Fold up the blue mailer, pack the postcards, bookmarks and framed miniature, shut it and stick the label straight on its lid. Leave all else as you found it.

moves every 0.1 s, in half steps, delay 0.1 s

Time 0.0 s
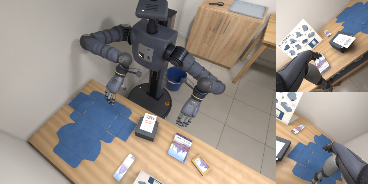C555 R469681369500600500439500421096t515488623i521606624m504606625r487607622l472604602e423642441 L561698345500600500561500579096t515512623i521394624m504394625r487393622l472396602e628701395

hold
R500496500 L500496500
R500486500e500486500 L500486500e500486500
R500472500e500472500 L500472500e500472502
R500460502e500460500 L500460502e500460502
R500452502e500454500 L500452502e500454498
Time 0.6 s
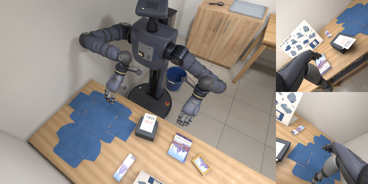C555 R469676369500600500439500421096t515488623i521606624m504606625r487607622l472604602e423639441 L561693345500600500561500579096t515512623i521394624m504394625r487393622l472396602e628698395

R500444500e502450502 L500446500e500448494
R500450500e502454500 L500450500e500452496
R500458500e500458500 L500456500e500458498
R500460500e500460500 L500458500e500460500
R498458500e500458500 L498458500e500458500
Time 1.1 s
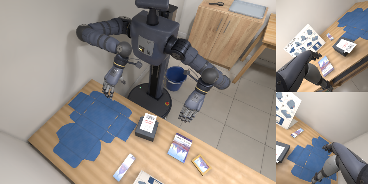C555 R469663369500600500439500421096t515488623i521606624m504606625r487607622l472604602e423627441 L561680345500600500561500579096t515512623i521394624m504394625r487393622l472396602e628686394

R498458500e500456500 L498458502e500458500
R500458502e500458500 L500458502e500458500
R500460502e500460500 L500460500e500460502
R500458500e500458500 L500458500e500458500
R500460500e500458500 L500460500e500460500
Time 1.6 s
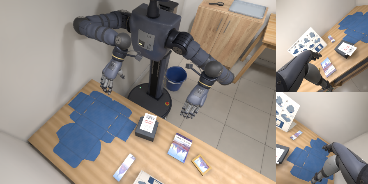C555 R469652369500600500439500421096t515488623i521606624m504606625r487607622l472604602e423615441 L561669345500600500561500579096t515512623i521394624m504394625r487393622l472396602e628674394

R500460500e500460500 L500460500e500460500
R500462500e500462500 L500462500e500462502
R500470500e498466498 L500470502e501468508
R500486500e498480498 L500486502e501482508
L500496500
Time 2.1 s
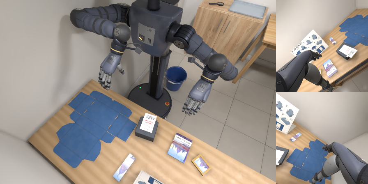C555 R469643369500600500439500421096t515488623i521606624m504606625r487607622l472604602e423605441 L561660345500600500561500579096t515512623i521394624m504394625r487393622l472396602e628664395

hold
hold
hold
hold
L498500500
L494504500
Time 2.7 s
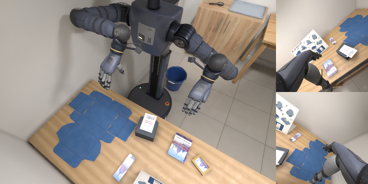C555 R469643369500600500439500421096t515488623i521606624m504606625r487607622l472604602e423604441 L561660345500600500561500579096t515512623i521394624m504394625r487393622l472396602e628663395

L490510499e494508496
L482516495500498502500e488514493
L474522494502498502500e485516491
L466528494502500502500e481518489
L456532497e477524485
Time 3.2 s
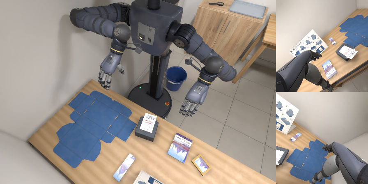C555 R469643369500600500439500421096t515488623i521606624m504606625r487607622l472604602e423604441 L557663344499600501560500580096t515512623i521394624m504394625r487393622l472396602e626666394

L448534497500500504500e475524484
L440536498498502504500e471524482
L434536502498504504500e467526480
L428534507496506504500e463526478
L422530509496506504500e460524476
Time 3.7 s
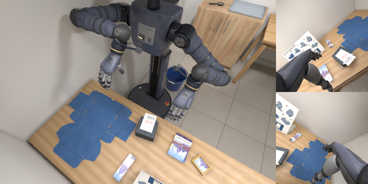C555 R469643369500600500439500421096t515488623i521606624m504606625r487607622l472604602e423604441 L543673343497600501562501579096t515512623i521394624m504394625r487393622l472396602e619671389

L421526513494506504500e458520475
L421522517494508504500e458518475
L425520521494510504500e460516476
L429516522492510504500e463512478
R500498502 L435512524492510504500e467510480
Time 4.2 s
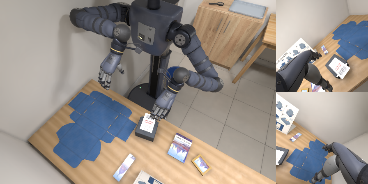C555 R469643369500600500439500421096t515488623i521606624m504606625r487607622l472604602e423604441 L522680347494600497567506574096t515512623i521394624m504394625r487393622l472396602e608676382

L443508522492510504500e471506482
L453506521494508504500e475504486
L463504518496506502500e479502489
L475502512496506502500e486500493
L484500507e494500494
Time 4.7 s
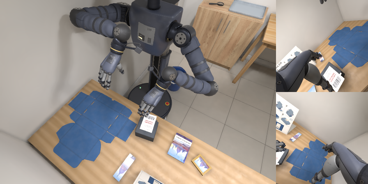C555 R469643369500600500439500421096t515488623i521606624m504606625r487607622l472604602e423604441 L508682352491599492572513568096t515512623i521394624m504394625r487393622l472396602e600678378

hold
hold
L500500500
hold
hold
B500500504
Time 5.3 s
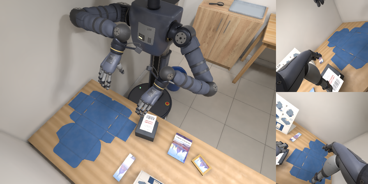C555 R469643369500600500439500421096t515488623i521606624m504606625r487607622l472604602e423604441 L506682353490599491573514567096t515512623i521394624m504394625r487393622l472396602e599678377

B500500510
R500500500 B500500519
B500500528
R504500498 L504500500 B500500536
B500500543
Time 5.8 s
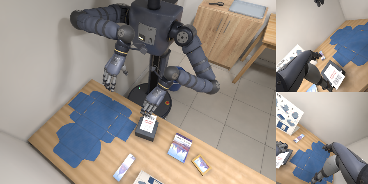C555 R476643365500600500444500417096t515488623i521606624m504606625r487607622l472604602e425604436 L514682352490599490569514571096t515512623i521394624m504394625r487393622l472396602e604678380

B500500549
B500500556
B500500562
B500500568
L502500502 B500500572
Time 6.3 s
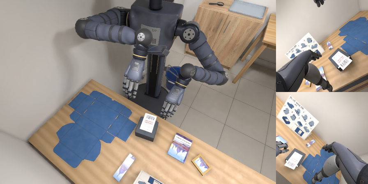C555 R500643357500600500462500408096t515488623i521606624m504606625r487607622l472604602e435604417 L540682352492599488553514583096t515512623i521394624m504394625r487393622l472396602e622678397

B500500576
R502500502 L502498502 B500500580
B500500583
B500500584
B500500585
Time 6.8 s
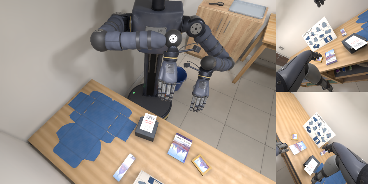C555 R537643354500600500490500401096t515488623i521606624m504606625r487607622l472604602e457604393 L578682361496599487527514595096t515512623i521394624m504394625r487393622l472396602e642678427

L500500500 B500500585
B500500585
B500500583
B500500581
B500500577
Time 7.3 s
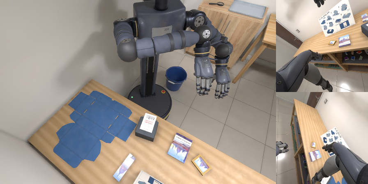C555 R576643363500600500521500402096t515488623i521606624m504606625r487607622l472604602e488604375 L612682381500599486496514599096t515512623i521394624m504394625r487393622l472396602e653678464

B500500573
B500500569
B500500564
L498500500 B500500558
B500500551
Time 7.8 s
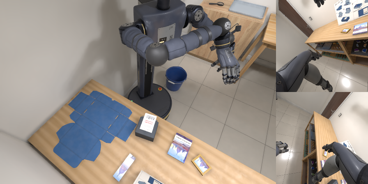C555 R605643379500600500545500411096t515488623i521606624m504606625r487607622l472604602e517604368 L635682406504599487471514595096t515512623i521394624m504394625r487393622l472396602e653678498

R498498498 L498500498 B500500544
B500500536
L498498498 B500500529
R498500498 B500500521
L498500498 B500500513
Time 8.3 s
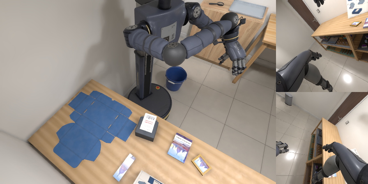C555 R618643390500600500557500418096t515488623i521606624m504606625r487607622l472604602e534604368 L644682421506599487458514590096t515512623i521394624m504394625r487393622l472396602e649678516

R496500498 L498500498 B501500505
B510500501
B524500499
B540500499
B551500499
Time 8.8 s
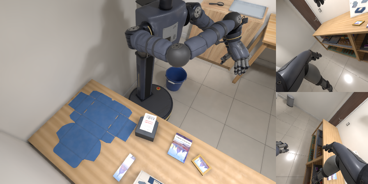C555 R622642388500600500559499419096t515488623i521606624m504606625r487607622l472604602e539604364 L648681419506599487457515589096t515512623i521394624m504394625r487393622l472396602e651678515

B556500499
B556500500
B550500500
B539500500
B525500500
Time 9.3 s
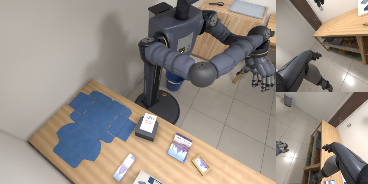C555 R641643361500600501559501419096t515488623i521606624m504606625r487607622l472604602e558604339 L666683393506599488457514589096t515512623i521394624m504394625r487393622l472396602e670678490

B510500499
B501500496
B498500490
B499500482
B500500475
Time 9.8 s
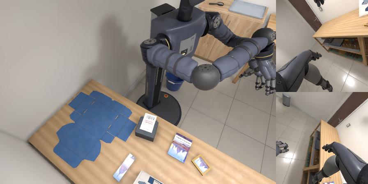C555 R639642359500600500556500417096t515488623i521606624m504606625r487607622l472604602e556604336 L666682389506599487459514590096t515512623i521394624m504394625r487393622l472396602e672678484

R501504492 L501502492 B500500468
B500500462
B500500456
L496498502 B500500451
B500500446
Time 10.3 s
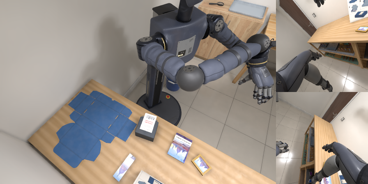C555 R627643347500600500545500411096t515488623i521606624m504606625r487607622l472604602e544604336 L657682375504599487471514595096t515512623i521394624m504394625r487393622l472396602e675678471

R500500496 B500500440
B500500435
B500500431
L496498500 B500500427
B500500424
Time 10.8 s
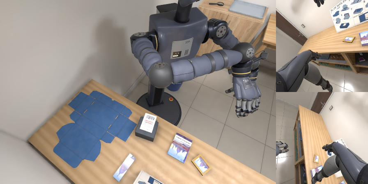C555 R601643332500600500524500403096t515488623i521606624m504606625r487607622l472604602e518604341 L637682352501599486494514599096t515512623i521394624m504394625r487393622l472396602e677678442

R498500500 B500500421
B500500418
B500500415
B500500414
B500500413
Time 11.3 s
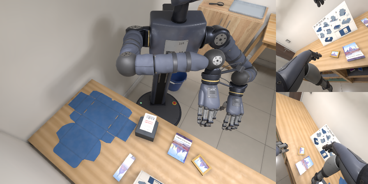C555 R559643323500600500490500400096t515488623i521606624m504606625r487607622l472604602e482604360 L600682329496599487527514595096t515512623i521394624m504394625r487393622l472396602e666678398

B500500413
L500500500 B500500413
B500500414
B500500415
B500500417
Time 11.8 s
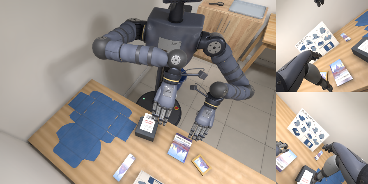C555 R523643325500600500462500407096t515488623i521606624m504606625r487607622l472604602e461604380 L563682320493599488553514584096t515512623i521394624m504394625r487393622l472396602e649678371

B500500419
B500500422
B500500425
B500500429
B500500433
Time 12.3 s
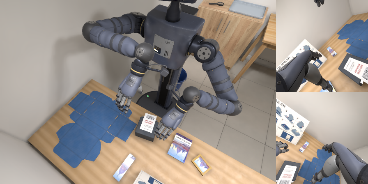C555 R486643341500600500435500424096t515488623i521606624m504606625r487607622l472604602e443604415 L522682323489599491576514563096t515512623i521394624m504394625r487393622l472396602e616678343

B500500438
B500500443
R502500500 L502500500 B500500448
B500500454
B500500460
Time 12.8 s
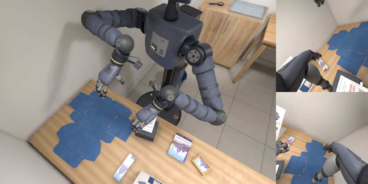C555 R466643355500600500422500437096t515488623i521606624m504606625r487607622l472604602e439604435 L499682331488599493587514548096t515512623i521394624m504394625r487393622l472396602e597678333

R502498500 L502498500 B500500467
B500500473
B500500479
R502500498 L502500500 B500500486
B500500493
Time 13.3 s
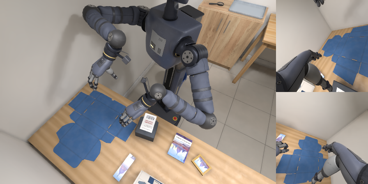C555 R457643365500600500416500446096t515488623i521606624m504606625r487607622l472604602e438604448 L487682337487599495591514538096t515512623i521394624m504394625r487393622l472396602e583678328

L502500498
R502500500
hold
hold
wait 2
Li501500500r500511501l500502501
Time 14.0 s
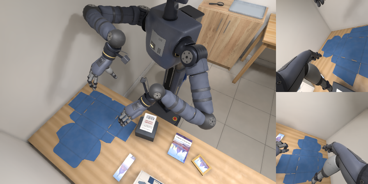C555 R456643365500600500416500446096t515488623i521606624m504606625r487607622l472604602e438604449 L486682337487599495592514538096t515512623i521394624m504394625r487393622l472396602e582678328

Li502500500m501500500r500542494l502524507
Lm502500500r502564467l506554496
Li502500500r503552448l507562468
Lr502525456l504538454
Ll502512462
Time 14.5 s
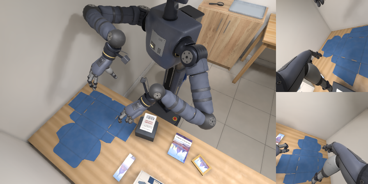C555 R457643365500600500416500446096t515488623i521606624m504606625r487607622l472604602e438604449 L486682337487599495592514538096t515512623i523395624m506394625r490460581l478458587e582678328

Lr500500495l500500484
Lr500499495l501500494
Rm500498500 Ll500500498
Ri498500500m500481499r500489501l500498501
Ri496500500m500456485r500458494l502476507
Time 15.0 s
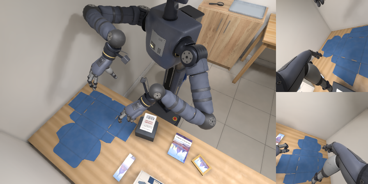C555 R457643365500600500416500446096t515488623i521606624m504601625r487604622l472604603e438604449 L486682337487599495592514538096t515512623i524395624m506394625r490460567l478461560e582678328

Ri495500500m502444462r502436467l506446496
Rm502458456r503448447l507438468
Ri498500500m502482468r502476456l504462454
Rm501496486l502488462
Rm500499494l500500484
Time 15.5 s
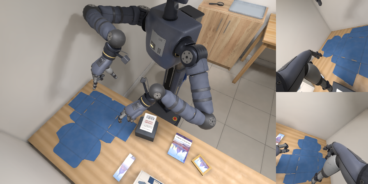C555 R457643365500600500416500446072t515488623i516605624m506544579r490540571l478539565e438604449 L486682337487599495592514538096t515512623i524395624m506394625r490460566l478461560e582678328

Rm500500496r500501495l501500494 Lt500499500i500501500m500501500
Rm500500497r500500498 L485516491496492500500t500491501i500512501m500509500
Rr500500498 L465542478492478501500t500489501i500515501m500512500
Rr500500498 L448560469488470501500t500485501i500513500m500512500
Rr500500498 L442564466486468501500t500488500i500511500m500512500
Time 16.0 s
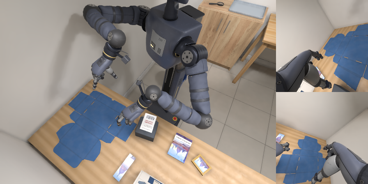C555 R457643365500600500416500446072t515488623i516605624m506544575r490540568l479539559e438604449 L482688334488599490587516546082t515503624i524408625m506403625r490460566l478461560e579681330

L442566466486468503500t500488500i500512500m500512500
L444566465486468503500t500494500i500506500m500512500
L444566465484468503500t500494500i500505500m500505500
L444564465484466503500t500495500m500505500
L442564466486466501500
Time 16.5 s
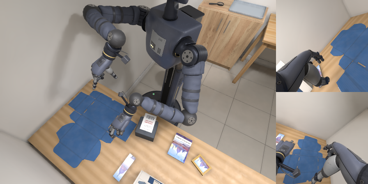C555 R457643365500600500416500446072t515488623i516605624m506544575r490540566l479539559e438604449 L465707323492596473568525569054t515488624i524420625m506419625r490460566l478461560e562693340

L442564466486468501500t500499500m500501500
L456548475488476503500t500490499i499506499m500506499r500500498l501499499
L481524487t500499500i500501500m500501500r500500499l501500500
Lt500491499i500504500m500505499r500500499l500500499
Lt500504500i500497500m501498500r500500501l500500501
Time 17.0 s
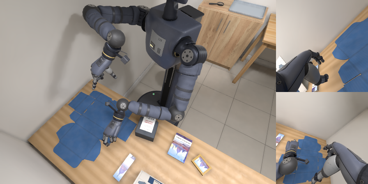C555 R456643365500600500416500446072t515488623i516605624m506544575r490540566l479539559e438604449 L456717318496594465556531577044t515482624i523423625m506423625r490460565l479461559e551696347

Li500498500
R500502500500500498500
R508506496498500492500
R521512489493500480500
R537520480488502467500e492526499
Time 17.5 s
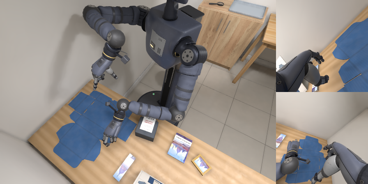C555 R459644364507600498416505446072t515488623i516605624m506544575r490540566l479539559e437606449 L457716318496594465556531577049t515485624i524421625m507422625r490460566l479461560e552696347

R552524473483504453500e490536499
R566520466478506441500e488548499
R576512461477510427500e488560499
R584498459476516411500e488570501
R583480457476522397500e488582505
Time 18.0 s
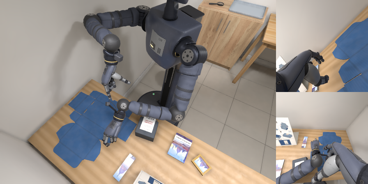C555 R476648355553583481423537448072t515488623i516605624m506544575r490540566l479539559e435616448 L457717318496594465556531577049t515485624i524421625m507422625r490460566l479461560e552696347

R571458457479528387500e491594509 Le498494496
R550434459482532375500e495602512
R515416459487536365500e501606516
R472410464493540356500e507610522
R422414469496542348500e514612527
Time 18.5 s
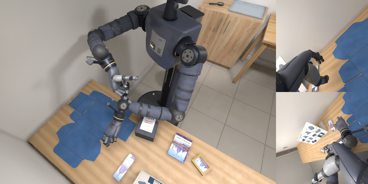C555 R490629342586490450483587453072t515488623i516605624m506544575r490540566l479539559e434639450 L457717318496594465556531577049t515485624i524421625m507422625r490460566l479461560e552695346

R374432476500544344500e522614533
R331466489504542339500e530614534
R298506503504540339500e536608538
R281556520502538342500e543602541
R280600540500538348500e549596545
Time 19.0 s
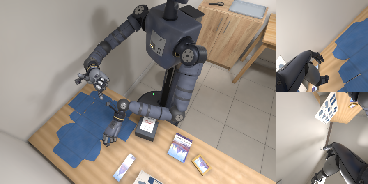C555 R439619339475431432574532441072t515488623i516605624m506544575r490540566l479539559e442672461 L457716318496594465556531577049t515485624i524421625m507422625r490460566l479461560e552695346

R293644557499538354500e553588545
R318672572495540362500e553580545
R349692584494540372500e553570543
R383696591493540384500e553560541
R416688593494540398500e551550539 L500498500
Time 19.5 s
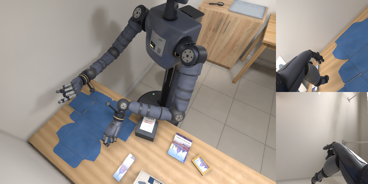C555 R395661357412501452542456421072t515488623i516605624m506544575r490540566l479539559e452689470 L457717318496594465556531577049t515485624i524421625m507422625r490460566l479461560e552696346

R445672588495536414500e544540533
R467650578493532428500e538532528
R482620567494528444500e531524522
R493588551497522460500
R498554532500514474500
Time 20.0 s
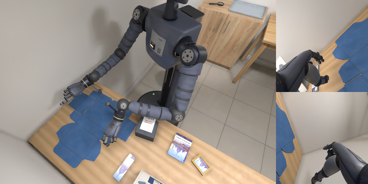C555 R384705379423559477480442421072t515488623i516605624m506544575r490540566l479539559e464699480 L457716318496594465556531577049t515485624i524421625m507422625r490460566l479461560e552695346

R501526514
hold
R500500502500500500500
R500498500
hold
hold
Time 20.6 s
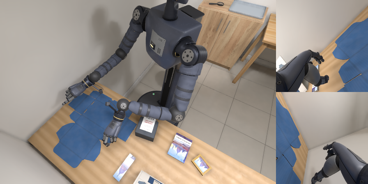C555 R384709381426564479474444421072t515488623i516606624m506544575r490540566l479539559e465700480 L457716318496594465556531577049t515485624i524421625m507422625r490460566l479461560e552695346

R490504493499504492500t500505501i500496501
R481508485497508484500t500512501i500489501
R477508481495510480500i500489501
R477512481497510480500t500513500i500486500
R477510481497510480500t500513500i500487500
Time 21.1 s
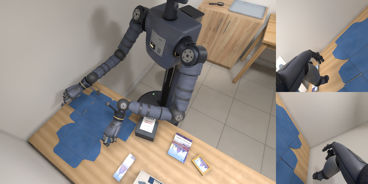C555 R380711379432571481464445425055t515499624i516594625m506544575r490540566l479539559e463698476 L457716318496594465556531577049t515485624i524421625m507422625r490460566l479461560e552695346

R477510481497510480500t500514500i500487500
R477510483497510478500t500508500i500494500m500500499
R477510483497510480500t501521498i501480498m500500497r500501498l500501498
R477510483497510480500t499500500i500498500m500499500r500501500l500500501
R479510483497508482500t501516497i501483497m500500499r500500498l500500499
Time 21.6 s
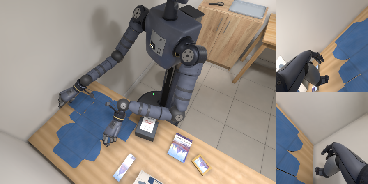C555 R375714374445582484448451430023t516520624i516572625m506544573r490540565l479539558e459693466 L457716318496594465556531577049t515485624i524421625m507422625r490460566l479461560e552695346

R487506489497506488500t500493501i499508501m500500501r500500501l500500501
Rm500500501
hold
hold
hold
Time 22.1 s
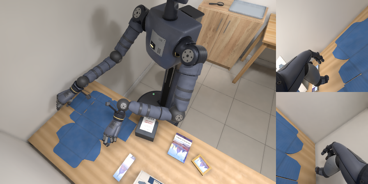C555 R373715372451586485442455433031t515515625i515579625m506543574r490540566l478539559e457690461 L457716318496594465556531577049t515485624i524421625m507422625r490460566l479461560e552695346

hold
hold
R498500502
hold
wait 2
R502534500 L498534502
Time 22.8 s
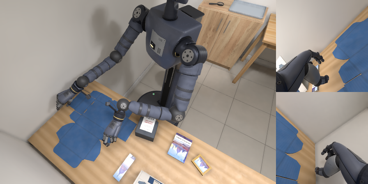C555 R372715372451586485442454433031t515515625i515579625m506543574r490540566l478539559e457690461 L457716318496594465556531577049t515485624i524421625m507422625r490460566l479461560e552695346

R504566502 L496566504
R506576502 L496574506
R506558500 L497560508500500500500
R512540503 L497540512
R520522507 L499524518
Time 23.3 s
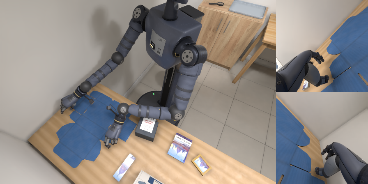C555 R374730372451586485442455433031t515515625i515579625m506543574r490540566l478539559e460691459 L456731319496594465556531577049t515485624i524421625m507422625r490460566l479461560e553698350

R525510518t500499500 L504512528
R526508532t501497500 L510510539t502503501
R529508550t501495500 L521506553t503506501e519510513
R536506564t501493500 L532506564t503509502e527512514
R541506572t501492501 L538506570500502498500t503511502
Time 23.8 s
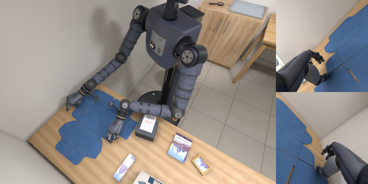C555 R382731382450585485442454433027t514520624i515579626m506543574r490540566l478539559e467699470 L459732330496594465555531577042t514478623i524421625m507422625r490460566l479461560e556701354

R541506572t501491501e521526585 L539506572t503512501
R539506572500502498500t502491501e519520585 L539508572t504513501
R539508572t502491501e527518578 L541510572t504513501
R542508569502502498500t502491500e535516574 L542510569t504513501
R542508569502502500500t502490500 L542508567500502500500t504515501
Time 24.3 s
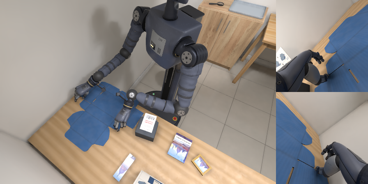C555 R391731398450585485441454434028t515518624i515579625m506543574r490540566l478539559e472704487 L469732346496593465556531576044t514480624i524421625m507422625r490460566l479461560e562704359

R538506560t502489500 L538506558
R527500548 L531502544t504516500
R510486525t502489501 L519488519t503515500
R495474508 L510476499t502513500
R492476499t500498500 L503478492t500505500
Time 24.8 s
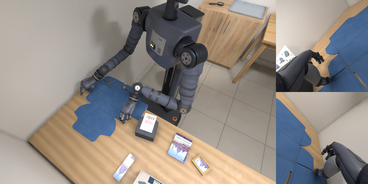C555 R397729410450586486441454434038t516508625i515579625m506543574r490540566l478539559e478706501 L476730356495594465557531576058t518494625i524421625m507422625r490460566l479461560e567706364

R496488498t499506500 Lt497492500
R500496500t499508500 Lt497489500
Rt499506500 L500498500
hold
Lt500498500
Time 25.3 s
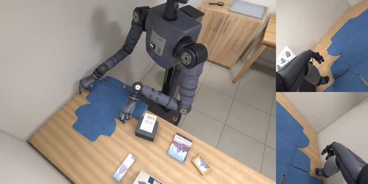C555 R397727410450586486441454434032t515514625i515579625m506543574r490540566l478539559e477705501 L476728355495593465557531576050t515487625i524421625m507422625r490460566l479461560e567706363

R498500498 L498500498
R496500498 L496500498 B498500500
R492500499 L490500497 B496500501
R490500497 L488500495 B493500502
R486498493500502500500 L486498493500502500500 B491500503
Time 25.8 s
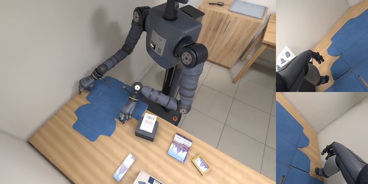C555 R396727410450586486441454434032t515514625i515579626m506543574r490540566l478539559e477705501 L476728355495593465557531576049t515486625i524421625m507422625r490460566l479461560e567706364

R483500491 L483500491e483496489 B490500503
R479498491 L477500489 B488500504
R475500492 L473500488 B487500504
R473500492 L471498488 B485500505
R473500492500502500500 L471498488500502500500 B485500505
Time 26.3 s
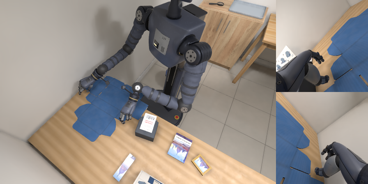C555 R396727409450586486441455433032t515514625i515579625m506543574r490540566l478539559e477704500 L476728355496594465557531576049t515486625i524421625m507422625r490460566l479461560e568706365

R473500490 L469500486 B484500505
R471498490500502500500 L467500486500502500500 B484500505
R469500492500502500500 L465500488500502500500 B484500505
R470500494 L467500488 B484500505
R472500496500502500500 L469500490500502500500 B485500505
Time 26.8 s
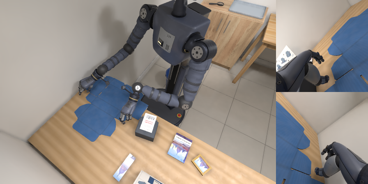C555 R397727408451586486441455433032t515514625i515579625m506543574r490540566l478539559e479702498 L476728354496594465556531576049t515486625i524421625m507422625r490460566l479461560e570705370

R474500496 L471498490 B486500504
R476498496500502500500 L473500490500502500500 B487500504
R480500497500502500500 L473500492 B489500503
R482500497 L480500495500502502500 B491500503
R484500499500502500500 L484500495500502502500e490494493 B492500502
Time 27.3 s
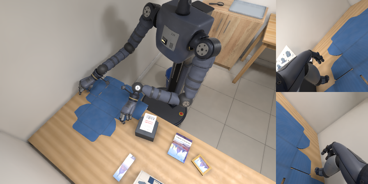C555 R397727408451586486441455433032t515514625i515579625m506543574r490540566l478539559e480700497 L476728355496594465556531577049t515486625i524421625m507422625r490460566l479461560e571703374

R490500501 L488500497500502500500 B494500502
R494500502 L492500499
R496500502 L494500502
R496500504 L494500502
hold
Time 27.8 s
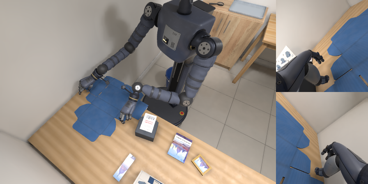C555 R396727409451586486441455433032t515514625i515579626m506543574r490540566l478539559e481699497 L476728355496594465557531576049t515486625i524421625m507422625r490460566l479461560e571703375

hold
hold
hold
hold
hold
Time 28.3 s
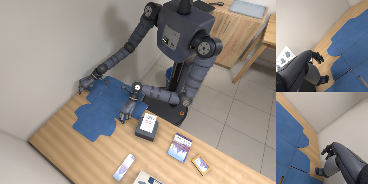C555 R396726409451586486441455433032t515514625i515579625m506543574r490540566l478539559e481699498 L476728355496594465557531576049t515486625i524421625m507422625r490460566l479461560e571703375

Re519512483
Re536520468
Re542520461
Re540516459
Re538514460
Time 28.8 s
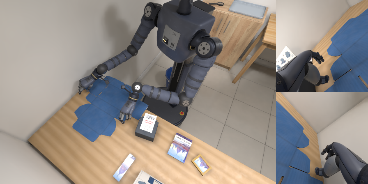C555 R396726409451586486441455433032t515514625i515579625m506543574r490540566l478539559e487702493 L476728355496594465557531576049t515486625i524421625m507422625r490460566l479461560e571703375

hold
Re511502487
hold
hold
hold
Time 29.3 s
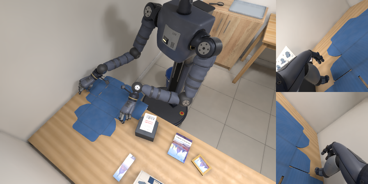C555 R396727410451586486441455433032t515514625i515579625m506543574r490540566l478539559e492704487 L475728355496594465557531576049t515486625i524421625m507422625r490460566l479461560e571702375

R539488518495488488500e486502565 L502488494522498501500t500495500i500505500m500504500
R580480535493474476500e481500615 L503476488542496501500
R603478546492466470500 L503468486550496503500i500505500m500504500
R605478542492466470500 L503470488552496503500t499496500i500504500m500504500
R604484536492470470500 L503474484552496505500t500496499i500501500m500501500
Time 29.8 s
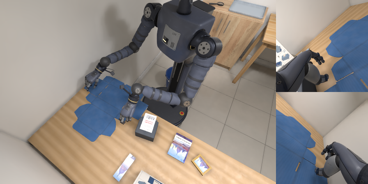C555 R413723416468591474446460426032t515514625i515579626m506543574r490540566l478539559e490704504 L476723354495600493555509583040t516481625i524427625m507426625r490460566l479461560e570702373

R602494532490474473500 L503476482552496503500t501482496i499508498m499508498r500500498l500500498
R602506528489482477500 L503476484552494503500t500495499i500502500m500502500r500500499l500500499
R602514524487490479500 L501478488552494503500t501483496i499509498m499509498r500500498l500500498e481486485
R604520522487496481500 L499488490552494501500t499508502i501497501m500498501r500500501l501500501e486480471
R597524518489498483500 L495500486550492497500e482478471
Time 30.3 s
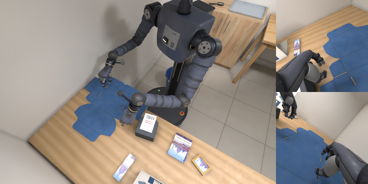C555 R440723423492592461451463421032t515514625i515579626m506543574r490540566l478539559e496702525 L476717352492591540551470580018t516466622i523434624m506434624r490460565l478461558e565699370

R575532509491498487500 L489518487550490493500e473480486
R546538503496498492500 L483530491550490491500e469478486
R522538501 L482536495549488489500e471472480
R508532499 L482536493545488489500e473472478
R502526500 L490522495528492494500e483480485
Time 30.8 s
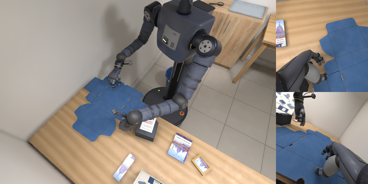C555 R455731425500590457449463423032t515514625i515579626m506543574r490540566l478539559e509704531 L473722351492565576540432562033t515477624i524429625m506430625r490460566l479461560e559693365

R502524500 L496508500510496497500e496494494
R500514500 L499506510504496500500e506502498
L495512520508494501500e506508506
L494514524508494501500
R500500500 L492514525508494501500
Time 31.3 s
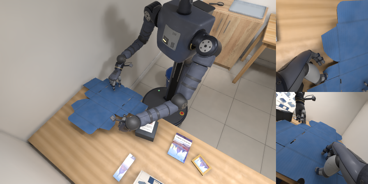C555 R455735425500590457449463422031t515515625i515579625m506543574r490540566l478539559e510704531 L471725354489555583536425555033t515477624i524429625m506430625r490460566l479461560e557691363

L494510524
L496506524502498500500e506506504
L497502514
L498502504
Rt499499500
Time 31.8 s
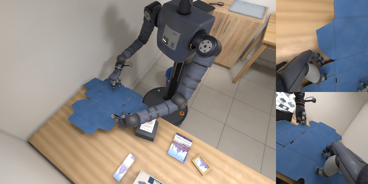C555 R455735425500590457449463422031t515515625i515579626m506543574r490540566l478539559e510704531 L470727359487552584535423554033t515477624i524429625m506430625r490460566l479461560e558693365

Rt499499499 L500500500
hold
hold
hold
R500500498
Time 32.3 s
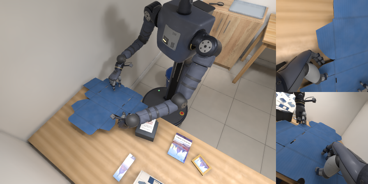C555 R455735425500590457449463422031t515515624i515579626m506543574r490540566l478539559e510704531 L470727359487552584535423554033t515477624i524429625m506430625r490460566l479461560e558693365

Rt499499501
hold
hold
Lt500494500i500504500m500504500
hold
Lt500494500i500505500m500504500
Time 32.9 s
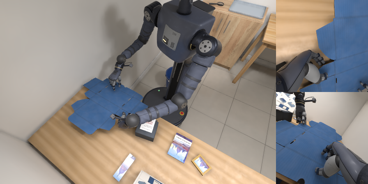C555 R455735424500590457449463422032t515515624i515579626m506543574r490540566l478539559e510704531 L470727359487553584535423554029t515475624i524431625m506431625r490460566l479461560e558693365

Rt499500500 Lt500495500i500505500m500504500
Lt500496500i500504500m500504500
Lt500496500i500505500m500504500
Lt500496500i500505500m500504500
Lt500495500i500505500m500504500
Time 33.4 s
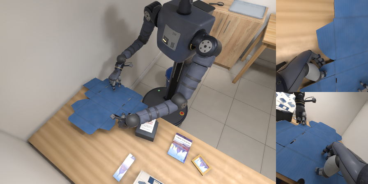C555 R455735424500590457449463422032t515515625i515579626m506543574r490540566l478539559e510704531 L470727359487553584535423554014t515467625i524439625m506438625r490460566l479461560e558693365

Lt500495500i500505500m500504500
Lt500495500i500505500m500504500
Lt500495500i500505500m500504501
Lt500499500i500506500m500504501
Li499500499m500505500
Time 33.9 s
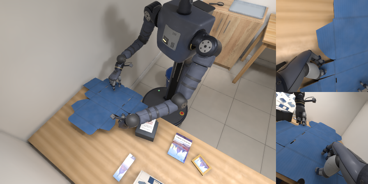C555 R455735424500590457449463422032t515515625i515579626m506543574r490540566l478539559e510704531 L470727359487553584535423554004t515463625i524444626m506444626r490460566l479461560e558693365

Lt500496499i499503499m500501499
Lt501485495i498506497m500504497r500500499l500500499
Lt502476491i498511496m500507495r500500497l500500497
Lt503472488i497515494m499510494
Rt500500499 Lm499510495r500500497
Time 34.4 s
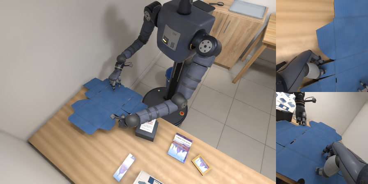C555 R455735424500590457449463422032t515515625i515579626m506543574r490540566l478539559e510704531 L470727359487552584535423553000t515460624i524445626m507447624r490460564l479461558e558693365

Lt503475489r500500497l501499498
Li495514494l501499498
Lr500500497l501499498
Rt500500501 Lr500500497l500500498
hold
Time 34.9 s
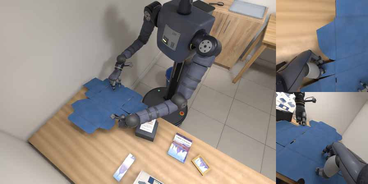C555 R455735424500590457449463422032t515515624i515579626m506543574r490540566l478539559e510704531 L470727359487552584535423553000t515460624i524446626m506447624r490460560l479460554e558693365

Lr500499497l500500498
hold
R500488500502498494500
R498464500505496484500 Lr500499499l500499499
R487454489506494472500
R472464470505494460500
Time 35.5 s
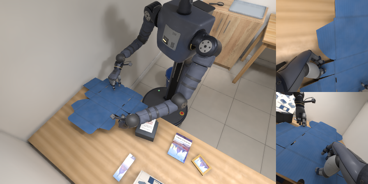C555 R455730424508591459448469421032t515515625i515579626m506543574r490540566l478539559e503703530 L470727359487552584535423553000t515460624i524445626m506447624r490459557l478459552e558693365

R461482454507494453500 L500502502490500507500r499499499l500499499
R457494447507494453500 L502504506475500516500
R461506446510494463500 L509506509465500524500
R467518452511498477500 L509506511462500526500
R476528463511500489500 L507504510467500522500
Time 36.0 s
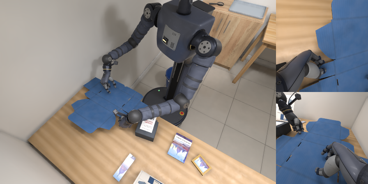C555 R447728414541584466445493417032t515515625i515579626m506543574r490540566l478539559e486701514 L470728359481563576542436564000t516460624i524444626m506448624r490458556l478458551e564697367

R487532479508500496500 L502502506
R494534492 Lt500475489i496517493r500499500
R498538498 L498500500
R500534502i499504500 Lm499506497
Ri498505500
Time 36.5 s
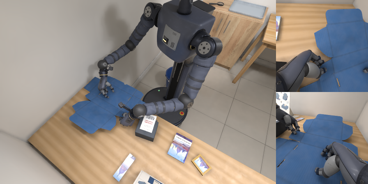C555 R443733408546584470445500416031t516514625i516575625m506543574r490540566l478539559e483700506 L471729361475571566547449572000t518459624i522443626m506450623r490457556l478458551e570700370

R506528502 Lt497476489i498520492m499505497
Rt495502500i497505501
Lt496476489i498518493m500504497
Rt494502500i497506501
Ri497507500
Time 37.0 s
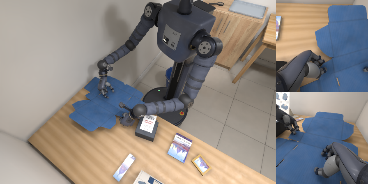C555 R443734408545584469445499416031t518514625i516576625m506543574r490540566l478539559e482700506 L471729361475571566547449572000t518459624i524442627m505451623r490457556l478458551e570700370

Rt494502500 L494496494
Rt493503500i497508500 L494496492t494477489m500504498
Rt493502499
Rt492502499i497508500
hold
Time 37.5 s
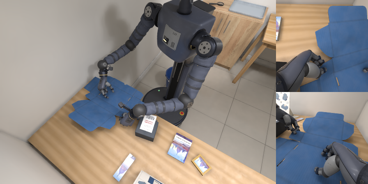C555 R443734408546583469445499416031t518515625i515577625m506543574r490540566l478539559e482700506 L470729361475571566547449572000t518459624i524442627m506450623r490457556l478458551e570700370

Rt491502499
Ri498508500 L500494498487502509500t493477489m500503498
L504486504469506522500
Rt490502499 L509484511458510529500
Ri498509500 L511484513454510531500t492477489m500503499
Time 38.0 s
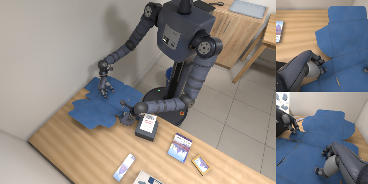C555 R443734408545583469445499417031t517515624i515578625m506543574r490540566l478539559e483700506 L471728361471575559551460576000t518459624i524442627m506450623r490457556l478458551e574701371

Rt489501500 L511486513454512533500
L511488515454512533500
Rt488501500i498508501 L511490515454514533500
L511492517456516533500t491477489
Rt488500499i499508501 L509492513460522531500
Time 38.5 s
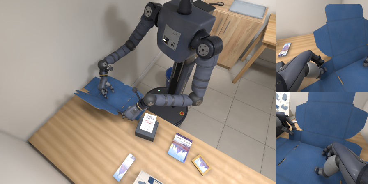C555 R443733408545583469445499417030t517516625i514579625m506543574r490540566l478539559e483700506 L473725365451583527564513575000t518459624i524442627m506450624r490457556l478458551e593707379

Rt487500499 L502494508470530526500
L492496499481542517500t491477489i496520492e526454404
Rt487499499 L481498487493552508500e501416350
L483498481498540502500e488416369
L493500482500518500500t496477489i498516493m499506496e494452434
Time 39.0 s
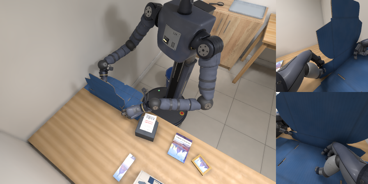C555 R444733408545584469445499417031t516516625i514581626m506543574r490540566l478539559e483700506 L473724366445579528579538549000t513460624i522445626m506448625r490457556l478458551e598698362

Rt487499498i499506499
hold
Rt488498499 Li496514494
Rt496505500i500495500m500500499r500500499
Rt499513499i501486499m500500497r500500497l501500498 L494500494502508496500
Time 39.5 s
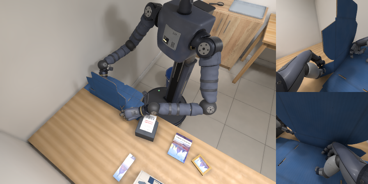C555 R444734408546583469445500417032t516516624i515582625m506543574r490540566l478539559e483700505 L472724365447578533582538543000t513460624i524445626m506448624r490457556l478458551e597692354

Rt500520497i502480498 L485500491503520492500t497477490i497516493
Rt499519497m500500497r500500497l501500497 L479500489505528488500
Rt498507498i500487498m500500497r500500497 L481502487505528486500
Rt498495501i499496500m500500497l501500498 L483502485503524488500e442410442
Rt498490502i498500500m500500497r500500497l500500498 L483502487501520490500m500509496
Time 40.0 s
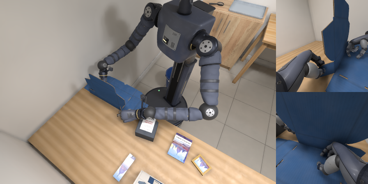C555 R443734407545584468445498417010t518533622i518570624m506543570r490540562l479539556e483700505 L469725363460581543591530529000t512459624i522446626m506447624r490457556l478458551e587676339

Rt498489502i498502500m500500497l500500498 L483498489501520490500
Rt498488502i498503500r500501498l500501498 L479498491501526490500
Rt497489502i498503501m500501499l500501500 L466498496497536488500
Rt497490502i498503501m500500501r500501501 L458496505493544486500t499477490i498514494e415498519
Rt496490502m500500503r500500502l500500502 L457494513487548491500
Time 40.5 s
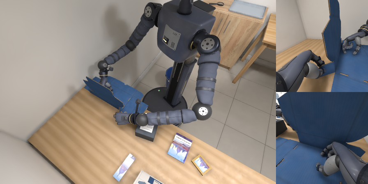C555 R443734407545584468445498417017t519527623i517573625m506544566r490541559l479540554e483700505 L464725362478583551598520508000t512460624i522447625m507447625r490457556l478458551e574671338

Rm500500503r500500503l500499502 L459496521482546497500t501477490i498512495m498510494
Rt496491501i498504500m500500503l501499502 L464496528478544505500i498510496
Rm500500502r500500502l501499502 L470496530479542509500
Rm500500502 L476498526481534509500t505477490i498507497m500513492
Rr500500501 L481498515486524505500
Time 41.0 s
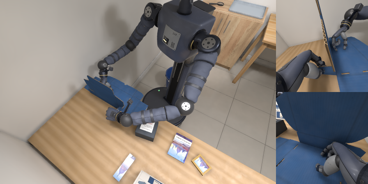C555 R443734407545584469445498417019t519525623i517574624m506544571r490541563l479539557e483700505 L456725367499592540591518462000t508459624i523452624m505444626r490457556l478458551e552669345

Rm500500501r500500501l500500501 L492500501496506498500t507477491i499505498m499515491
Rm500500501 L501502486506492494500
L507504478509486491500t508478491m496516491
L507504478509486491500
Lt509477490
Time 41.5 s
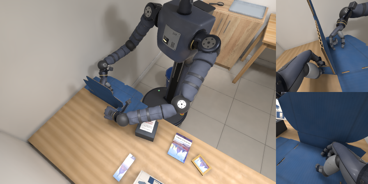C555 R443734408545584468445498417020t519524623i517575624m506544572r490541564l479539558e483700505 L455725366502592539591515461000t509459624i524451625m508445626r490457556l478458551e551668346

Rr500500501
Lt508477490m495516490
hold
Lt508481492i498505497m496514491
Lt507488496i499495501m496515489
L498500498t504512503i499475505m495516478r500500502l501501501
L498500498t504538503i495455503m496514463r500500503l501502502
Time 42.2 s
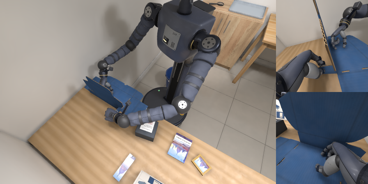C555 R443734408545584468445498417020t519524623i517575624m506544572r490541565l479539558e483700505 L456725365502591541592514464000t511459624i524449625m509446625r490457556l478458551e552668346

Lt504542500i494455498m500511457r500502507l501503504
Lt502528498i495472496m500499469r500501504l501502507
Lt501522496i495485496m501497485l500501506
Lr500500502
Lm501500497
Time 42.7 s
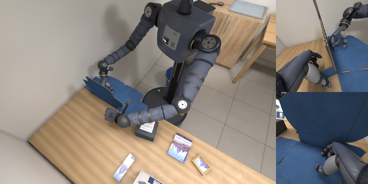C555 R443734408545584468445498417020t519524623i517575624m506544572r490541565l479539558e483700505 L456725365502591541592514464066t515507624i517396625m506457576r490459562l479461558e552668345

Lr500500502
L496492498498500500500t500491501i499506501r500501503
L492462493494502500500t500485501i500511501
L493438484490500501500t500485499i500512501e502458472
L510440469494488496500t500489494i500513493
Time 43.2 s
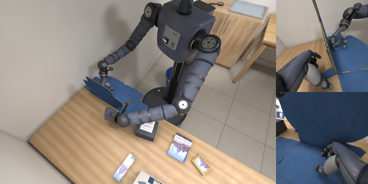C555 R443734408545584468445498417020t519524623i517575624m506544572r490541565l479539558e483700505 L455722364502592539592514464060t515504624i515401625m506457574r490460566l478461559e552667344

L537458456499474492500t500489487i500513487
L563476444505460490500t501489484i501513483
L577486445507452488500t500495491i500503493
L582492461505448488500t500496494i500503495
L581492483503446490500t500497499i500501501r500500499
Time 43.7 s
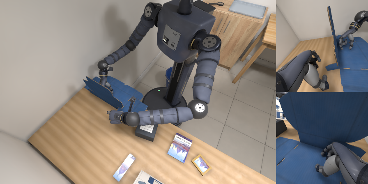C555 R443734408545584468445498417021t519524623i517575624m506544572r490541565l479539558e483700505 L467711353498592539599507489032t516485609i516421610m506457574r490460566l478461559e569658333

L579494507501448492500t500500499i500500499r501500500
L576496527500452494500t500498499i500502499r500500499e588492494
L565496550496454494500t500500499i500501498r500500501e569522508
L554496569490456495500t500496499i500504499m500500499r499500499e543534513
L540494590484460495500t500501500i500500499m500500501r500500501
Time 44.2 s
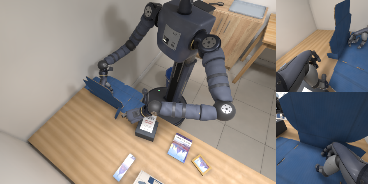C555 R443734408545584468445498417021t519524623i516575624m506544572r490541565l479539558e483700505 L488710356487593535594501534028t516483607i516423609m506457574r490460566l478461559e594654329

L529496606480464495500t500501500m500500501
L517502615480466497500m500500501
L507508616480468499500
L491524613482474503500e388588563
L475538610482482507500e391584579
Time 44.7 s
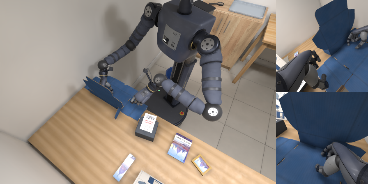C555 R443734408545584469445498417021t519524623i516575624m506544572r490541565l479539558e483700505 L496709382480597513578507563029t516483607i516423608m506457575r490460566l478461559e584670336

L465548606483486509500e400578592
L463552607485486509500e412570602
L464556600481488513500e426560605
L468558592475490518500e440550604
L473560580473490524500e464548604
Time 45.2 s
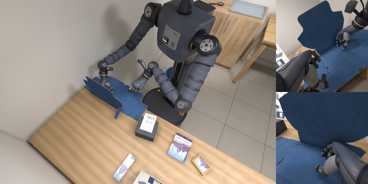C555 R443734408545584469445498417021t519524623i517575624m506544572r490541565l479539558e483700505 L488721409470595494566525571029t516484607i516423608m506457575r490460566l478461559e560690360

L476562570473492524500e497554606
L485562543483496515500e523548581
L491556515492500506500e525528541
L489544491
L485532479
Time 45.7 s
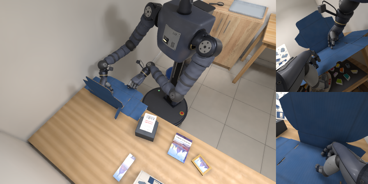C555 R443734408545584468445498417021t519524623i516576624m506544572r490541565l479539558e483700505 L483736423457587475557547568029t516484607i516423608m506457575r490460566l478461559e559701382

L482514473
L480496471
L483478477
L487464483
L487456485e487486481
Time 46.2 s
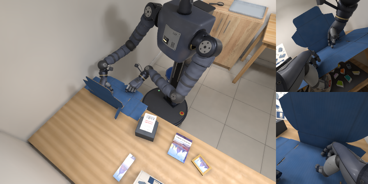C555 R443734408545584469445498417021t519523623i517575624m506544572r490541565l479539558e483700505 L479737417457587476557547567029t516484607i516423608m506457575r490460566l478461559e559700379

L485454481502498498500e485484479
L478456473508500496500t500498499
L474462468511500491500t501497498
L478476473
L487490487t501497498
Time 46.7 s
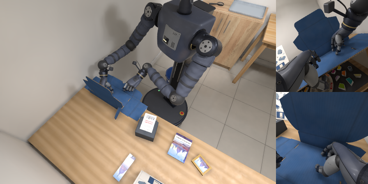C555 R443734408545584468445498417022t519523623i516576624m506544572r490541565l479539558e483700505 L475727412460590480559541570030t516485607i516423608m506457575r490460566l478461559e556696373

Lt500497498
hold
hold
hold
L491494491506500496500t500501501i499497502
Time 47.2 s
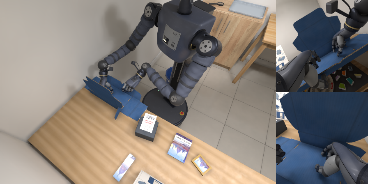C555 R443734408545584468445498417022t519523623i516576624m506544572r490541565l479539558e483700505 L475726411461590480559541570028t516483606i516423608m506457575r490460566l478461559e556696373

L487492485509500491500t500508511i499489514
L485488481513500489500t499516517i499483517
L485490479515500487500t494521514i500483513
L485490479517500485500t498512508
L487492483521500485500t501502503i501494501e495488484
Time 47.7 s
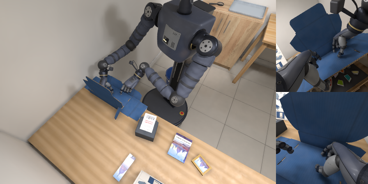C555 R443734408545584468445498417022t519523623i516576624m506544572r490541565l479539558e483700505 L473724408468594490562529573062t513507623i515403625m506457575r490460566l478461559e556695370

L491500483531496482500t504496502i500497500e501492486
L493508482539492482500t504493502e507498492
L495514482543488479500
L497516484543488481500t501494501
L497516488527492488500t500495501
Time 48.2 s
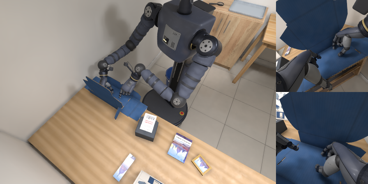C555 R443734408545584468445498417022t519523623i516576624m506544572r490541565l479539558e483700505 L472725406484597518559495580065t516508624i515400625m506457575r490460566l478461559e558694368

L495516490t500495501
L493518490502500498500t499495501
L493520488
L493522488t498492502
L493524490t498491502
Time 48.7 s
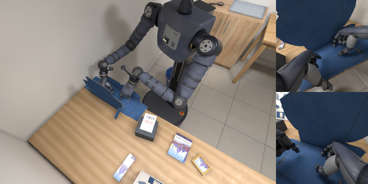C555 R443734408545584468445498417022t519523623i516577625m506544572r490541565l479539558e483700505 L472727405486596526558486580066t517509624i515400626m506457575r490460566l478461559e559695368

L496526492t497491502
L498530494
L498530494
L498530494
L498526496
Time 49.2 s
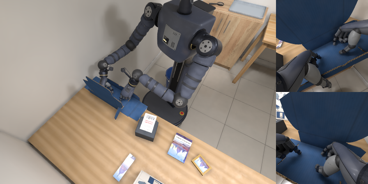C555 R443734408545584468445498417023t519523623i516576625m506544572r490541565l479539558e483700505 L471732404486596526558487581060t515504625i515400626m506457575r490460566l478461559e560696369

Lt499498500
Li500498499
Lt499500500i501497499
Lt500501500
R504522504 Lt501503499i501493498
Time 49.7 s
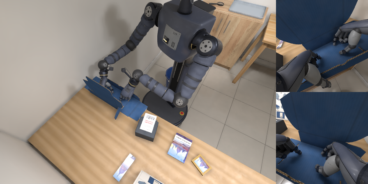C555 R443734408545584468445498417023t519522623i516577625m506544572r490541565l479539558e483700505 L471733404484596524558489581060t514504625i515401626m506457575r490460566l478461559e560696369

R502502506506502498500 L500520498
R501480510504504498500 L502520500t501501499i501492498
R495456514502504502500m500500501 L502520500i500494498
R489440521501502508500t500497500i500501500m500500502r500499501l500500502 L504518502
R484434533499498512500t500498500e490488531 L504516502i498501500
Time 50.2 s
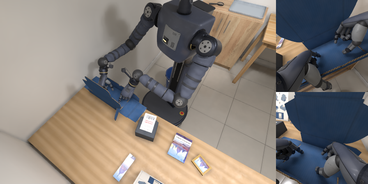C555 R443728411544585469443499418029t515517624i515578625m506544573r490541565l479539558e482699508 L471733405485596524558489581068t515506623i517391623m506457575r490460566l478461559e561696369

R477434546497494516500 Li498504501
R475440556495494522500 Li498505502
R480450561494498526500 Li498507502
R484466569490502533500 Li497508503
R489480577486506539500 Li497509503
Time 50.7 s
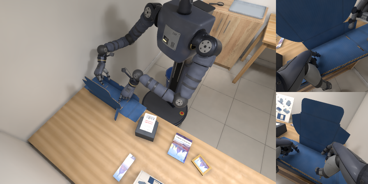C555 R438712424526590466446485417031t515515624i515579625m506544574r490540566l479539560e481696521 L471733405485596524558489581068t515506623i516390622m506457575r490460566l478461559e561696369

R491490583485510543500 Li497511503
R491498579483510543500e581498583 Li497511504
R483532555482510535500 Li498512504
R473564524486512525500 Li498513504
R463558488491508513500 Li498512503
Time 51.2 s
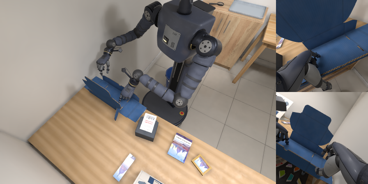C555 R433714442491587452450454426031t515515624i515579625m506544574r490540566l479539560e498695542 L471733405484596524558489581067t515507623i515393623m506457575r490460566l478461559e561696369

R462532462 L504516500t501498500i498513503
R468512444504502498500 Li498513503e500498498
R480504435510502493500 Lt501499500
R498502430515500489500 Li498513503
R516504433521500487500 Li498514503
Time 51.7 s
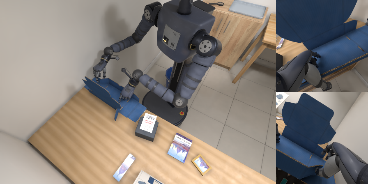C555 R426720431489588454448455427033t515513624i515579625m506544574r490540566l479539560e496700531 L471733404484596524558490581066t516506623i515394624m506457575r490460566l478461559e560696368

R532506442527500482500t501502500 Li498514504
R543508455531500478500 Li498515504
R546508473529502478500t502502500e489506451
R543510489525502482500t502502500
R536508500519500487500
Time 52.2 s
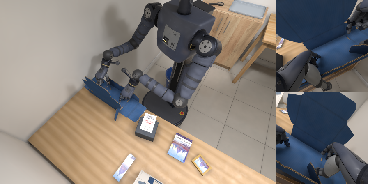C555 R436722420505597477443484420031t514516624i515579625m506544574r490540566l479539560e490702514 L471733404484596524558490581065t516506623i515397625m506457575r490460566l478461559e560696368

R524506504513500491500
R514504505508500496500t501499501
R506500502t501498501
R492478499498500498500
R476456500492500499500t501496500
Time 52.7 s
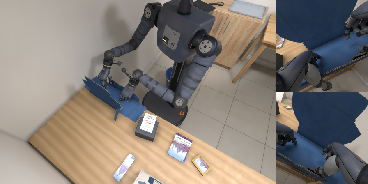C555 R441722421511598485442494418029t515518625i515579625m506544574r490540566l479539560e489702512 L471733404484596524558490581064t516506623i515398625m506457575r490460566l478461559e560696368

R450450505490506499500
R431460510492512497500t500497500 Li499511502
R411476518494520494500t500499500
R397490522496526494500t499500500 Li499510502
R399500518494528494500 Li499508502
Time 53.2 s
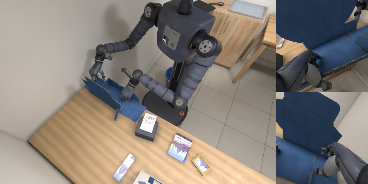C555 R424712423512597477434491426033t516514625i515579625m506544574r490540566l479539560e482699510 L471733404484596524558490581063t517506623i515400625m506457575r490460566l478461559e560696368

R408506504492526495500 Li499506501
R428520472490520497500t500501500
R449532447486514497500 Li499506501
R480544443484506495500 Li499505501
R507548457484500493500 Li499504501
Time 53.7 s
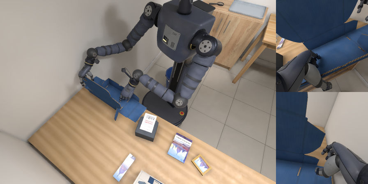C555 R405717418512593466421488440032t515515625i515579625m506544574r490540566l479539560e476696501 L471733404484596524558490581063t517506623i515400625m506457575r490460566l478461559e560696369

R529542484486496495500
R539532508490496497500 Li499503500
R544518529496496498500
R549506539500492504500 Li500503500
R556502535501486512500
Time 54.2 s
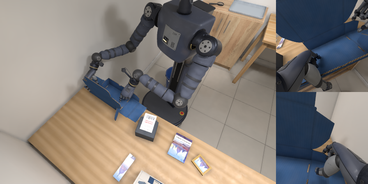C555 R414724418516589458422485439032t515515625i515580625m506544574r490540566l479539560e483700503 L471733404484596524558490581063t517506623i515399625m506457575r490460566l478461559e560696369

R563502520501482516500i500498501 Li500501500
R564504498501476520500e536512530
R561504480499474520500i500496501 L504518502506500494500i499500499
R546504463499478518500 Li499499499
R531506456499484514500i501497500 Li499498498
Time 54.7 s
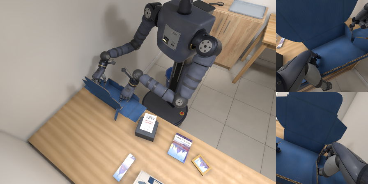C555 R431725418507592461440473425031t515515625i514579626m506544574r490540566l479539560e493704513 L471733404484596524558489581064t517506623i515398625m506457575r490460566l478461559e560696369

R517504455499492510500i501498499 Li499497498
R508504461500496506500t500500499
R500502476i500501499 Li499497498
Ri500502500 Li499497498
Li499496498
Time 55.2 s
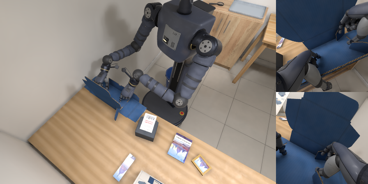C555 R433725411504592461445469422030t515515624i515576625m506544574r490540566l479539560e493705508 L471733405484596524558489581065t516506623i515397624m506457575r490460566l478461559e560696369

R498502498i500503500 L498502498500500500500i499496498
Ri500503500 Li499496498
hold
Rt500500501 Lt501500500i500497498
Ri500501501 Li500497498
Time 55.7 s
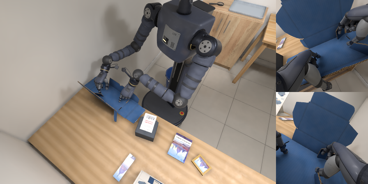C555 R433725411504592461445469422031t515515624i515579625m506544574r490540566l479539560e493705508 L471732404483596523558491581066t516506623i515394623m506457575r490460566l478461559e560696369

hold
hold
hold
R498494500502498500500 L506518504506500494500i499499499
R498482502504498502500 L510528505509500489500t500499500
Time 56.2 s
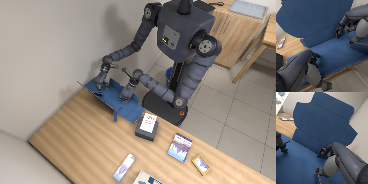C555 R433725411504592461445470422031t515515625i515579626m506544574r490540566l479539560e493705508 L471732405483596523558490581067t517507623i515393623m506457575r490460566l478461559e560696369

R499458514508496501500 L510528503
R502440528514494501500 L508524501505498492500i498503500
R492428537518492503500 Lt499499500i498505501
R484430537518490505500i500499500 Li497506501
R487456523 Li497507502
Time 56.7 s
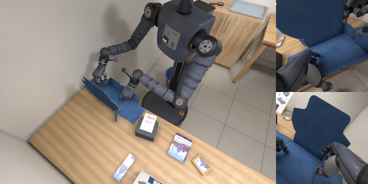C555 R432711418504596471450477416031t515515625i515579626m506544574r490540566l479539560e486701511 L472733405485596525557488581069t517507623i517389622m506457575r490460566l478461559e561696369

R495486508504496500500 Lt499499501i497508502
Li497509502
R498502498 Lt498499500i496509502
Lt498499500i496510502
Li496510503
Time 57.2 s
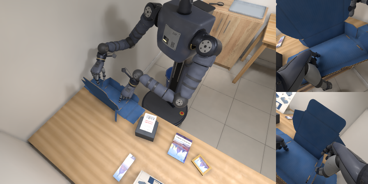C555 R431707420504597475453479414031t515515625i515579626m506544574r490540566l479539560e482698512 L471733405485596525557488581068t516507623i516391622m506457575r490460566l478461559e561696369

R498502496 Lt499498501i496511503
L508522501505500492500
Li496512503
hold
hold
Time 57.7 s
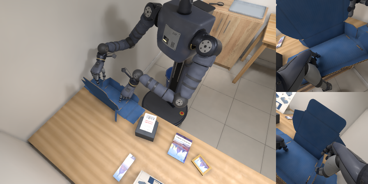C555 R431708420504597475453479414031t515515625i515579626m506544574r490540566l479539560e481698512 L471733405485596525558488581068t515508623i515393623m506457575r490460566l478461559e561696369

Li497511502
R499504516497498510500 L508524501t499494502i499511502
R497508546490492527500 L506526500t500495501i500513502
R497512572482486537500 L506526500
R495512580481486543500e563494604 L504528498t500497501
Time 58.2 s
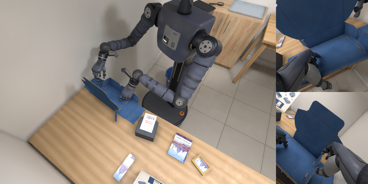C555 R431708428490594468462466414031t515515625i515579626m506544574r490540566l479539560e488698524 L471733405484596524557489581065t516504624i516393623m506457575r490460566l478461559e560696369

R495516576483486543500e562484600 L502528496i499518501
R495520572483486543500e556472597 L502528494t499496501i499518501
R492524569483492541500e554468587 L502528494t499490501i499515504m500500498r500500498
R490530565482504539500e558478564 L504528496t499487501i500514504m500500497r500500497l501499498
R488536559484512537500e568498534 L504530498m500500497
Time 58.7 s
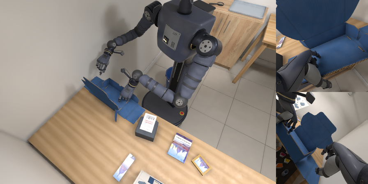C555 R429712446462579453485444418031t515515625i515579626m506544574r490540566l479539560e500693545 L470733403485596525557488581060t516502624i515399623m506456574r490460566l478461559e560695369

R485540551488514533500e587532487 L502532496i500512503m500500497r500500497l501500497
R487538545488512529500e605558441 L502532496m500500497r500500497l500500498
R489540541490512531500 L502532494
R487550543498512534500 L502534494m500500497r500499498l500499498
R484562539508514534500e557532424 L502534494
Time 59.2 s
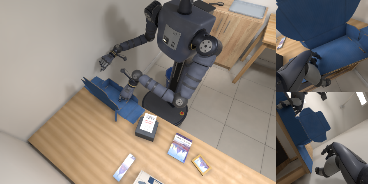C555 R426721460435558451494432427031t515515625i515579626m506544574r490540566l479539560e524702538 L470732403484596524557489581051t517496625i515404625m506456569r490460561l479460556e560695368

R484572531520516529500e535520446 L502536494
R485564519523516521500e522512461 L502536494
R489536509515508511500e511506479
R494512498e502502494
R496504496502500500500e500500502
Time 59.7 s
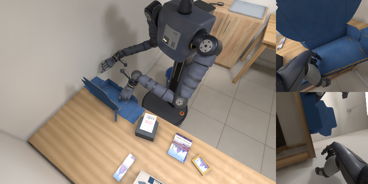C555 R423734467420549465499441419031t515515625i515579626m506544574r490540566l479539560e533707524 L469732402484596524557489581050t517496625i515407626m506456567r490459560l479459554e559695368

hold
R494512496
R492534493502502504500
R489552489502502506500
R485558483502502506500
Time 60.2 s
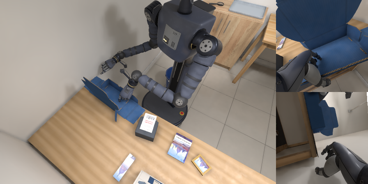C555 R423738466419548466499442419031t515515625i515579626m506544574r490540566l479539560e533708522 L469732402484596524557489581050t517496625i515407626m506456567r490459560l479459554e559695368

R479546477502502506500
R468524466502502508500
R466500462503500510500
R476476473503498510500
R491460487504498508500e499498518
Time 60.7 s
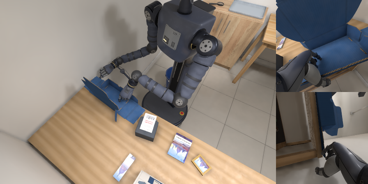C555 R416742459415541468504443418030t515515625i515577626m506544574r490540566l479539560e527711510 L469732402484596524557489581049t517496625i515407626m506456567r490459560l479459554e559695368

R498448492504496506500
R501444490504494504500i499503499
R507446482502494500500
R510448475502492498500i499504499
R514450473500490498500i499505500e491488547
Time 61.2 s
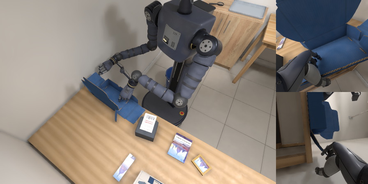C555 R418729457415540465509446417030t515515625i515576625m506544574r490540566l479539560e528710517 L469732402484596524557489582049t516496625i515407626m506456567r490459560l479459554e559695368

R516454469496488494500i499506500e481486551
R518464465489482483500e473486544
R520472461480474473500i499506501e466488530
R519478457476470469500i500506501
R517486451478470475500
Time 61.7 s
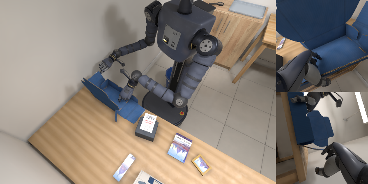C555 R425719448428546447515436425031t515515625i515579625m506544574r490540566l479539560e523706528 L469732402484596524557489582049t516495625i515406626m506456567r490459560l479459554e560695368

R513498445485470491500
R506508439492470504500 Lt499496500i500509500r499499499
R506514437496470506500
R510512441502470500500i500500499
R519510445510470493500
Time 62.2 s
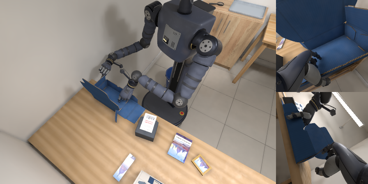C555 R429718433448542426531429437033t515515625i514582626m506544574r490540566l479539560e513707523 L469732401484596523557490582048t516494625i515405625m506456567r490458560l479459554e560695368

R521508455511474491500i501500500
R514508471510486493500i501502501e470492506
Ri502501501e486496507
R498506496502498498500
Ri502499500
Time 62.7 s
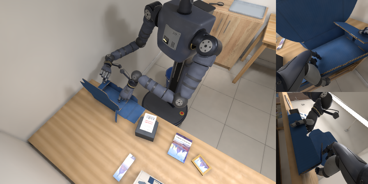C555 R433719426461549422537431438032t515515625i514581626m506544574r490540566l479539560e504705523 L469732401484596524557490581048t516493625i515405625m506456567r490458560l479459554e560695368

hold
R497504490508496501500
R494506474524484504500i501497500
R490506465538472506500i501498500
R486508465546468503500i501498500
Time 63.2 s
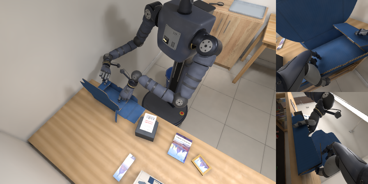C555 R433720423466556425543438434032t515515625i515580625m506544574r490540566l479539560e499704523 L469732401484596524557490581048t516493625i515405625m506456567r490458560l479459554e560695368

R488508469548470501500
R491508477550472497500t501501499
R493506480550472493500t501502499
R491506485550472491500
R493508486550472491500t501503500i500499500 L506534502t499495500i500512501
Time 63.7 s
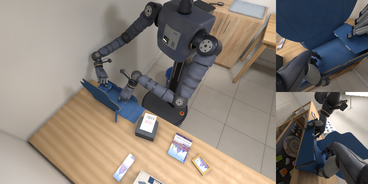C555 R432722418488587453563470429033t515513624i516579625m506544574r490540566l479539560e470688515 L469732401484596524557490581048t516493625i515405625m506456567r490458560l479459554e560695368

R493510486547470487500
R495510488545468483500t500503500
R495510490543468481500t500503500
R498508492537472486500
R498506494522484493500
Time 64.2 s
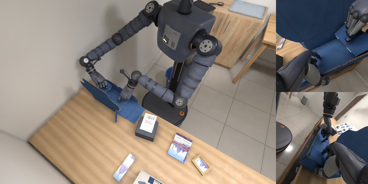C555 R432724418507599486578486439033t516514624i515579625m506544574r490540566l479539560e459678497 L469733401484596523557490582045t516491624i515406624m506456567r490458560l479459554e560695368

hold
Rt499504500
Ri500498500
hold
Rt499504500
R496506498t500509499i501492499m500500499l500500499
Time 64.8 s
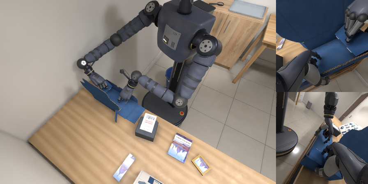C555 R432724418509599493580488442033t515514624i515579625m506544574r490540566l479539560e457675490 L469733401484596523557490582045t516490624i515406624m506456567r490458560l479459554e559695368

R492510499504500506500t500508499m500500498r500501499l500500498
R488512499507500510500r500501498
R490512499509500511500t500507500i500493500m500500498
R492514499509502511500t500506500i500494500
R492514499509502511500i500493500r500500499l501500499
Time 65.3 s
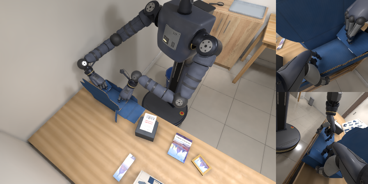C555 R431725418503600498581497441025t516520624i515575625m506544572r490541564l478539558e456674490 L469733401484596524557490582044t516490624i515406624m506456567r490458560l479459554e559695368

R492514501507500512500t500506499i501493499
R492512501507500510500t500506499i500493499
R492510501506500508500t500505499
R492510501506500508500i500494499
R492508501504500508500t500503500i501494499
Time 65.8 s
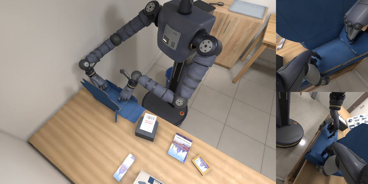C555 R429727419494600505581508441017t516525623i515571625m506544571r491541563l479539557e456674490 L469733401484596524557490582044t516490624i515406624m506456567r490458560l479459554e559695368

R492508501504500508500
R492506501506500506500t500503500
R492504501i500494500
R492504502t500502500
Rt500502499i500494499
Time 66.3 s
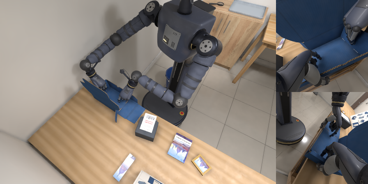C555 R429728420489599508580514442013t516528623i516569625m506544571r491541563l479539557e456674490 L469733401484596524557490581044t516490624i515406624m506456567r490458560l479459554e559695368

Rt500504500i500493499
R492504501
Rt500503500
Rt500506499i501491498m500500499
Rt500507498i501490498r499500499
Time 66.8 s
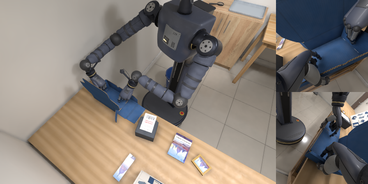C555 R429728420489599508580514442011t516530624i515567625m506544571r491541563l479539557e456674490 L469733401484596524557490581044t516490624i515406624m506456567r490458560l479459554e559695368

Rt500508498i501489497l500501499
R492500501498500498500t500509497i501489497m500499499
R492498502t500511497i501489497r500500499
R492496502498502496500t501512497i502488497m500499498
R490494503498502496500t501513496i502487496l500500499
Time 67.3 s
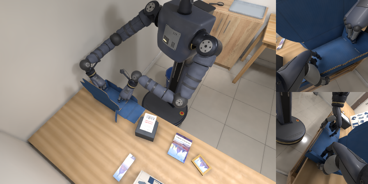C555 R428728420489599508580513442008t516532623i515564625m506545571r490541562l479540556e456674490 L469733401484596524557490581044t516490624i515406624m506456567r490458560l479459554e559695368

R490494503498500496500t501515496i502486496r500501499
R490494503498500496500t501516495i502484495m500499498
R490494503498500496500t501516495i503483495
R490494503498502496500t501518494i503481494r500500499
Rt501519493i503479493
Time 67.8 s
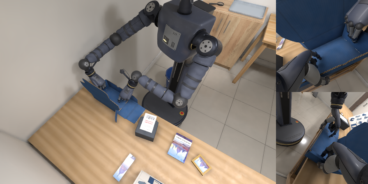C555 R428727420492600506581510442006t516534624i516563625m506545569r490541561l478540555e456674490 L469733401484596524557490581044t516490624i515406624m506456567r490458560l479459554e560695368

Rt501520493i503478492m500499499l501500499
Rt502521492i504476491m500499499r500500499
Rt502522491i504475490
hold
Rt502524490i505474489m500500499r500501499
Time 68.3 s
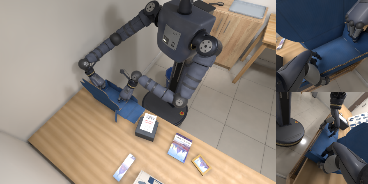C555 R428727420493600506581509441004t515534624i515562625m506544568r490541560l479540554e456674491 L469733401484596524557490581044t516490624i515406624m506456567r490458560l479459554e560695368

Rt502525490i505473489l500501499
R492498501500500502500t502526489i505472488
R492500501502500504500t503527488i505472487m500499499
R494502500504500506500
R494502500504500506500t503528487i505471486r500500499
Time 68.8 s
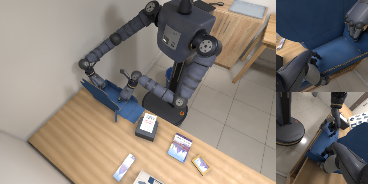C555 R428727420490599507580512442002t516536624i517561625m506545566r490542559l479541554e456674491 L469733401484596524557490581044t516490624i515406624m506456567r490458560l479459554e560695368

R494504500504500506500t503529486i505471486l500500499
R494504500504500506500t503531485i505471486
R494506500504500506500t503532484i506472485m500500501
R494506500504502504500t503532483i505474486r500501499
R494506500504502502500t504533482i506473485m500499500
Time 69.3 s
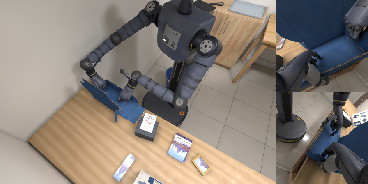C555 R428727420484598510579519442000t516537623i516556624m506545564r490542558l478541553e456673491 L469733401484596524557490581044t516490624i515406624m506456567r490458560l479459554e559695368

hold
Rt504534481i506471484l500500499
Rt504535480i506470483r499500499
Rt504534481
R494502500493500490500t503530485i505474487m500500499r500500499l500501499
R492498502485500479500t502524489i503480491r500501499
R492496502480500471500t501520492i502484494
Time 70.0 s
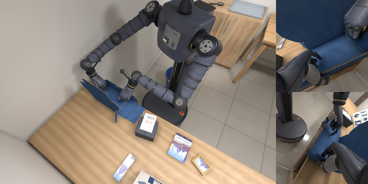C555 R427727420488599508580515442000t516538623i517556624m506545563r490543557l478541551e456674491 L469733401484596524557490581044t516490624i515406624m506456567r490458560l479459554e559695368

R492494502480500469500t501516493i501486494
R494502500485500479500t500514494i500488495
R496514498493500490500t501513495i502490496
R496524498t501512496i502491497
R496534498i501493497
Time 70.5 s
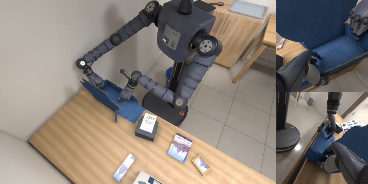C555 R427727421505600496581494441000t516537623i516556624m506546562r490543556l478542551e456674489 L469733401484596524557490581044t516490624i516406624m506456567r490458560l479459554e560695368

R496542498t501512496
R494552500t500511497i501492497 Lt500499499i499512501
R494552500
R492550502 Lt500499499i499514501
Rt500513496i501495498 Lt500498500i499515502m500499499r500500499l500500499
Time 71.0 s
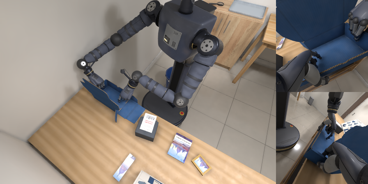C555 R428728420503600494581494442001t516533624i517553623m507546560r490543556l478542551e457674488 L470733401484596524558490581043t516488624i517404624m506456567r490458560l479459554e560695368

Lt500497500i499517501m500499498
Lt500496500i498518501m500499497r500499498l500499498
Li498518501r500499498
Lm500500498r500499498l500499498
R490554505 Lr500499498
R490560505 Lm500500499
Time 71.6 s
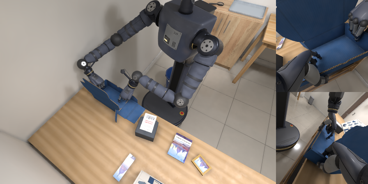C555 R428728420503600494581494442001t516533624i517553623m507545559r490543556l478542551e457674489 L470733401483596524558490581040t516485624i517405625m506455564r490458557l478458552e560695368

R490564505
R490570505
hold
R486512495500500498500i500497499 L486510495500500498500m500500499
hold
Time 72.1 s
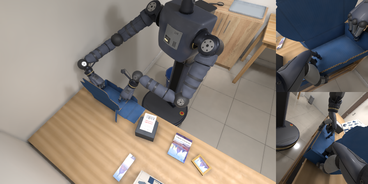C555 R428728419501600493581495442002t517531625i517551622m507545557r490543556l478542551e457674488 L470733401483596524558490581038t516484624i517406625m506455563r490457556l478458551e560695368

Rt500513496
Rt500514496i501494498
hold
Lt500498500
R500516500508500498500 L502498504t500497500i500504500
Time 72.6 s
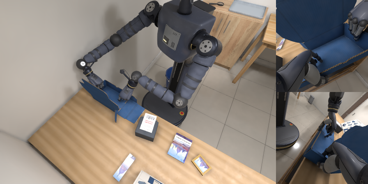C555 R426728419501600493581494442001t516533624i517553623m506546560r490543556l478542551e457674489 L468733400483596523558491581033t516485624i515420626m506455562r490457556l478458551e560695368

R498514500516498499500 L507482510
R496514500516498501500 L509472513
L511474519
R498514502t502512496i501493497 L518484529t500512498i500490495m500501512r500503510l501503509
R498514502 L522494537t500510497i500490498
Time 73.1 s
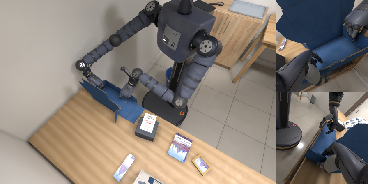C555 R426728419501600500582499443000t515534624i517554624m507545560r490543556l478542551e456672486 L471727403484596524557489581028t516482624i515423626m506455562r490457556l478458551e559695368

L520498533t500505501i500495500m500500508r500502507l501502506
L518506529t500494501i500506501m500499500r500499498l500499498e502504508
R500514504 L513510521t500491501i500510500m500500497r500500497l501500497
R504514508 L509512515t500492499i500508499m500500497r500500497l501499497
R507514514 L509510515502498498500m500500497r500500497l501499498
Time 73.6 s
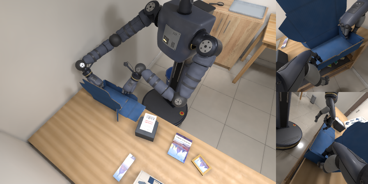C555 R426728419501600500582500443001t515534624i517554623m507546560r490543556l478542551e456673486 L476725411484596524557490581031t516484623i515423624m506455569r490460562l479461556e559696371

R511514519504498498500 L513508519m500500497l500500498
R513514521 L513508521m500500497r500499497l500500498
R513514521502498498500t503513496 L513506521500498500500m500500497r500499497l500500498
R511514519 L511504519l500499498
R509516515i501494498 L509504515500498500500m500500498r500499498l500499498
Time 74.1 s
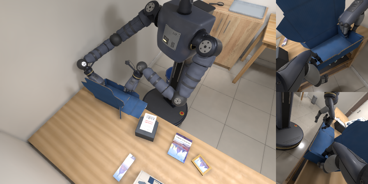C555 R428728422500600500583500444001t515534624i517554623m507546560r490543556l478542551e457674490 L478726415484596524556489582027t516481623i515425623m506455564r490459559l479460553e560698373

R507516512 L500496504
L494484494r500499499l500499499
L491470487496500500500r499499499l500499499
L495462482490500501500
Rt504513496 L497458480484500501500t500513498i500489496m500502512r500502510l501503508e475482486
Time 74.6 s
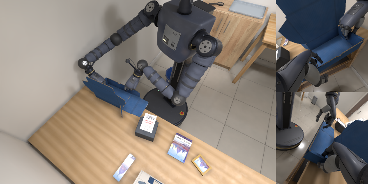C555 R429728423500600500583500444001t515534624i517554624m507546560r490543556l478542551e457675493 L479722415484596523556490582027t516481623i515425623m506455563r490458556l478458551e559698374

L497456482480500503500t500510499i500489500e471478486
L497468488484500501500t500505502i500496500m500501508r500501507l501502506
L498486496t500504499i500497498m500499503r500500502l500500502
L498498498498500500500t500501500i500499500
Lt500498501i500502500m500500499r500500499l500499500
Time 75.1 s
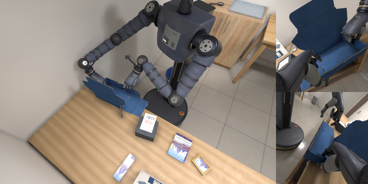C555 R429728423500600500583500444001t515534624i517554624m507546560r490543556l478542551e457675493 L479714411483598511556501583039t516491623i515417622m506457573r490460565l479461559e554694372

Lt500492501i500508500m500500497r500500498l501500498
Lt500494501i500506500
Lt500503502i500496503r500500498l500500498
Lt500515502i500483504m500500501r499500500l500499500
Rt505514496 Lt500520501i500477502m500500503r500500502l500500501
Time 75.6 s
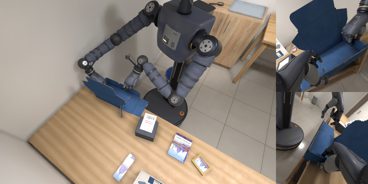C555 R429728423500600500583500444001t515534624i517554624m507546560r490543556l478542551e457675493 L479714411482598510556501583034t516487624i515420623m506456571r490460563l479461557e554694371

Lt500518498i500485500l500500502
Lt499512497r500500502
Lt500507498i500496499l500500502
Lr500500501
hold
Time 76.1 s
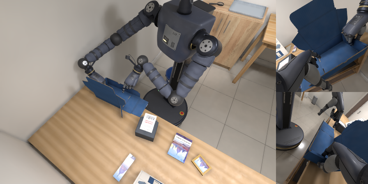C555 R429728423500600500583500444001t515534625i517554624m507546560r490543556l478542551e457675493 L479714411482598510556501583069t515511623i515397625m506456574r490460566l479461559e554694371

Rt505512496i501495498m500500502 Lt500495501i500501500
R502514506502498498500t502506498i500498499 L506500502492504504500t500488502i500510502
R500512506502494498500t500499500i500501500m500500501 L516498501481510511500t500487501i500512501
R500508504504494498500t500498500i500502500 L524496500475512516500t500487500i500515501
R500506504504494498500t500497500i500503500 L524496500475510516500t500489500i500512500
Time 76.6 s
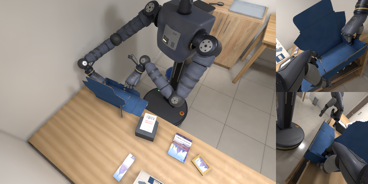C555 R429728424501600500584499446003t515532625i517555624m507546560r490543556l478542551e457675492 L481713411477597503559512580055t516500625i515406625m506456574r490460566l479461560e555694370

R500504502502492498500t500496500i499504500 L522498501481506513500t499488500i500512500
R498502502500492498500t500491500i499511501m500499502r500499502l500499501 L520502499487502509500t500491500i500507500l500500499
R500502500500494500500t500484500i499520502m500496508r500497504l501498505 L520502497488498507500t500499500i500501500
R504502498502496502500t500478500i499527502m500499511r500499503l500499503 L522502497488498507500t500498500i500503500
R506504498502498504500t500479500i499524501m499499516r500499506l501499505 L522502497488498507500t501480497i502521497m500500498r500500498l501500499
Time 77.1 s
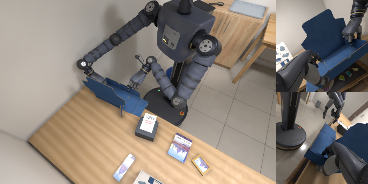C555 R429727424501600501587499451023t515520625i515571625m507543563r490541559l478540554e456674490 L486713410467594489559530575037t515489624i515418625m506456574r490460566l478461559e558694367

R508506498504500504500i500515500m499501514r500499505l501499504 L520504495488498507500t500497500i500503500m499500500r500500499l501500500
R508510498504500504500m499502512 L518504495488498507500t500501500m500500501r500500501e518512505
R510514495504500504500m500503512r500499503l501499502 L518504497488498507500m500500501r500500501l500500501e523516509
R510508493502500504500i500501500m500501502 L520502497489498509500e523514509
R510504495502500504500m500499496r500500502l500500501 L522502497491498509500e522512505
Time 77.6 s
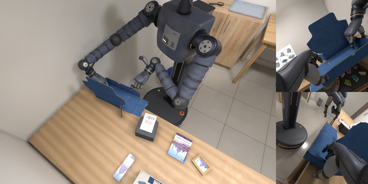C555 R431728423497600504587504451051t515502625i515591626m506545580r490540565l479539559e457675491 L492713408461589477555543572031t515485624i515421625m506456574r490460566l479461559e563696368

R510502495502500504500m500499494 L516502497492498504500e516508505
R508502496502500504500
R504504498
R502508498500500502500
R502510500
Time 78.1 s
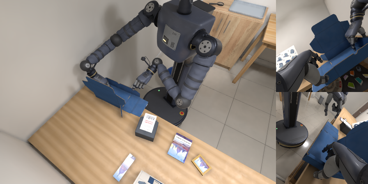C555 R432729422495600505587507452051t515502625i515591626m506544575r490540566l479539559e457675491 L494713408459587474554546571031t515485624i515421625m506456574r490460566l479461560e566697368

R504512500
R502514500
R500514500
R500514500 L501520488498488502500e517514515
R500516500 L500546472496474502500e536532538
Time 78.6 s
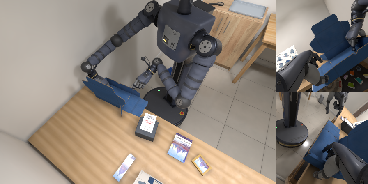C555 R433733422494600505587508452051t515502625i515591626m506544575r490540566l479539559e458676490 L494714408459587474553546571031t515485624i515421625m506456574r490460566l479461560e565697369

R502522502 L491546456498476500500e546532535
R500530502502500502500 L475524447502488498500e539520518
R500534502 L457506449508496496500e523510511
Ri500502500 L443504455512500493500e496502506
Ri500503500 L434504472517500491500t500499500e470496506
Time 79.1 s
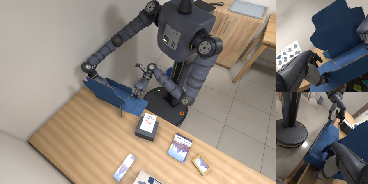C555 R433733422496600503587505452050t515502625i515589626m506544575r490540566l479539559e458676489 L488720396465589470544544579033t515486624i515421625m506456574r490460566l479461560e574703375

L429506492525500486500e453494513
Ri500504500 L433506510529500484500t501498500e443490516
Ri500505500 L443508524531500484500e443490520
L458508531529500484500
L470508532525500486500
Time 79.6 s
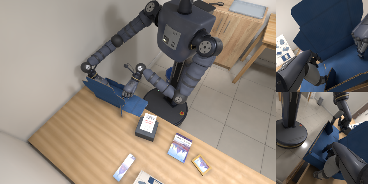C555 R433733422497600502588504452050t515502625i515589625m506544575r490540566l479539559e458676489 L474722398477597492548518586031t514484624i515421625m506456574r490460566l479461560e563701378

Ri500506500 L484508529519500489500t503500500
L491508523514500493500
Ri499506499 L497504512508500496500t502502501
L498500504
L501480490498500504500t502506501
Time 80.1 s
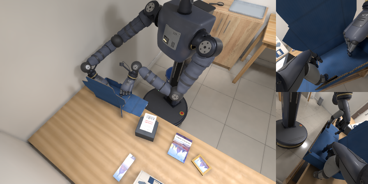C555 R433733422497600503588504452050t515502625i515590625m506544575r490540566l479539559e458676489 L471723405484599506549503587027t515481624i515421625m506456574r490460566l479461560e557701384

Ri499507500 L504452472495500508500
L523448446501504514500t500504500e533494448
Ri500506500 L546464429509508517500e578502435
L542484439509508513500t499500499e579508457
L520496471504504506500t499498499
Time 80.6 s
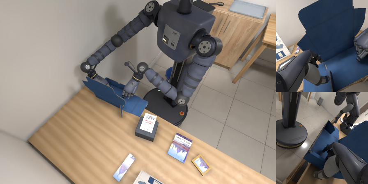C555 R433733422497600502588504452051t515502625i515591626m506544575r490540566l479539559e458676489 L478713394474596509551506586034t516487625i515421625m506456574r490460566l479461560e565701375

hold
Lt499499500
Ri500508499 L494502498
hold
hold
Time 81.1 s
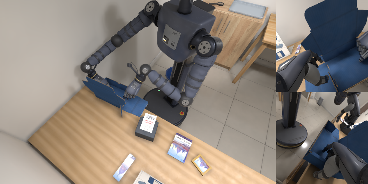C555 R433733422497600502588504452051t515502625i515591625m506544575r490540566l479539559e458676489 L479713393472596510552506585032t515485624i515421625m506456574r490460566l479461560e570701373

L498506496
hold
hold
hold
L531500458511506509500
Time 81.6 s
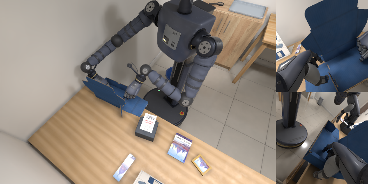C555 R433733422497600503588504452051t515502625i515591625m506544575r490540566l479539559e458676489 L479713392472596510552506585032t515485624i515421625m506456574r490460566l479461560e571701373

L561498420519514517500
R504530500 L564498400523522519500e647460411
L542500401525526514500e621438412
Ri499507500 L498508408530534506500e565430418
L461514416534542498500e506438430
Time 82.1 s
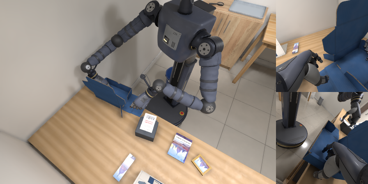C555 R433733422497600503587504452050t515502625i515590625m506544575r490540566l479539559e458676489 L491713373465588532566499576032t515485624i515421625m506456574r490460566l479461560e597694357

Ri499509500 L438512432532542494500e457458451
Ri500509499 L427512454526540494500e422476471
L419510485520538493500e399488490
L417510511513534491500e388492503
L429518524507524492500
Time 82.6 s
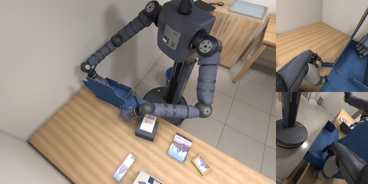C555 R432733422497600503588504452051t515502625i515591626m506544575r490540566l479539559e458676489 L475715363487578561587480544032t515485624i515421625m506456574r490460566l479461560e585684346

Ri499508498 L455536523504512494500
L483546517502496498500
L503546514500478500500
L517534513498458500500
L527518514496438502500
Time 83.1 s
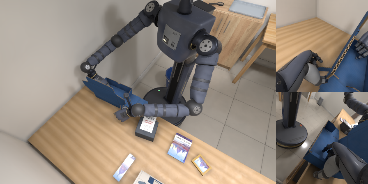C555 R432733422497600503588504452051t515502625i515591625m506544575r490540566l479539559e458676489 L468724369489577563585476546032t515485624i515421625m506456574r490460566l479461560e574686350

L531508518490428505500
L531504520485426509500
L532504528479430513500
L536506536473436516500
L535504546469456510500
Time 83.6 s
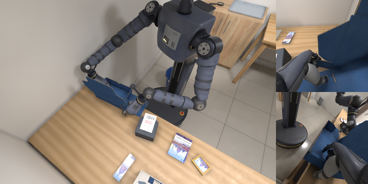C555 R433733422497600503588504452051t515502625i515591625m506544575r490540566l479539559e458676489 L476726374450580533543490590032t515485624i515421625m506456574r490460566l479461560e588700365

L530500556468486496500i500501500
L512500561469506484500
L494502563469512480500
L474504560469512480500i500502500
L453504551469512480500
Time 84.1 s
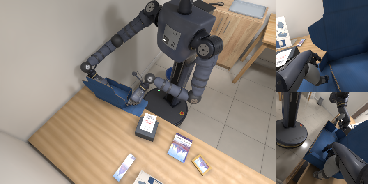C555 R433733422497600503588504452051t515502625i515591625m506544575r490540566l479539559e458676489 L480725388454589504538515591032t515485624i515420626m506456574r490460566l479461560e587707381

L444506534473510484500
L443508514481508489500e434490508
L450508499488506493500i500502500
L457506491492502495500
L467506488
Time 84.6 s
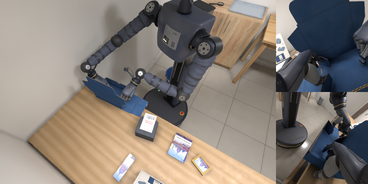C555 R433733422497600503588504452051t515502625i515591625m506544575r490540566l479539559e458676489 L468727394464593489546528584031t515485624i515423625m506456574r490460566l479461560e570706386

L477504485i500499500
L487498491502502500500
Ri500507500 L498488498502502498500i500498500
L510470505504504494500
L521448513505506488500i500497500
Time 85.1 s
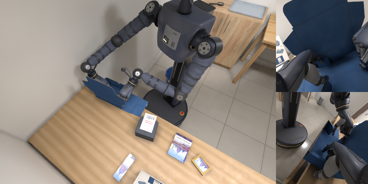C555 R433733422497600503588504452051t515502625i515591625m506544575r490540566l479539559e458676489 L465725393465593489547528584031t515485624i515423625m506456574r490460566l479461560e566705386

L537444516501516482500i501498500e499494482
L557456520491530479500i501498500e516492463
L577472521482544475500i501500500
L588480523480550471500i499501500e546498459
L590482524478554471500i499501500e544496461
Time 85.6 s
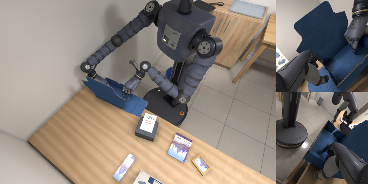C555 R432733422497600502588504452051t515502625i515591626m506544575r490540566l479539559e458676489 L480713398480597488571523567032t515485624i516420625m506456574r490460566l479461560e569704380

L590482526478554471500e537490456
L569488518483542477500
Ri499508498 L534496506491522487500
hold
hold
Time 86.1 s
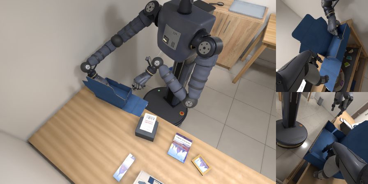C555 R433733422497600503588504452051t515502625i515591626m506544575r490540566l479539559e458676489 L498709403491597479592516535031t515485624i515421625m506456574r490460566l479461560e577702371

Ri500508499
hold
hold
L496502498
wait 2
L496502498
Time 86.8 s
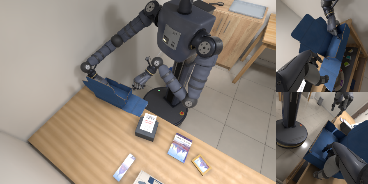C555 R432733422497600503588504452051t515502625i515592625m506544575r490540566l479539559e458676489 L498709403492597479592515536031t515485624i515421625m506456574r490460566l479461560e577702371

Ri499507499
hold
L498504498500502500500
L498506502500506498500e508504505
L500512506500512494500e515510513
L503516510501520492500e521514519
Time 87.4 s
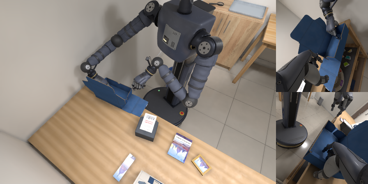C555 R433733422497600503588504452051t515502625i515591625m506544575r490540566l479539559e458676489 L498710404492598479593515533031t515485624i515421625m506456574r490460566l479461560e577702372

L505518514501526492500e530516524
Ri500507500 L507522518499530492500e538516530
L507524518499536492500e544516537
L509526517499540492500e551518541
L511526517498542496500e557516547
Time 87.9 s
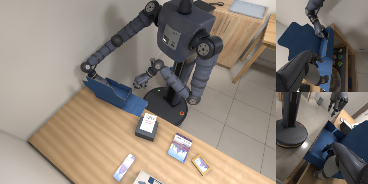C555 R433733422497600503588504452051t515502625i515591626m506544575r490540566l479539559e458676489 L500715409494598481600507506031t515485624i515421625m506456574r490460566l479461560e585706379

L513528515496544500500e563512550
L515526511494544504500e568508554
L516526507493542508500e572504556
L518524501489538511500e572500558
L518524493485536515500e572494558
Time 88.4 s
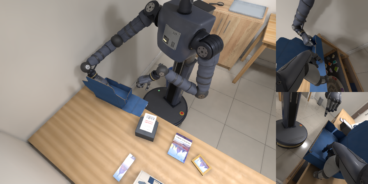C555 R433733422497600502588504452051t515502625i515591626m506544575r490540566l479539559e458676489 L505722413482596479593510464031t515485624i515421625m506456574r490460566l479461560e606709395

L519522487483532515500e572488558
L523522481481526515500e570482556
L527520476479522515500e567478552
L528518474477518515500e563476548
L528516470475516514500e557474545
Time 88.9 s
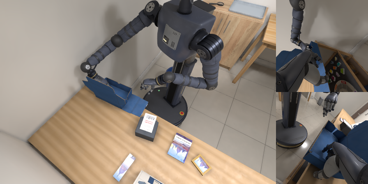C555 R433733422497600502588504452051t515502625i515591626m506544575r490540566l479539559e458676489 L512727408462587469580514442031t515485624i515421625m506456574r490460566l479461560e624704409

Ri499508499 L528514470475512512500e551472541
Ri499508498 L526512470477508509500e542472535
L524512472478506507500e536476530
L521510477482504505500e528480524
L517506481486504503500e519484519
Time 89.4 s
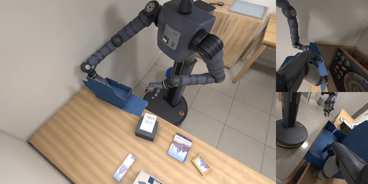C555 R433733422497600503588504452051t515502625i515591625m506544575r490540566l479539559e458676489 L518729401453577457574508434031t515485624i515421625m506456574r490460566l479461560e633698416

L509504487492502501500e513490513
L501502492496500500500e504494506
L498502496e500498502
Ri500507500 Le500500502
hold
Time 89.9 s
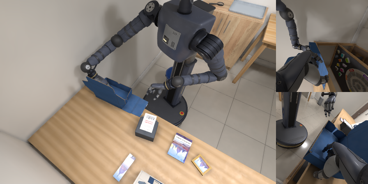C555 R433733422497600503588504452051t515502625i515591625m506544575r490540566l479539559e458676489 L520729399451574453574505432031t515485624i515421625m506456574r490460566l479461560e637696419

hold
L496528492500498498500
L493554486498496498500
L489558479496492498500e490508495
L484544471494490498500e485510491
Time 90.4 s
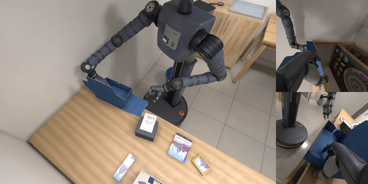C555 R433733422497600503588504452051t515502625i515591625m506544575r490540566l479539559e458676489 L520737397454573450576503435031t515485624i515421625m506456574r490460566l479461560e635697419

L480520463492486501500e482512495
L480496461490486505500e482512501
L482468475486494507500e492504506
L490450493483502509500e504496506
L486442501491504511500e506496496
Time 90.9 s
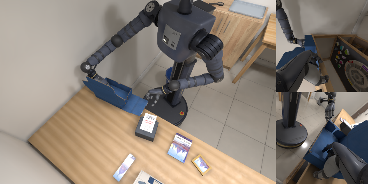C555 R432733422497600503588504452051t515502625i515591625m506544575r490540566l479539559e458676489 L516735390455566440580501440031t515485624i515422625m506456574r490460566l479461560e632699418

L480442503503504514500e501504482
L470442504515504517500e492508470
L464448504525504516500e484514463
L456456503535506514500e471520452
L452466503543508509500i500499500
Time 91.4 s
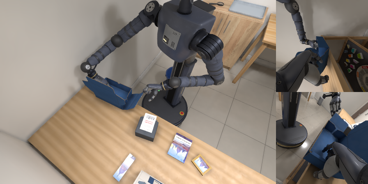C555 R433733422497600502587504452051t515502625i515591625m506544575r490540566l479539559e458676489 L509720392444565449577517438031t515485624i515422626m506456574r490460566l479461560e632700413

L448474503550510503500
L446482505554512501500
L448494507554516505500i499499500e455510425
Ri501505500 L452506509553518511500e469500426
L457514511551518517500e474496436
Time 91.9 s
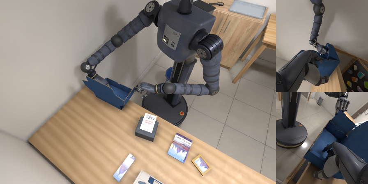C555 R432733422497600502587504452052t515502625i514593625m506544575r490540566l479539559e458676489 L497715397437577489568548445031t515485624i515422626m506456574r490460566l479461560e620705396

L457518511547518519500e470502462
L450518507541514511500e453512487
Ri502505499 L442514510534512504500i499498500
L440512510523510491500i499497500
Ri502505499 L438512508512506475500i499494500
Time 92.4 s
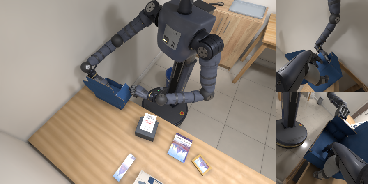C555 R433733422497600502587504452051t515502625i514592625m506544575r490540566l479539559e458676489 L485718401431568524556572459030t515485624i515425625m506456574r490460566l479461560e609707387

L446512505497504460500i500495500
Ri502504500 L460510501487502451500
L472510496479498447500
L474512494475496447500t500498500
Ri502503500 L473516492477496447500t500491499i501508500m500500499r500500499l500500499
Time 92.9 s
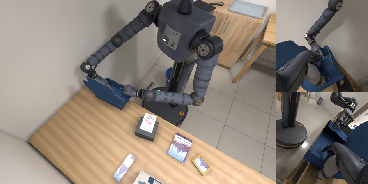C555 R433733421497600502587504451051t515502625i515592625m506544575r490540566l479539559e458676489 L476721401462590519577543453034t516486624i515418625m506456574r490460566l479461560e590706377

L475518490481494449500m500500498r500500498l500500498e408486496
L483512491486494465500m500500497r500500497
Ri502503501 Ll500500498
Li500502500m500500498r500499498
Ri502502501 L496504496t498492500m500500498r500499498l500499498
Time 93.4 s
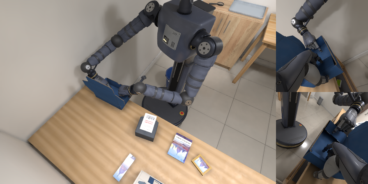C555 R433733421497600502587504451051t515502625i515592625m506544575r490540566l479539559e458677489 L473724400490599506587512453030t517485624i516423625m506456571r490460563l478461557e572703376

Lt498492499m500500498r500499498
L495508490498504496500m500500499r500500499
L497510484495508490500l501500500
L497512486495506488500t498491499i500506499m500500501r500500501
L499514492493502486500i500507499l501501501
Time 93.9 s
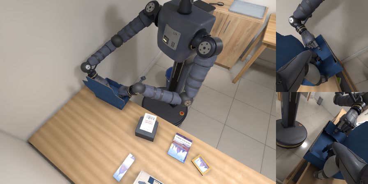C555 R433733421497600502587504451051t515502625i515592626m506544575r490540566l479539559e458677489 L473725398494600503586507450026t516481624i516423625m506456569r490459562l479460556e571702374

L502514494493500486500i500507499
L502512496493500486500i500507500m500500501
Ri502502500 L502512496495500488500t500496500
L502510496495502490500i500507499
L502510494496502492500t500496500i500507499
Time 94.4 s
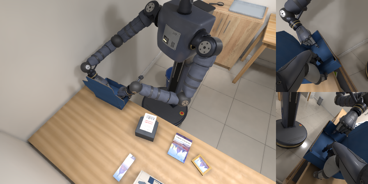C555 R433733421497600502587504451051t515502625i515592625m506544575r490540566l479539559e458677489 L475727397505600498586495450019t515475624i515427625m506456571r490459562l479461557e567700373

Ri502501500 L502508496496500492500t500495499
L502508496495500490500i501506499
L502508494495500490500i500506499e491490487
L504508494e497492486
Ri502500501 L504506494t500497500i500507499e503496492
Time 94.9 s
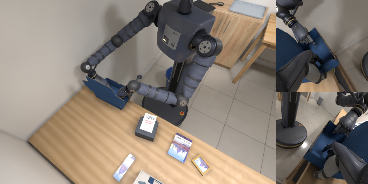C555 R433733421497600502587504451052t515502625i515593625m506544575r490540566l479539559e458677489 L475728396512599493585486450013t515471623i515430625m506456570r490459562l479461557e564699372

hold
Lt500497500
Ri501499501 Lt500495499i501508499m500501500
Lt500494499i501509499
Lt500493498i501510498
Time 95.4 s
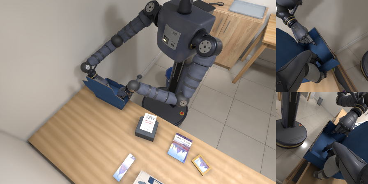C555 R433733421497600502587504451051t515502625i515592625m506544575r490540566l479539559e458676489 L476728396512599493585486450011t515470623i515432625m506456570r490459562l479461557e563698371

Ri502499501 Lt501491498i502511498r500500499l500499499
Lt501489497i501511497m500501499
L502504496t501488497i501511497
L504502494502500502500t501486496i501513496
L504500494t501485496i502514496
L504498494502500504500t502484495i503516495m500501498r500500499
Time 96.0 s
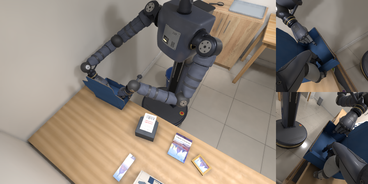C555 R433733421497600502587504451051t515502625i515592626m506544575r490540566l479539559e458676489 L476728396512599493585486450008t515468623i515435625m506455570r490459562l479460556e564698371

Ri502498500 L504496494t502483495i503517495l500500499
L504496494504498504500t502482494i503519494
L502496496504498504500
Ri501496501 L502494496502500504500t501480493i503521493m500501499
Ri501494501 L500494496502500504500t502478492i504522492r500499499
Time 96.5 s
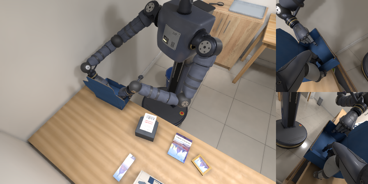C555 R433733421497600502587503451052t515502625i515594625m506544575r490540566l479539559e458677489 L477727396510599495586489450007t516467624i516436625m506455569r490459561l479460555e566699371

Lt502477491i504523491m500500499l500500499
Ri501493502 Lt502476490i503525490m500500499
hold
Ri501493502 Lt502475489i504527489m500501499r499500499
Ri502493501 Lt503474489i505528489
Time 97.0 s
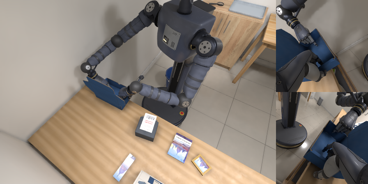C555 R433733421497600502587503452052t515502625i515593625m506544575r490540566l479539559e458676489 L477727395508600496586491450006t515466624i515436625m506455567r490458560l478460554e567699370

Ri502492501 Lt503473488i505529488m500500499
L498498500500502498500t502472488i502530487l500499499
L498500500498502496500t502471487i503531486r500500499
Ri501492501 L498500498496500494500t503470486i505532485m500500499
L498502496496500492500
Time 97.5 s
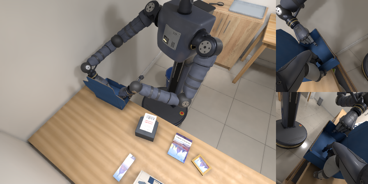C555 R433733421497600502587503452052t515502625i515593625m506544575r490540566l479539559e458677489 L477727396509599495586490449005t516466624i515436625m506456566r490458559l478459553e566699370

Ri501491501 L498504496496500492500t504468485i507533484r500499499
L498504496496500492500
L498506496495500490500t504466483i507535483m500500499l501500499
Ri502491501 L498508496495500490500
Lt504464481i507536482r500500499
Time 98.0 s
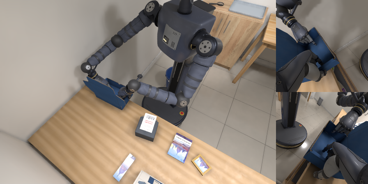C555 R433733421497600502587503452052t515502625i515592625m506544575r490540566l479539559e458677489 L477727396514599492585483450005t516466624i515437625m506456565r490457558l478459553e563698370

Ri502490501 Lt505463480i508536481
hold
Lt505461479i507536480m500499499
Lt505462478l500499499
Lt505460477i506529483r500499499
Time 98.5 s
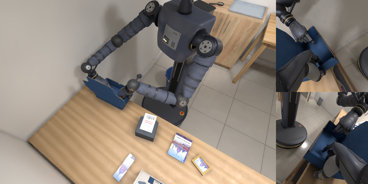C555 R433733421497600502587503452051t515502625i515592625m506544575r490540566l479539559e458677489 L477727395517598490584481450000t516463623i517446622m507454563r490458557l479459552e562697371

L498504498502500500500m500501500
Ri502490501 L498502498504500504500
L496502498504500506500i506530482
L496502498504500506500
L494500498504500508500
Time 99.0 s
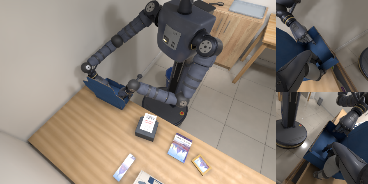C555 R433733421497600502587504452051t515502625i515591625m506544575r490540566l479539559e458677489 L477727395514599491585483450000t516463623i517445623m507454562r490457556l478458551e564698370

L494498500504500508500
L494498498506500508500
L496496498506500508500
Lt506460476
L494496500
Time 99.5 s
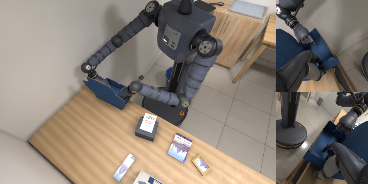C555 R433733421497600502587504452051t515502625i515591625m506544575r490540566l479539559e458677489 L477727395509599495586490449000t516463623i517445623m507454562r490457556l478458551e566699370

hold
hold
L498496498509498515500t505464479i506528484r500500499
L500496496516496527500t504470485i504521489m500501500
L500504496513496521500t503476489i503515493
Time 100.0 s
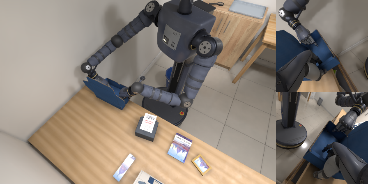C555 R433733421497600502587503452051t515502625i515592625m506544575r490540566l479539559e458677489 L477727395502600499586498450000t516463623i517445623m507454562r490457556l478458551e569699370

Ri501490502 L500514496509498511500t502480491i502511495
L498526498t502482493i501509497
L498536498502500500500t501484494i499506498
Ri502491501 L498546498t501484495i500504499
L500554498t500486495i501507497
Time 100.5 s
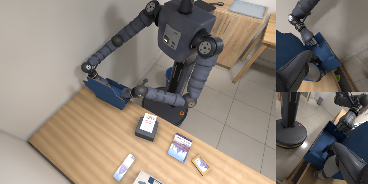C555 R434733421497600502587504451051t515502625i514590626m506544575r490540566l479539559e458676489 L477727395492600503586508450001t517465624i517446623m507453561r490457556l478458551e575701371

L502554498t500486496i501505498
hold
L504552496t500485496i500503499
Ri503492501 Li500502499
Ri504492500
Ri504493500 L506556496
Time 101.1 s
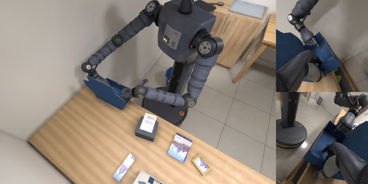C555 R434733421496600502587504451051t515502625i514590626m506544575r490540566l479539559e458677489 L476728395491600503586509450003t516469625i517449622m507454559r490457556l478458551e575701371

L506562496t500484496
L506568496i500501500
L508572494
hold
hold
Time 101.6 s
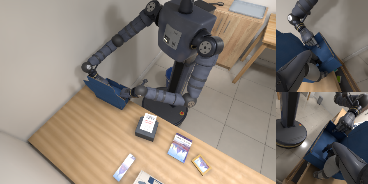C555 R434733421496600502587504451051t515502625i514591625m506544575r490540566l479539559e458677489 L476728396491600502586509450004t516471625i517450622m507455558r490457556l478458551e575701372

Ri504493502 L510570493
hold
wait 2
R492514501t500503500i503493501 L510562493503500492500
R492498499508500505500i501495500 L510552493
R492486497t500503500i500496500 L510544493503500492500
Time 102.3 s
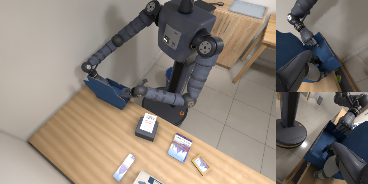C555 R434733421496600503587505451050t515502625i515591626m506544575r490540566l479539559e458677489 L476728396492600501586508450004t516471625i517450622m507455557r490457556l478458551e574701371

R492476497t500503500i499498500 L510534493503500492500
R492480497502500500500t500503500i499496500 L508524496
R492488499500500496500t500503500i500497500 L504516498
R492496501498500494500t500503500i500497500 L502508498502500496500t501485495
R490498503498500496500t500503500i500497500 L502502498502500494500t501486495
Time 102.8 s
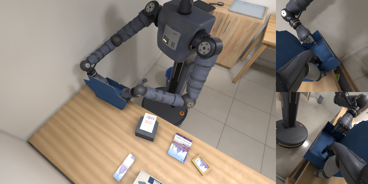C555 R432728421495600505587507451042t515507625i515584626m506544575r490540566l479539559e457675490 L477728395495600502587505450002t515468625i517447623m507455558r490457556l478458551e574701371

R492500502498500496500t500503500i500496500 L502502498i501503498
R492500502498500494500t500503500i500496500 Lt501489496i501505497
R494500504498500494500t500503500i500495500 L502504498t501490497i501506497
R492500504498502496500t500503500i500495500 Lt501489497i501507498
R492504504498502496500t500504500i500494500
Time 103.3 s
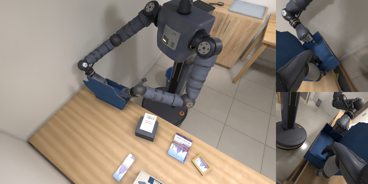C555 R431727422500600502587501451035t515511625i515579626m506544575r490540567l479539559e457674489 L477727395497600502587503450001t515465624i517445623m507454561r490457556l478458551e573701370

R492506504t500504500i500494500
R492506506t500504500i500493500 Li501509497
R490508507t500504500i500493500 Lt501489497
Rt500505500i500493500 L502506500
Rt500505500i500493500 Li502510496
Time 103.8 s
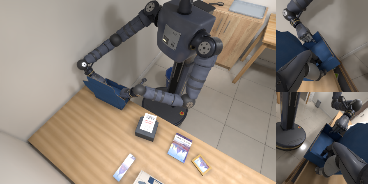C555 R430727422501600501587499451026t515517625i515569626m506545575r490540566l479539559e456674489 L477727395497600502587503450000t515465624i516445624m507454562r490457556l478458551e573701370

Rt500505500i500493500
Rt500505500i500493500
Rt500506500i501493500
Rt500506500i501493500
Rt500506499i501492499
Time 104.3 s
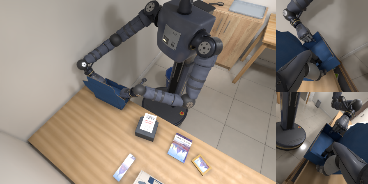C555 R430727422501600501587500451012t515525625i516558626m506545575r490540566l479539559e456674489 L477727395497600502587504450000t515464624i517445624m507454562r490457556l478458551e573701370

Rt500506500
Rt500505500
Rt500502500i500499500
R494506504t500504498i501494498m500498499r500500499 L502506496
R496504500t501509497i502489496m500499497r500500497l500501498 L501502492500502500500
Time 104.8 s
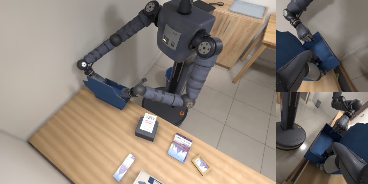C555 R430727422501600501587500451004t515530625i516553626m506545575r490540566l479539559e456674489 L477727395497600502587504450000t515464624i517445624m507454562r490457556l478458551e573701370

R498502496500506498500t501512496i503486494m500500497l501500497 L503502482500504500500
R501502490500508498500i502488495m500500497r500500497l501501497 L502502472500506500500
R505502486500510500500t501513496m500500497r500500497l501501498 L504502464500508498500t501491497i502512495
R509500481500512500500r500500497l501500498 L505502458500510498500
R511500477500514500500t501512497m500500497r500500497l500500498 L503502452500512500500
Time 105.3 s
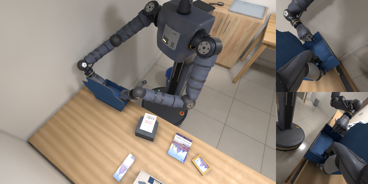C555 R430728420501600501585499447003t515531624i517551625m506547573r490540562l479540556e457674488 L476727390497600502584504446000t515464624i517444624m507454562r490457556l478458551e573699367

R510502475500514500500 L503504450500514500500
R512502473500514500500m500500497r500501497l500500498 L503502446500514500500
R512502473500516500500 L503502446500514500500
R512502473500516500500m500500497r500501498l500501498e502504498 L503502446500514500500
R512502473500514500500 L501502446500514498500
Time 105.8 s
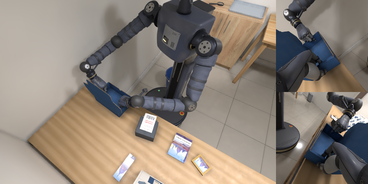C555 R434727412501600501577500436003t515531624i517551625m506548571r490541558l479540553e459677487 L476727377497600502577504436000t515464624i517444624m507454562r490457556l478458551e571694360

R512502473500514500500i502487495m500500497r500501498 L501502446500514498500t501492498
R514502471500516500500 L501502446500514500500
R514502471500516500500r499501499l500501499 L501502446500514500500
R516502471500514500500 L501502446500514498500
R516502471500514500500 L501504446500514498500
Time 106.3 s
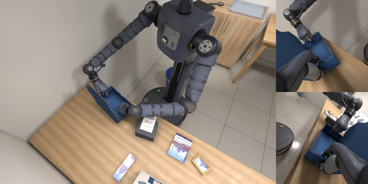C555 R438727405501600501569500427004t515532624i517551625m506549568r490542556l478541552e460678485 L475727365497600503569504427000t515464624i517444624m507455562r490457556l478458551e568689356

R514502471500516500500 L499504446500514500500
R514502473500514500500 L499502450500512500500
R511502477500510500500 L501504458500510498500
R507504484500508500500 L502504468500508498500
R505506490500506500500 L502506476500506500500
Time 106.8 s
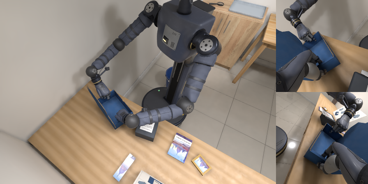C555 R442727397501600502560500420004t515532624i517551625m506549568r490542556l478542551e462680482 L474727353498600503560504420000t515464624i517444624m507455562r490457556l478458551e562684352

R502506496500504500500 L501508484
R500506500
L503506492500500498500
hold
hold
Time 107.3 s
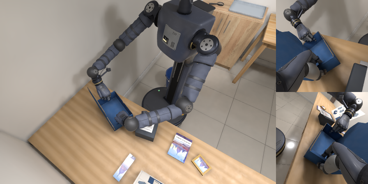C555 R443727396501600501558500418004t515532624i517551625m506549568r490542556l478542551e463680481 L474727350497600503558504418000t515464624i517444624m507454562r490457556l478458551e560682352

Rt500506499i501494498 Lt501496499i501506498
Rt500499500i500499500m500500501 Lt501500500i500500501m500500501
Rt500499500i500501500m500500501 Lt500502500i500499500m500500501
Rt500497500i500502500m500499500 Lt500503500i500498500m500501500
Rt500496500i499503500m500499500 Lt500504500i500497499m500500499
Rt500492500i498513499m500499501r500499502l500499501 L502508496t500509500i499491500m500501503r500501502l500501501
Rt500486500i498528499m500496504r501497503l501498505 Lt500514500i499484501m500501505r500503503l501503503
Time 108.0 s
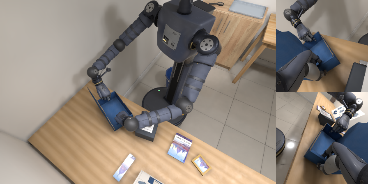C555 R443727395501600501558500418007t515528624i517552626m506549568r490542556l478542551e463680481 L474727350498600503558504418005t515467625i517441625m507454562r490457556l478458551e560682352

Rt500490500i498527498r500499506l500499503 Li499487501m500503510r500501505l500501504
Rt500496500i500513499m501494507r500499504l501499505 Lm500502508r500501503l500501503
Rt500502500i501500500r500500503l501499504 Li499498500m499501512r500499505l500499504
Rt500502500i500496501m501496506r500500502 Lm499499512r500501505l501501505
Rr500500502l500499502 Lm499498512r500501505
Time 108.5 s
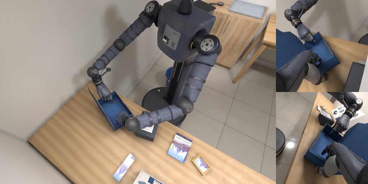C555 R444727395501600501558500418028t515518624i515577625m506544573r490540562l478540557e463680481 L475726350497600503558505418024t515480625i516426625m507458568r490459561l478460555e560682352

Rr500500502 Lm500498510
Ri500499500m500499502r500500502l500500501 Lm500497510
R496506502r500500502 L500516502m500497510
R496504502m499499502 L500514502m499496510
R494490502 L500500502
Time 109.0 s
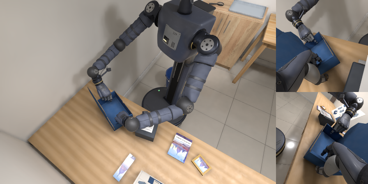C555 R444727396501600501558500418024t515519624i515574626m507542577r490540565l478539559e463680481 L475725349496600503558505419024t515481625i515426625m506458575r490460566l479461559e561682351

R494468500 L498478502
R498448500m500500499 L500458502
R502442502m500501498 L502444502500498498500m500501499
R503450510498512500500 L512448501500486500500m501502496
R503464520498534498500 L522462501500466500500m501503495
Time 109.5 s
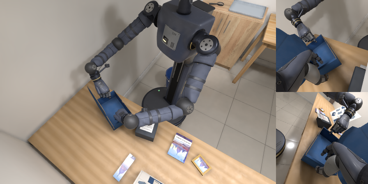C555 R443716397501600501555500417024t515519624i515574626m506542576r490540566l478539559e460678484 L475715350498600503561504421025t515481625i515426625m506456581r490460566l479461559e562680349

R506476530496550498500m500501499 L530474500500450500500
R506478536496554498500 L532478504502446502500m500501498
R506480538496554498500m500501499 L532476504502444502500m500500498
R506482536496554498500m500501499 L532478502502444500500e559524510
R504486526498542500500 L524484500500458500500
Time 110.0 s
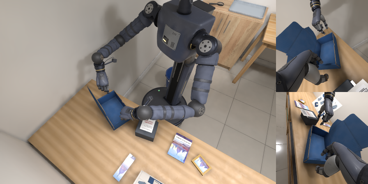C555 R444710404502600497515497401025t515519624i515574626m506543575r490540566l478539559e462683499 L483709350496600502589505454024t515481625i515426625m506458577r490460566l479461559e577685348

R501492512498520500500 L512492501500480500500m500499499
R500498502500506500500 L502498500500494500500
Lm500499499
Lm500500499
Lm500500499
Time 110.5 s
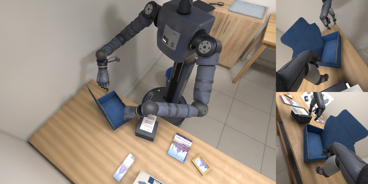C555 R444709407501600496501496400025t515519624i515574626m506544574r490540566l478539559e464684505 L485707350495600502594505467025t515481625i515426625m506457575r490460566l479461559e582688350

hold
hold
R500500502 L502500502
L504500504
R502500502
R502500502
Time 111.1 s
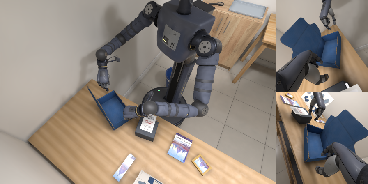C555 R444709407501600496501496400025t515519624i515574626m506544574r490540566l478539559e464684505 L485707350495600502594505467025t515481625i515426625m506457574r490460566l479461559e583688350

hold
hold
Lt500502500i500497500m500500501
Lt499514501i500482499m499495512r500501505l500500501
Lt499533497i502465493m498475533r498491529l500500515
Lt499545488i505457487m497435538r496456548l497480540
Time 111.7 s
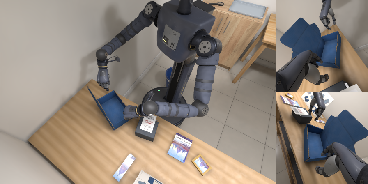C555 R445709407501600496501496400025t515519624i515574626m506544574r490540566l478539559e464684505 L486707350495600502594505467031t515484625i515421625m506456577r490460567l479461560e583688350

Lt499540483i506465485m499422521r496419535l492438539
Lt500525484i504477487m500442502r498423512l490417509
Lt501511490m500473493r502450491l493434485
L500498500m500489495r502480491l498470480
Lr501492495l500492491
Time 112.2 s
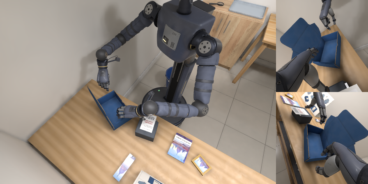C555 R445709407501600496501496400025t515519624i515574626m506544574r490540566l478539559e464684505 L485707350495600502594505467096t514535608i521371608m504376611r487377609l469384592e583688350

Rt500499501i500503500m500500501 Ll500498497
Rt500486501i500518498m500502508r500500506l501500501
Rt499467497i501532494m498527534r498510529l501499515
Rt499455487i505547484m497565538r496544548l497520541
Rt499461484i506535486m498580523r494575537l492563539
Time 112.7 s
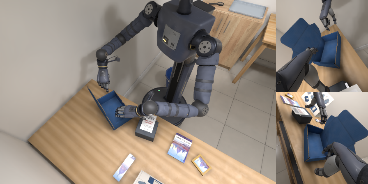C555 R445709407501600496501496400049t515505625i515591624m506547587r490540575l479538563e464684505 L485707350495600502594505467096t515536606i521370607m504370608r488369605l470377586e583688350

Rt499475485i505524487m500558502r496576511l489584509
Rt501489491m501526494r502551491l493566484
Rt501495495m501511495l498529480
Ri500501499m500506497r503509495l500509491
R505502524498510500500 L523500485t500494506i500509507m500508507r500508507l502505506
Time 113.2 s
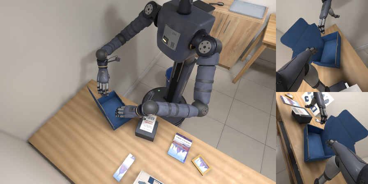C555 R445709407501600496501496400096t515464607i521630607m504626610r487627607l469622587e464684505 L485707350495600502594505467096t515536606i521370607m504370608r488369605l470377586e583688350

R514506565498526500500r500502499 L565500458500504500500t500488510i500512510m500512510r500512510
R522508597496538502500 L600498438500506500500i500512510m500512510r500512510l502505505
R527508607496542502500 L614496435500506498500t500491506i500505504m500505504r500506504l500505504
R525510605496544502500 L614498435502506498500t500497503m500501500r500504502l500503503
R520512603498544502500 L610500437504508496500t500497500i500506502m500503500r500502501
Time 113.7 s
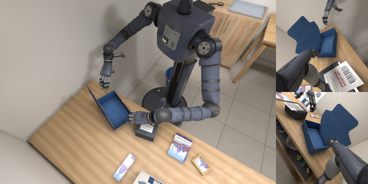C555 R449710427499600493473493404096t515464606i521630607m504630608r488631604l469624585e474686531 L506707338496600502593505464096t515523617i521382617m504382618r488382615l472387596e604682346

R520512603498542502500 L608504439504510494500t500506496i500503502m500503502
R523510605498542502500 L607508441504510494500t500501499m500502502e568468502
R525510605496542502500 L605514447504510496500t500494503i500501500m500499500e561474508
R523510605496542502500 L599522452500508498500t500478508i500510503m500504501
R517510583498534502500 L593530456498508500500t500499500i500499499m500500501
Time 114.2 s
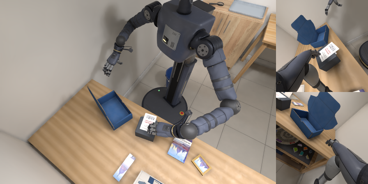C555 R454713452494599491442489420096t515464606i521630607m504630608r488631604l469624585e489679554 L532708323499600505590503457096t515523617i521386619m504384619r488384616l472387596e620675346

R507506542502518500500 L588538460496508500500t500495501i500502501m500503501
L584542461496508500500t500511496i500494498m500498500
R496502498 L582544461496508498500t500506498
L564532472496508498500
L531514488
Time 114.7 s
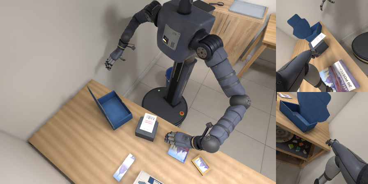C555 R456714462492599491430488430096t515464606i521630607m504630608r488631604l469624585e498676562 L556718312498600502587503450096t515520618i521386619m504385620r488384616l472387596e632672351

hold
L498500500
hold
hold
L500530500500502500500
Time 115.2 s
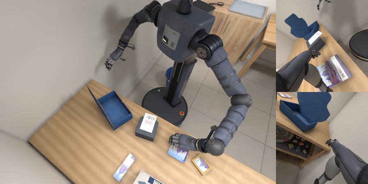C555 R456714463492599492430488430096t515464606i521630607m504630608r488631604l469624585e498676562 L560720311499600501586502448096t515522618i521385619m504384620r488384616l472387596e633671351

L500558500
L498564500500502500500
L500550500500502500500
L500536500
L502524500
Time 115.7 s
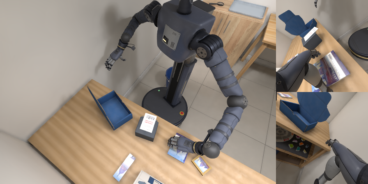C555 R456714463492599492430489430096t515464606i521630607m504630608r488631604l469624585e498676562 L560732311499600502585502447096t515522618i521385619m504384620r488384616l472387596e630676352

L500512500
L500504500
hold
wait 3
Lt500495503i500504503m500506503r500505503l500505504
hold
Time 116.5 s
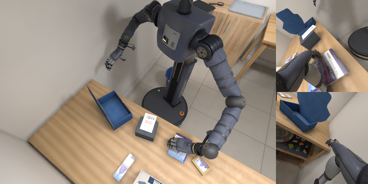C555 R456714463492599492430488430096t515464606i521630607m504630608r488631604l469624585e498676562 L560735311499600501585502447096t515522618i521385619m504384620r488384616l472387596e629677353

Lt500495503i500505503m500506503l500504503
Lt500495503i500506504m500505503r500504503l500508505
Lt500495502i500506503m500504502r500504503
Lt500494503m500505502r500505502
L500502500t500494502i501500500m500506501r500506501l500505502
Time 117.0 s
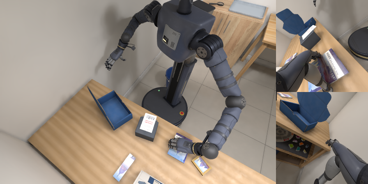C555 R456714463492599492430488430096t515464606i521630607m504630608r488631604l469624585e498676562 L560735311498600501585502447096t515515622i521392623m504391624r488390621l472398604e629677353

Lt499500500i500499500r500506500l500505502
Lm500505501r500506500l500505502
Lr500500501l500506502
Lt500499500m500506500l499506501
Lr500499500l499504500
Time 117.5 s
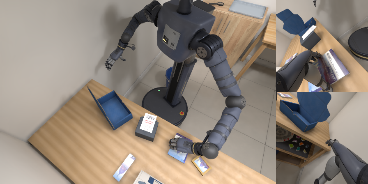C555 R456714463492599492430488430096t515464606i521630607m504630608r488631604l469624585e498676562 L559735311498600502585502447096t515515622i521392623m504394625r488396621l473410609e629677353

Lm500501500l499500499
Lt500487503i500507502m500503501r500501500l499484494
Lt500474505i500514504m500507502r500503501
Lt500465505i500518505m500511502r500505501
Lm500512501
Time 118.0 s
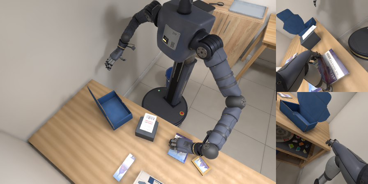C555 R456714463492599492430488430096t515464606i521630607m504630608r488631604l469624585e498676562 L560735311498600502585502447096t515511623i521394624m504395625r488395622l473405607e629677353

Lt500464504i499521505m500516501l500499500
Lr500506501
Lm500514500
hold
L502498500
L502486500
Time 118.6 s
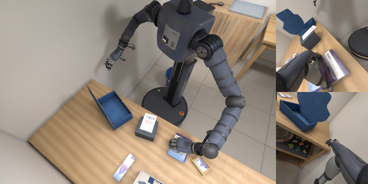C555 R456714463492599492430488430096t515464606i521630607m504630608r488631604l469624585e498676562 L559734311499600502585502447096t515512623i520395625m504397625r487397622l473403606e629677353

L500462498i500518504
L498438500
L485428509500496500500
L462430526500488500500
L435440544500480500500
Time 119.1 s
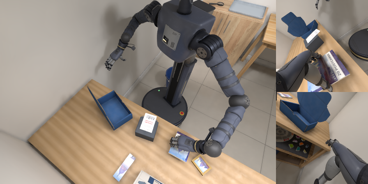C555 R456714463492599492430488430096t515464606i521630607m504630608r488631604l469624585e498676562 L559723311499600502585502448096t515513623i521397625m503398625r487398622l473403606e631673351

L413450558500474500500
L402454566500472500500
L398454569500470500500
L398456569500470502500
L398456569500470502500
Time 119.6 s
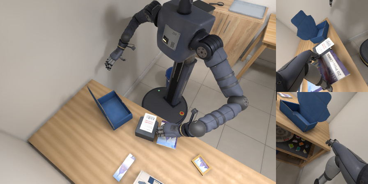C555 R456714463492599492430489430096t515464606i521630607m504630608r488631604l469624585e498676562 L534709328499600501596501471096t515513623i521397625m503398625r487398622l473403606e626675349

L398456567502470502500
L396460567502470502500t499462505i500515504m501512501e407540490
L394474563502470500500e390546499
L391490557502472498500e380544510
L391506551502472498500
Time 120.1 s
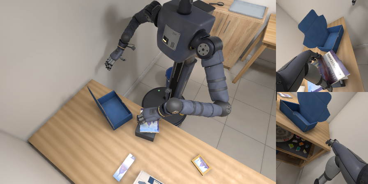C555 R456714463492599492430489430096t515464606i521630607m504630608r488631604l469624585e498676562 L509700344499600501600501495096t515513623i521396625m504397625r487397622l473403606e606683347

L395518549502472500500
L403524548502470500500
L415524547500470500500
L423524547498470502500
L425524547496470502500
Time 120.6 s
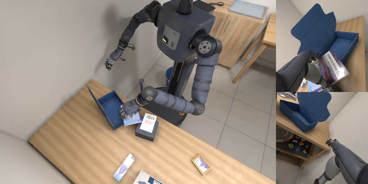C555 R456714463492599492430489430096t515464606i521630607m504630608r488631604l469624585e498676562 L482704357500600503598499521096t515512623i521396625m504397625r487397622l473403606e578691355

L425522547496468502500
L425522547498468500500
L425522547498470500500e426492535
L425522549498470502500e428484533
L442516536498476502500
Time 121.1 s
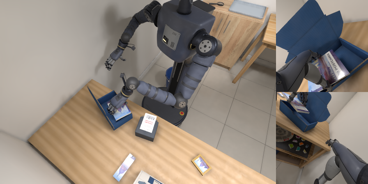C555 R456714463492599492430489430096t515464606i521630607m504630608r488631604l469624585e498676562 L462710369499600500588500548096t515512623i521396625m504397625r487397622l473403606e557693367

L473508520498488500500
hold
hold
hold
hold
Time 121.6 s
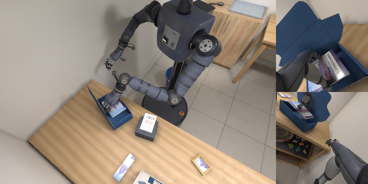C555 R456714463492599492430488430096t515464606i521630607m504630608r488631604l469624585e498676562 L454713374499600499582502558096t515512623i521396625m504397625r487397622l473403606e550692372

L492518497
L486536495
L490548497
L498548498
L502548500
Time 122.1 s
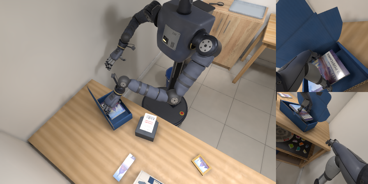C555 R456714463492599492430489430096t515464606i521630607m504630608r488631604l469624585e498676562 L453719373499600499582502557096t515512623i521396625m504397625r487397622l473403606e550692373

L502548502
L500544502
L500536502
L500526500
L500518500t499464504m501513500r501506501
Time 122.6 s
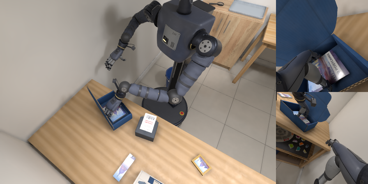C555 R456714463492599492430489430096t515464606i521630607m504630608r488631604l469624585e498676562 L453731374499600499582501557096t515512623i521396625m504397625r487397622l473403606e553695375

hold
L502506500
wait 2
Lt500473505i499511503m500510501r500504501
Lt500491502i500504501m500503500r500501500
Lt500501500i500499500m500499500r500499500l500499500
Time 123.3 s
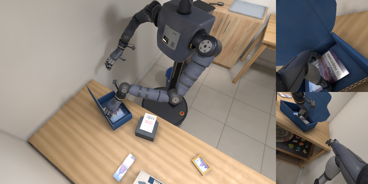C555 R456714463492599492430488430096t515464606i521630607m504630608r488631604l469624585e498676562 L453733373499600499582501557096t514512623i521396625m504397626r488397622l473403606e553695376

L502504500t500502499i500498499m500498500r500498500l500498499
Lt500502499i500496499m500496500r500496500l500497499
Lt500503498i500494497m500495498r500495499l500496498
Lt500505497i500492495m500490496r500492497l500490494
R500500500 Lt500503498i500494497m500490495r500494497l500492495
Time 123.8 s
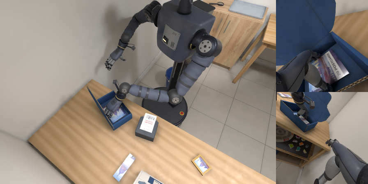C555 R456714463492599492430488430096t515464606i521630607m504630608r488631604l469624585e498676562 L453734374499600499582502557096t514517621i521392623m504394625r488392621l473399604e553696376

Lt501502498i500497498m500490495
Li500501500m500493497l499494496
Lt501495501i500507503m500499500
L498498500t501485504i500512504m500504501
Lt501477504i500515504m500507501
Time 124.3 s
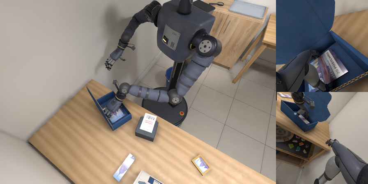C555 R456714463492599492430488430096t515464606i521630607m504630608r488631604l469624585e498676562 L453734373499600499582501557096t515512621i521391622m505390622r488387619l472391599e553696376

L500498500t501480503m500509502r500507503l500506504
L500494500t500486502i500510503m500508503r500510503l500508505
L500482500t500496500i500506502m499505503
L500466500t499505498i500501501m499502502
L500446500t500510496i500497499m500499500r500501500
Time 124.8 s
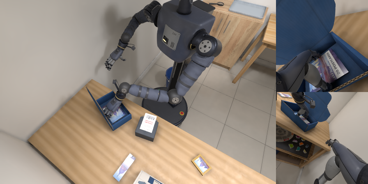C555 R456714463492599492430489430096t515464606i521630607m504630608r488631604l469624585e498676562 L453732373499600499582502557096t515509622i521394623m504394625r488395621l473399604e553695376

L500430500t499509497r500501500e487484483
L502424502t500505499i500494498m500493497r500490497l499488492
L506426504i500496498
L517428511
L525436516e497486480
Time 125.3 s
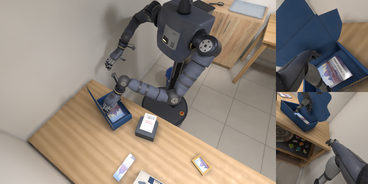C555 R456714463492599492430489430096t515464606i521630607m504630608r488631604l469624585e498676562 L453713374499600499582502557096t515519620i521389621m504388623r488388619l472393600e549691372

L521462513e501488480
hold
hold
L500500500
hold
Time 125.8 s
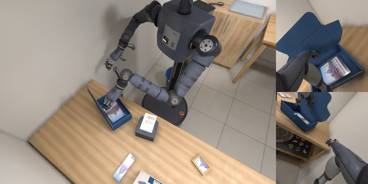C555 R456714463492599492430488430096t515464606i521630607m504630608r488631604l469624585e498676562 L457706376499600499582502557096t515518620i521388620m504387622r488387618l472392600e549690369

hold
L504500502 B502500499
R500500502 L510500503 B504500497
R498500504 L514502505 B508500495
R498500506500502500500 L518502507 B511500493
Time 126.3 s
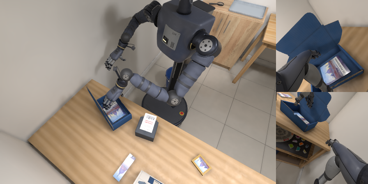C555 R456714463492599492430488430096t515464606i521630607m504630608r488631604l469624585e498676562 L457706376499600499582502557096t515518620i521388620m504387622r488387618l472392599e549690369

R500500506 L522500507500498500500 B513500492
R500500504 L528502506 B513500491
L530500506502498500500 B514500491
R500500502 L530500506502498500500 B514500491
L528500504500496500500 B513500492
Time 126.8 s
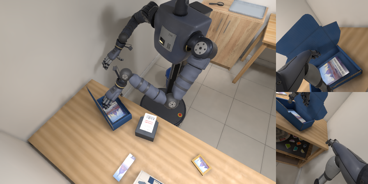C555 R450714464492599492427488433096t515464606i521630607m504630608r488631604l469624585e496675561 L456706378498600499583502556096t515518620i521388620m504387622r488387618l472392599e545693365

R500500498 L526500500 B511500494
L522500499500498500500 B508500495
R502498496 L516500497500498500500 B505500497
R502500494 L512498495
R502500494500498500500 L508498494500498500500
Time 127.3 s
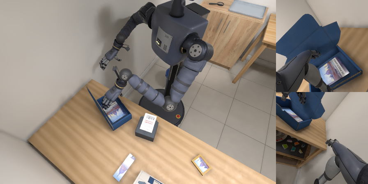C555 R446714463492599492426488434096t515464606i521630607m504630608r488631604l469624585e494675559 L456706377498600499583502556096t515518620i521388620m504387622r488387618l472392599e543695363

R500500494 L506500494
hold
hold
hold
L536486468500516500500t500495503i500504503m500506503r500506503l500507505
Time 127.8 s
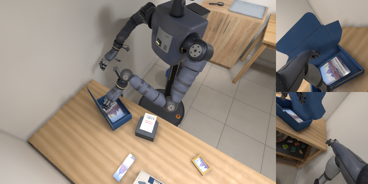C555 R446714462492599492426488433096t515464606i521630607m504630608r488631604l469624585e493676558 L457706376498600499582502557096t515518620i521388620m504387622r488387618l472392599e544695362

L570474433500532498500t500488505i500511505m500513503r500513503l500513507
L583472413498540498500t500487504i500513504m500513502r500513503l500511506
L576478409498540498500t500487502i500513502m500511500r500510501l500510505
L562490404496540500500i500510500m500513500r500512500l499506502
L546502399492540501500t500498500i500512500m500513500r500512500
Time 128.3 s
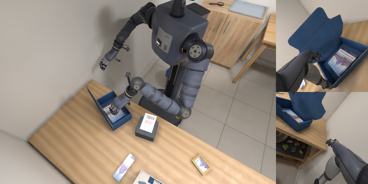C555 R446714461492599492426488433096t515464606i521630607m504630608r488631604l469624585e493676558 L472701360499600498594502534089t515505625i521402625m504401625r488400622l473407608e563691347

L535512392490540503500t500496500i500506500m500506500r500510500
L531520386492540502500t500495500i500506500m500504500
L529522384492540504500t500493500i500501500m500500501
L525524386490542505500t500493500i500506500m500504500
L517524391490540505500t500498500i500501500m500501500
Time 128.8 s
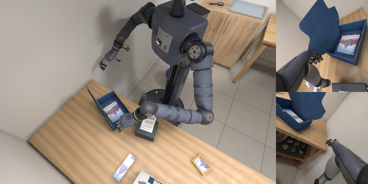C555 R446714462492599492426488433096t515464606i521630607m504630608r488631604l469624585e493676558 L482704331495600492600505497069t515497624i521413625m504413625r488413622l472411609e584679334

L507524395490540503500t500494500i500504500m500502500
L498528402492538502500t500498500i500499500m500499500
L488532407492536502500
L480534411492534501500
L475534415492534501500
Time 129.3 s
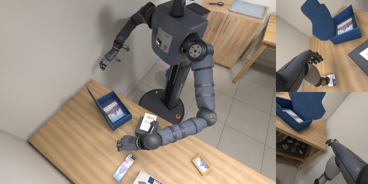C555 R446714462492599492426488433096t515464606i521630607m504630608r488631604l469624585e493676558 L483711303488599488592506462062t515492625i521415625m504414625r488413622l472411609e580673330

L475530427494530500500m500501500
L478528439494524498500
L483524449494520498500
L490514469496514500500
hold
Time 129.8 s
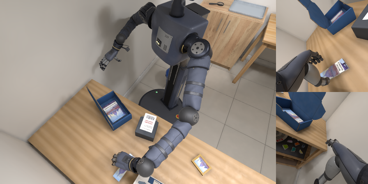C555 R446714462492599492426488433096t515464606i521630607m504630608r488631604l469624585e493676558 L476719285485598486580504440062t515492625i521415625m504414625r488413622l472411609e556667329

hold
hold
hold
hold
R500498500e496504500 L500498500e504506498
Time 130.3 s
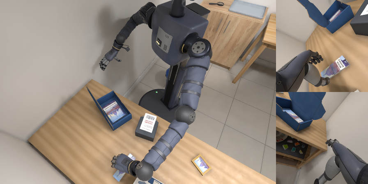C555 R446714462492599492426488433096t515464606i521630607m504630608r488631604l469624585e493676558 L476719283484598486578504438062t515492625i521415625m504414625r488413622l472411609e553665329

Re492510501 Le506514498
R500498500e488516503 Le508520496
Re486518503 Le508522494
Re486518501 L500500498e508522494
R500500500 L500500500e504518496
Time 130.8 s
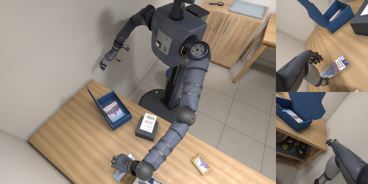C555 R446714462492599492426488433096t515464606i521630607m504630608r488631604l469624585e491679559 L476719283484598486578504438062t515492625i521415625m504414625r488413622l472411609e554669328

hold
hold
hold
hold
L496530504
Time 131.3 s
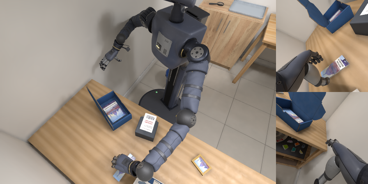C555 R447714461491599492426488433096t515464606i521630607m504630608r488631604l469624585e490681559 L476719283484598486578504438062t515492625i521415625m504414625r488413622l472411609e555671328

L494560506
L497566508500502498500
L496550504
L496536502
L496524502
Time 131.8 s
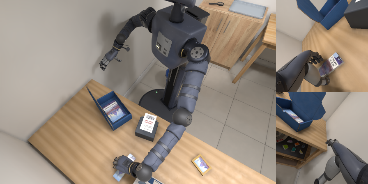C555 R447714461491599492426488433096t515464606i521630607m504630608r488631604l469624585e490681559 L476733284484598487578504437062t515492625i521415625m504414625r488413622l472411609e550673331

L496512502
hold
hold
Lt499496500i500505500m500504500r500504500l500505500
Lt499495500m500505500r500505500l500506500
Li500505500m500505500r500505500
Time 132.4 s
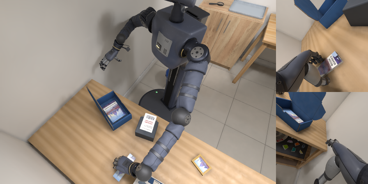C555 R447714461491599492426488433096t515464606i521630607m504630608r488631604l469624585e490681559 L476734284485598486578503438060t516491624i521417625m504416625r488415622l472414609e550673331

Lt499495500i500505500m500505500r500505500l500505500
Li500505500m500505500r500505500l500506500
L496506504t499495500i500505500m500505500r500505500
Lt500495500i500505500m500505500r500505500l500505500
Lt500494500i500505500m500505500r500505500l500506500
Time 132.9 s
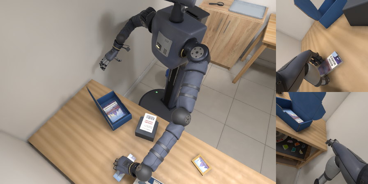C555 R447714461491599492426488433096t515464606i521630607m504630608r488631604l469624585e490681559 L476734284485598486578503438051t515490624i521424625m504424625r488423622l472423609e550673331

L498506504i500505500m500505500r500505500
L500506504t500494500i500505500m500505500r500505500l501505500
Lt500494500i500505500m500505500r500505500l501505500
Lt501498500i500505500m500502500r500505500l500505500
Lt501495500i500502500r500505500
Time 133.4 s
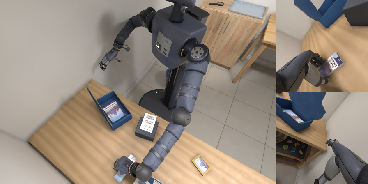C555 R447714461491599492426488433096t515464606i521630607m504630608r488631604l469624585e490681559 L476734284485598486578503437043t514488624i521430626m504430626r488430622l473430609e550673331

Lt501486499i500505499m500503499
Lt502477496i500509497m500505498
Lt502475496i500510497m500506498
Lt503475496i500512497m500508498r500502500l500502500
Lr500504499
hold
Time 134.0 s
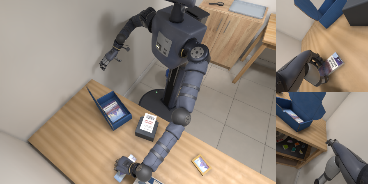C555 R447714461491599492426488433096t515464606i521630607m504630608r488631604l469624585e490681559 L476734284484598486578503437040t514485624i521431625m504430625r488434622l472434609e550673331

hold
L498492504
L498476504
L496450502t501479497i499511498m500507498
L498432506500498500500t499483497i499510498m500506498
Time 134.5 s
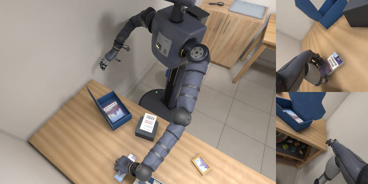C555 R446714461491599492426488433096t515464606i521630607m504630608r488631604l469624585e490681559 L476732284485598486578503437040t516485625i521431625m504431626r488435622l472435609e551674330

L503432524500492500500t499481497
L509444546500486500500t499479496i500512497m501507498
L514454565500480500500t500477496i500513497e592524496
L517458581500474500500t500476495m501508497
L518464597500470500500t499476495
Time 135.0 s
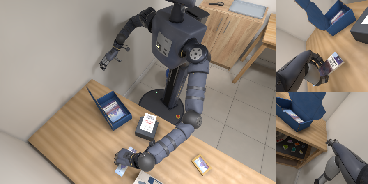C555 R447714461492599492426488433096t515464606i521630607m504630608r488631604l469624585e490681559 L479716294486598484585503447040t516485625i521431626m504431626r488436622l472435609e572678328

L511464610500466502500
L503466618500462502500
L494470625500460502500
L482476627498458502500
L472480630498458504500e464546528
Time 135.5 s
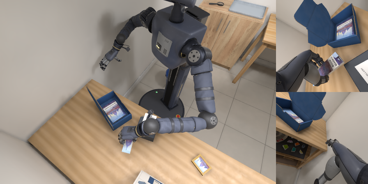C555 R447714461491599492426488433096t515464606i521630607m504630608r488631604l469624585e490681559 L482708319491597479597504475040t515485625i521431626m504431625r488435622l472435609e585680330

L466484626498458504500e436558540
L461490619496456504500
L457494609496456504500
L450502595500458502500
L443510584502458500500
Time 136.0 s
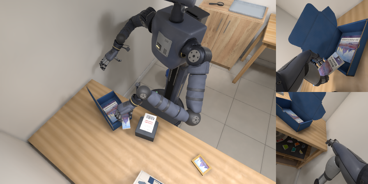C555 R446714461491599492426488433096t515464606i521630607m504630608r488631604l469624585e490681559 L473705353497597474598508517040t515485625i521431626m504431625r488435622l472435609e562696344

L436520572504460498500
L432526562506460498500
L427530557506460496500
L433528552504464498500
L456516535502478500500
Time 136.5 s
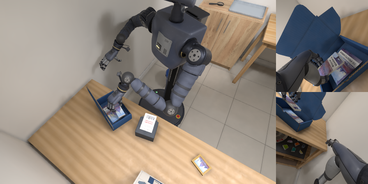C555 R446714461491599492426488433096t515464606i521630607m504630608r488631604l469624585e490681559 L457711370508598480585504552040t515485625i521431626m504431625r488435622l472435609e538700364

hold
hold
Lt497483497i500509497m500506498
L498502502
Lt498482497
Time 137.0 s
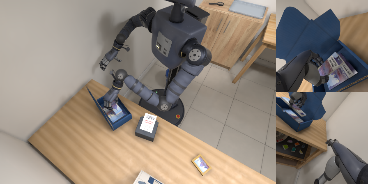C555 R446714461491599492426488433096t515464606i521630607m504630608r488631604l469624585e490681559 L454712373509598481582504558040t515486624i521431626m504431626r488435622l472435609e536700366

L494502502i500508498
hold
L494502504
hold
hold
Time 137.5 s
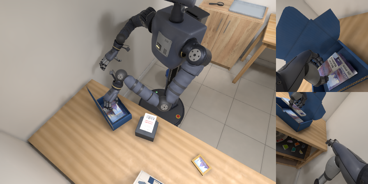C555 R446714461491599492426488433096t515464606i521630607m504630608r488631604l469624585e490681559 L453712373509598481582504557040t513486624i521431625m504431625r488435622l472435609e536700366

hold
L488520497
L482540493t501481497
L486552497
L494554500t501479496i500509498e514510499
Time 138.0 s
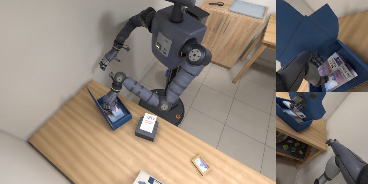C555 R446714461491599492426488433096t515464606i521630607m504630608r488631604l469624585e490681559 L451719372509598481582504557040t514486624i521431625m504431625r488435622l472435609e537701367

L496552502t501481497i500508498
L496546502
L496534504
L498524502t500482497
hold
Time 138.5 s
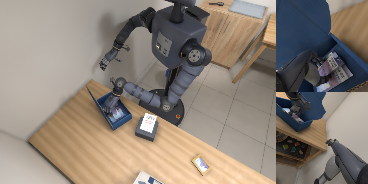C555 R447714461491599492426488433096t515464606i521630607m504630608r488631604l469624585e490681559 L451730372509598481582504557040t514486624i521431625m504431625r488435622l472435609e540703368

L496504502
Lt501479497i499510498
Lt501477496i499511498m500507498
Lt501482497i500508498m500505498
Lt500494499i500503499m500502499r500501500
L496502502t500501500i500499500m500499500r500499500l500499500
Lt500502500i500498500m500498500r500498500l500497500
Lt500504500i500497500m500497500r500496500l500496500
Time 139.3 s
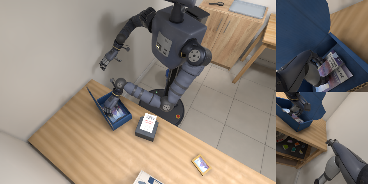C555 R447714461491599492426488433096t515464606i521630607m504630608r488631604l469624585e490681559 L451730372509598481582504557043t514487624i521430625m504430626r487435622l472435609e540703368

L498502504t500505500i500496500m500496500r500495500l500495500
Lt501510500i500487500m500486500r500482500l499482500
Lm500488500l500482500
Lt502508500
Lt502504500
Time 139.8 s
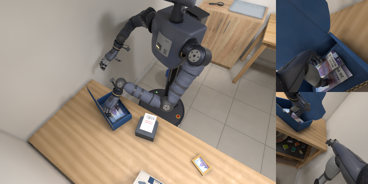C555 R447714461491599492426488433096t515464606i521630607m504630608r488631604l469624585e490681559 L451730372509598481582504557064t514496624i521417626m504416626r487417622l471415609e540703368

L496500502
L496498502t502500500
L496496502
L496486502t500496500
L496474502t499493500
L494458504
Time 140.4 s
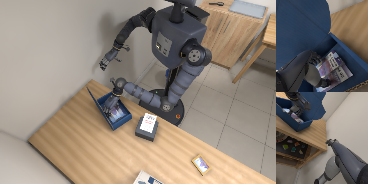C555 R447714461491599492426488433096t515464606i521630607m504630608r488631604l469624585e490681559 L451729372509598481582504557067t516497624i521416625m504415626r487415622l472413609e540703367

L496444504
L498434504
L502430506500500498500
L511432515e477482491
L519442521
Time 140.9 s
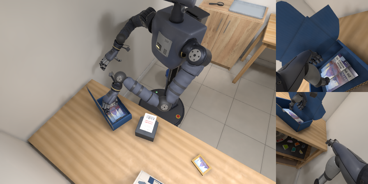C555 R447714461491599492426488433096t515464606i521630607m504630608r488631604l469624585e490681559 L452712373509598481582504557061t515491624i521416625m504415626r487415622l472413609e534699366

L515466515
L502488508
hold
hold
hold
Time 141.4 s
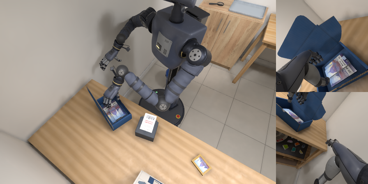C555 R447714461491599492426488433096t515464606i521630607m504630608r488631604l469624585e490681559 L456705375509598481582504557061t515491624i521416625m504415626r487415622l472413609e533698366

hold
L494500504
L492500504
hold
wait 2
L536504468500502504500t500508500i500492500m500492500r500491500l501495499
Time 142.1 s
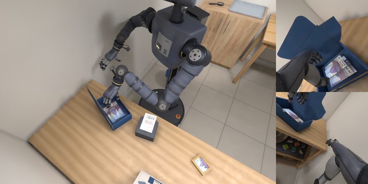C555 R447714461491599492426488433096t515464606i521630607m504630608r488631604l469624585e490681559 L455705375509598481582504557061t515491624i521416625m504415626r487415622l472413609e533698366

L576508431501504508500t500513500i500486500m500486500r500486500l501490497
L597508416501504508500t500512500
L599504420500504506500t500507500l500494497e628508438
L601502424502502504500l499496498e631496442
L602500425506502502500
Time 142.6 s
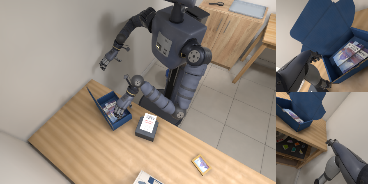C555 R447714461491599492426488433096t515464606i521630607m504630608r488631604l469624585e490681559 L477707357502598482583509555088t515504624i521402625m504402626r487402622l473403606e556702354

L602500427506502500500
L604498429506502500500
L604498429506500500500
L604498431506500500500
L600502434504502500500
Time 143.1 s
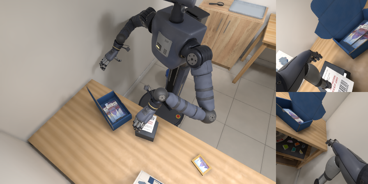C555 R447714461491599492426488433096t515464606i521630607m504630608r488631604l469624585e490681559 L505706337500599488584506554088t515505624i521402625m504401626r487402622l472401605e593694343

L594504438504502500500
L591508442504500500500e611452539
L587512444502500500500e588478559
L585516447502500500500
L585516447502500498500
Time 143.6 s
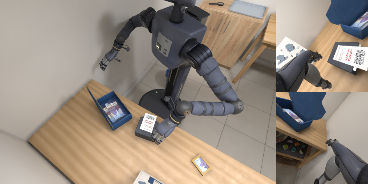C555 R446714461491599492426488433096t515464606i521630607m504630608r488631604l469624585e490681559 L532709319499600492585505553088t515505624i521402625m504401626r487402622l472401605e629680353

L585516447502500498500
L583516449502500498500
L583516449504500500500
L583516449
L583516449502500498500
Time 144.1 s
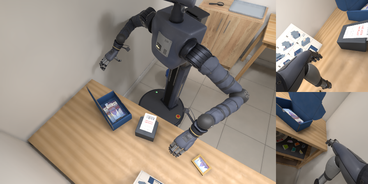C555 R446714461491599492426488433096t515464606i521630607m504630608r488631604l469624585e490681559 L553713306499600495585503552088t515505624i521402625m504401626r487402622l472401605e638679364

L583516451502502498500
L581516451504502500500
L581514449
L583514449502500498500
L577514453502500498500
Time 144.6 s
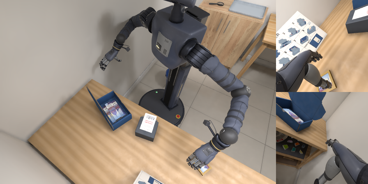C555 R446714461491599492426488433096t515464606i521630607m504630608r488631604l469624585e490681559 L576718292498600498586502552088t515505624i521402625m504401626r487402622l472401605e642677369

L546508473
L513500491
hold
hold
hold
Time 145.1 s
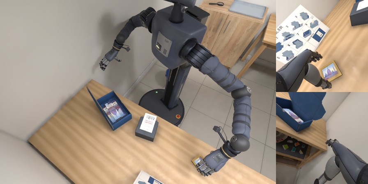C555 R446714461491599492426488433096t515464606i521630607m504630608r488631604l469624585e490681559 L585720286499600499586501552088t515505624i521402625m504401626r487402622l472401605e642676368

hold
L498496504
L498494504
hold
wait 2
L496526502
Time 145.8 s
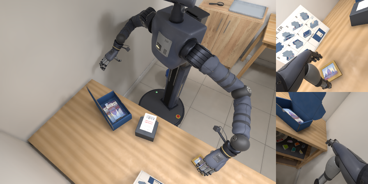C555 R446714461491599492426488433096t515464606i521630607m504630608r488631604l469624585e490681559 L585719287499600499586501552088t515505624i521402625m504401626r487402622l472401605e642676368

L494554502
L494560504
L496548502
L496534502
L496522504
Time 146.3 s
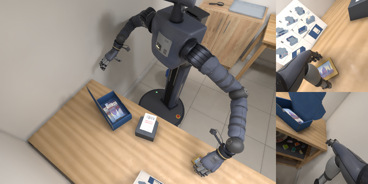C555 R446714461491599492426488433096t515464606i521630607m504630608r488631604l469624585e490681559 L584731287499600499586501552088t515505624i521402625m504401626r487402622l472401605e640680369

L498510504
hold
hold
hold
L496498502t500495500i500505500m500505500r500504500l500496498
hold
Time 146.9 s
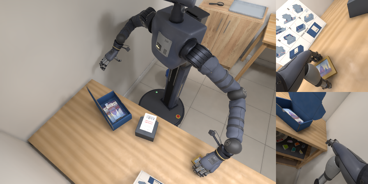C555 R446714461491599492426488433096t515464606i521630607m504630608r488631604l469624585e490681559 L584734287499600499586501552088t515505624i521402625m504401625r487402622l472401605e639681369

Lt500495500
Lt500495500i500504500m500505500r500504500
Lt500494500i500504500m500505500r500504500
Lt500494500i500504500m500505500r500504500l500497498
Lt500494500i500504500m500505500r500504500
Lt500494500i500504500m500505500r500504500
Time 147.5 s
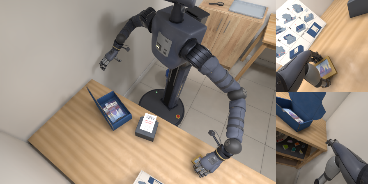C555 R446714461491599492426488433096t515464606i521630607m504630608r488631604l469624585e490681559 L584734287499600499586501552073t515497624i521410625m504409625r487409622l472397603e639681369

Lt500494500i500504500m500505500r500504500l500498499
Lt500499500i500499500m500505500r500504500
Li500499500m500501500r500505500
Lt500488500i500505500m500502500r500501500l500502501
Lt501477499i500511500m500504500r500502500
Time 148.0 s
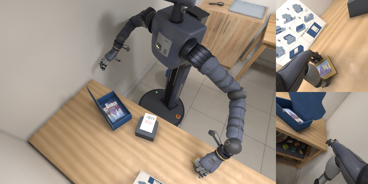C555 R446714461491599492426488433096t515464606i521630607m504630608r488631604l469624585e490681559 L584734287499600499586501552068t515496624i521412625m504413625r487414622l472393601e639681369

Lt502468496i500515499m500507499r500503500l500502501
Lt501470497l500499500
Lt501470496i500516499m500509499
hold
Ll500501501
hold
Rt500507506i500491507m500492507r500492507l502492508 L496492504
Rt500512510i500488510m500488510r500488510l503489511 L496478504i499516499l500502501
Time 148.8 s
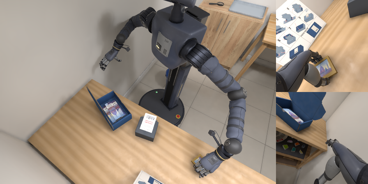C555 R446714461491599492426488433096t515464606i521629607m504630608r488631605l469624585e490681559 L584734287500600499586501552064t515493624i521414625m504413625r487413622l472395602e639681369

Ri500488510m500488510r500488510l502488511 L496458502
Rt500509506i500488508m500488508r500488509l500489509 L496436502
Rt500506503i500486508m500488507r500487508l500488508 L483428511l500502501e514474495
Rt500504502i500487507m500488506r500486506l500488507 L456438529l500503501e512480499
Rt500504502i500488505m500488504r500486503 L427454547498500502500e506492504
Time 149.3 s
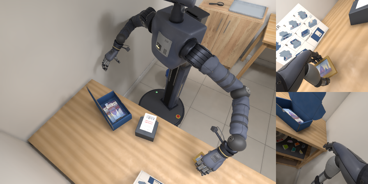C555 R446714461491599492426488433096t515478618i521610622m504611623r488611620l472603603e490681559 L582721288499600499585501552064t515493624i521414625m504413625r487413622l472401605e641678369

Rt500505503i500489502m500489502r500488501l500491504 L406468562496500502500t500471496l500503501
Rt500508505i500490501m500488501r500488500l500490503 L394474571496500502500l500503501
Rt500508504i500489500m500488500r500488500l500490502 L390476571496498502500r501504499l500503501
Rt500512504i500489500m500489500r500488500l500488501 L390476571496498504500l499503501
Rt500513502i500490500m500489500r500488500l500487500 L390476571496498504500
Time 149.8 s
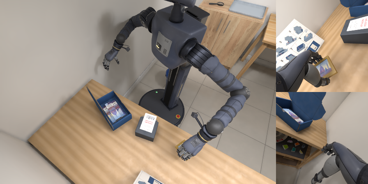C555 R446714461491599492426488433089t515488623i521591626m504592626r488590622l472586609e490681559 L557714304498600496585504552064t515493624i521414625m504413625r487413622l474411609e641678368

Ri500490500m500488500r500488500l500488500 L390476571496500504500
Rt500511500i500489500m500488500r500488500l500495500 L390474571496500502500
Rt500510500i500489500m500488500r500490500l500497500 L390476571496498502500
Rt500511500i500495500m500495500r500495500 L390478569496498504500
Rt500510500i500494500m500494500r500497500 L392482569
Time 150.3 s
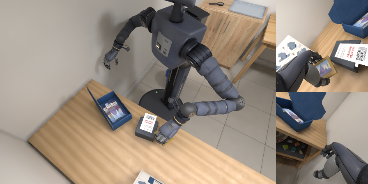C555 R446714461491599492426488433054t515506625i521575626m504574626r488573622l472574609e490681559 L528708322495600492584509553064t515493624i521414625m504413625r488413621l473414610e630681355

Rt500511500 L394488565e394532441
Rt500512500 L394494563500498500500e375554464
Rt500504499i500497499 L390496563502498500500e359568487
Rt501515497i500492498m500496499 L384498565
Rt500502500i500499500m500500499 L382500568502500500500
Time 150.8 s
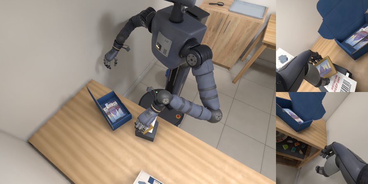C555 R446714461491599492426488433035t515519624i521569625m504570626r488571622l472573609e490681559 L501706338494600492583509555064t515493624i521414625m504413625r488413621l473414610e600691342

Rt501513498i500496499m500497499 L386500567502500498500
Rt500497501i500505501m500502500 L392502567504500498500
L398506565
L408510564504498500500
L418512563504498498500
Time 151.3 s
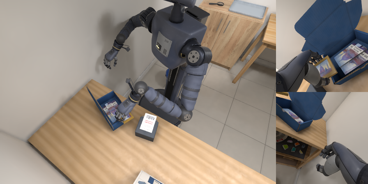C555 R446714461491599492426488433030t515524624i521570625m504569625r488571622l472573609e490681559 L473707355496600494583506555064t515493624i521414625m504413625r488413621l473414610e564700349

L424514565504498498500
L428516563504498498500
L430518563506498498500e436490530
L441516554504498498500e446478509
L466508530e470482498
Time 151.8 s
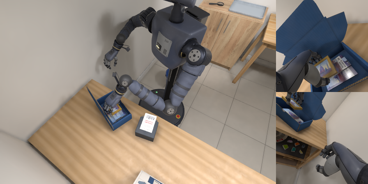C555 R446714461491599492426488433032t515523624i521570625m504570625r488571622l472573609e490681559 L453712372499600499582501557064t515493624i521414625m504413625r488413621l473413610e540699360

hold
hold
hold
hold
L498502504
L498504504
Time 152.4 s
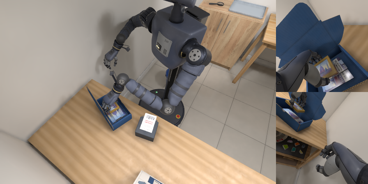C555 R446714461491599492426488433032t515523624i521570625m504570625r488571622l472573609e490681559 L452712373499600499582501558064t515493624i521414625m504413625r488413621l473413610e539698360

hold
Lt499471496i500516499r500504500
hold
hold
L498518502
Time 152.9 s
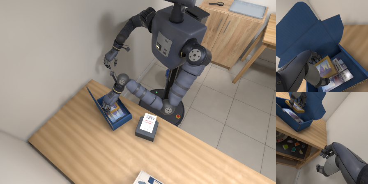C555 R446714461491599492426488433032t515523624i521570625m504570625r488571622l472573609e490681559 L452712373499600499582501558064t514493624i521414625m504413625r487413621l473413610e540699360

L498538502
L498550502
L496548502
L496540504
L496534504
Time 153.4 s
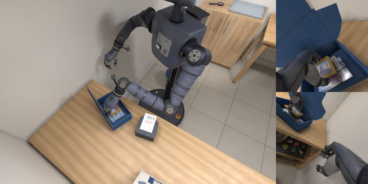C555 R446714461491599492426488433032t515523624i521570625m504570625r488571622l472573609e490681559 L452722373499600499582501557064t514493624i521414625m504413625r487413621l473413610e544702361

L496526502
L498518502
L498510504
hold
hold
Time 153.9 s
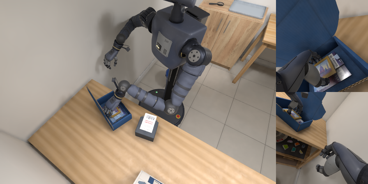C555 R446714461491599492426488433032t515523624i521570625m504570625r488571622l472573609e490681559 L452727373499600499582501558064t514493624i521414625m504413625r487413621l473412610e546703362

Lt502471496
Lt501478498i500512499m501507499r500503500
L496500502t500493500i500504500m500502500r500501500l500499500
L496498502t500501500i500499500m500499500r500499500
L496496502t500502500i500498500m500498500r500498500l500498499
L496492502t500502500i500496500m500496500r500496500l500497499
L496478504t500503500i500496500m500496500r500495500l500496499
L496462504t500507500i500493500m500494500r500494500l500493498
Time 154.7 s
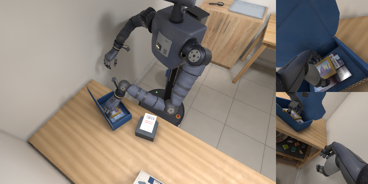C555 R446714461491599492426488433032t515523624i521570625m504570625r488571622l472573609e490681559 L452725373499600499582502558072t514496624i521410625m504409625r487409621l472409609e545702362

L498442504t501506500i500496500m500496500l500496498
L502426506t501503500
L513424515e475480488
L521432523l500501501e481484491
L517460517
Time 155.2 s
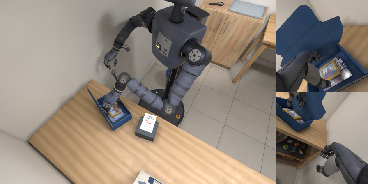C555 R446714461491599492426488433032t515523624i521570625m504570625r488571622l472573609e490681559 L454709375498600499582502557081t515502624i521406625m504405625r487405621l472405607e540699360

Ll500500501
Ll500499499
hold
hold
hold
L494500504
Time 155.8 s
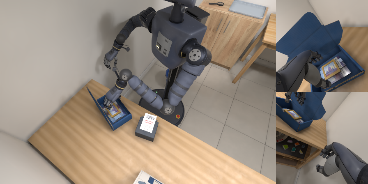C555 R446714461491599492426488433032t515523624i521570625m504570625r488571622l472573609e490681559 L456706376499600499582501558081t515502624i521406625m504405625r487405621l473408608e539698360

hold
hold
hold
R484488465481508483500 L507462488500504502500t500491500i500508500m500508500r500509500l499510501
R471474428464516468500 L516422469502506504500t500488500i500512500m500512500r500512500l499513501
R498502502500500500500 L493516508500498498500t500488500i500511500m500512500r500512500
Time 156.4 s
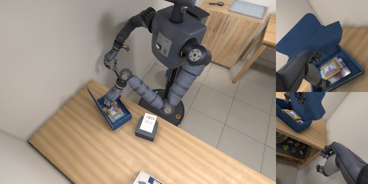C555 R446713460493599491426488434032t515523624i521570625m504570625r488571622l472573609e489681558 L457703375498600499582502557078t515500624i521407626m504407625r487407622l473409609e539697359

R496502502 Lt500489500i500511500m500512500r500512500l500510500
Lt500489500i500512500m500512500r500512500l500505500
Lt500490500i500511500m500511500r500510500l500505500
Lt500492500i500505500m500505500r500505500
Lt500497500i500503500m500503500r500502500
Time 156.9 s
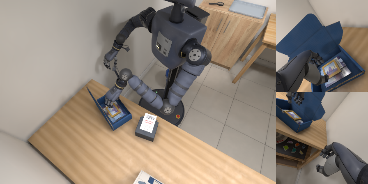C555 R446714460492599491426488434032t515523624i521570625m504570625r488571622l472573609e489682558 L456705376499600500582501557037t515480624i521428626m504428625r487428622l472426609e539698360

Lt500501500m500501500r500501500
Lt500494499i500505499m500503499
Re519526489 Lt500496499i500503499m500501499
Re539552476 Lt500498500i500499500m500499500
Re548562465 Lm500499501
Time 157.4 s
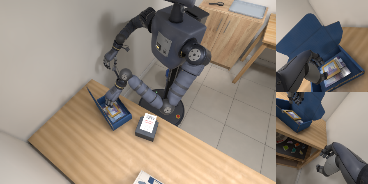C555 R446714461493599491426488434032t515523624i521570625m504570625r488571622l472573609e493687556 L456705376499600499582501557029t515475624i521432625m504430625r487429622l472427609e539698360

Re548562459
Re547560453 Lt500501500
Re545556449
Re545554445
Re541548443
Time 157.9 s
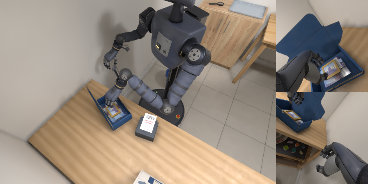C555 R446714461493599491426488434032t515523624i521570625m504570625r488571622l472573609e503699546 L456705376499600499582501557032t515477624i521430625m504430626r487429622l472427609e539698360

Re526530460
hold
hold
hold
B497500504
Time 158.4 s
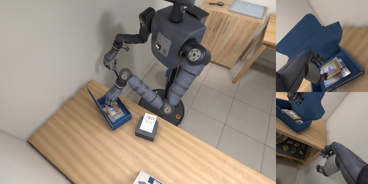C555 R446714461493599491426488434032t515523624i521570625m504570625r488571622l472573609e509706538 L456705376499600499582501557032t515477624i521430625m504430626r487429622l472427609e539698360

B487500516
B476499531
L508496501 B472499536
B480500526
hold
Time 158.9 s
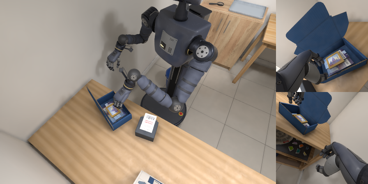C555 R454713456493599490432488428032t515523624i521570625m504570625r488571622l472573609e510706539 L471705373499600499577501564032t515477624i521430625m504430626r487429622l472427609e553698363

L488506497
hold
hold
R508496503500500500500
hold
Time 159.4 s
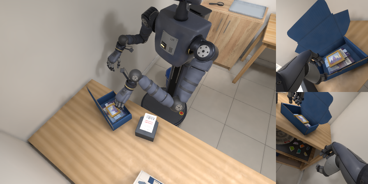C555 R454714456494599490432489428032t515523624i521570625m504570625r488571622l472573609e510706539 L471705372499600499576501564032t515477624i521429625m504430626r487429622l472427609e556698364

R498500500
hold
hold
hold
R472472468485506491500 L476458502498504502500e470462474
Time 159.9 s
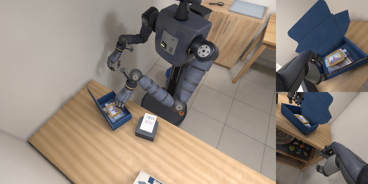C555 R454714456494599490432489428032t515523624i521570625m504570625r488571622l472573609e510706539 L472705373499600499576501564032t515477624i521430625m504430626r487429622l472427609e556698364

R440446434471510482500 L448420503496506506500e441422450
R423434415462512476500 L434402498494508506500e432398444
R423438417462514476500 L438404498492508506500e441392450
R427440418464516472500 L446398497489506511500e451390457
R429446418464518466500 L454396497483506515500e462396466
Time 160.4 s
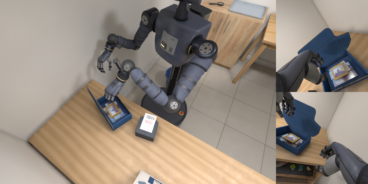C555 R438700437509593464423484439032t515523624i521570625m504570625r488571622l472573609e493710521 L458684373494600494580508560032t515477624i521429625m504430626r487429622l472427609e543679354

R427454416465520460500 L453396493481506515500e468402476
R427464418469518460500 L451402489483508515500e475404482
R433468422476514467500 L448424477493510508500e485426487
R439468426481512477500 L450452465504512502500
R441468426481512485500 L460494466510510497500
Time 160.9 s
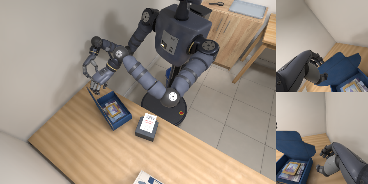C555 R421688415530573438411497454032t515523624i521570625m504570625r488571622l472573609e478706495 L444660368483597483582524552032t515477624i521429625m504430626r487429622l472427609e535653348

R446470431483510487500 L470526474510508495500
R465482456490506493500 L481546483508504494500
L487544491506500496500
L494540496504500496500
L496534498502500496500
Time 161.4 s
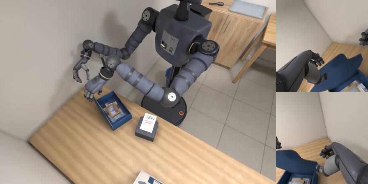C555 R412683403532564430409500458032t515523624i521570625m504570625r488571622l472573609e472701482 L438669363487599491585515550032t515477624i521429625m504430626r487429622l472427609e534655349

L498522498
hold
hold
hold
hold
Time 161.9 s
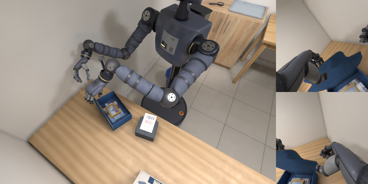C555 R412683403531564430409499459032t515523624i521570625m504570625r488571622l472573609e472701483 L438672363489599492586514550032t515477624i521429625m504430626r487429622l472427609e534657349

hold
L502500498
L504498498
L504498498
hold
L502500500
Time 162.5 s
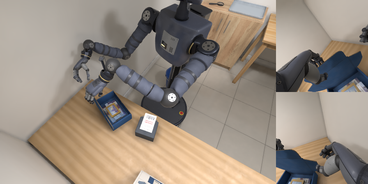C555 R412683403531564430409499459032t515523624i521570625m504570625r488571622l472573609e472701483 L438671363489599492586514550032t515477624i521429625m504430626r487429622l472427609e534657349

hold
Lt500497500i500503500m500504500r500503500l500504500
Lt500496500i500505500m500506500r500505500l500505500
Lt500496500i500505500r500505500l500505500
Lt500496500i500505500m500506500r500505500l501505500
Lt500496500i500505500m500506500r500505500l501505500
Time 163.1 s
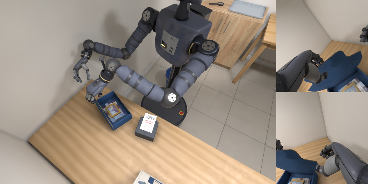C555 R412683403531564430409499459032t515523624i521570625m504570625r488571622l472573609e472701483 L439671363489599492586514550024t515473624i521434625m504435626r487433622l472431609e535657349

Li500505500m500506500r500505500l500505500
Lt500497500i500505500m500506499r500505500l500505500
Lt500496500i500505500m500506499r500505500l500505500
Li500505500m500506500r500505500l500505500
Lt500496500i500506500m500505500r500505500l500505500
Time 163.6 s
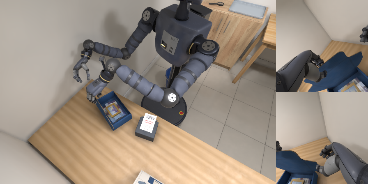C555 R412683403531564430409499459032t515523624i521570625m504570625r488571622l472573609e472701483 L438671363489599492586514550011t515469624i521441626m504443625r487441622l473439609e535657349

Lt500496500i500506500m500504500r500505500l500505500
Lt500496501i500506500r500505500l500505500
Lt500496500m500502500
Lt500499499i500502499r500504500l500504500
Lt500494498i500504498m500502499r500505500l500505500
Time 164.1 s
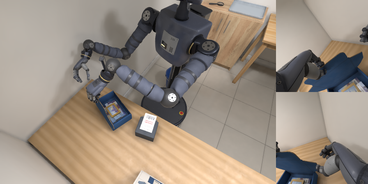C555 R412683403531564430409499459032t515523624i521570625m504570625r488571622l472573609e472701483 L438671363488599492586514550001t515464625i521448626m504448626r487448622l472446609e535657349

Lt501489496i499506497m500503498
Lt501485495i499505498m500503498
L502500500498500502500r501502499
L510504505482500525500i500504498
L521508513463500552500t501486495r501502499e556550470
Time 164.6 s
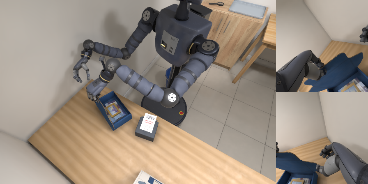C555 R412683403531564430409499459032t515523624i521570625m504570625r488571622l472573609e472701483 L438671363486599490585517550000t515464624i520450625m504451625r487452622l472451609e537659348

L531514520454500565500
L531522522454500565500
L529530520458502561500
L527540518463502552500m500501500r500501499l501501499e554566505
L523546517472500540500e539552510
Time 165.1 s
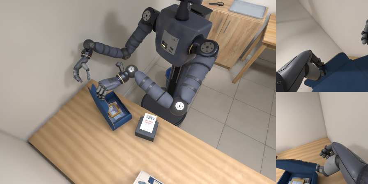C555 R412682403531564430409499459032t515523624i521570625m504570625r488571622l472573609e472701483 L445673367439566457559575531000t515464624i521449626m504451624r488452622l472451610e552676345

L517550511482500527500
L508552505487500517500
L502556502489500515500
L496556498487500517500t501488496m500503498l500499500
L492556495485500519500
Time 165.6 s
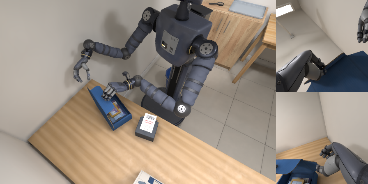C555 R412683403531564430409499459032t515523624i521570625m504570625r488571622l472573609e472701482 L448682369427545449542589519000t515463624i521449626m504450625r487452622l473451609e557683347

L492546495491500513500
hold
hold
hold
hold
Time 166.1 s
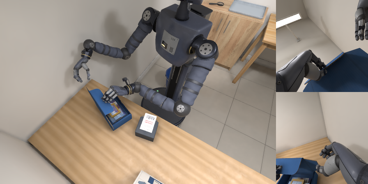C555 R412682403531564430409499459032t515523624i521570625m504570625r488571622l472573609e472701483 L447686369422531446530595511004t516466625i521447626m503446626r487451622l473451609e557687350

L498524498506498494500t500491497i500505498m501504498r500501500
L500528500508498496500t500498500i500501500m500501500r500501500
L502530500510498495500t500501500i500499501m500499500r500499500l500499500e500506506
L502526500512498497500t500501499i500498500m500499499r500498499l500497500e500504506
L502522500512496497500t500501499i499497500m500499499r500496500l500496500
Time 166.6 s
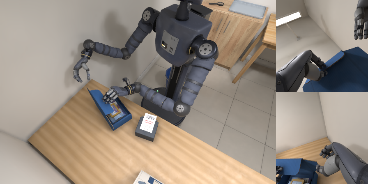C555 R412683403531564430409499459032t515523624i521570625m504570625r488571622l472573609e472701483 L448690369423534446530594516014t515471625i521444627m503441627r486447623l473450609e558688351

L504520502510496497500t500503499i499494499m500496498r500493499l499492500
L502518500510498495500t500511499i500482497m501488498r501482499l499484501
L500512498510498493500t500509500i500483496m501488498r501485499l499485501
L508496503507498490500t500503500i500485495m501491498r501490499
L519478511507500490500t500498500i500495499m501498498l500493500
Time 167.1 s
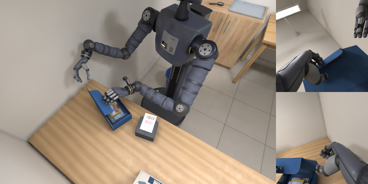C555 R412683403531564430409499459032t515523624i521570625m504570625r488571622l472573609e472701483 L449692370425540447533592523039t515480624i521427624m504426625r487431622l472433610e558689352

L523464517507500490500t500497500i500503501m501501499
L525458516509500489500i501507502m500503500
L525450516509500487500m500504501e495484488
L527446514511500487500e491480485
L532444502515500485500m500502501e499478480
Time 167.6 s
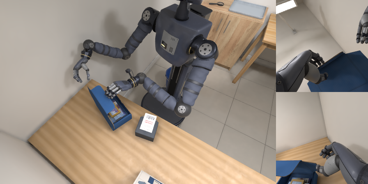C555 R412683403531564430409499459032t515523624i521570625m504570625r488571622l472573609e472701483 L455682374430552451542586530033t515477625i521429625m504428625r488429621l472428610e559688350

L539450484521504483500e518474471
L551454453529506482500e547464451
L564460428537508480500e576454439
L567460416541510479500e592442436
L565464414543510481500e603434441
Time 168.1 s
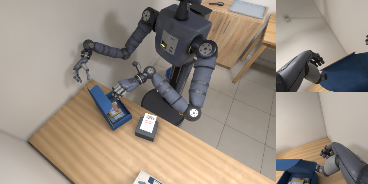C555 R412683403531564430409499459032t515523624i521570625m504570625r488571622l472573609e472701483 L470670362439575474559565549032t515477625i521430625m504430625r488430621l472428610e573676336

L551482413547510483500
L534502408551510489500
L518524399558508494500
L505536393562508498500
L495544394564506498500
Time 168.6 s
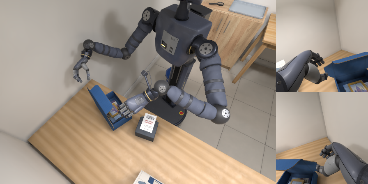C555 R412683403531564430409499459032t515523624i521570625m504570625r488571622l472573609e472701483 L479671341446583513568534565032t515477625i521430625m504430625r488430621l472428610e594666330

L486546401564504500500
L457548429556502504500
L435550458547502507500
L451536485528500504500
L480514497
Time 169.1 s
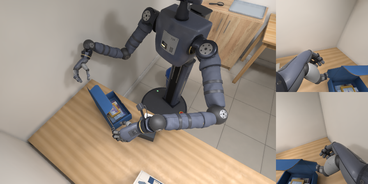C555 R411683403531564430409500459032t515523624i521570625m504570625r488571622l472573609e472701483 L468683322445564554570501571032t515477625i521430625m504430625r488430621l472428610e590668331

L500500502
hold
hold
hold
L498502500
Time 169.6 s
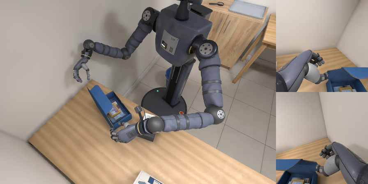C555 R412683403531564430409499459032t515523624i521570625m504570625r488571622l472573609e472701483 L468683323445564553570500572032t515477625i521430625m504430625r488430621l472428610e589668331

L498502500
hold
hold
hold
R507512488 L495512512l500499500
R516524475e510508501 L489522523500502500500
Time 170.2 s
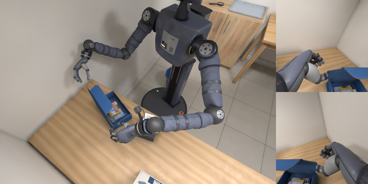C555 R412683403531564430409499459032t515523624i521570625m504570625r488571622l472573609e472701483 L468683322445564553570500572032t515477625i521430625m504430625r488430621l472428610e589669331

R520532469e509508511 L482530529
R518530467e508508505 L476532526
R516532467e512508495 L474534528
R514530469e508506498 L476530526
R509518481e502502502 L485516515
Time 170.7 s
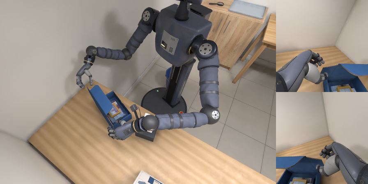C555 R416690395531564430409500459032t515523624i521570625m504570625r488571622l472573609e475703483 L463690329445564554570500571032t515477625i521430625m504430625r488430621l472427610e585673333

R504504494500500500500 L494506506
hold
hold
hold
R500500500
L502498500
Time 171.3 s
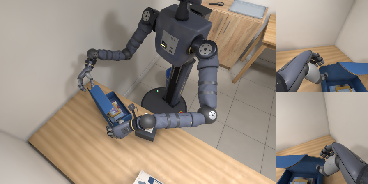C555 R417692393532564430409500459032t515523624i521570625m504570625r488571622l472573609e475704483 L461693331445564554570500571032t515477625i521430625m504430625r488430621l472427610e584674333

hold
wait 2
Rt500505500i500495500m500496500r500495500l500495500 Lt500495500i500503501m500505500r500504500l500505500
hold
Ri500494500m500496500r500495500l500495500 Lt500495500i500504500m500505500r500504500l500505500
Rt500504500i500494500m500496500r500495500l500495500 Lt500495500i500507500m500505500r500504500l500506500
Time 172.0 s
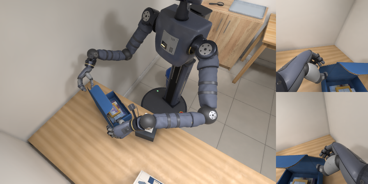C555 R417692393532564430409500459026t515526624i521567626m504567625r488567622l472569609e475704483 L461693331445564554570500571026t515473625i521432626m504433625r488432621l472431610e584674333

Ri500494500m500496500r500495500l500495500 Lt500495500m500505500r500504500l500506500
Rt500503500i500494500m500496500r500495500l500495500 Lt500496500i500506500m500505500r500504500l500506500
Rt499504500i500494499m500496500r500495500l500495500 Lt500495500i500507500m500505500r500504500l500506500
Ri500494499m500496500r500495500l501495500 Lt500495500i500507500m500505500r500504500l500506500
Rt500504500i500495500m500496500r500495500l501495500 Lt500495500i500507500m500505500r500504500l500506500
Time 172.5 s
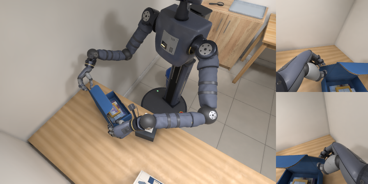C555 R417692393532564430409500459014t515531624i521558625m504561625r488560622l472562609e475704483 L461693331445564554570500571012t515467625i521440626m504440626r488438621l472439610e584674333

Rt500504500i500496500m500496500r500494500l500495500 Lt500495500i499507500m500506500r500504500l501506500
Rt500504500i500496500m500496500r500499500l500495500 Lt499495500m500506500r500504500
Rt500504500m500496500l500496500 Lt499498499i500502499m500501499r500505500l500503499
Rt500505500i500498500m500496500 L500500500t500493497i500504498m500501498r500509500l500504499
Rt500499500i501500500m500496500 L500500500t502487495i500507497m500503498r500508500
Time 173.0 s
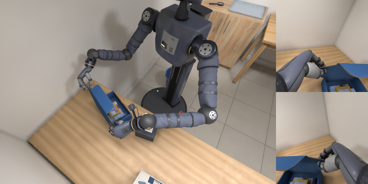C555 R417692393531564430409500459003t515536624i521552625m504555625r488556622l472554609e475704483 L461692331445564554570500571001t515462625i521448626m504446626r488445621l473447609e584674333

Rt500504499i500498499m500500499r500499499l500497500 Lt502483494i499509497m500505498r500505499
Rt501510497i499494498m500499499r500498499
Rt502516494i499492497m500498498
Rm500496498
Rt502515494i499490496m500495498l500499500 Li499509496
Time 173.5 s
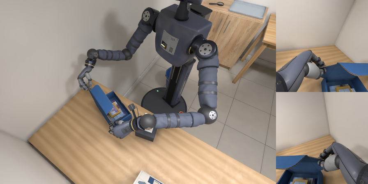C555 R417692393532564430409500459000t515539624i521552625m504554625r488555621l472550609e475704483 L461693331445564554570500571000t515461624i521448626m504446625r487449622l473450609e584674333

Rt501514495r500498499
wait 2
R510500505500522500500e518514507 L508500507500478498500
R519502509500542500500e531524520 L515502517500456498500
R527502510500552500500e532524524 L519502523500446500500
R531502508500558500500e529518518 L516502527502440500500
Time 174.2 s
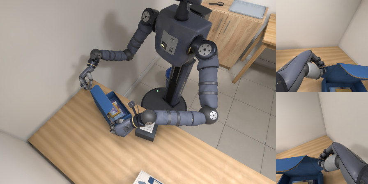C555 R419693394517564426403500477000t514539624i520551625m504554625r487555621l472550609e480707486 L463693333436565542555500583000t515461624i521449625m504446625r487448622l473450609e587678336

R534502504500562498500e526514504 L514502529502436502500
R536502500498554498500e522510493 L510502533502444502500i499507497r502506497
R538502496498540500500e515506485 L508502538502458502500
R537502488500528500500e507500484 L501500540502470500500
R537502484500522498500e499496480 L497500540500476500500t502486495i500509497r501504498
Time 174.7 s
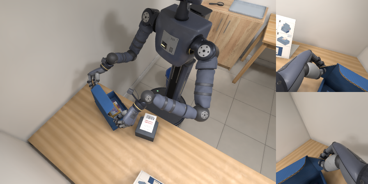C555 R425693395484564425402499520000t514540624i520552626m504554625r487555621l472550609e484710486 L466693338424564510514500599000t515460624i521448626m504445626r487448622l473450609e581689344

R533500480500520498500i500488496r500500501e493492478 L490500539500480500500i500511496
R531500476500518500500i500489496e489490477 L488500537500482500500r500501500
R521502481500510500500e491492483 L490500525502488500500
Rm500499500r500499499 L493500514t499486494m500501499r500499501
hold
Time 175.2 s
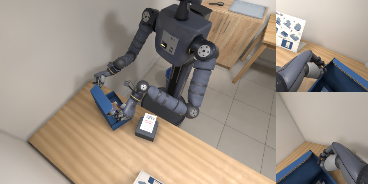C555 R431693391471564429407499538000t517539624i521555627m504551624r487554622l472550609e483708482 L465693345423564496495500600000t517460624i522445627m504448624r488451621l473450609e572694350

hold
hold
R510506495500492498500t499507498i499493498e495498508 L499504512500508500500t499492497i499507497
R516510495500488498500t500501500i500499500e489498519 L499508516500514500500t500499500i500501500
R518514495502486500500t500499500i500501500m500501500r500502500l500502500e491500521 L501512520500516500500t500501500i500499500m500498500r500499500l500499500
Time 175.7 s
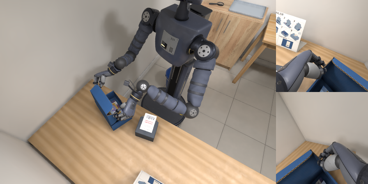C555 R432693391472563428407500536000t517539624i521556627m504552624r487553620l472550609e483708482 L465693346423564497497500600000t518461624i522444627m504448624r488451621l473450609e572694350

R518516493502484500500t500498500i500501500m500503500r500503500l500503500e495502520 L499514520500516500500t499502500i500498500m500497500r500497500l500497500
R514516493502480498500t499497499i500502499m500504500r500505500l500504500 L499516516500518498500t499503499i500498499m500495500r500495500l500495500
R510516495502472498500t498494499i500508499m500508500r500508501l500510500 L499516512502526498500t498506499i500494498m500492500r500489500l498490500
R504512498502450498500t497484499i500513497m500515500r500511501l501516500 L498514506502550498500t497515499i500487497m500485501r500485500l499485501
R502506502502434498500t497479499i500516495m500518500r500513501l500521500e447466583 L502508500500566498500t497521499i499483496m500484501r500483500l499482501
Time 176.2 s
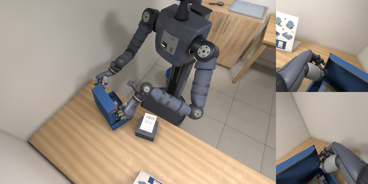C555 R436696391486564425402500518015t517533624i521567627m504558624r487560621l472557609e480708489 L466695350424564512515500599015t517468624i523434627m504441624r488443621l472443609e577694348

R500500504500452500500t498487500i500512495m500514501r500512500l500516500 L504498498500548500500t498513500i498487497m500487501l500486501
Rt499496501r500509500l500510500 Lt499504500i498492498r500490500l500489500
Rt500502501i500500499 Li498498500l501494499
Ri500496500 Li499501500m500499500
Ri500494501 Li500503501m500499500
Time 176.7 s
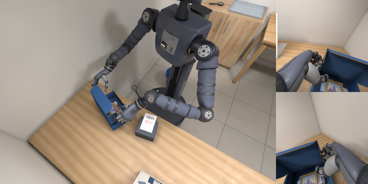C555 R437696391507564424400500491046t515518625i520584622m504574625r487575621l472577609e473703501 L466696350430564532541500591045t515482624i520418623m504426625r488425621l472423609e587686341

Ri501492502 Li500505501
Ri501491502 Li500506501
Ri501491502e513512489 Li501506501
Ri501491501e537526476 Li501506501
Re554534463 Li501506501
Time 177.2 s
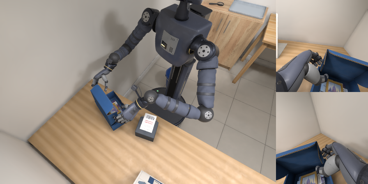C555 R437696391507564424400500491042t515519625i521577626m504574625r487575621l472577609e477706499 L466696350430564531541500591043t515481624i520423625m504425625r488424621l473423609e587687341

R502500498i501493500e559534456 Li501505501
R502500498e561532454
Ri501495499e561526452 Li502504500
Re542516467
hold
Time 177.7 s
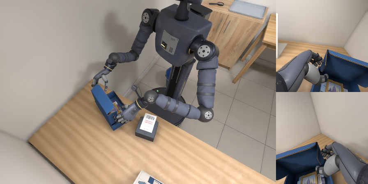C555 R437696391507564424400500491040t515519625i521573626m504574625r487575621l472577609e489712489 L467696350430564531541500591042t515481624i521425626m504425625r488424621l473423609e587687341

hold
Li500504499
Ri500498500
hold
R493500514502498500500i500499500e481494519 L511498489498502498500
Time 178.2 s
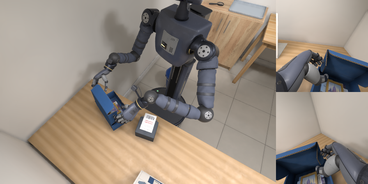C555 R437696391507564424400500491040t515519625i521573625m504574625r487575621l472577609e491713488 L467696350430564531541500591041t515481624i521426625m504425625r488424621l473423609e587687341

R478500537508496499500e466488538 L528496470496504494500
R469498552510496501500i500500499e465486544 L539496455495506490500i500502500
R467498554512494501500i500501500 L539496451495506490500
R464496530520482503500i500502500 L519492455489518483500i500498500
R458488501533464508500i500502501 L489488459482536473500i500497500
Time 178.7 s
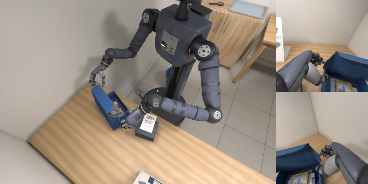C555 R431696402510570430401500486040t515519625i521573625m504574625r487575621l472577609e484710496 L474695341436570532545500589040t515481624i521428625m504425625r488424621l473423609e594680337

R449488479539452512500 L463486458476546467500
R440490474541450515500i500501500 L453490455474550466500
R438492478537452518500 L457492453472548470500
R441492484533456518500 L467492450472544474500
R459494493521470513500 L480496465479530483500
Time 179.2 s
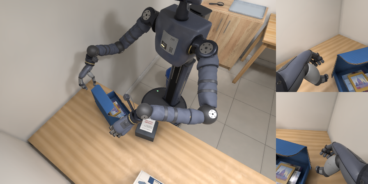C555 R417694398522591465416500446041t515519625i521575625m504575625r487575621l472577609e461692491 L466693329473591533578500563041t515481624i521426625m504425625r488424621l473423609e580666330

R482496497 L491498485490514493500
hold
hold
hold
hold
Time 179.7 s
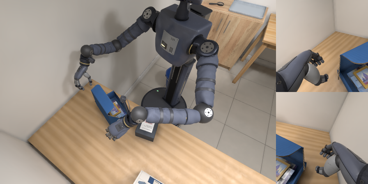C555 R413693398521594473421500439041t515519625i521575625m504575625r487575621l472577609e456686488 L465693326481594528584500555041t515481624i521426625m504425625r488424621l473423609e574663330

R509502479500494500500 L483500513500508502500
R518500461500486500500 L468500528500514502500
R523500456500482500500 L464500534500518500500
R526500462500482502500 L472500536500520498500
R532500470500480502500 L482498539500522500500
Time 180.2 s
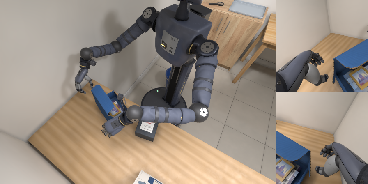C555 R417694391524594475427500431041t515519625i521575625m504575625r487575621l472577609e456685484 L459693331484594530589500546041t515481624i521426625m504425625r488424621l473423609e569663332

R537498478500480500500 L491498541498522502500e488496503
R539498480498480502500 L495500542498520502500
R539500482496482504500 L497502542496518504500
R537504490495486508500 L503506540495514508500t502500501
R538508502491490513500t502500500 L512508535491510513500
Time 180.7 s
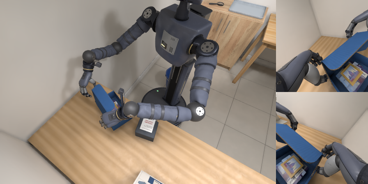C555 R427694385524594478441496419041t513519625i521575625m504575625r487575621l472577609e458686481 L457694343487594530596504528041t513482624i521426625m504425625r488424621l473423609e566664333

R539514514487494519500t503500500 L526512530487504519500
R537518522485498521500t504500500 L534518528485500523500t503499500
R536522524483500523500 L534522526485500523500t504499500
R533524522483500523500t504500500 L532526526483500523500
R531530520483500523500 L530530524483500523500
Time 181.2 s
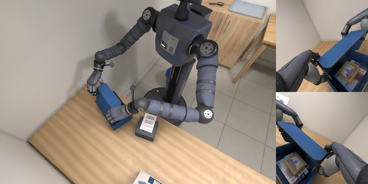C555 R435698389508594467446476419041t514519624i521575625m504575625r487575621l472577609e463695491 L464698349472594519594524524041t514481624i521425625m504425625r488424621l473423609e577669332

R529534520483500523500 L527532520483500523500
R527534518481500523500t503500500 L525536518483500523500
R525538516481500523500 L523538517484500525500
R521542515483500523500i499498500 L521540515484500525500
R519540513485500521500 L519540513485500523500t503499500i499502500
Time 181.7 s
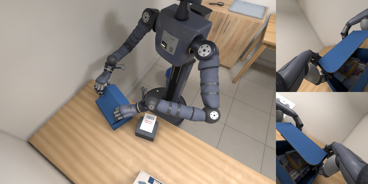C555 R441706393489587452454453425042t515518624i521576625m504575625r487575621l472577609e476704505 L470706354451587505586547518042t515482625i521424625m504425625r488424621l473423609e591680337

R512528507491500513500t502501500 L510528507491500515500
Ri500497500
R498504498500502500500i500496500 L498504498i500503500
Rt502502500 Lt502499500
hold
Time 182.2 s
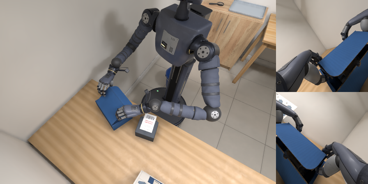C555 R443710394481583447458445428043t516517624i521576626m504575625r487575621l472577609e483708511 L471710355444583500582556515042t516482625i521425625m504425625r488424621l473423609e597687342

Ri501496500 Lt501498499
Rt501503500 Li500503500
L500500500t501500499i500501500m500498500r500498500l500498500
Rt501504499i500496499 L508486494502498498500t501500500
L517470487502500496500
L525454482t501499500i500499499
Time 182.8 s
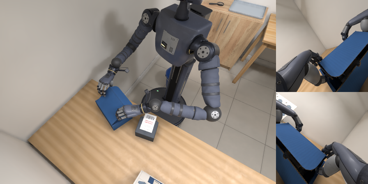C555 R443710394481583447457445428043t516518624i522575626m504575625r487575621l472577609e484708510 L472709354444583501582555516044t516483624i521425626m504424625r488423621l473421609e598686342

L525446486502498496500t500499500i500498500e518454471
Rt501503500 L518442505505486484500t499500500e491468477
Ri499495499 L512444529510474471500e451482483
L503448552513464459500t499501500e405476482
L498454562515460453500e366452478
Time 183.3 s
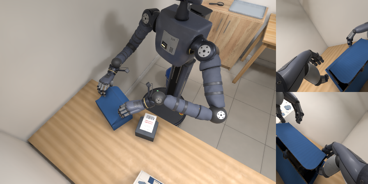C555 R443710394481583447457445428042t515519624i521576625m504575625r487575621l472577609e483708510 L478695356457590499586541530045t516483624i521423626m504423625r488423621l473421609e591676334

Rt501503500i500495500 L488468561509466457500e361452491
L475488556504476468500e374474512
L463506550503484478500e395492525
L457516545503490484500e412492528
Rt500503501 L452520541501492486500e420492531
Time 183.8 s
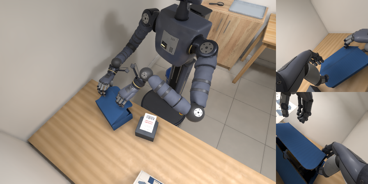C555 R443710394481583447457445428041t515519624i521576625m504575625r487575621l472577609e484708510 L475690369485599499585514552045t515483624i521423626m504423625r488423621l473421609e565670336

Ri500494500 L452520541499492486500
Rt500503500i500494499 L458522539499494488500
L466524534499496492500
R497496510 L484528525496496500500
R489486523502500498500 L501532516493498508500
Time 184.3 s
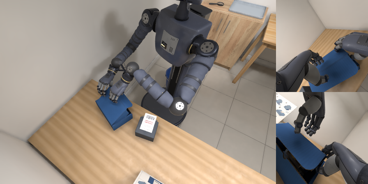C555 R443710394481583447457445428041t514519625i521575625m504575625r487575621l472577609e484708510 L464696380497600498582504557045t515483624i521423626m504423625r488423621l473421609e547670345

R484476537t502502500 L509524509495500510500
R481470545502500498500
R474470540502500494500t500498500i500502501
R464474528503502490500i500504501
R444484498504506476500i500504501 Lt500500501
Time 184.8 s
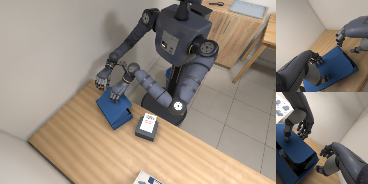C555 R439705403484584448456447428036t516521625i521570625m504575625r487575621l472577609e478703518 L464700382492600495581510557045t515483624i521423626m504423625r488423621l473421609e548673346

R421494461507510457500i500503500 L500502498
R408500440511512445500
R406502434512512443500
R422508433511514447500
R444516431509514451500
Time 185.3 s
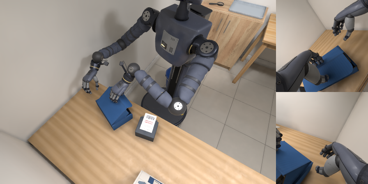C555 R420703394513588455435474429041t515519625i521575625m504575625r487575621l472577609e463694501 L464701382492600495581510557046t515484625i521423626m504423625r488423621l473421609e548673346

R477530427509514459500
R507542421510514465500
R525550418510514469500 Lm500501501
R529550420508514471500 Lt500499500
R530548430508514473500 Lt500499499
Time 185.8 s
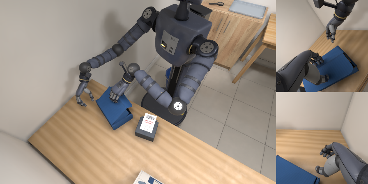C555 R416711375541582459423507437041t515519625i521575625m504575625r487575621l472577609e460687475 L464701382492600495581510557046t515484625i521423626m504423625r488423621l473421609e548673346

R530548440507510478500
R533546454505506484500 Lm500501500
R534544468503504486500
R531532486 Lm500501499
R528520502500502496500
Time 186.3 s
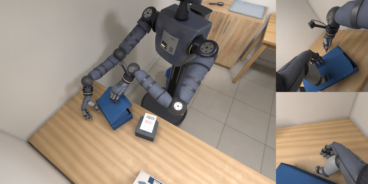C555 R425723360553574460421526444041t515519625i521575625m504575625r487575621l472577609e465684460 L464700382492600495581510557045t515483624i521423626m504423626r488423621l473421609e548673346

R520508507
hold
Rt500498500
Rt500497500 Lt500500501
L500500500498500500500
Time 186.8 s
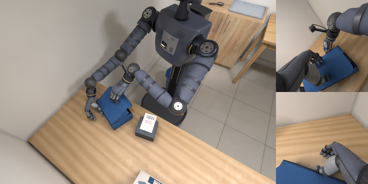C555 R429726361554573460422528445039t515521624i521575625m504575625r487575621l472577609e467687461 L464701382492600495581510557045t515483624i521423626m504423625r488423621l473421609e548673346

Rt500497500 L502506500491500511500
Rt500496500 L502514502480502527500
L502520502478502531500t500499500e524518495
L496520498484502525500
Rt500496500 L492518495491500515500
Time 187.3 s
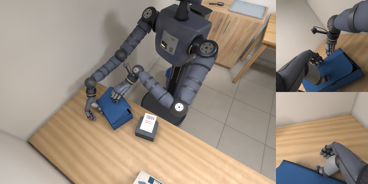C555 R429726361554573460422528444040t515520624i521575625m504575625r487575621l472577609e467687461 L464703382476595483579530554045t515484625i521423626m504424625r488423621l473421609e551675345

Rt500495500 L490518493t500499499m500499500
L492518495498500504500
L500520500496500506500t500498499
Rt500494500 L506520504495500508500t500497500
R502500502 L506520506493500508500t500496500
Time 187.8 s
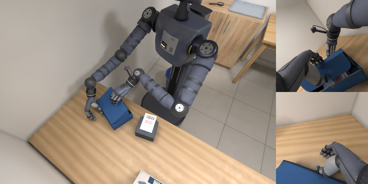C555 R429726361554573460422528445040t515520624i521575625m504575625r487575621l472577609e467687461 L462707381470593479576537553047t515485624i521423626m504423625r488423621l473421609e553678346

L506520504494500506500t500498500
L506520506t501493500i500504500m500501500r500505500l500505500
L506520506502500500500t501492499i500505499m500502500
Rt500494501 L508520505504500496500i500504499
R490482505 L514516505498500502500
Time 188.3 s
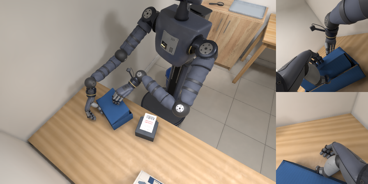C555 R429726361555573460422528444041t515519624i521575625m504575625r487575621l472577609e467687461 L464712382467591477575541552046t515484624i521424625m504422625r488426621l473425609e555681347

R477456509t501495501 L522512505489500515500i500503500m500503500
R467438514t501499500 L524510504493500510500t500495500e520506495
R465436516t500503500 L520506505504502496500t499496500i500504500l500502500
R474444534503504510500t500504499 L510508501515500479500t499505501i500499500m500501500r500496500l500495500
R486456557507508522500 L504512502524500464500
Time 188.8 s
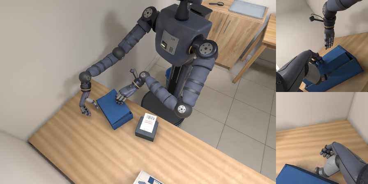C555 R422714364554574459421527445044t515516625i521575625m504575625r487575621l472577609e462683462 L468714383464590476575543551039t515477624i521425625m504423625r488427621l473426609e558683346

R501468580512512533500 L500514502527500458500i500498500
R508472592512516539500 L498516500530500460500e480484499
R512474595513518541500 L500514500520500473500e484488499
R512476595513516543500 L500508500509500487500
R514478595513516543500e502512588 Lm500503500
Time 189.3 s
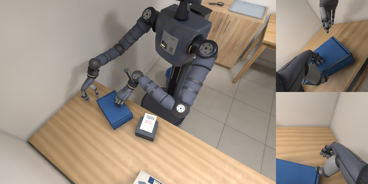C555 R422706386520591463409503458042t515518624i521575625m504575625r487575621l472577609e461691483 L469718384493600495582508556045t515483624i521423625m504422625r488423621l473421609e554680346

R512478595515516541500
R508484570510512529500
R504494530
hold
R498502496502500500500
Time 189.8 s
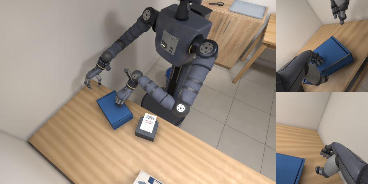C555 R423702403493595469407483467042t515518624i521575625m504575625r487575621l472577609e462693500 L470718384494600496582507556045t515483624i521423625m504424625r488423621l473421609e554679346

hold
L502500500
L502486500m500499500
L500464500
L503446490498502504500
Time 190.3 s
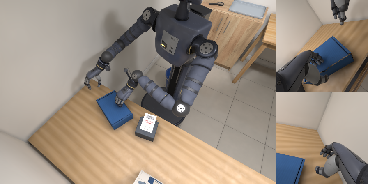C555 R423702403493595470407483467042t515518624i521575625m504575625r487575621l472577609e462693499 L470716384494600496582507557045t515483624i521423625m504424625r488423621l473421609e554679346

L512440475495508508500
L521438459491510513500
L525440450489512517500
R502500500 L520456461493510514500e546472465
L509480481
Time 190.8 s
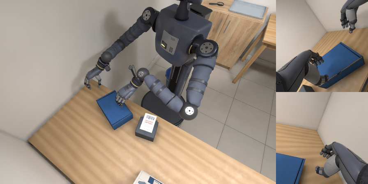C555 R423702403493595470407483467042t515518624i521575625m504575625r487575621l472577609e462693499 L474700374482598490585521549045t515483624i521423625m504424625r488423621l473421609e563671337

hold
hold
hold
hold
Le500510506
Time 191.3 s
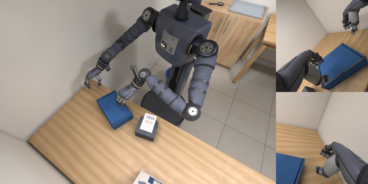C555 R423702403493595470407483467042t515518624i521575625m504575625r487575621l472577609e462693499 L474699374482598490585521548045t515483624i521423625m504424625r488423621l473421609e563671336

Le505542520
Le508570538
Le507580550
L500500500498500500500e506578558
Le504576566
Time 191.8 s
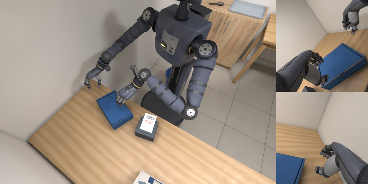C555 R423702403493595470407483467042t515518624i521575625m504575625r487575621l472577609e462693499 L474699374482598490585521548045t515483624i521423625m504424625r488423621l473421609e565687346

Le503574572
Le499570578
Le497564582
Le494556589
Le490550595
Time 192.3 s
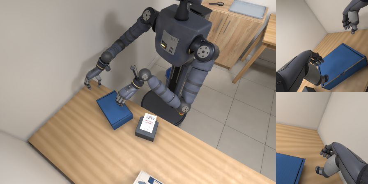C555 R423702403493595470407483467042t515518624i521575625m504575625r487575621l472577609e462693499 L474699374482598490585521548045t515483624i521423625m504424625r488423621l473421609e565702362

Le488540595
Le492524565
hold
hold
hold
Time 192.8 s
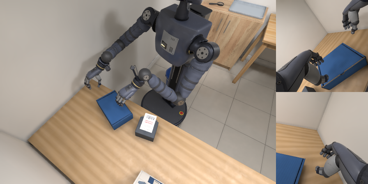C555 R423702403493595470407483467042t515518624i521575625m504575625r487575621l472577609e462693499 L474699374482598490585521548045t515483624i521423625m504424625r488423621l473421609e563710381

L528482494490474507500t500495500i500505500m500505500r500504500l500506500e509496483
L556464491481448511500e509498487
L569456490477438515500t500495500i500505500m500505500r500504500l500506500e500502504
L568464492475440518500t500496500i500505500m500505500r500504500l500504500e504510526
L564490498465460524500t501500500i500501500m500501500r500504500e551520515
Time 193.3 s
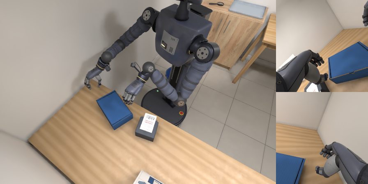C555 R423702403493595470407483467042t515518624i521575625m504575625r487575621l472577609e462693499 L485692371480593470562535570035t515478624i521428625m504429625r488427621l473427609e564710380

L566514506456480529500t501489498i500506499m500503499e602524496
L575526511460490527500t500498500i500502500m500501500e624522500
L583528517471490522500t501489498i500506499m500503500e617514509
L587528521481486515500t500502501i500499501m500499501e606510529
L592526522487482511500t500503500m500499500e599508544
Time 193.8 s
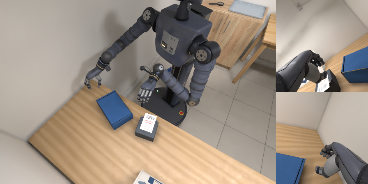C555 R423702403493595470407483467042t515518624i521575625m504575625r487575621l472577609e462693499 L504695372469573440537568563022t516470623i521434625m504432625r488431621l473429609e588715382

L589524520491480509500t499505501m500499500e593502550
L563516514494486504500i500499500e564498536
L526508504
L504502498500498500500
L498502498
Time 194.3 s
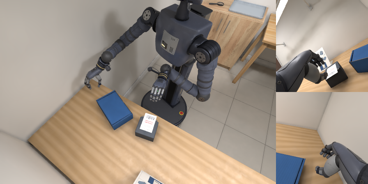C555 R423702403493595470407483467042t515518624i521575625m504575625r487575621l472577609e462693499 L519699375472568432527573563028t515474624i521432626m504431625r488431621l473429609e607715391

hold
L500504500498498500500t500501500i500499500m500499500r499499500l500499500
L501524490492498502500
L501548478484496507500
L502560472480496507500
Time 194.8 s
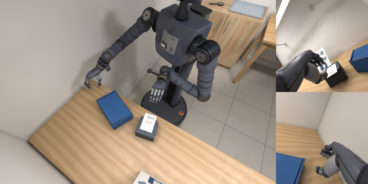C555 R423702403493595470407483467042t515518624i521575625m504575625r487575621l472577609e462693499 L519703374472565429525576560029t515475624i521431626m504430625r487430621l473428609e608715390

L502560472478496507500
L500554474480496507500
L496544474486498507500
L492528472492498504500
L492514470e493496478
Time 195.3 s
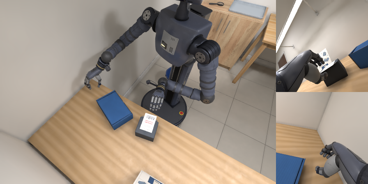C555 R423702403493595470407483467042t515518624i521575625m504575625r487575621l472577609e462693499 L519716365471550419517587547030t515475624i521431626m504430625r487430621l473428609e612713384

L490506471
L490504469
L490506471
L490506473
L493502482
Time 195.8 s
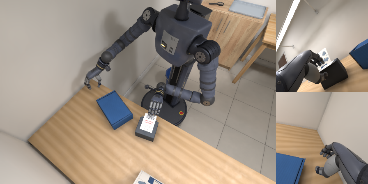C555 R423702403493595470407483467042t515518624i521575625m504575625r487575621l472577609e462693499 L516718358471550418517587547030t515475624i521431626m504430625r487430621l473428609e610712380

hold
hold
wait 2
Lt500496500i500505500m500504500r500503500l500504500
Lt500495500i500506500m500505500r500504500l500505500
Lt500495500i500506500m500505500r500504500l500505500
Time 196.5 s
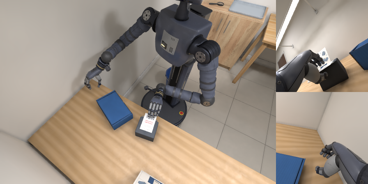C555 R423702403493595470407483467042t515518624i521575625m504575625r487575621l472577609e462693499 L516718356471550418517587547028t515475624i521432626m504431625r487430621l473429609e610712379

Lt500496500i500506500m500505500r500504500l500505500
Lt500496500i500506500m500505500r500504500l500505500
Lt500496500i500506500m500505500r500504500l500504500
Lt500496500i500506500m500505500r500504500l500504500
Lt500496500i500506500m500505500r500504500l500504500
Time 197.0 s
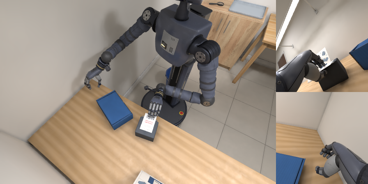C555 R423702403493595470407483467042t515518624i521575625m504575625r487575621l472577609e462693499 L516718356471550418517587547012t515468624i521442626m504439625r487437621l473437609e610712379

Lt500496500i500506500m500505500r500504500l500504500
Lt500496500m500505500r500504500l500504500
Lt500495500i500502499m500505500r500504500l500504500
Lt500494500m500504500r500504500l500504500
Lt500496499i500505499m500501500r500507500l500507500
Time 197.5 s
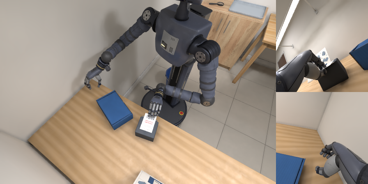C555 R423702403493595470407483467042t515518624i521575625m504575625r487575621l472577609e462693499 L516718357471550418517587547002t515464625i521447626m504446626r487443621l473443609e610712379

Lt501492497i500506498m500501499r500509500l500507500
Lt501487495i499508497m500502498
Lt501486495i499509497m500503498
Lr501503499
Li499509497r502504498
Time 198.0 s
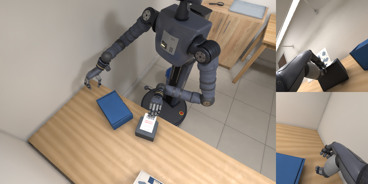C555 R423702403493595470407483467042t515518624i521575625m504575625r487575621l472577609e462693499 L516718356471550418517587547000t515463625i521448626m504448625r486450622l472451609e610712379

hold
hold
Rt500508500i500491500m500491500r500492500l500493500 L500490502r500503499
Rt500511500i500488500m500488500r500488500l500489500 L500476504
Rt500511500i500487500m500488500r500488500l500489500 L502464506
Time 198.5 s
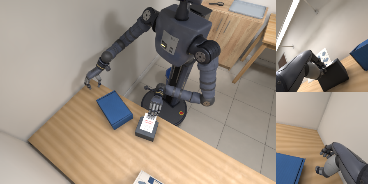C555 R423702403493595470407483467039t515520624i521573626m504573626r487573621l472576610e462693499 L516717356471550418517587547000t515462624i521449626m504448625r487451622l473451609e610712379

Rt500509501i500494500m500494500r500495500l500495500 L505452510
Rt499502501i500497500m500497500r500497500l500496500 L505446514
Rt499503500 L505442516
L510436525e492504504
L508434536500502500500e485506511
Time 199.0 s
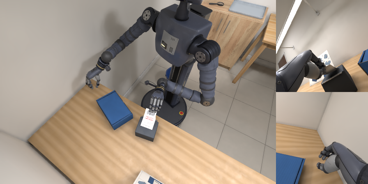C555 R423702403493595470407483467016t515531625i521561626m504561626r487562621l472564610e462693499 L517704359471550419517587547000t515460624i521450625m504448625r487453621l473451609e610712380

L490436537506504496500e465514520
L464442532512504493500e436522530
L426452527517508489500e398524536
L395464521523514487500e376516536
L380478512519524491500e393502513
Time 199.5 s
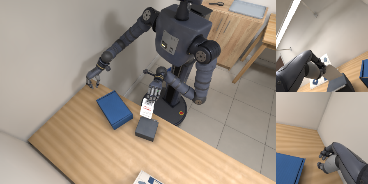C555 R423702403493595470407483467014t515533624i521561626m504561626r487561621l472563610e462693499 L507688369471560426525580555000t515460624i521450625m504448625r487453621l473451609e589717388

L380494504512534497500t501490497m501503499e429490484
L385512493502542506500e467484456
L389524489499548512500e492482438
L398530496495546512500e498482442
L407532512491540513500e493484458
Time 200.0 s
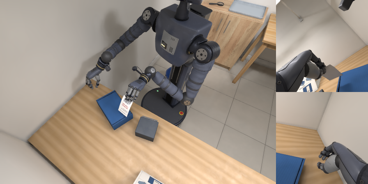C555 R423702403493595470407483467014t515533624i521561626m504561626r487561621l472563610e462693499 L478689369451564441541577549000t515460624i521450625m505448625r487453621l473451609e578714381

L420532531487532513500e487488477
L432530538487526511500
L460520527492518506500
L487510509
hold
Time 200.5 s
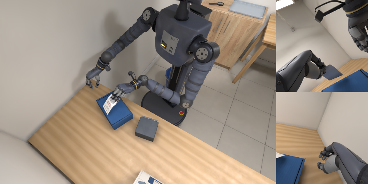C555 R423702403493595470407483467014t515533624i521561626m504561626r487561621l472563610e462693499 L458695376431554451544584530000t515460624i521450625m505448625r487453621l473451609e574711376

hold
hold
hold
hold
R498500500 Lt502490497i500506498m500504498
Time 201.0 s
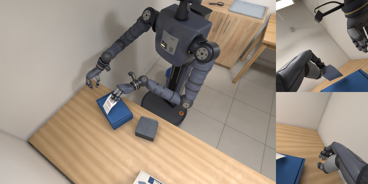C555 R423702403493595470407483467014t515533624i521561626m504561626r487561621l472563610e462693499 L458695376431553452544585530000t515460624i521450625m505448625r487453621l473451609e575711376

hold
hold
hold
L502504502502496502500
L502506502504492504500
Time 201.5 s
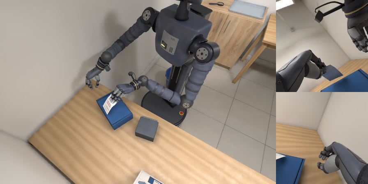C555 R422702403493595470407483467014t515533624i521561626m504561626r487561621l472563610e462693499 L458695376431554452544584530000t515461624i522450625m504448625r487453621l473451609e575711376

L502508504506490506500
L500506504506492506500
L500504502
L500502500500498500500
hold
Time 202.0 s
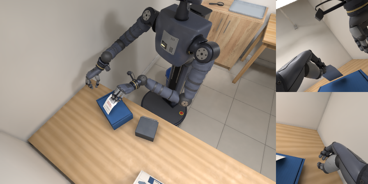C555 R422702403493595470407483467014t515533624i521561626m504561626r487561621l472563610e462693499 L458697377432553450539585536000t515460624i522450625m504448625r487453621l473451609e574713380

hold
L502510502
L504520502
L506524504
R506500494502498500500 L508522505
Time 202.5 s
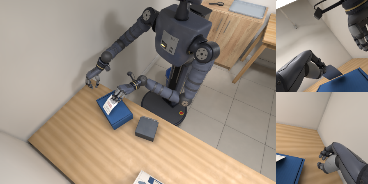C555 R422702403493595470407483467014t515533624i521561626m504561626r487561621l472563610e462693499 L459700377432553449539585536000t515460624i522450625m504448625r487453621l473451609e575713381

R524498462512488495500 L512522507
R546496429521480491500 L515524509
R556494410527474488500 L517526509
R558496408527474490500 L514526507
R555502418524480493500 L512528507
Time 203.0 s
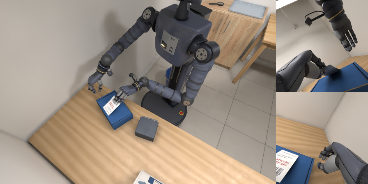C555 R432702389503599485413495451014t515533624i521561626m504561626r487561621l472563610e459688479 L462706379432553449539585536000t515460624i522450625m504448625r487453621l473451609e580715382

R552510429520486495500 L511528509e510500499
R544520441514492499500 L506516506
R541528447510496503500 L502504502
R537534454508498503500
R534534462506500504500e518498465
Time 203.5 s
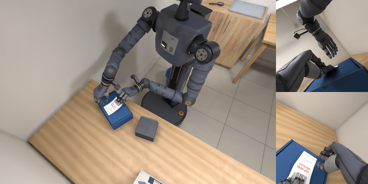C555 R444706374506600500418505444014t515533624i521561626m504561626r487561621l472563610e463685464 L464711381432553449539585536000t515460624i522450625m504448625r487453621l473451609e581715382

R521538479
R505540492 L500500500
R500534500
R500524502
R500512500
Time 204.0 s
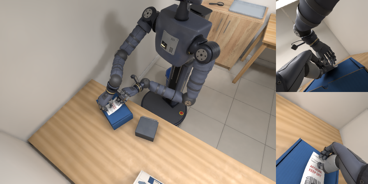C555 R448715368505600503418505444014t515533624i521561626m504561626r487561621l472563610e467687459 L464711381432553449539585536000t515460624i522450625m504448625r487453621l473451609e581715382

R500506500
hold
hold
Lt501495498i499503499m500502499
Ri500502500 Lt500501500i500499500m500501500
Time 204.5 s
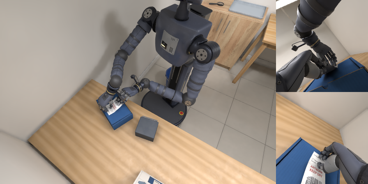C555 R448716368504600502417505444013t515533624i521560625m504560625r487561621l472563610e467687460 L464711381432553449539585536000t516461624i522450626m504448625r487453621l473451609e581715382

Lt500502500m500498500r500498500l500498500
Lt500503500i500497501m500497500r500497500l500497500
Ri500502501m501501500 Lt500503500i500495501m500495500r500495500l499495500
Lt500507499i501486500m500492500r500492500l500488500
Ri500503501 Lt500512499i500484500m500490500r500488500l500485500
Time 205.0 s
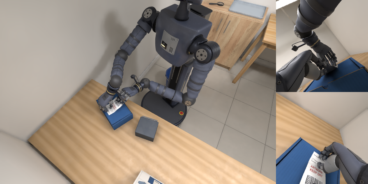C555 R448717368504600502418505444013t515533624i521560625m504560625r487561621l472563610e467687460 L464711381432553449539585536002t515464624i521449626m504445625r487450621l473448609e581715382

Lt500512499i500487499m500492500r500491500
Rm499500500 Lt500509499i499493499r500490501l500493500
Lt500505500l500497500
Ri501504501
Ri501504502 Lt500500501r500498500
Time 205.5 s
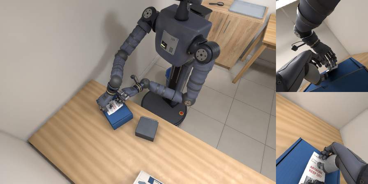C555 R448717368504600502418505444013t515533624i521559625m504561625r487561621l472563610e467687460 L464711380432553449539585536029t515478624i521434625m504435625r487436622l473433609e581715382

Ri501505502 Li500501500
Lt500497500
Ri500505501 Lt500497500
Lt500497499
Lt500497500
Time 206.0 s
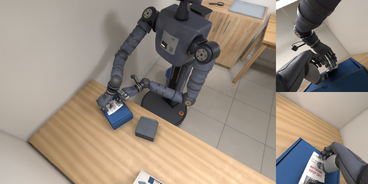C555 R448716368504600502417505444013t515533624i521560625m504561625r487561621l472563610e467687460 L464711381432553449539585536027t515477624i521435625m504435625r487434622l473432609e581715382

Ri500505501 L502500500
L504500502t500498500
Ri500506501 L506500504
L508500505
L508498507t500499500
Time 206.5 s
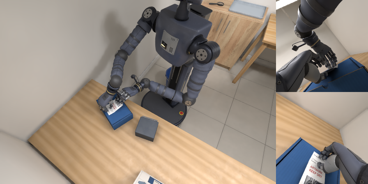C555 R448717368504600502418505444013t515533624i521560625m504561625r487561621l472563610e467687460 L465711381432553449539585536024t515474624i521435625m504435625r487434622l473432609e582715383

Ri501506502 L508500505t500498500
L506502504
L506502504
L506500504
R500504500 L508500505
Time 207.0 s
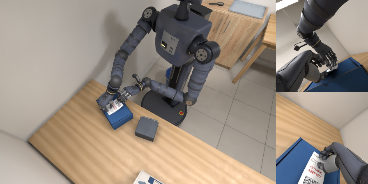C555 R448716368504600502418505444013t515533624i521561625m504561625r487561621l472563610e467687460 L467711383432553449539585536022t515472624i521435625m504435625r487434622l473432609e583715383

L513500509
L517498511
L515498511
L508498505
L502500500
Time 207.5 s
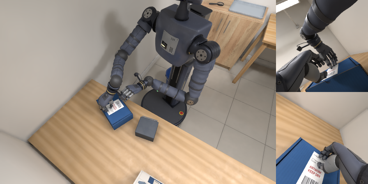C555 R448716368504600502418505444013t515533624i521561626m504561625r487561621l472563610e467687460 L471710385432553449539585536022t515472624i521435625m504435625r487434622l473432609e586716384

Ri500505501
hold
hold
L518516505500504496500
L539530510499510490500
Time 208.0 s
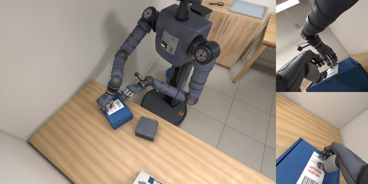C555 R448716368504600502418505444013t515533624i521561625m504561625r487561621l472563610e467687460 L472711386432554450540584536022t515472624i521435625m504435625r487434622l473432609e588716384

R500504500502500500500 L545538509499512488500
L538540506499510490500e541490477
Ri500504502 L524546497501504492500e527490482
L513548487504502494500
L505548486504500494500
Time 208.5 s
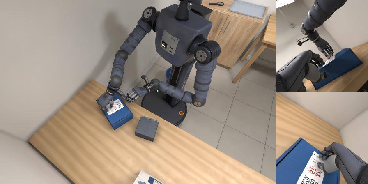C555 R448716368504600502418505444013t515533624i521561626m504561625r487561621l472563610e467687460 L481722386434560455550580533022t515472624i521435625m504435625r487434622l473432609e598714379

R500506502 L501542486504500496500
R513506509i500505501 L493528486
R525508518 L487516487
R531510522i500501499 L490506493
R534510524i500497499 L496502498
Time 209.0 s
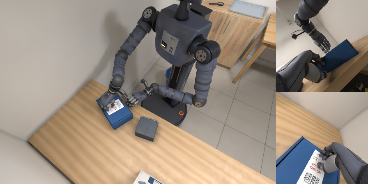C555 R451716370504600502418504444017t515533624i521567627m504561625r487561621l472563610e468688461 L480729383435561456551579534022t515472624i521435625m504435625r487434622l473432609e598713379

R534510526i500496498
R534508524i500495499
R534508524
R534508524i500495499 Lm499499500
R534506524
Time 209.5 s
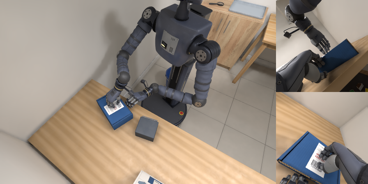C555 R460717376504600502418504444014t515533624i521562626m504561625r487561621l472563610e469692465 L479729383435561456551579534021t515472624i521435625m504436625r487434622l473432609e597714379

R534506524i500497499 Lm499498501
R534506524
R531504522e503508512 Lm500498501
R521504513
Ri501500501
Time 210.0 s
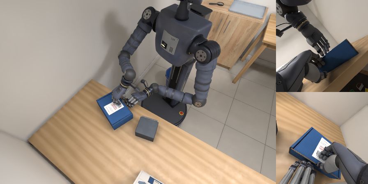C555 R468717382504600502418505444012t515533624i521559625m504561625r487561621l472563610e471696469 L479729383435561456551579534022t515472624i521435625m503435625r487434622l473432609e597714379

hold
Ri501501501 Lm501498500
R500500500t500496500i500506501m500504501r500504500l500504500 L502498500t500505500i500495500m501493500r500495500l500495500
R500482500t500487500i501517500m500513500r500511500l500512500 L518484507t500513500i500486500m501485500r500488500l500486500
R496462500t500480500i501528499m500520500r500520500l500516500e479476489 L537468510502500498500t500516500i500484500m501481500r500485500
R484450505498502502500i499520499r500517500l500514500e456458497 L545458489504502494500m500487499
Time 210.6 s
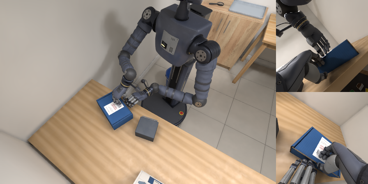C555 R468715382504600503418505444029t515525625i522569626m504569625r487568621l472571610e469694468 L482727384435562456551579534039t515479624i521426625m505425625r487426622l472423609e601713378

R471448514496502504500i499508500l501510499e443448512 L548454461507504490500m499496500l500495500
R451452525495500508500l500506499e448458529 L546452439509504485500m499501500r500498500
R436452532493500510500 L546450427511506483500e545444419
R428452537493500510500l500501500 L545450423511506481500e543430411
R428452537493500512500 L545448423511506481500e543418411
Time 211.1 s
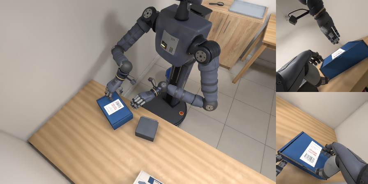C555 R457702387498600498417497444055t514512624i521582625m504581625r487582621l472584609e457684476 L495715371441572464561569538056t515488624i521418625m504418625r487418622l472416609e613701361

R430454538491500513500 L545450423511506481500e543408415
R434458536491500513500 L544454429511506483500e541402423
R457472523 L527470456507504490500
hold
L502500498
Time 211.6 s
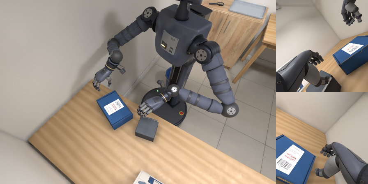C555 R442692395489599492418486445055t514512624i521582625m504582625r487582621l472584609e452680485 L504705356450582472572558540056t515489624i521418625m504418625r487418622l472416609e621683346

L500502500
hold
R500500500
hold
L500502502
hold
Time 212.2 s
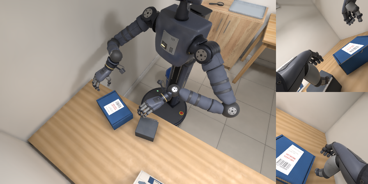C555 R442692395489599492418486445055t514512624i521582625m504582625r487582621l472584609e452680485 L504705355450582472572557540056t515489624i521418625m504418625r487418622l472416609e621683346

hold
hold
hold
hold
hold
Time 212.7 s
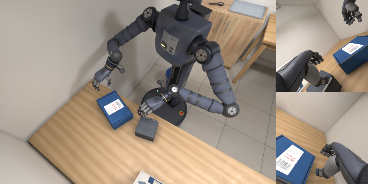C555 R442692395489599492418486445055t514512624i521582625m504582625r487582621l472584609e452680485 L504705356450582472572557540056t515489624i521418625m504418625r487418622l472416609e621683346

hold
hold
hold
hold
hold
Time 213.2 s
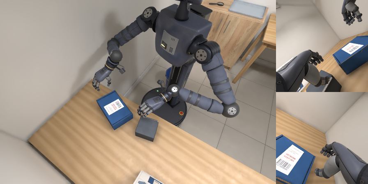C555 R442692395489599492418486445055t514512624i521582625m504582625r487582621l472584609e452680485 L504705356450582472572557540056t515489624i521418625m504418625r487418622l472416609e621683346

done
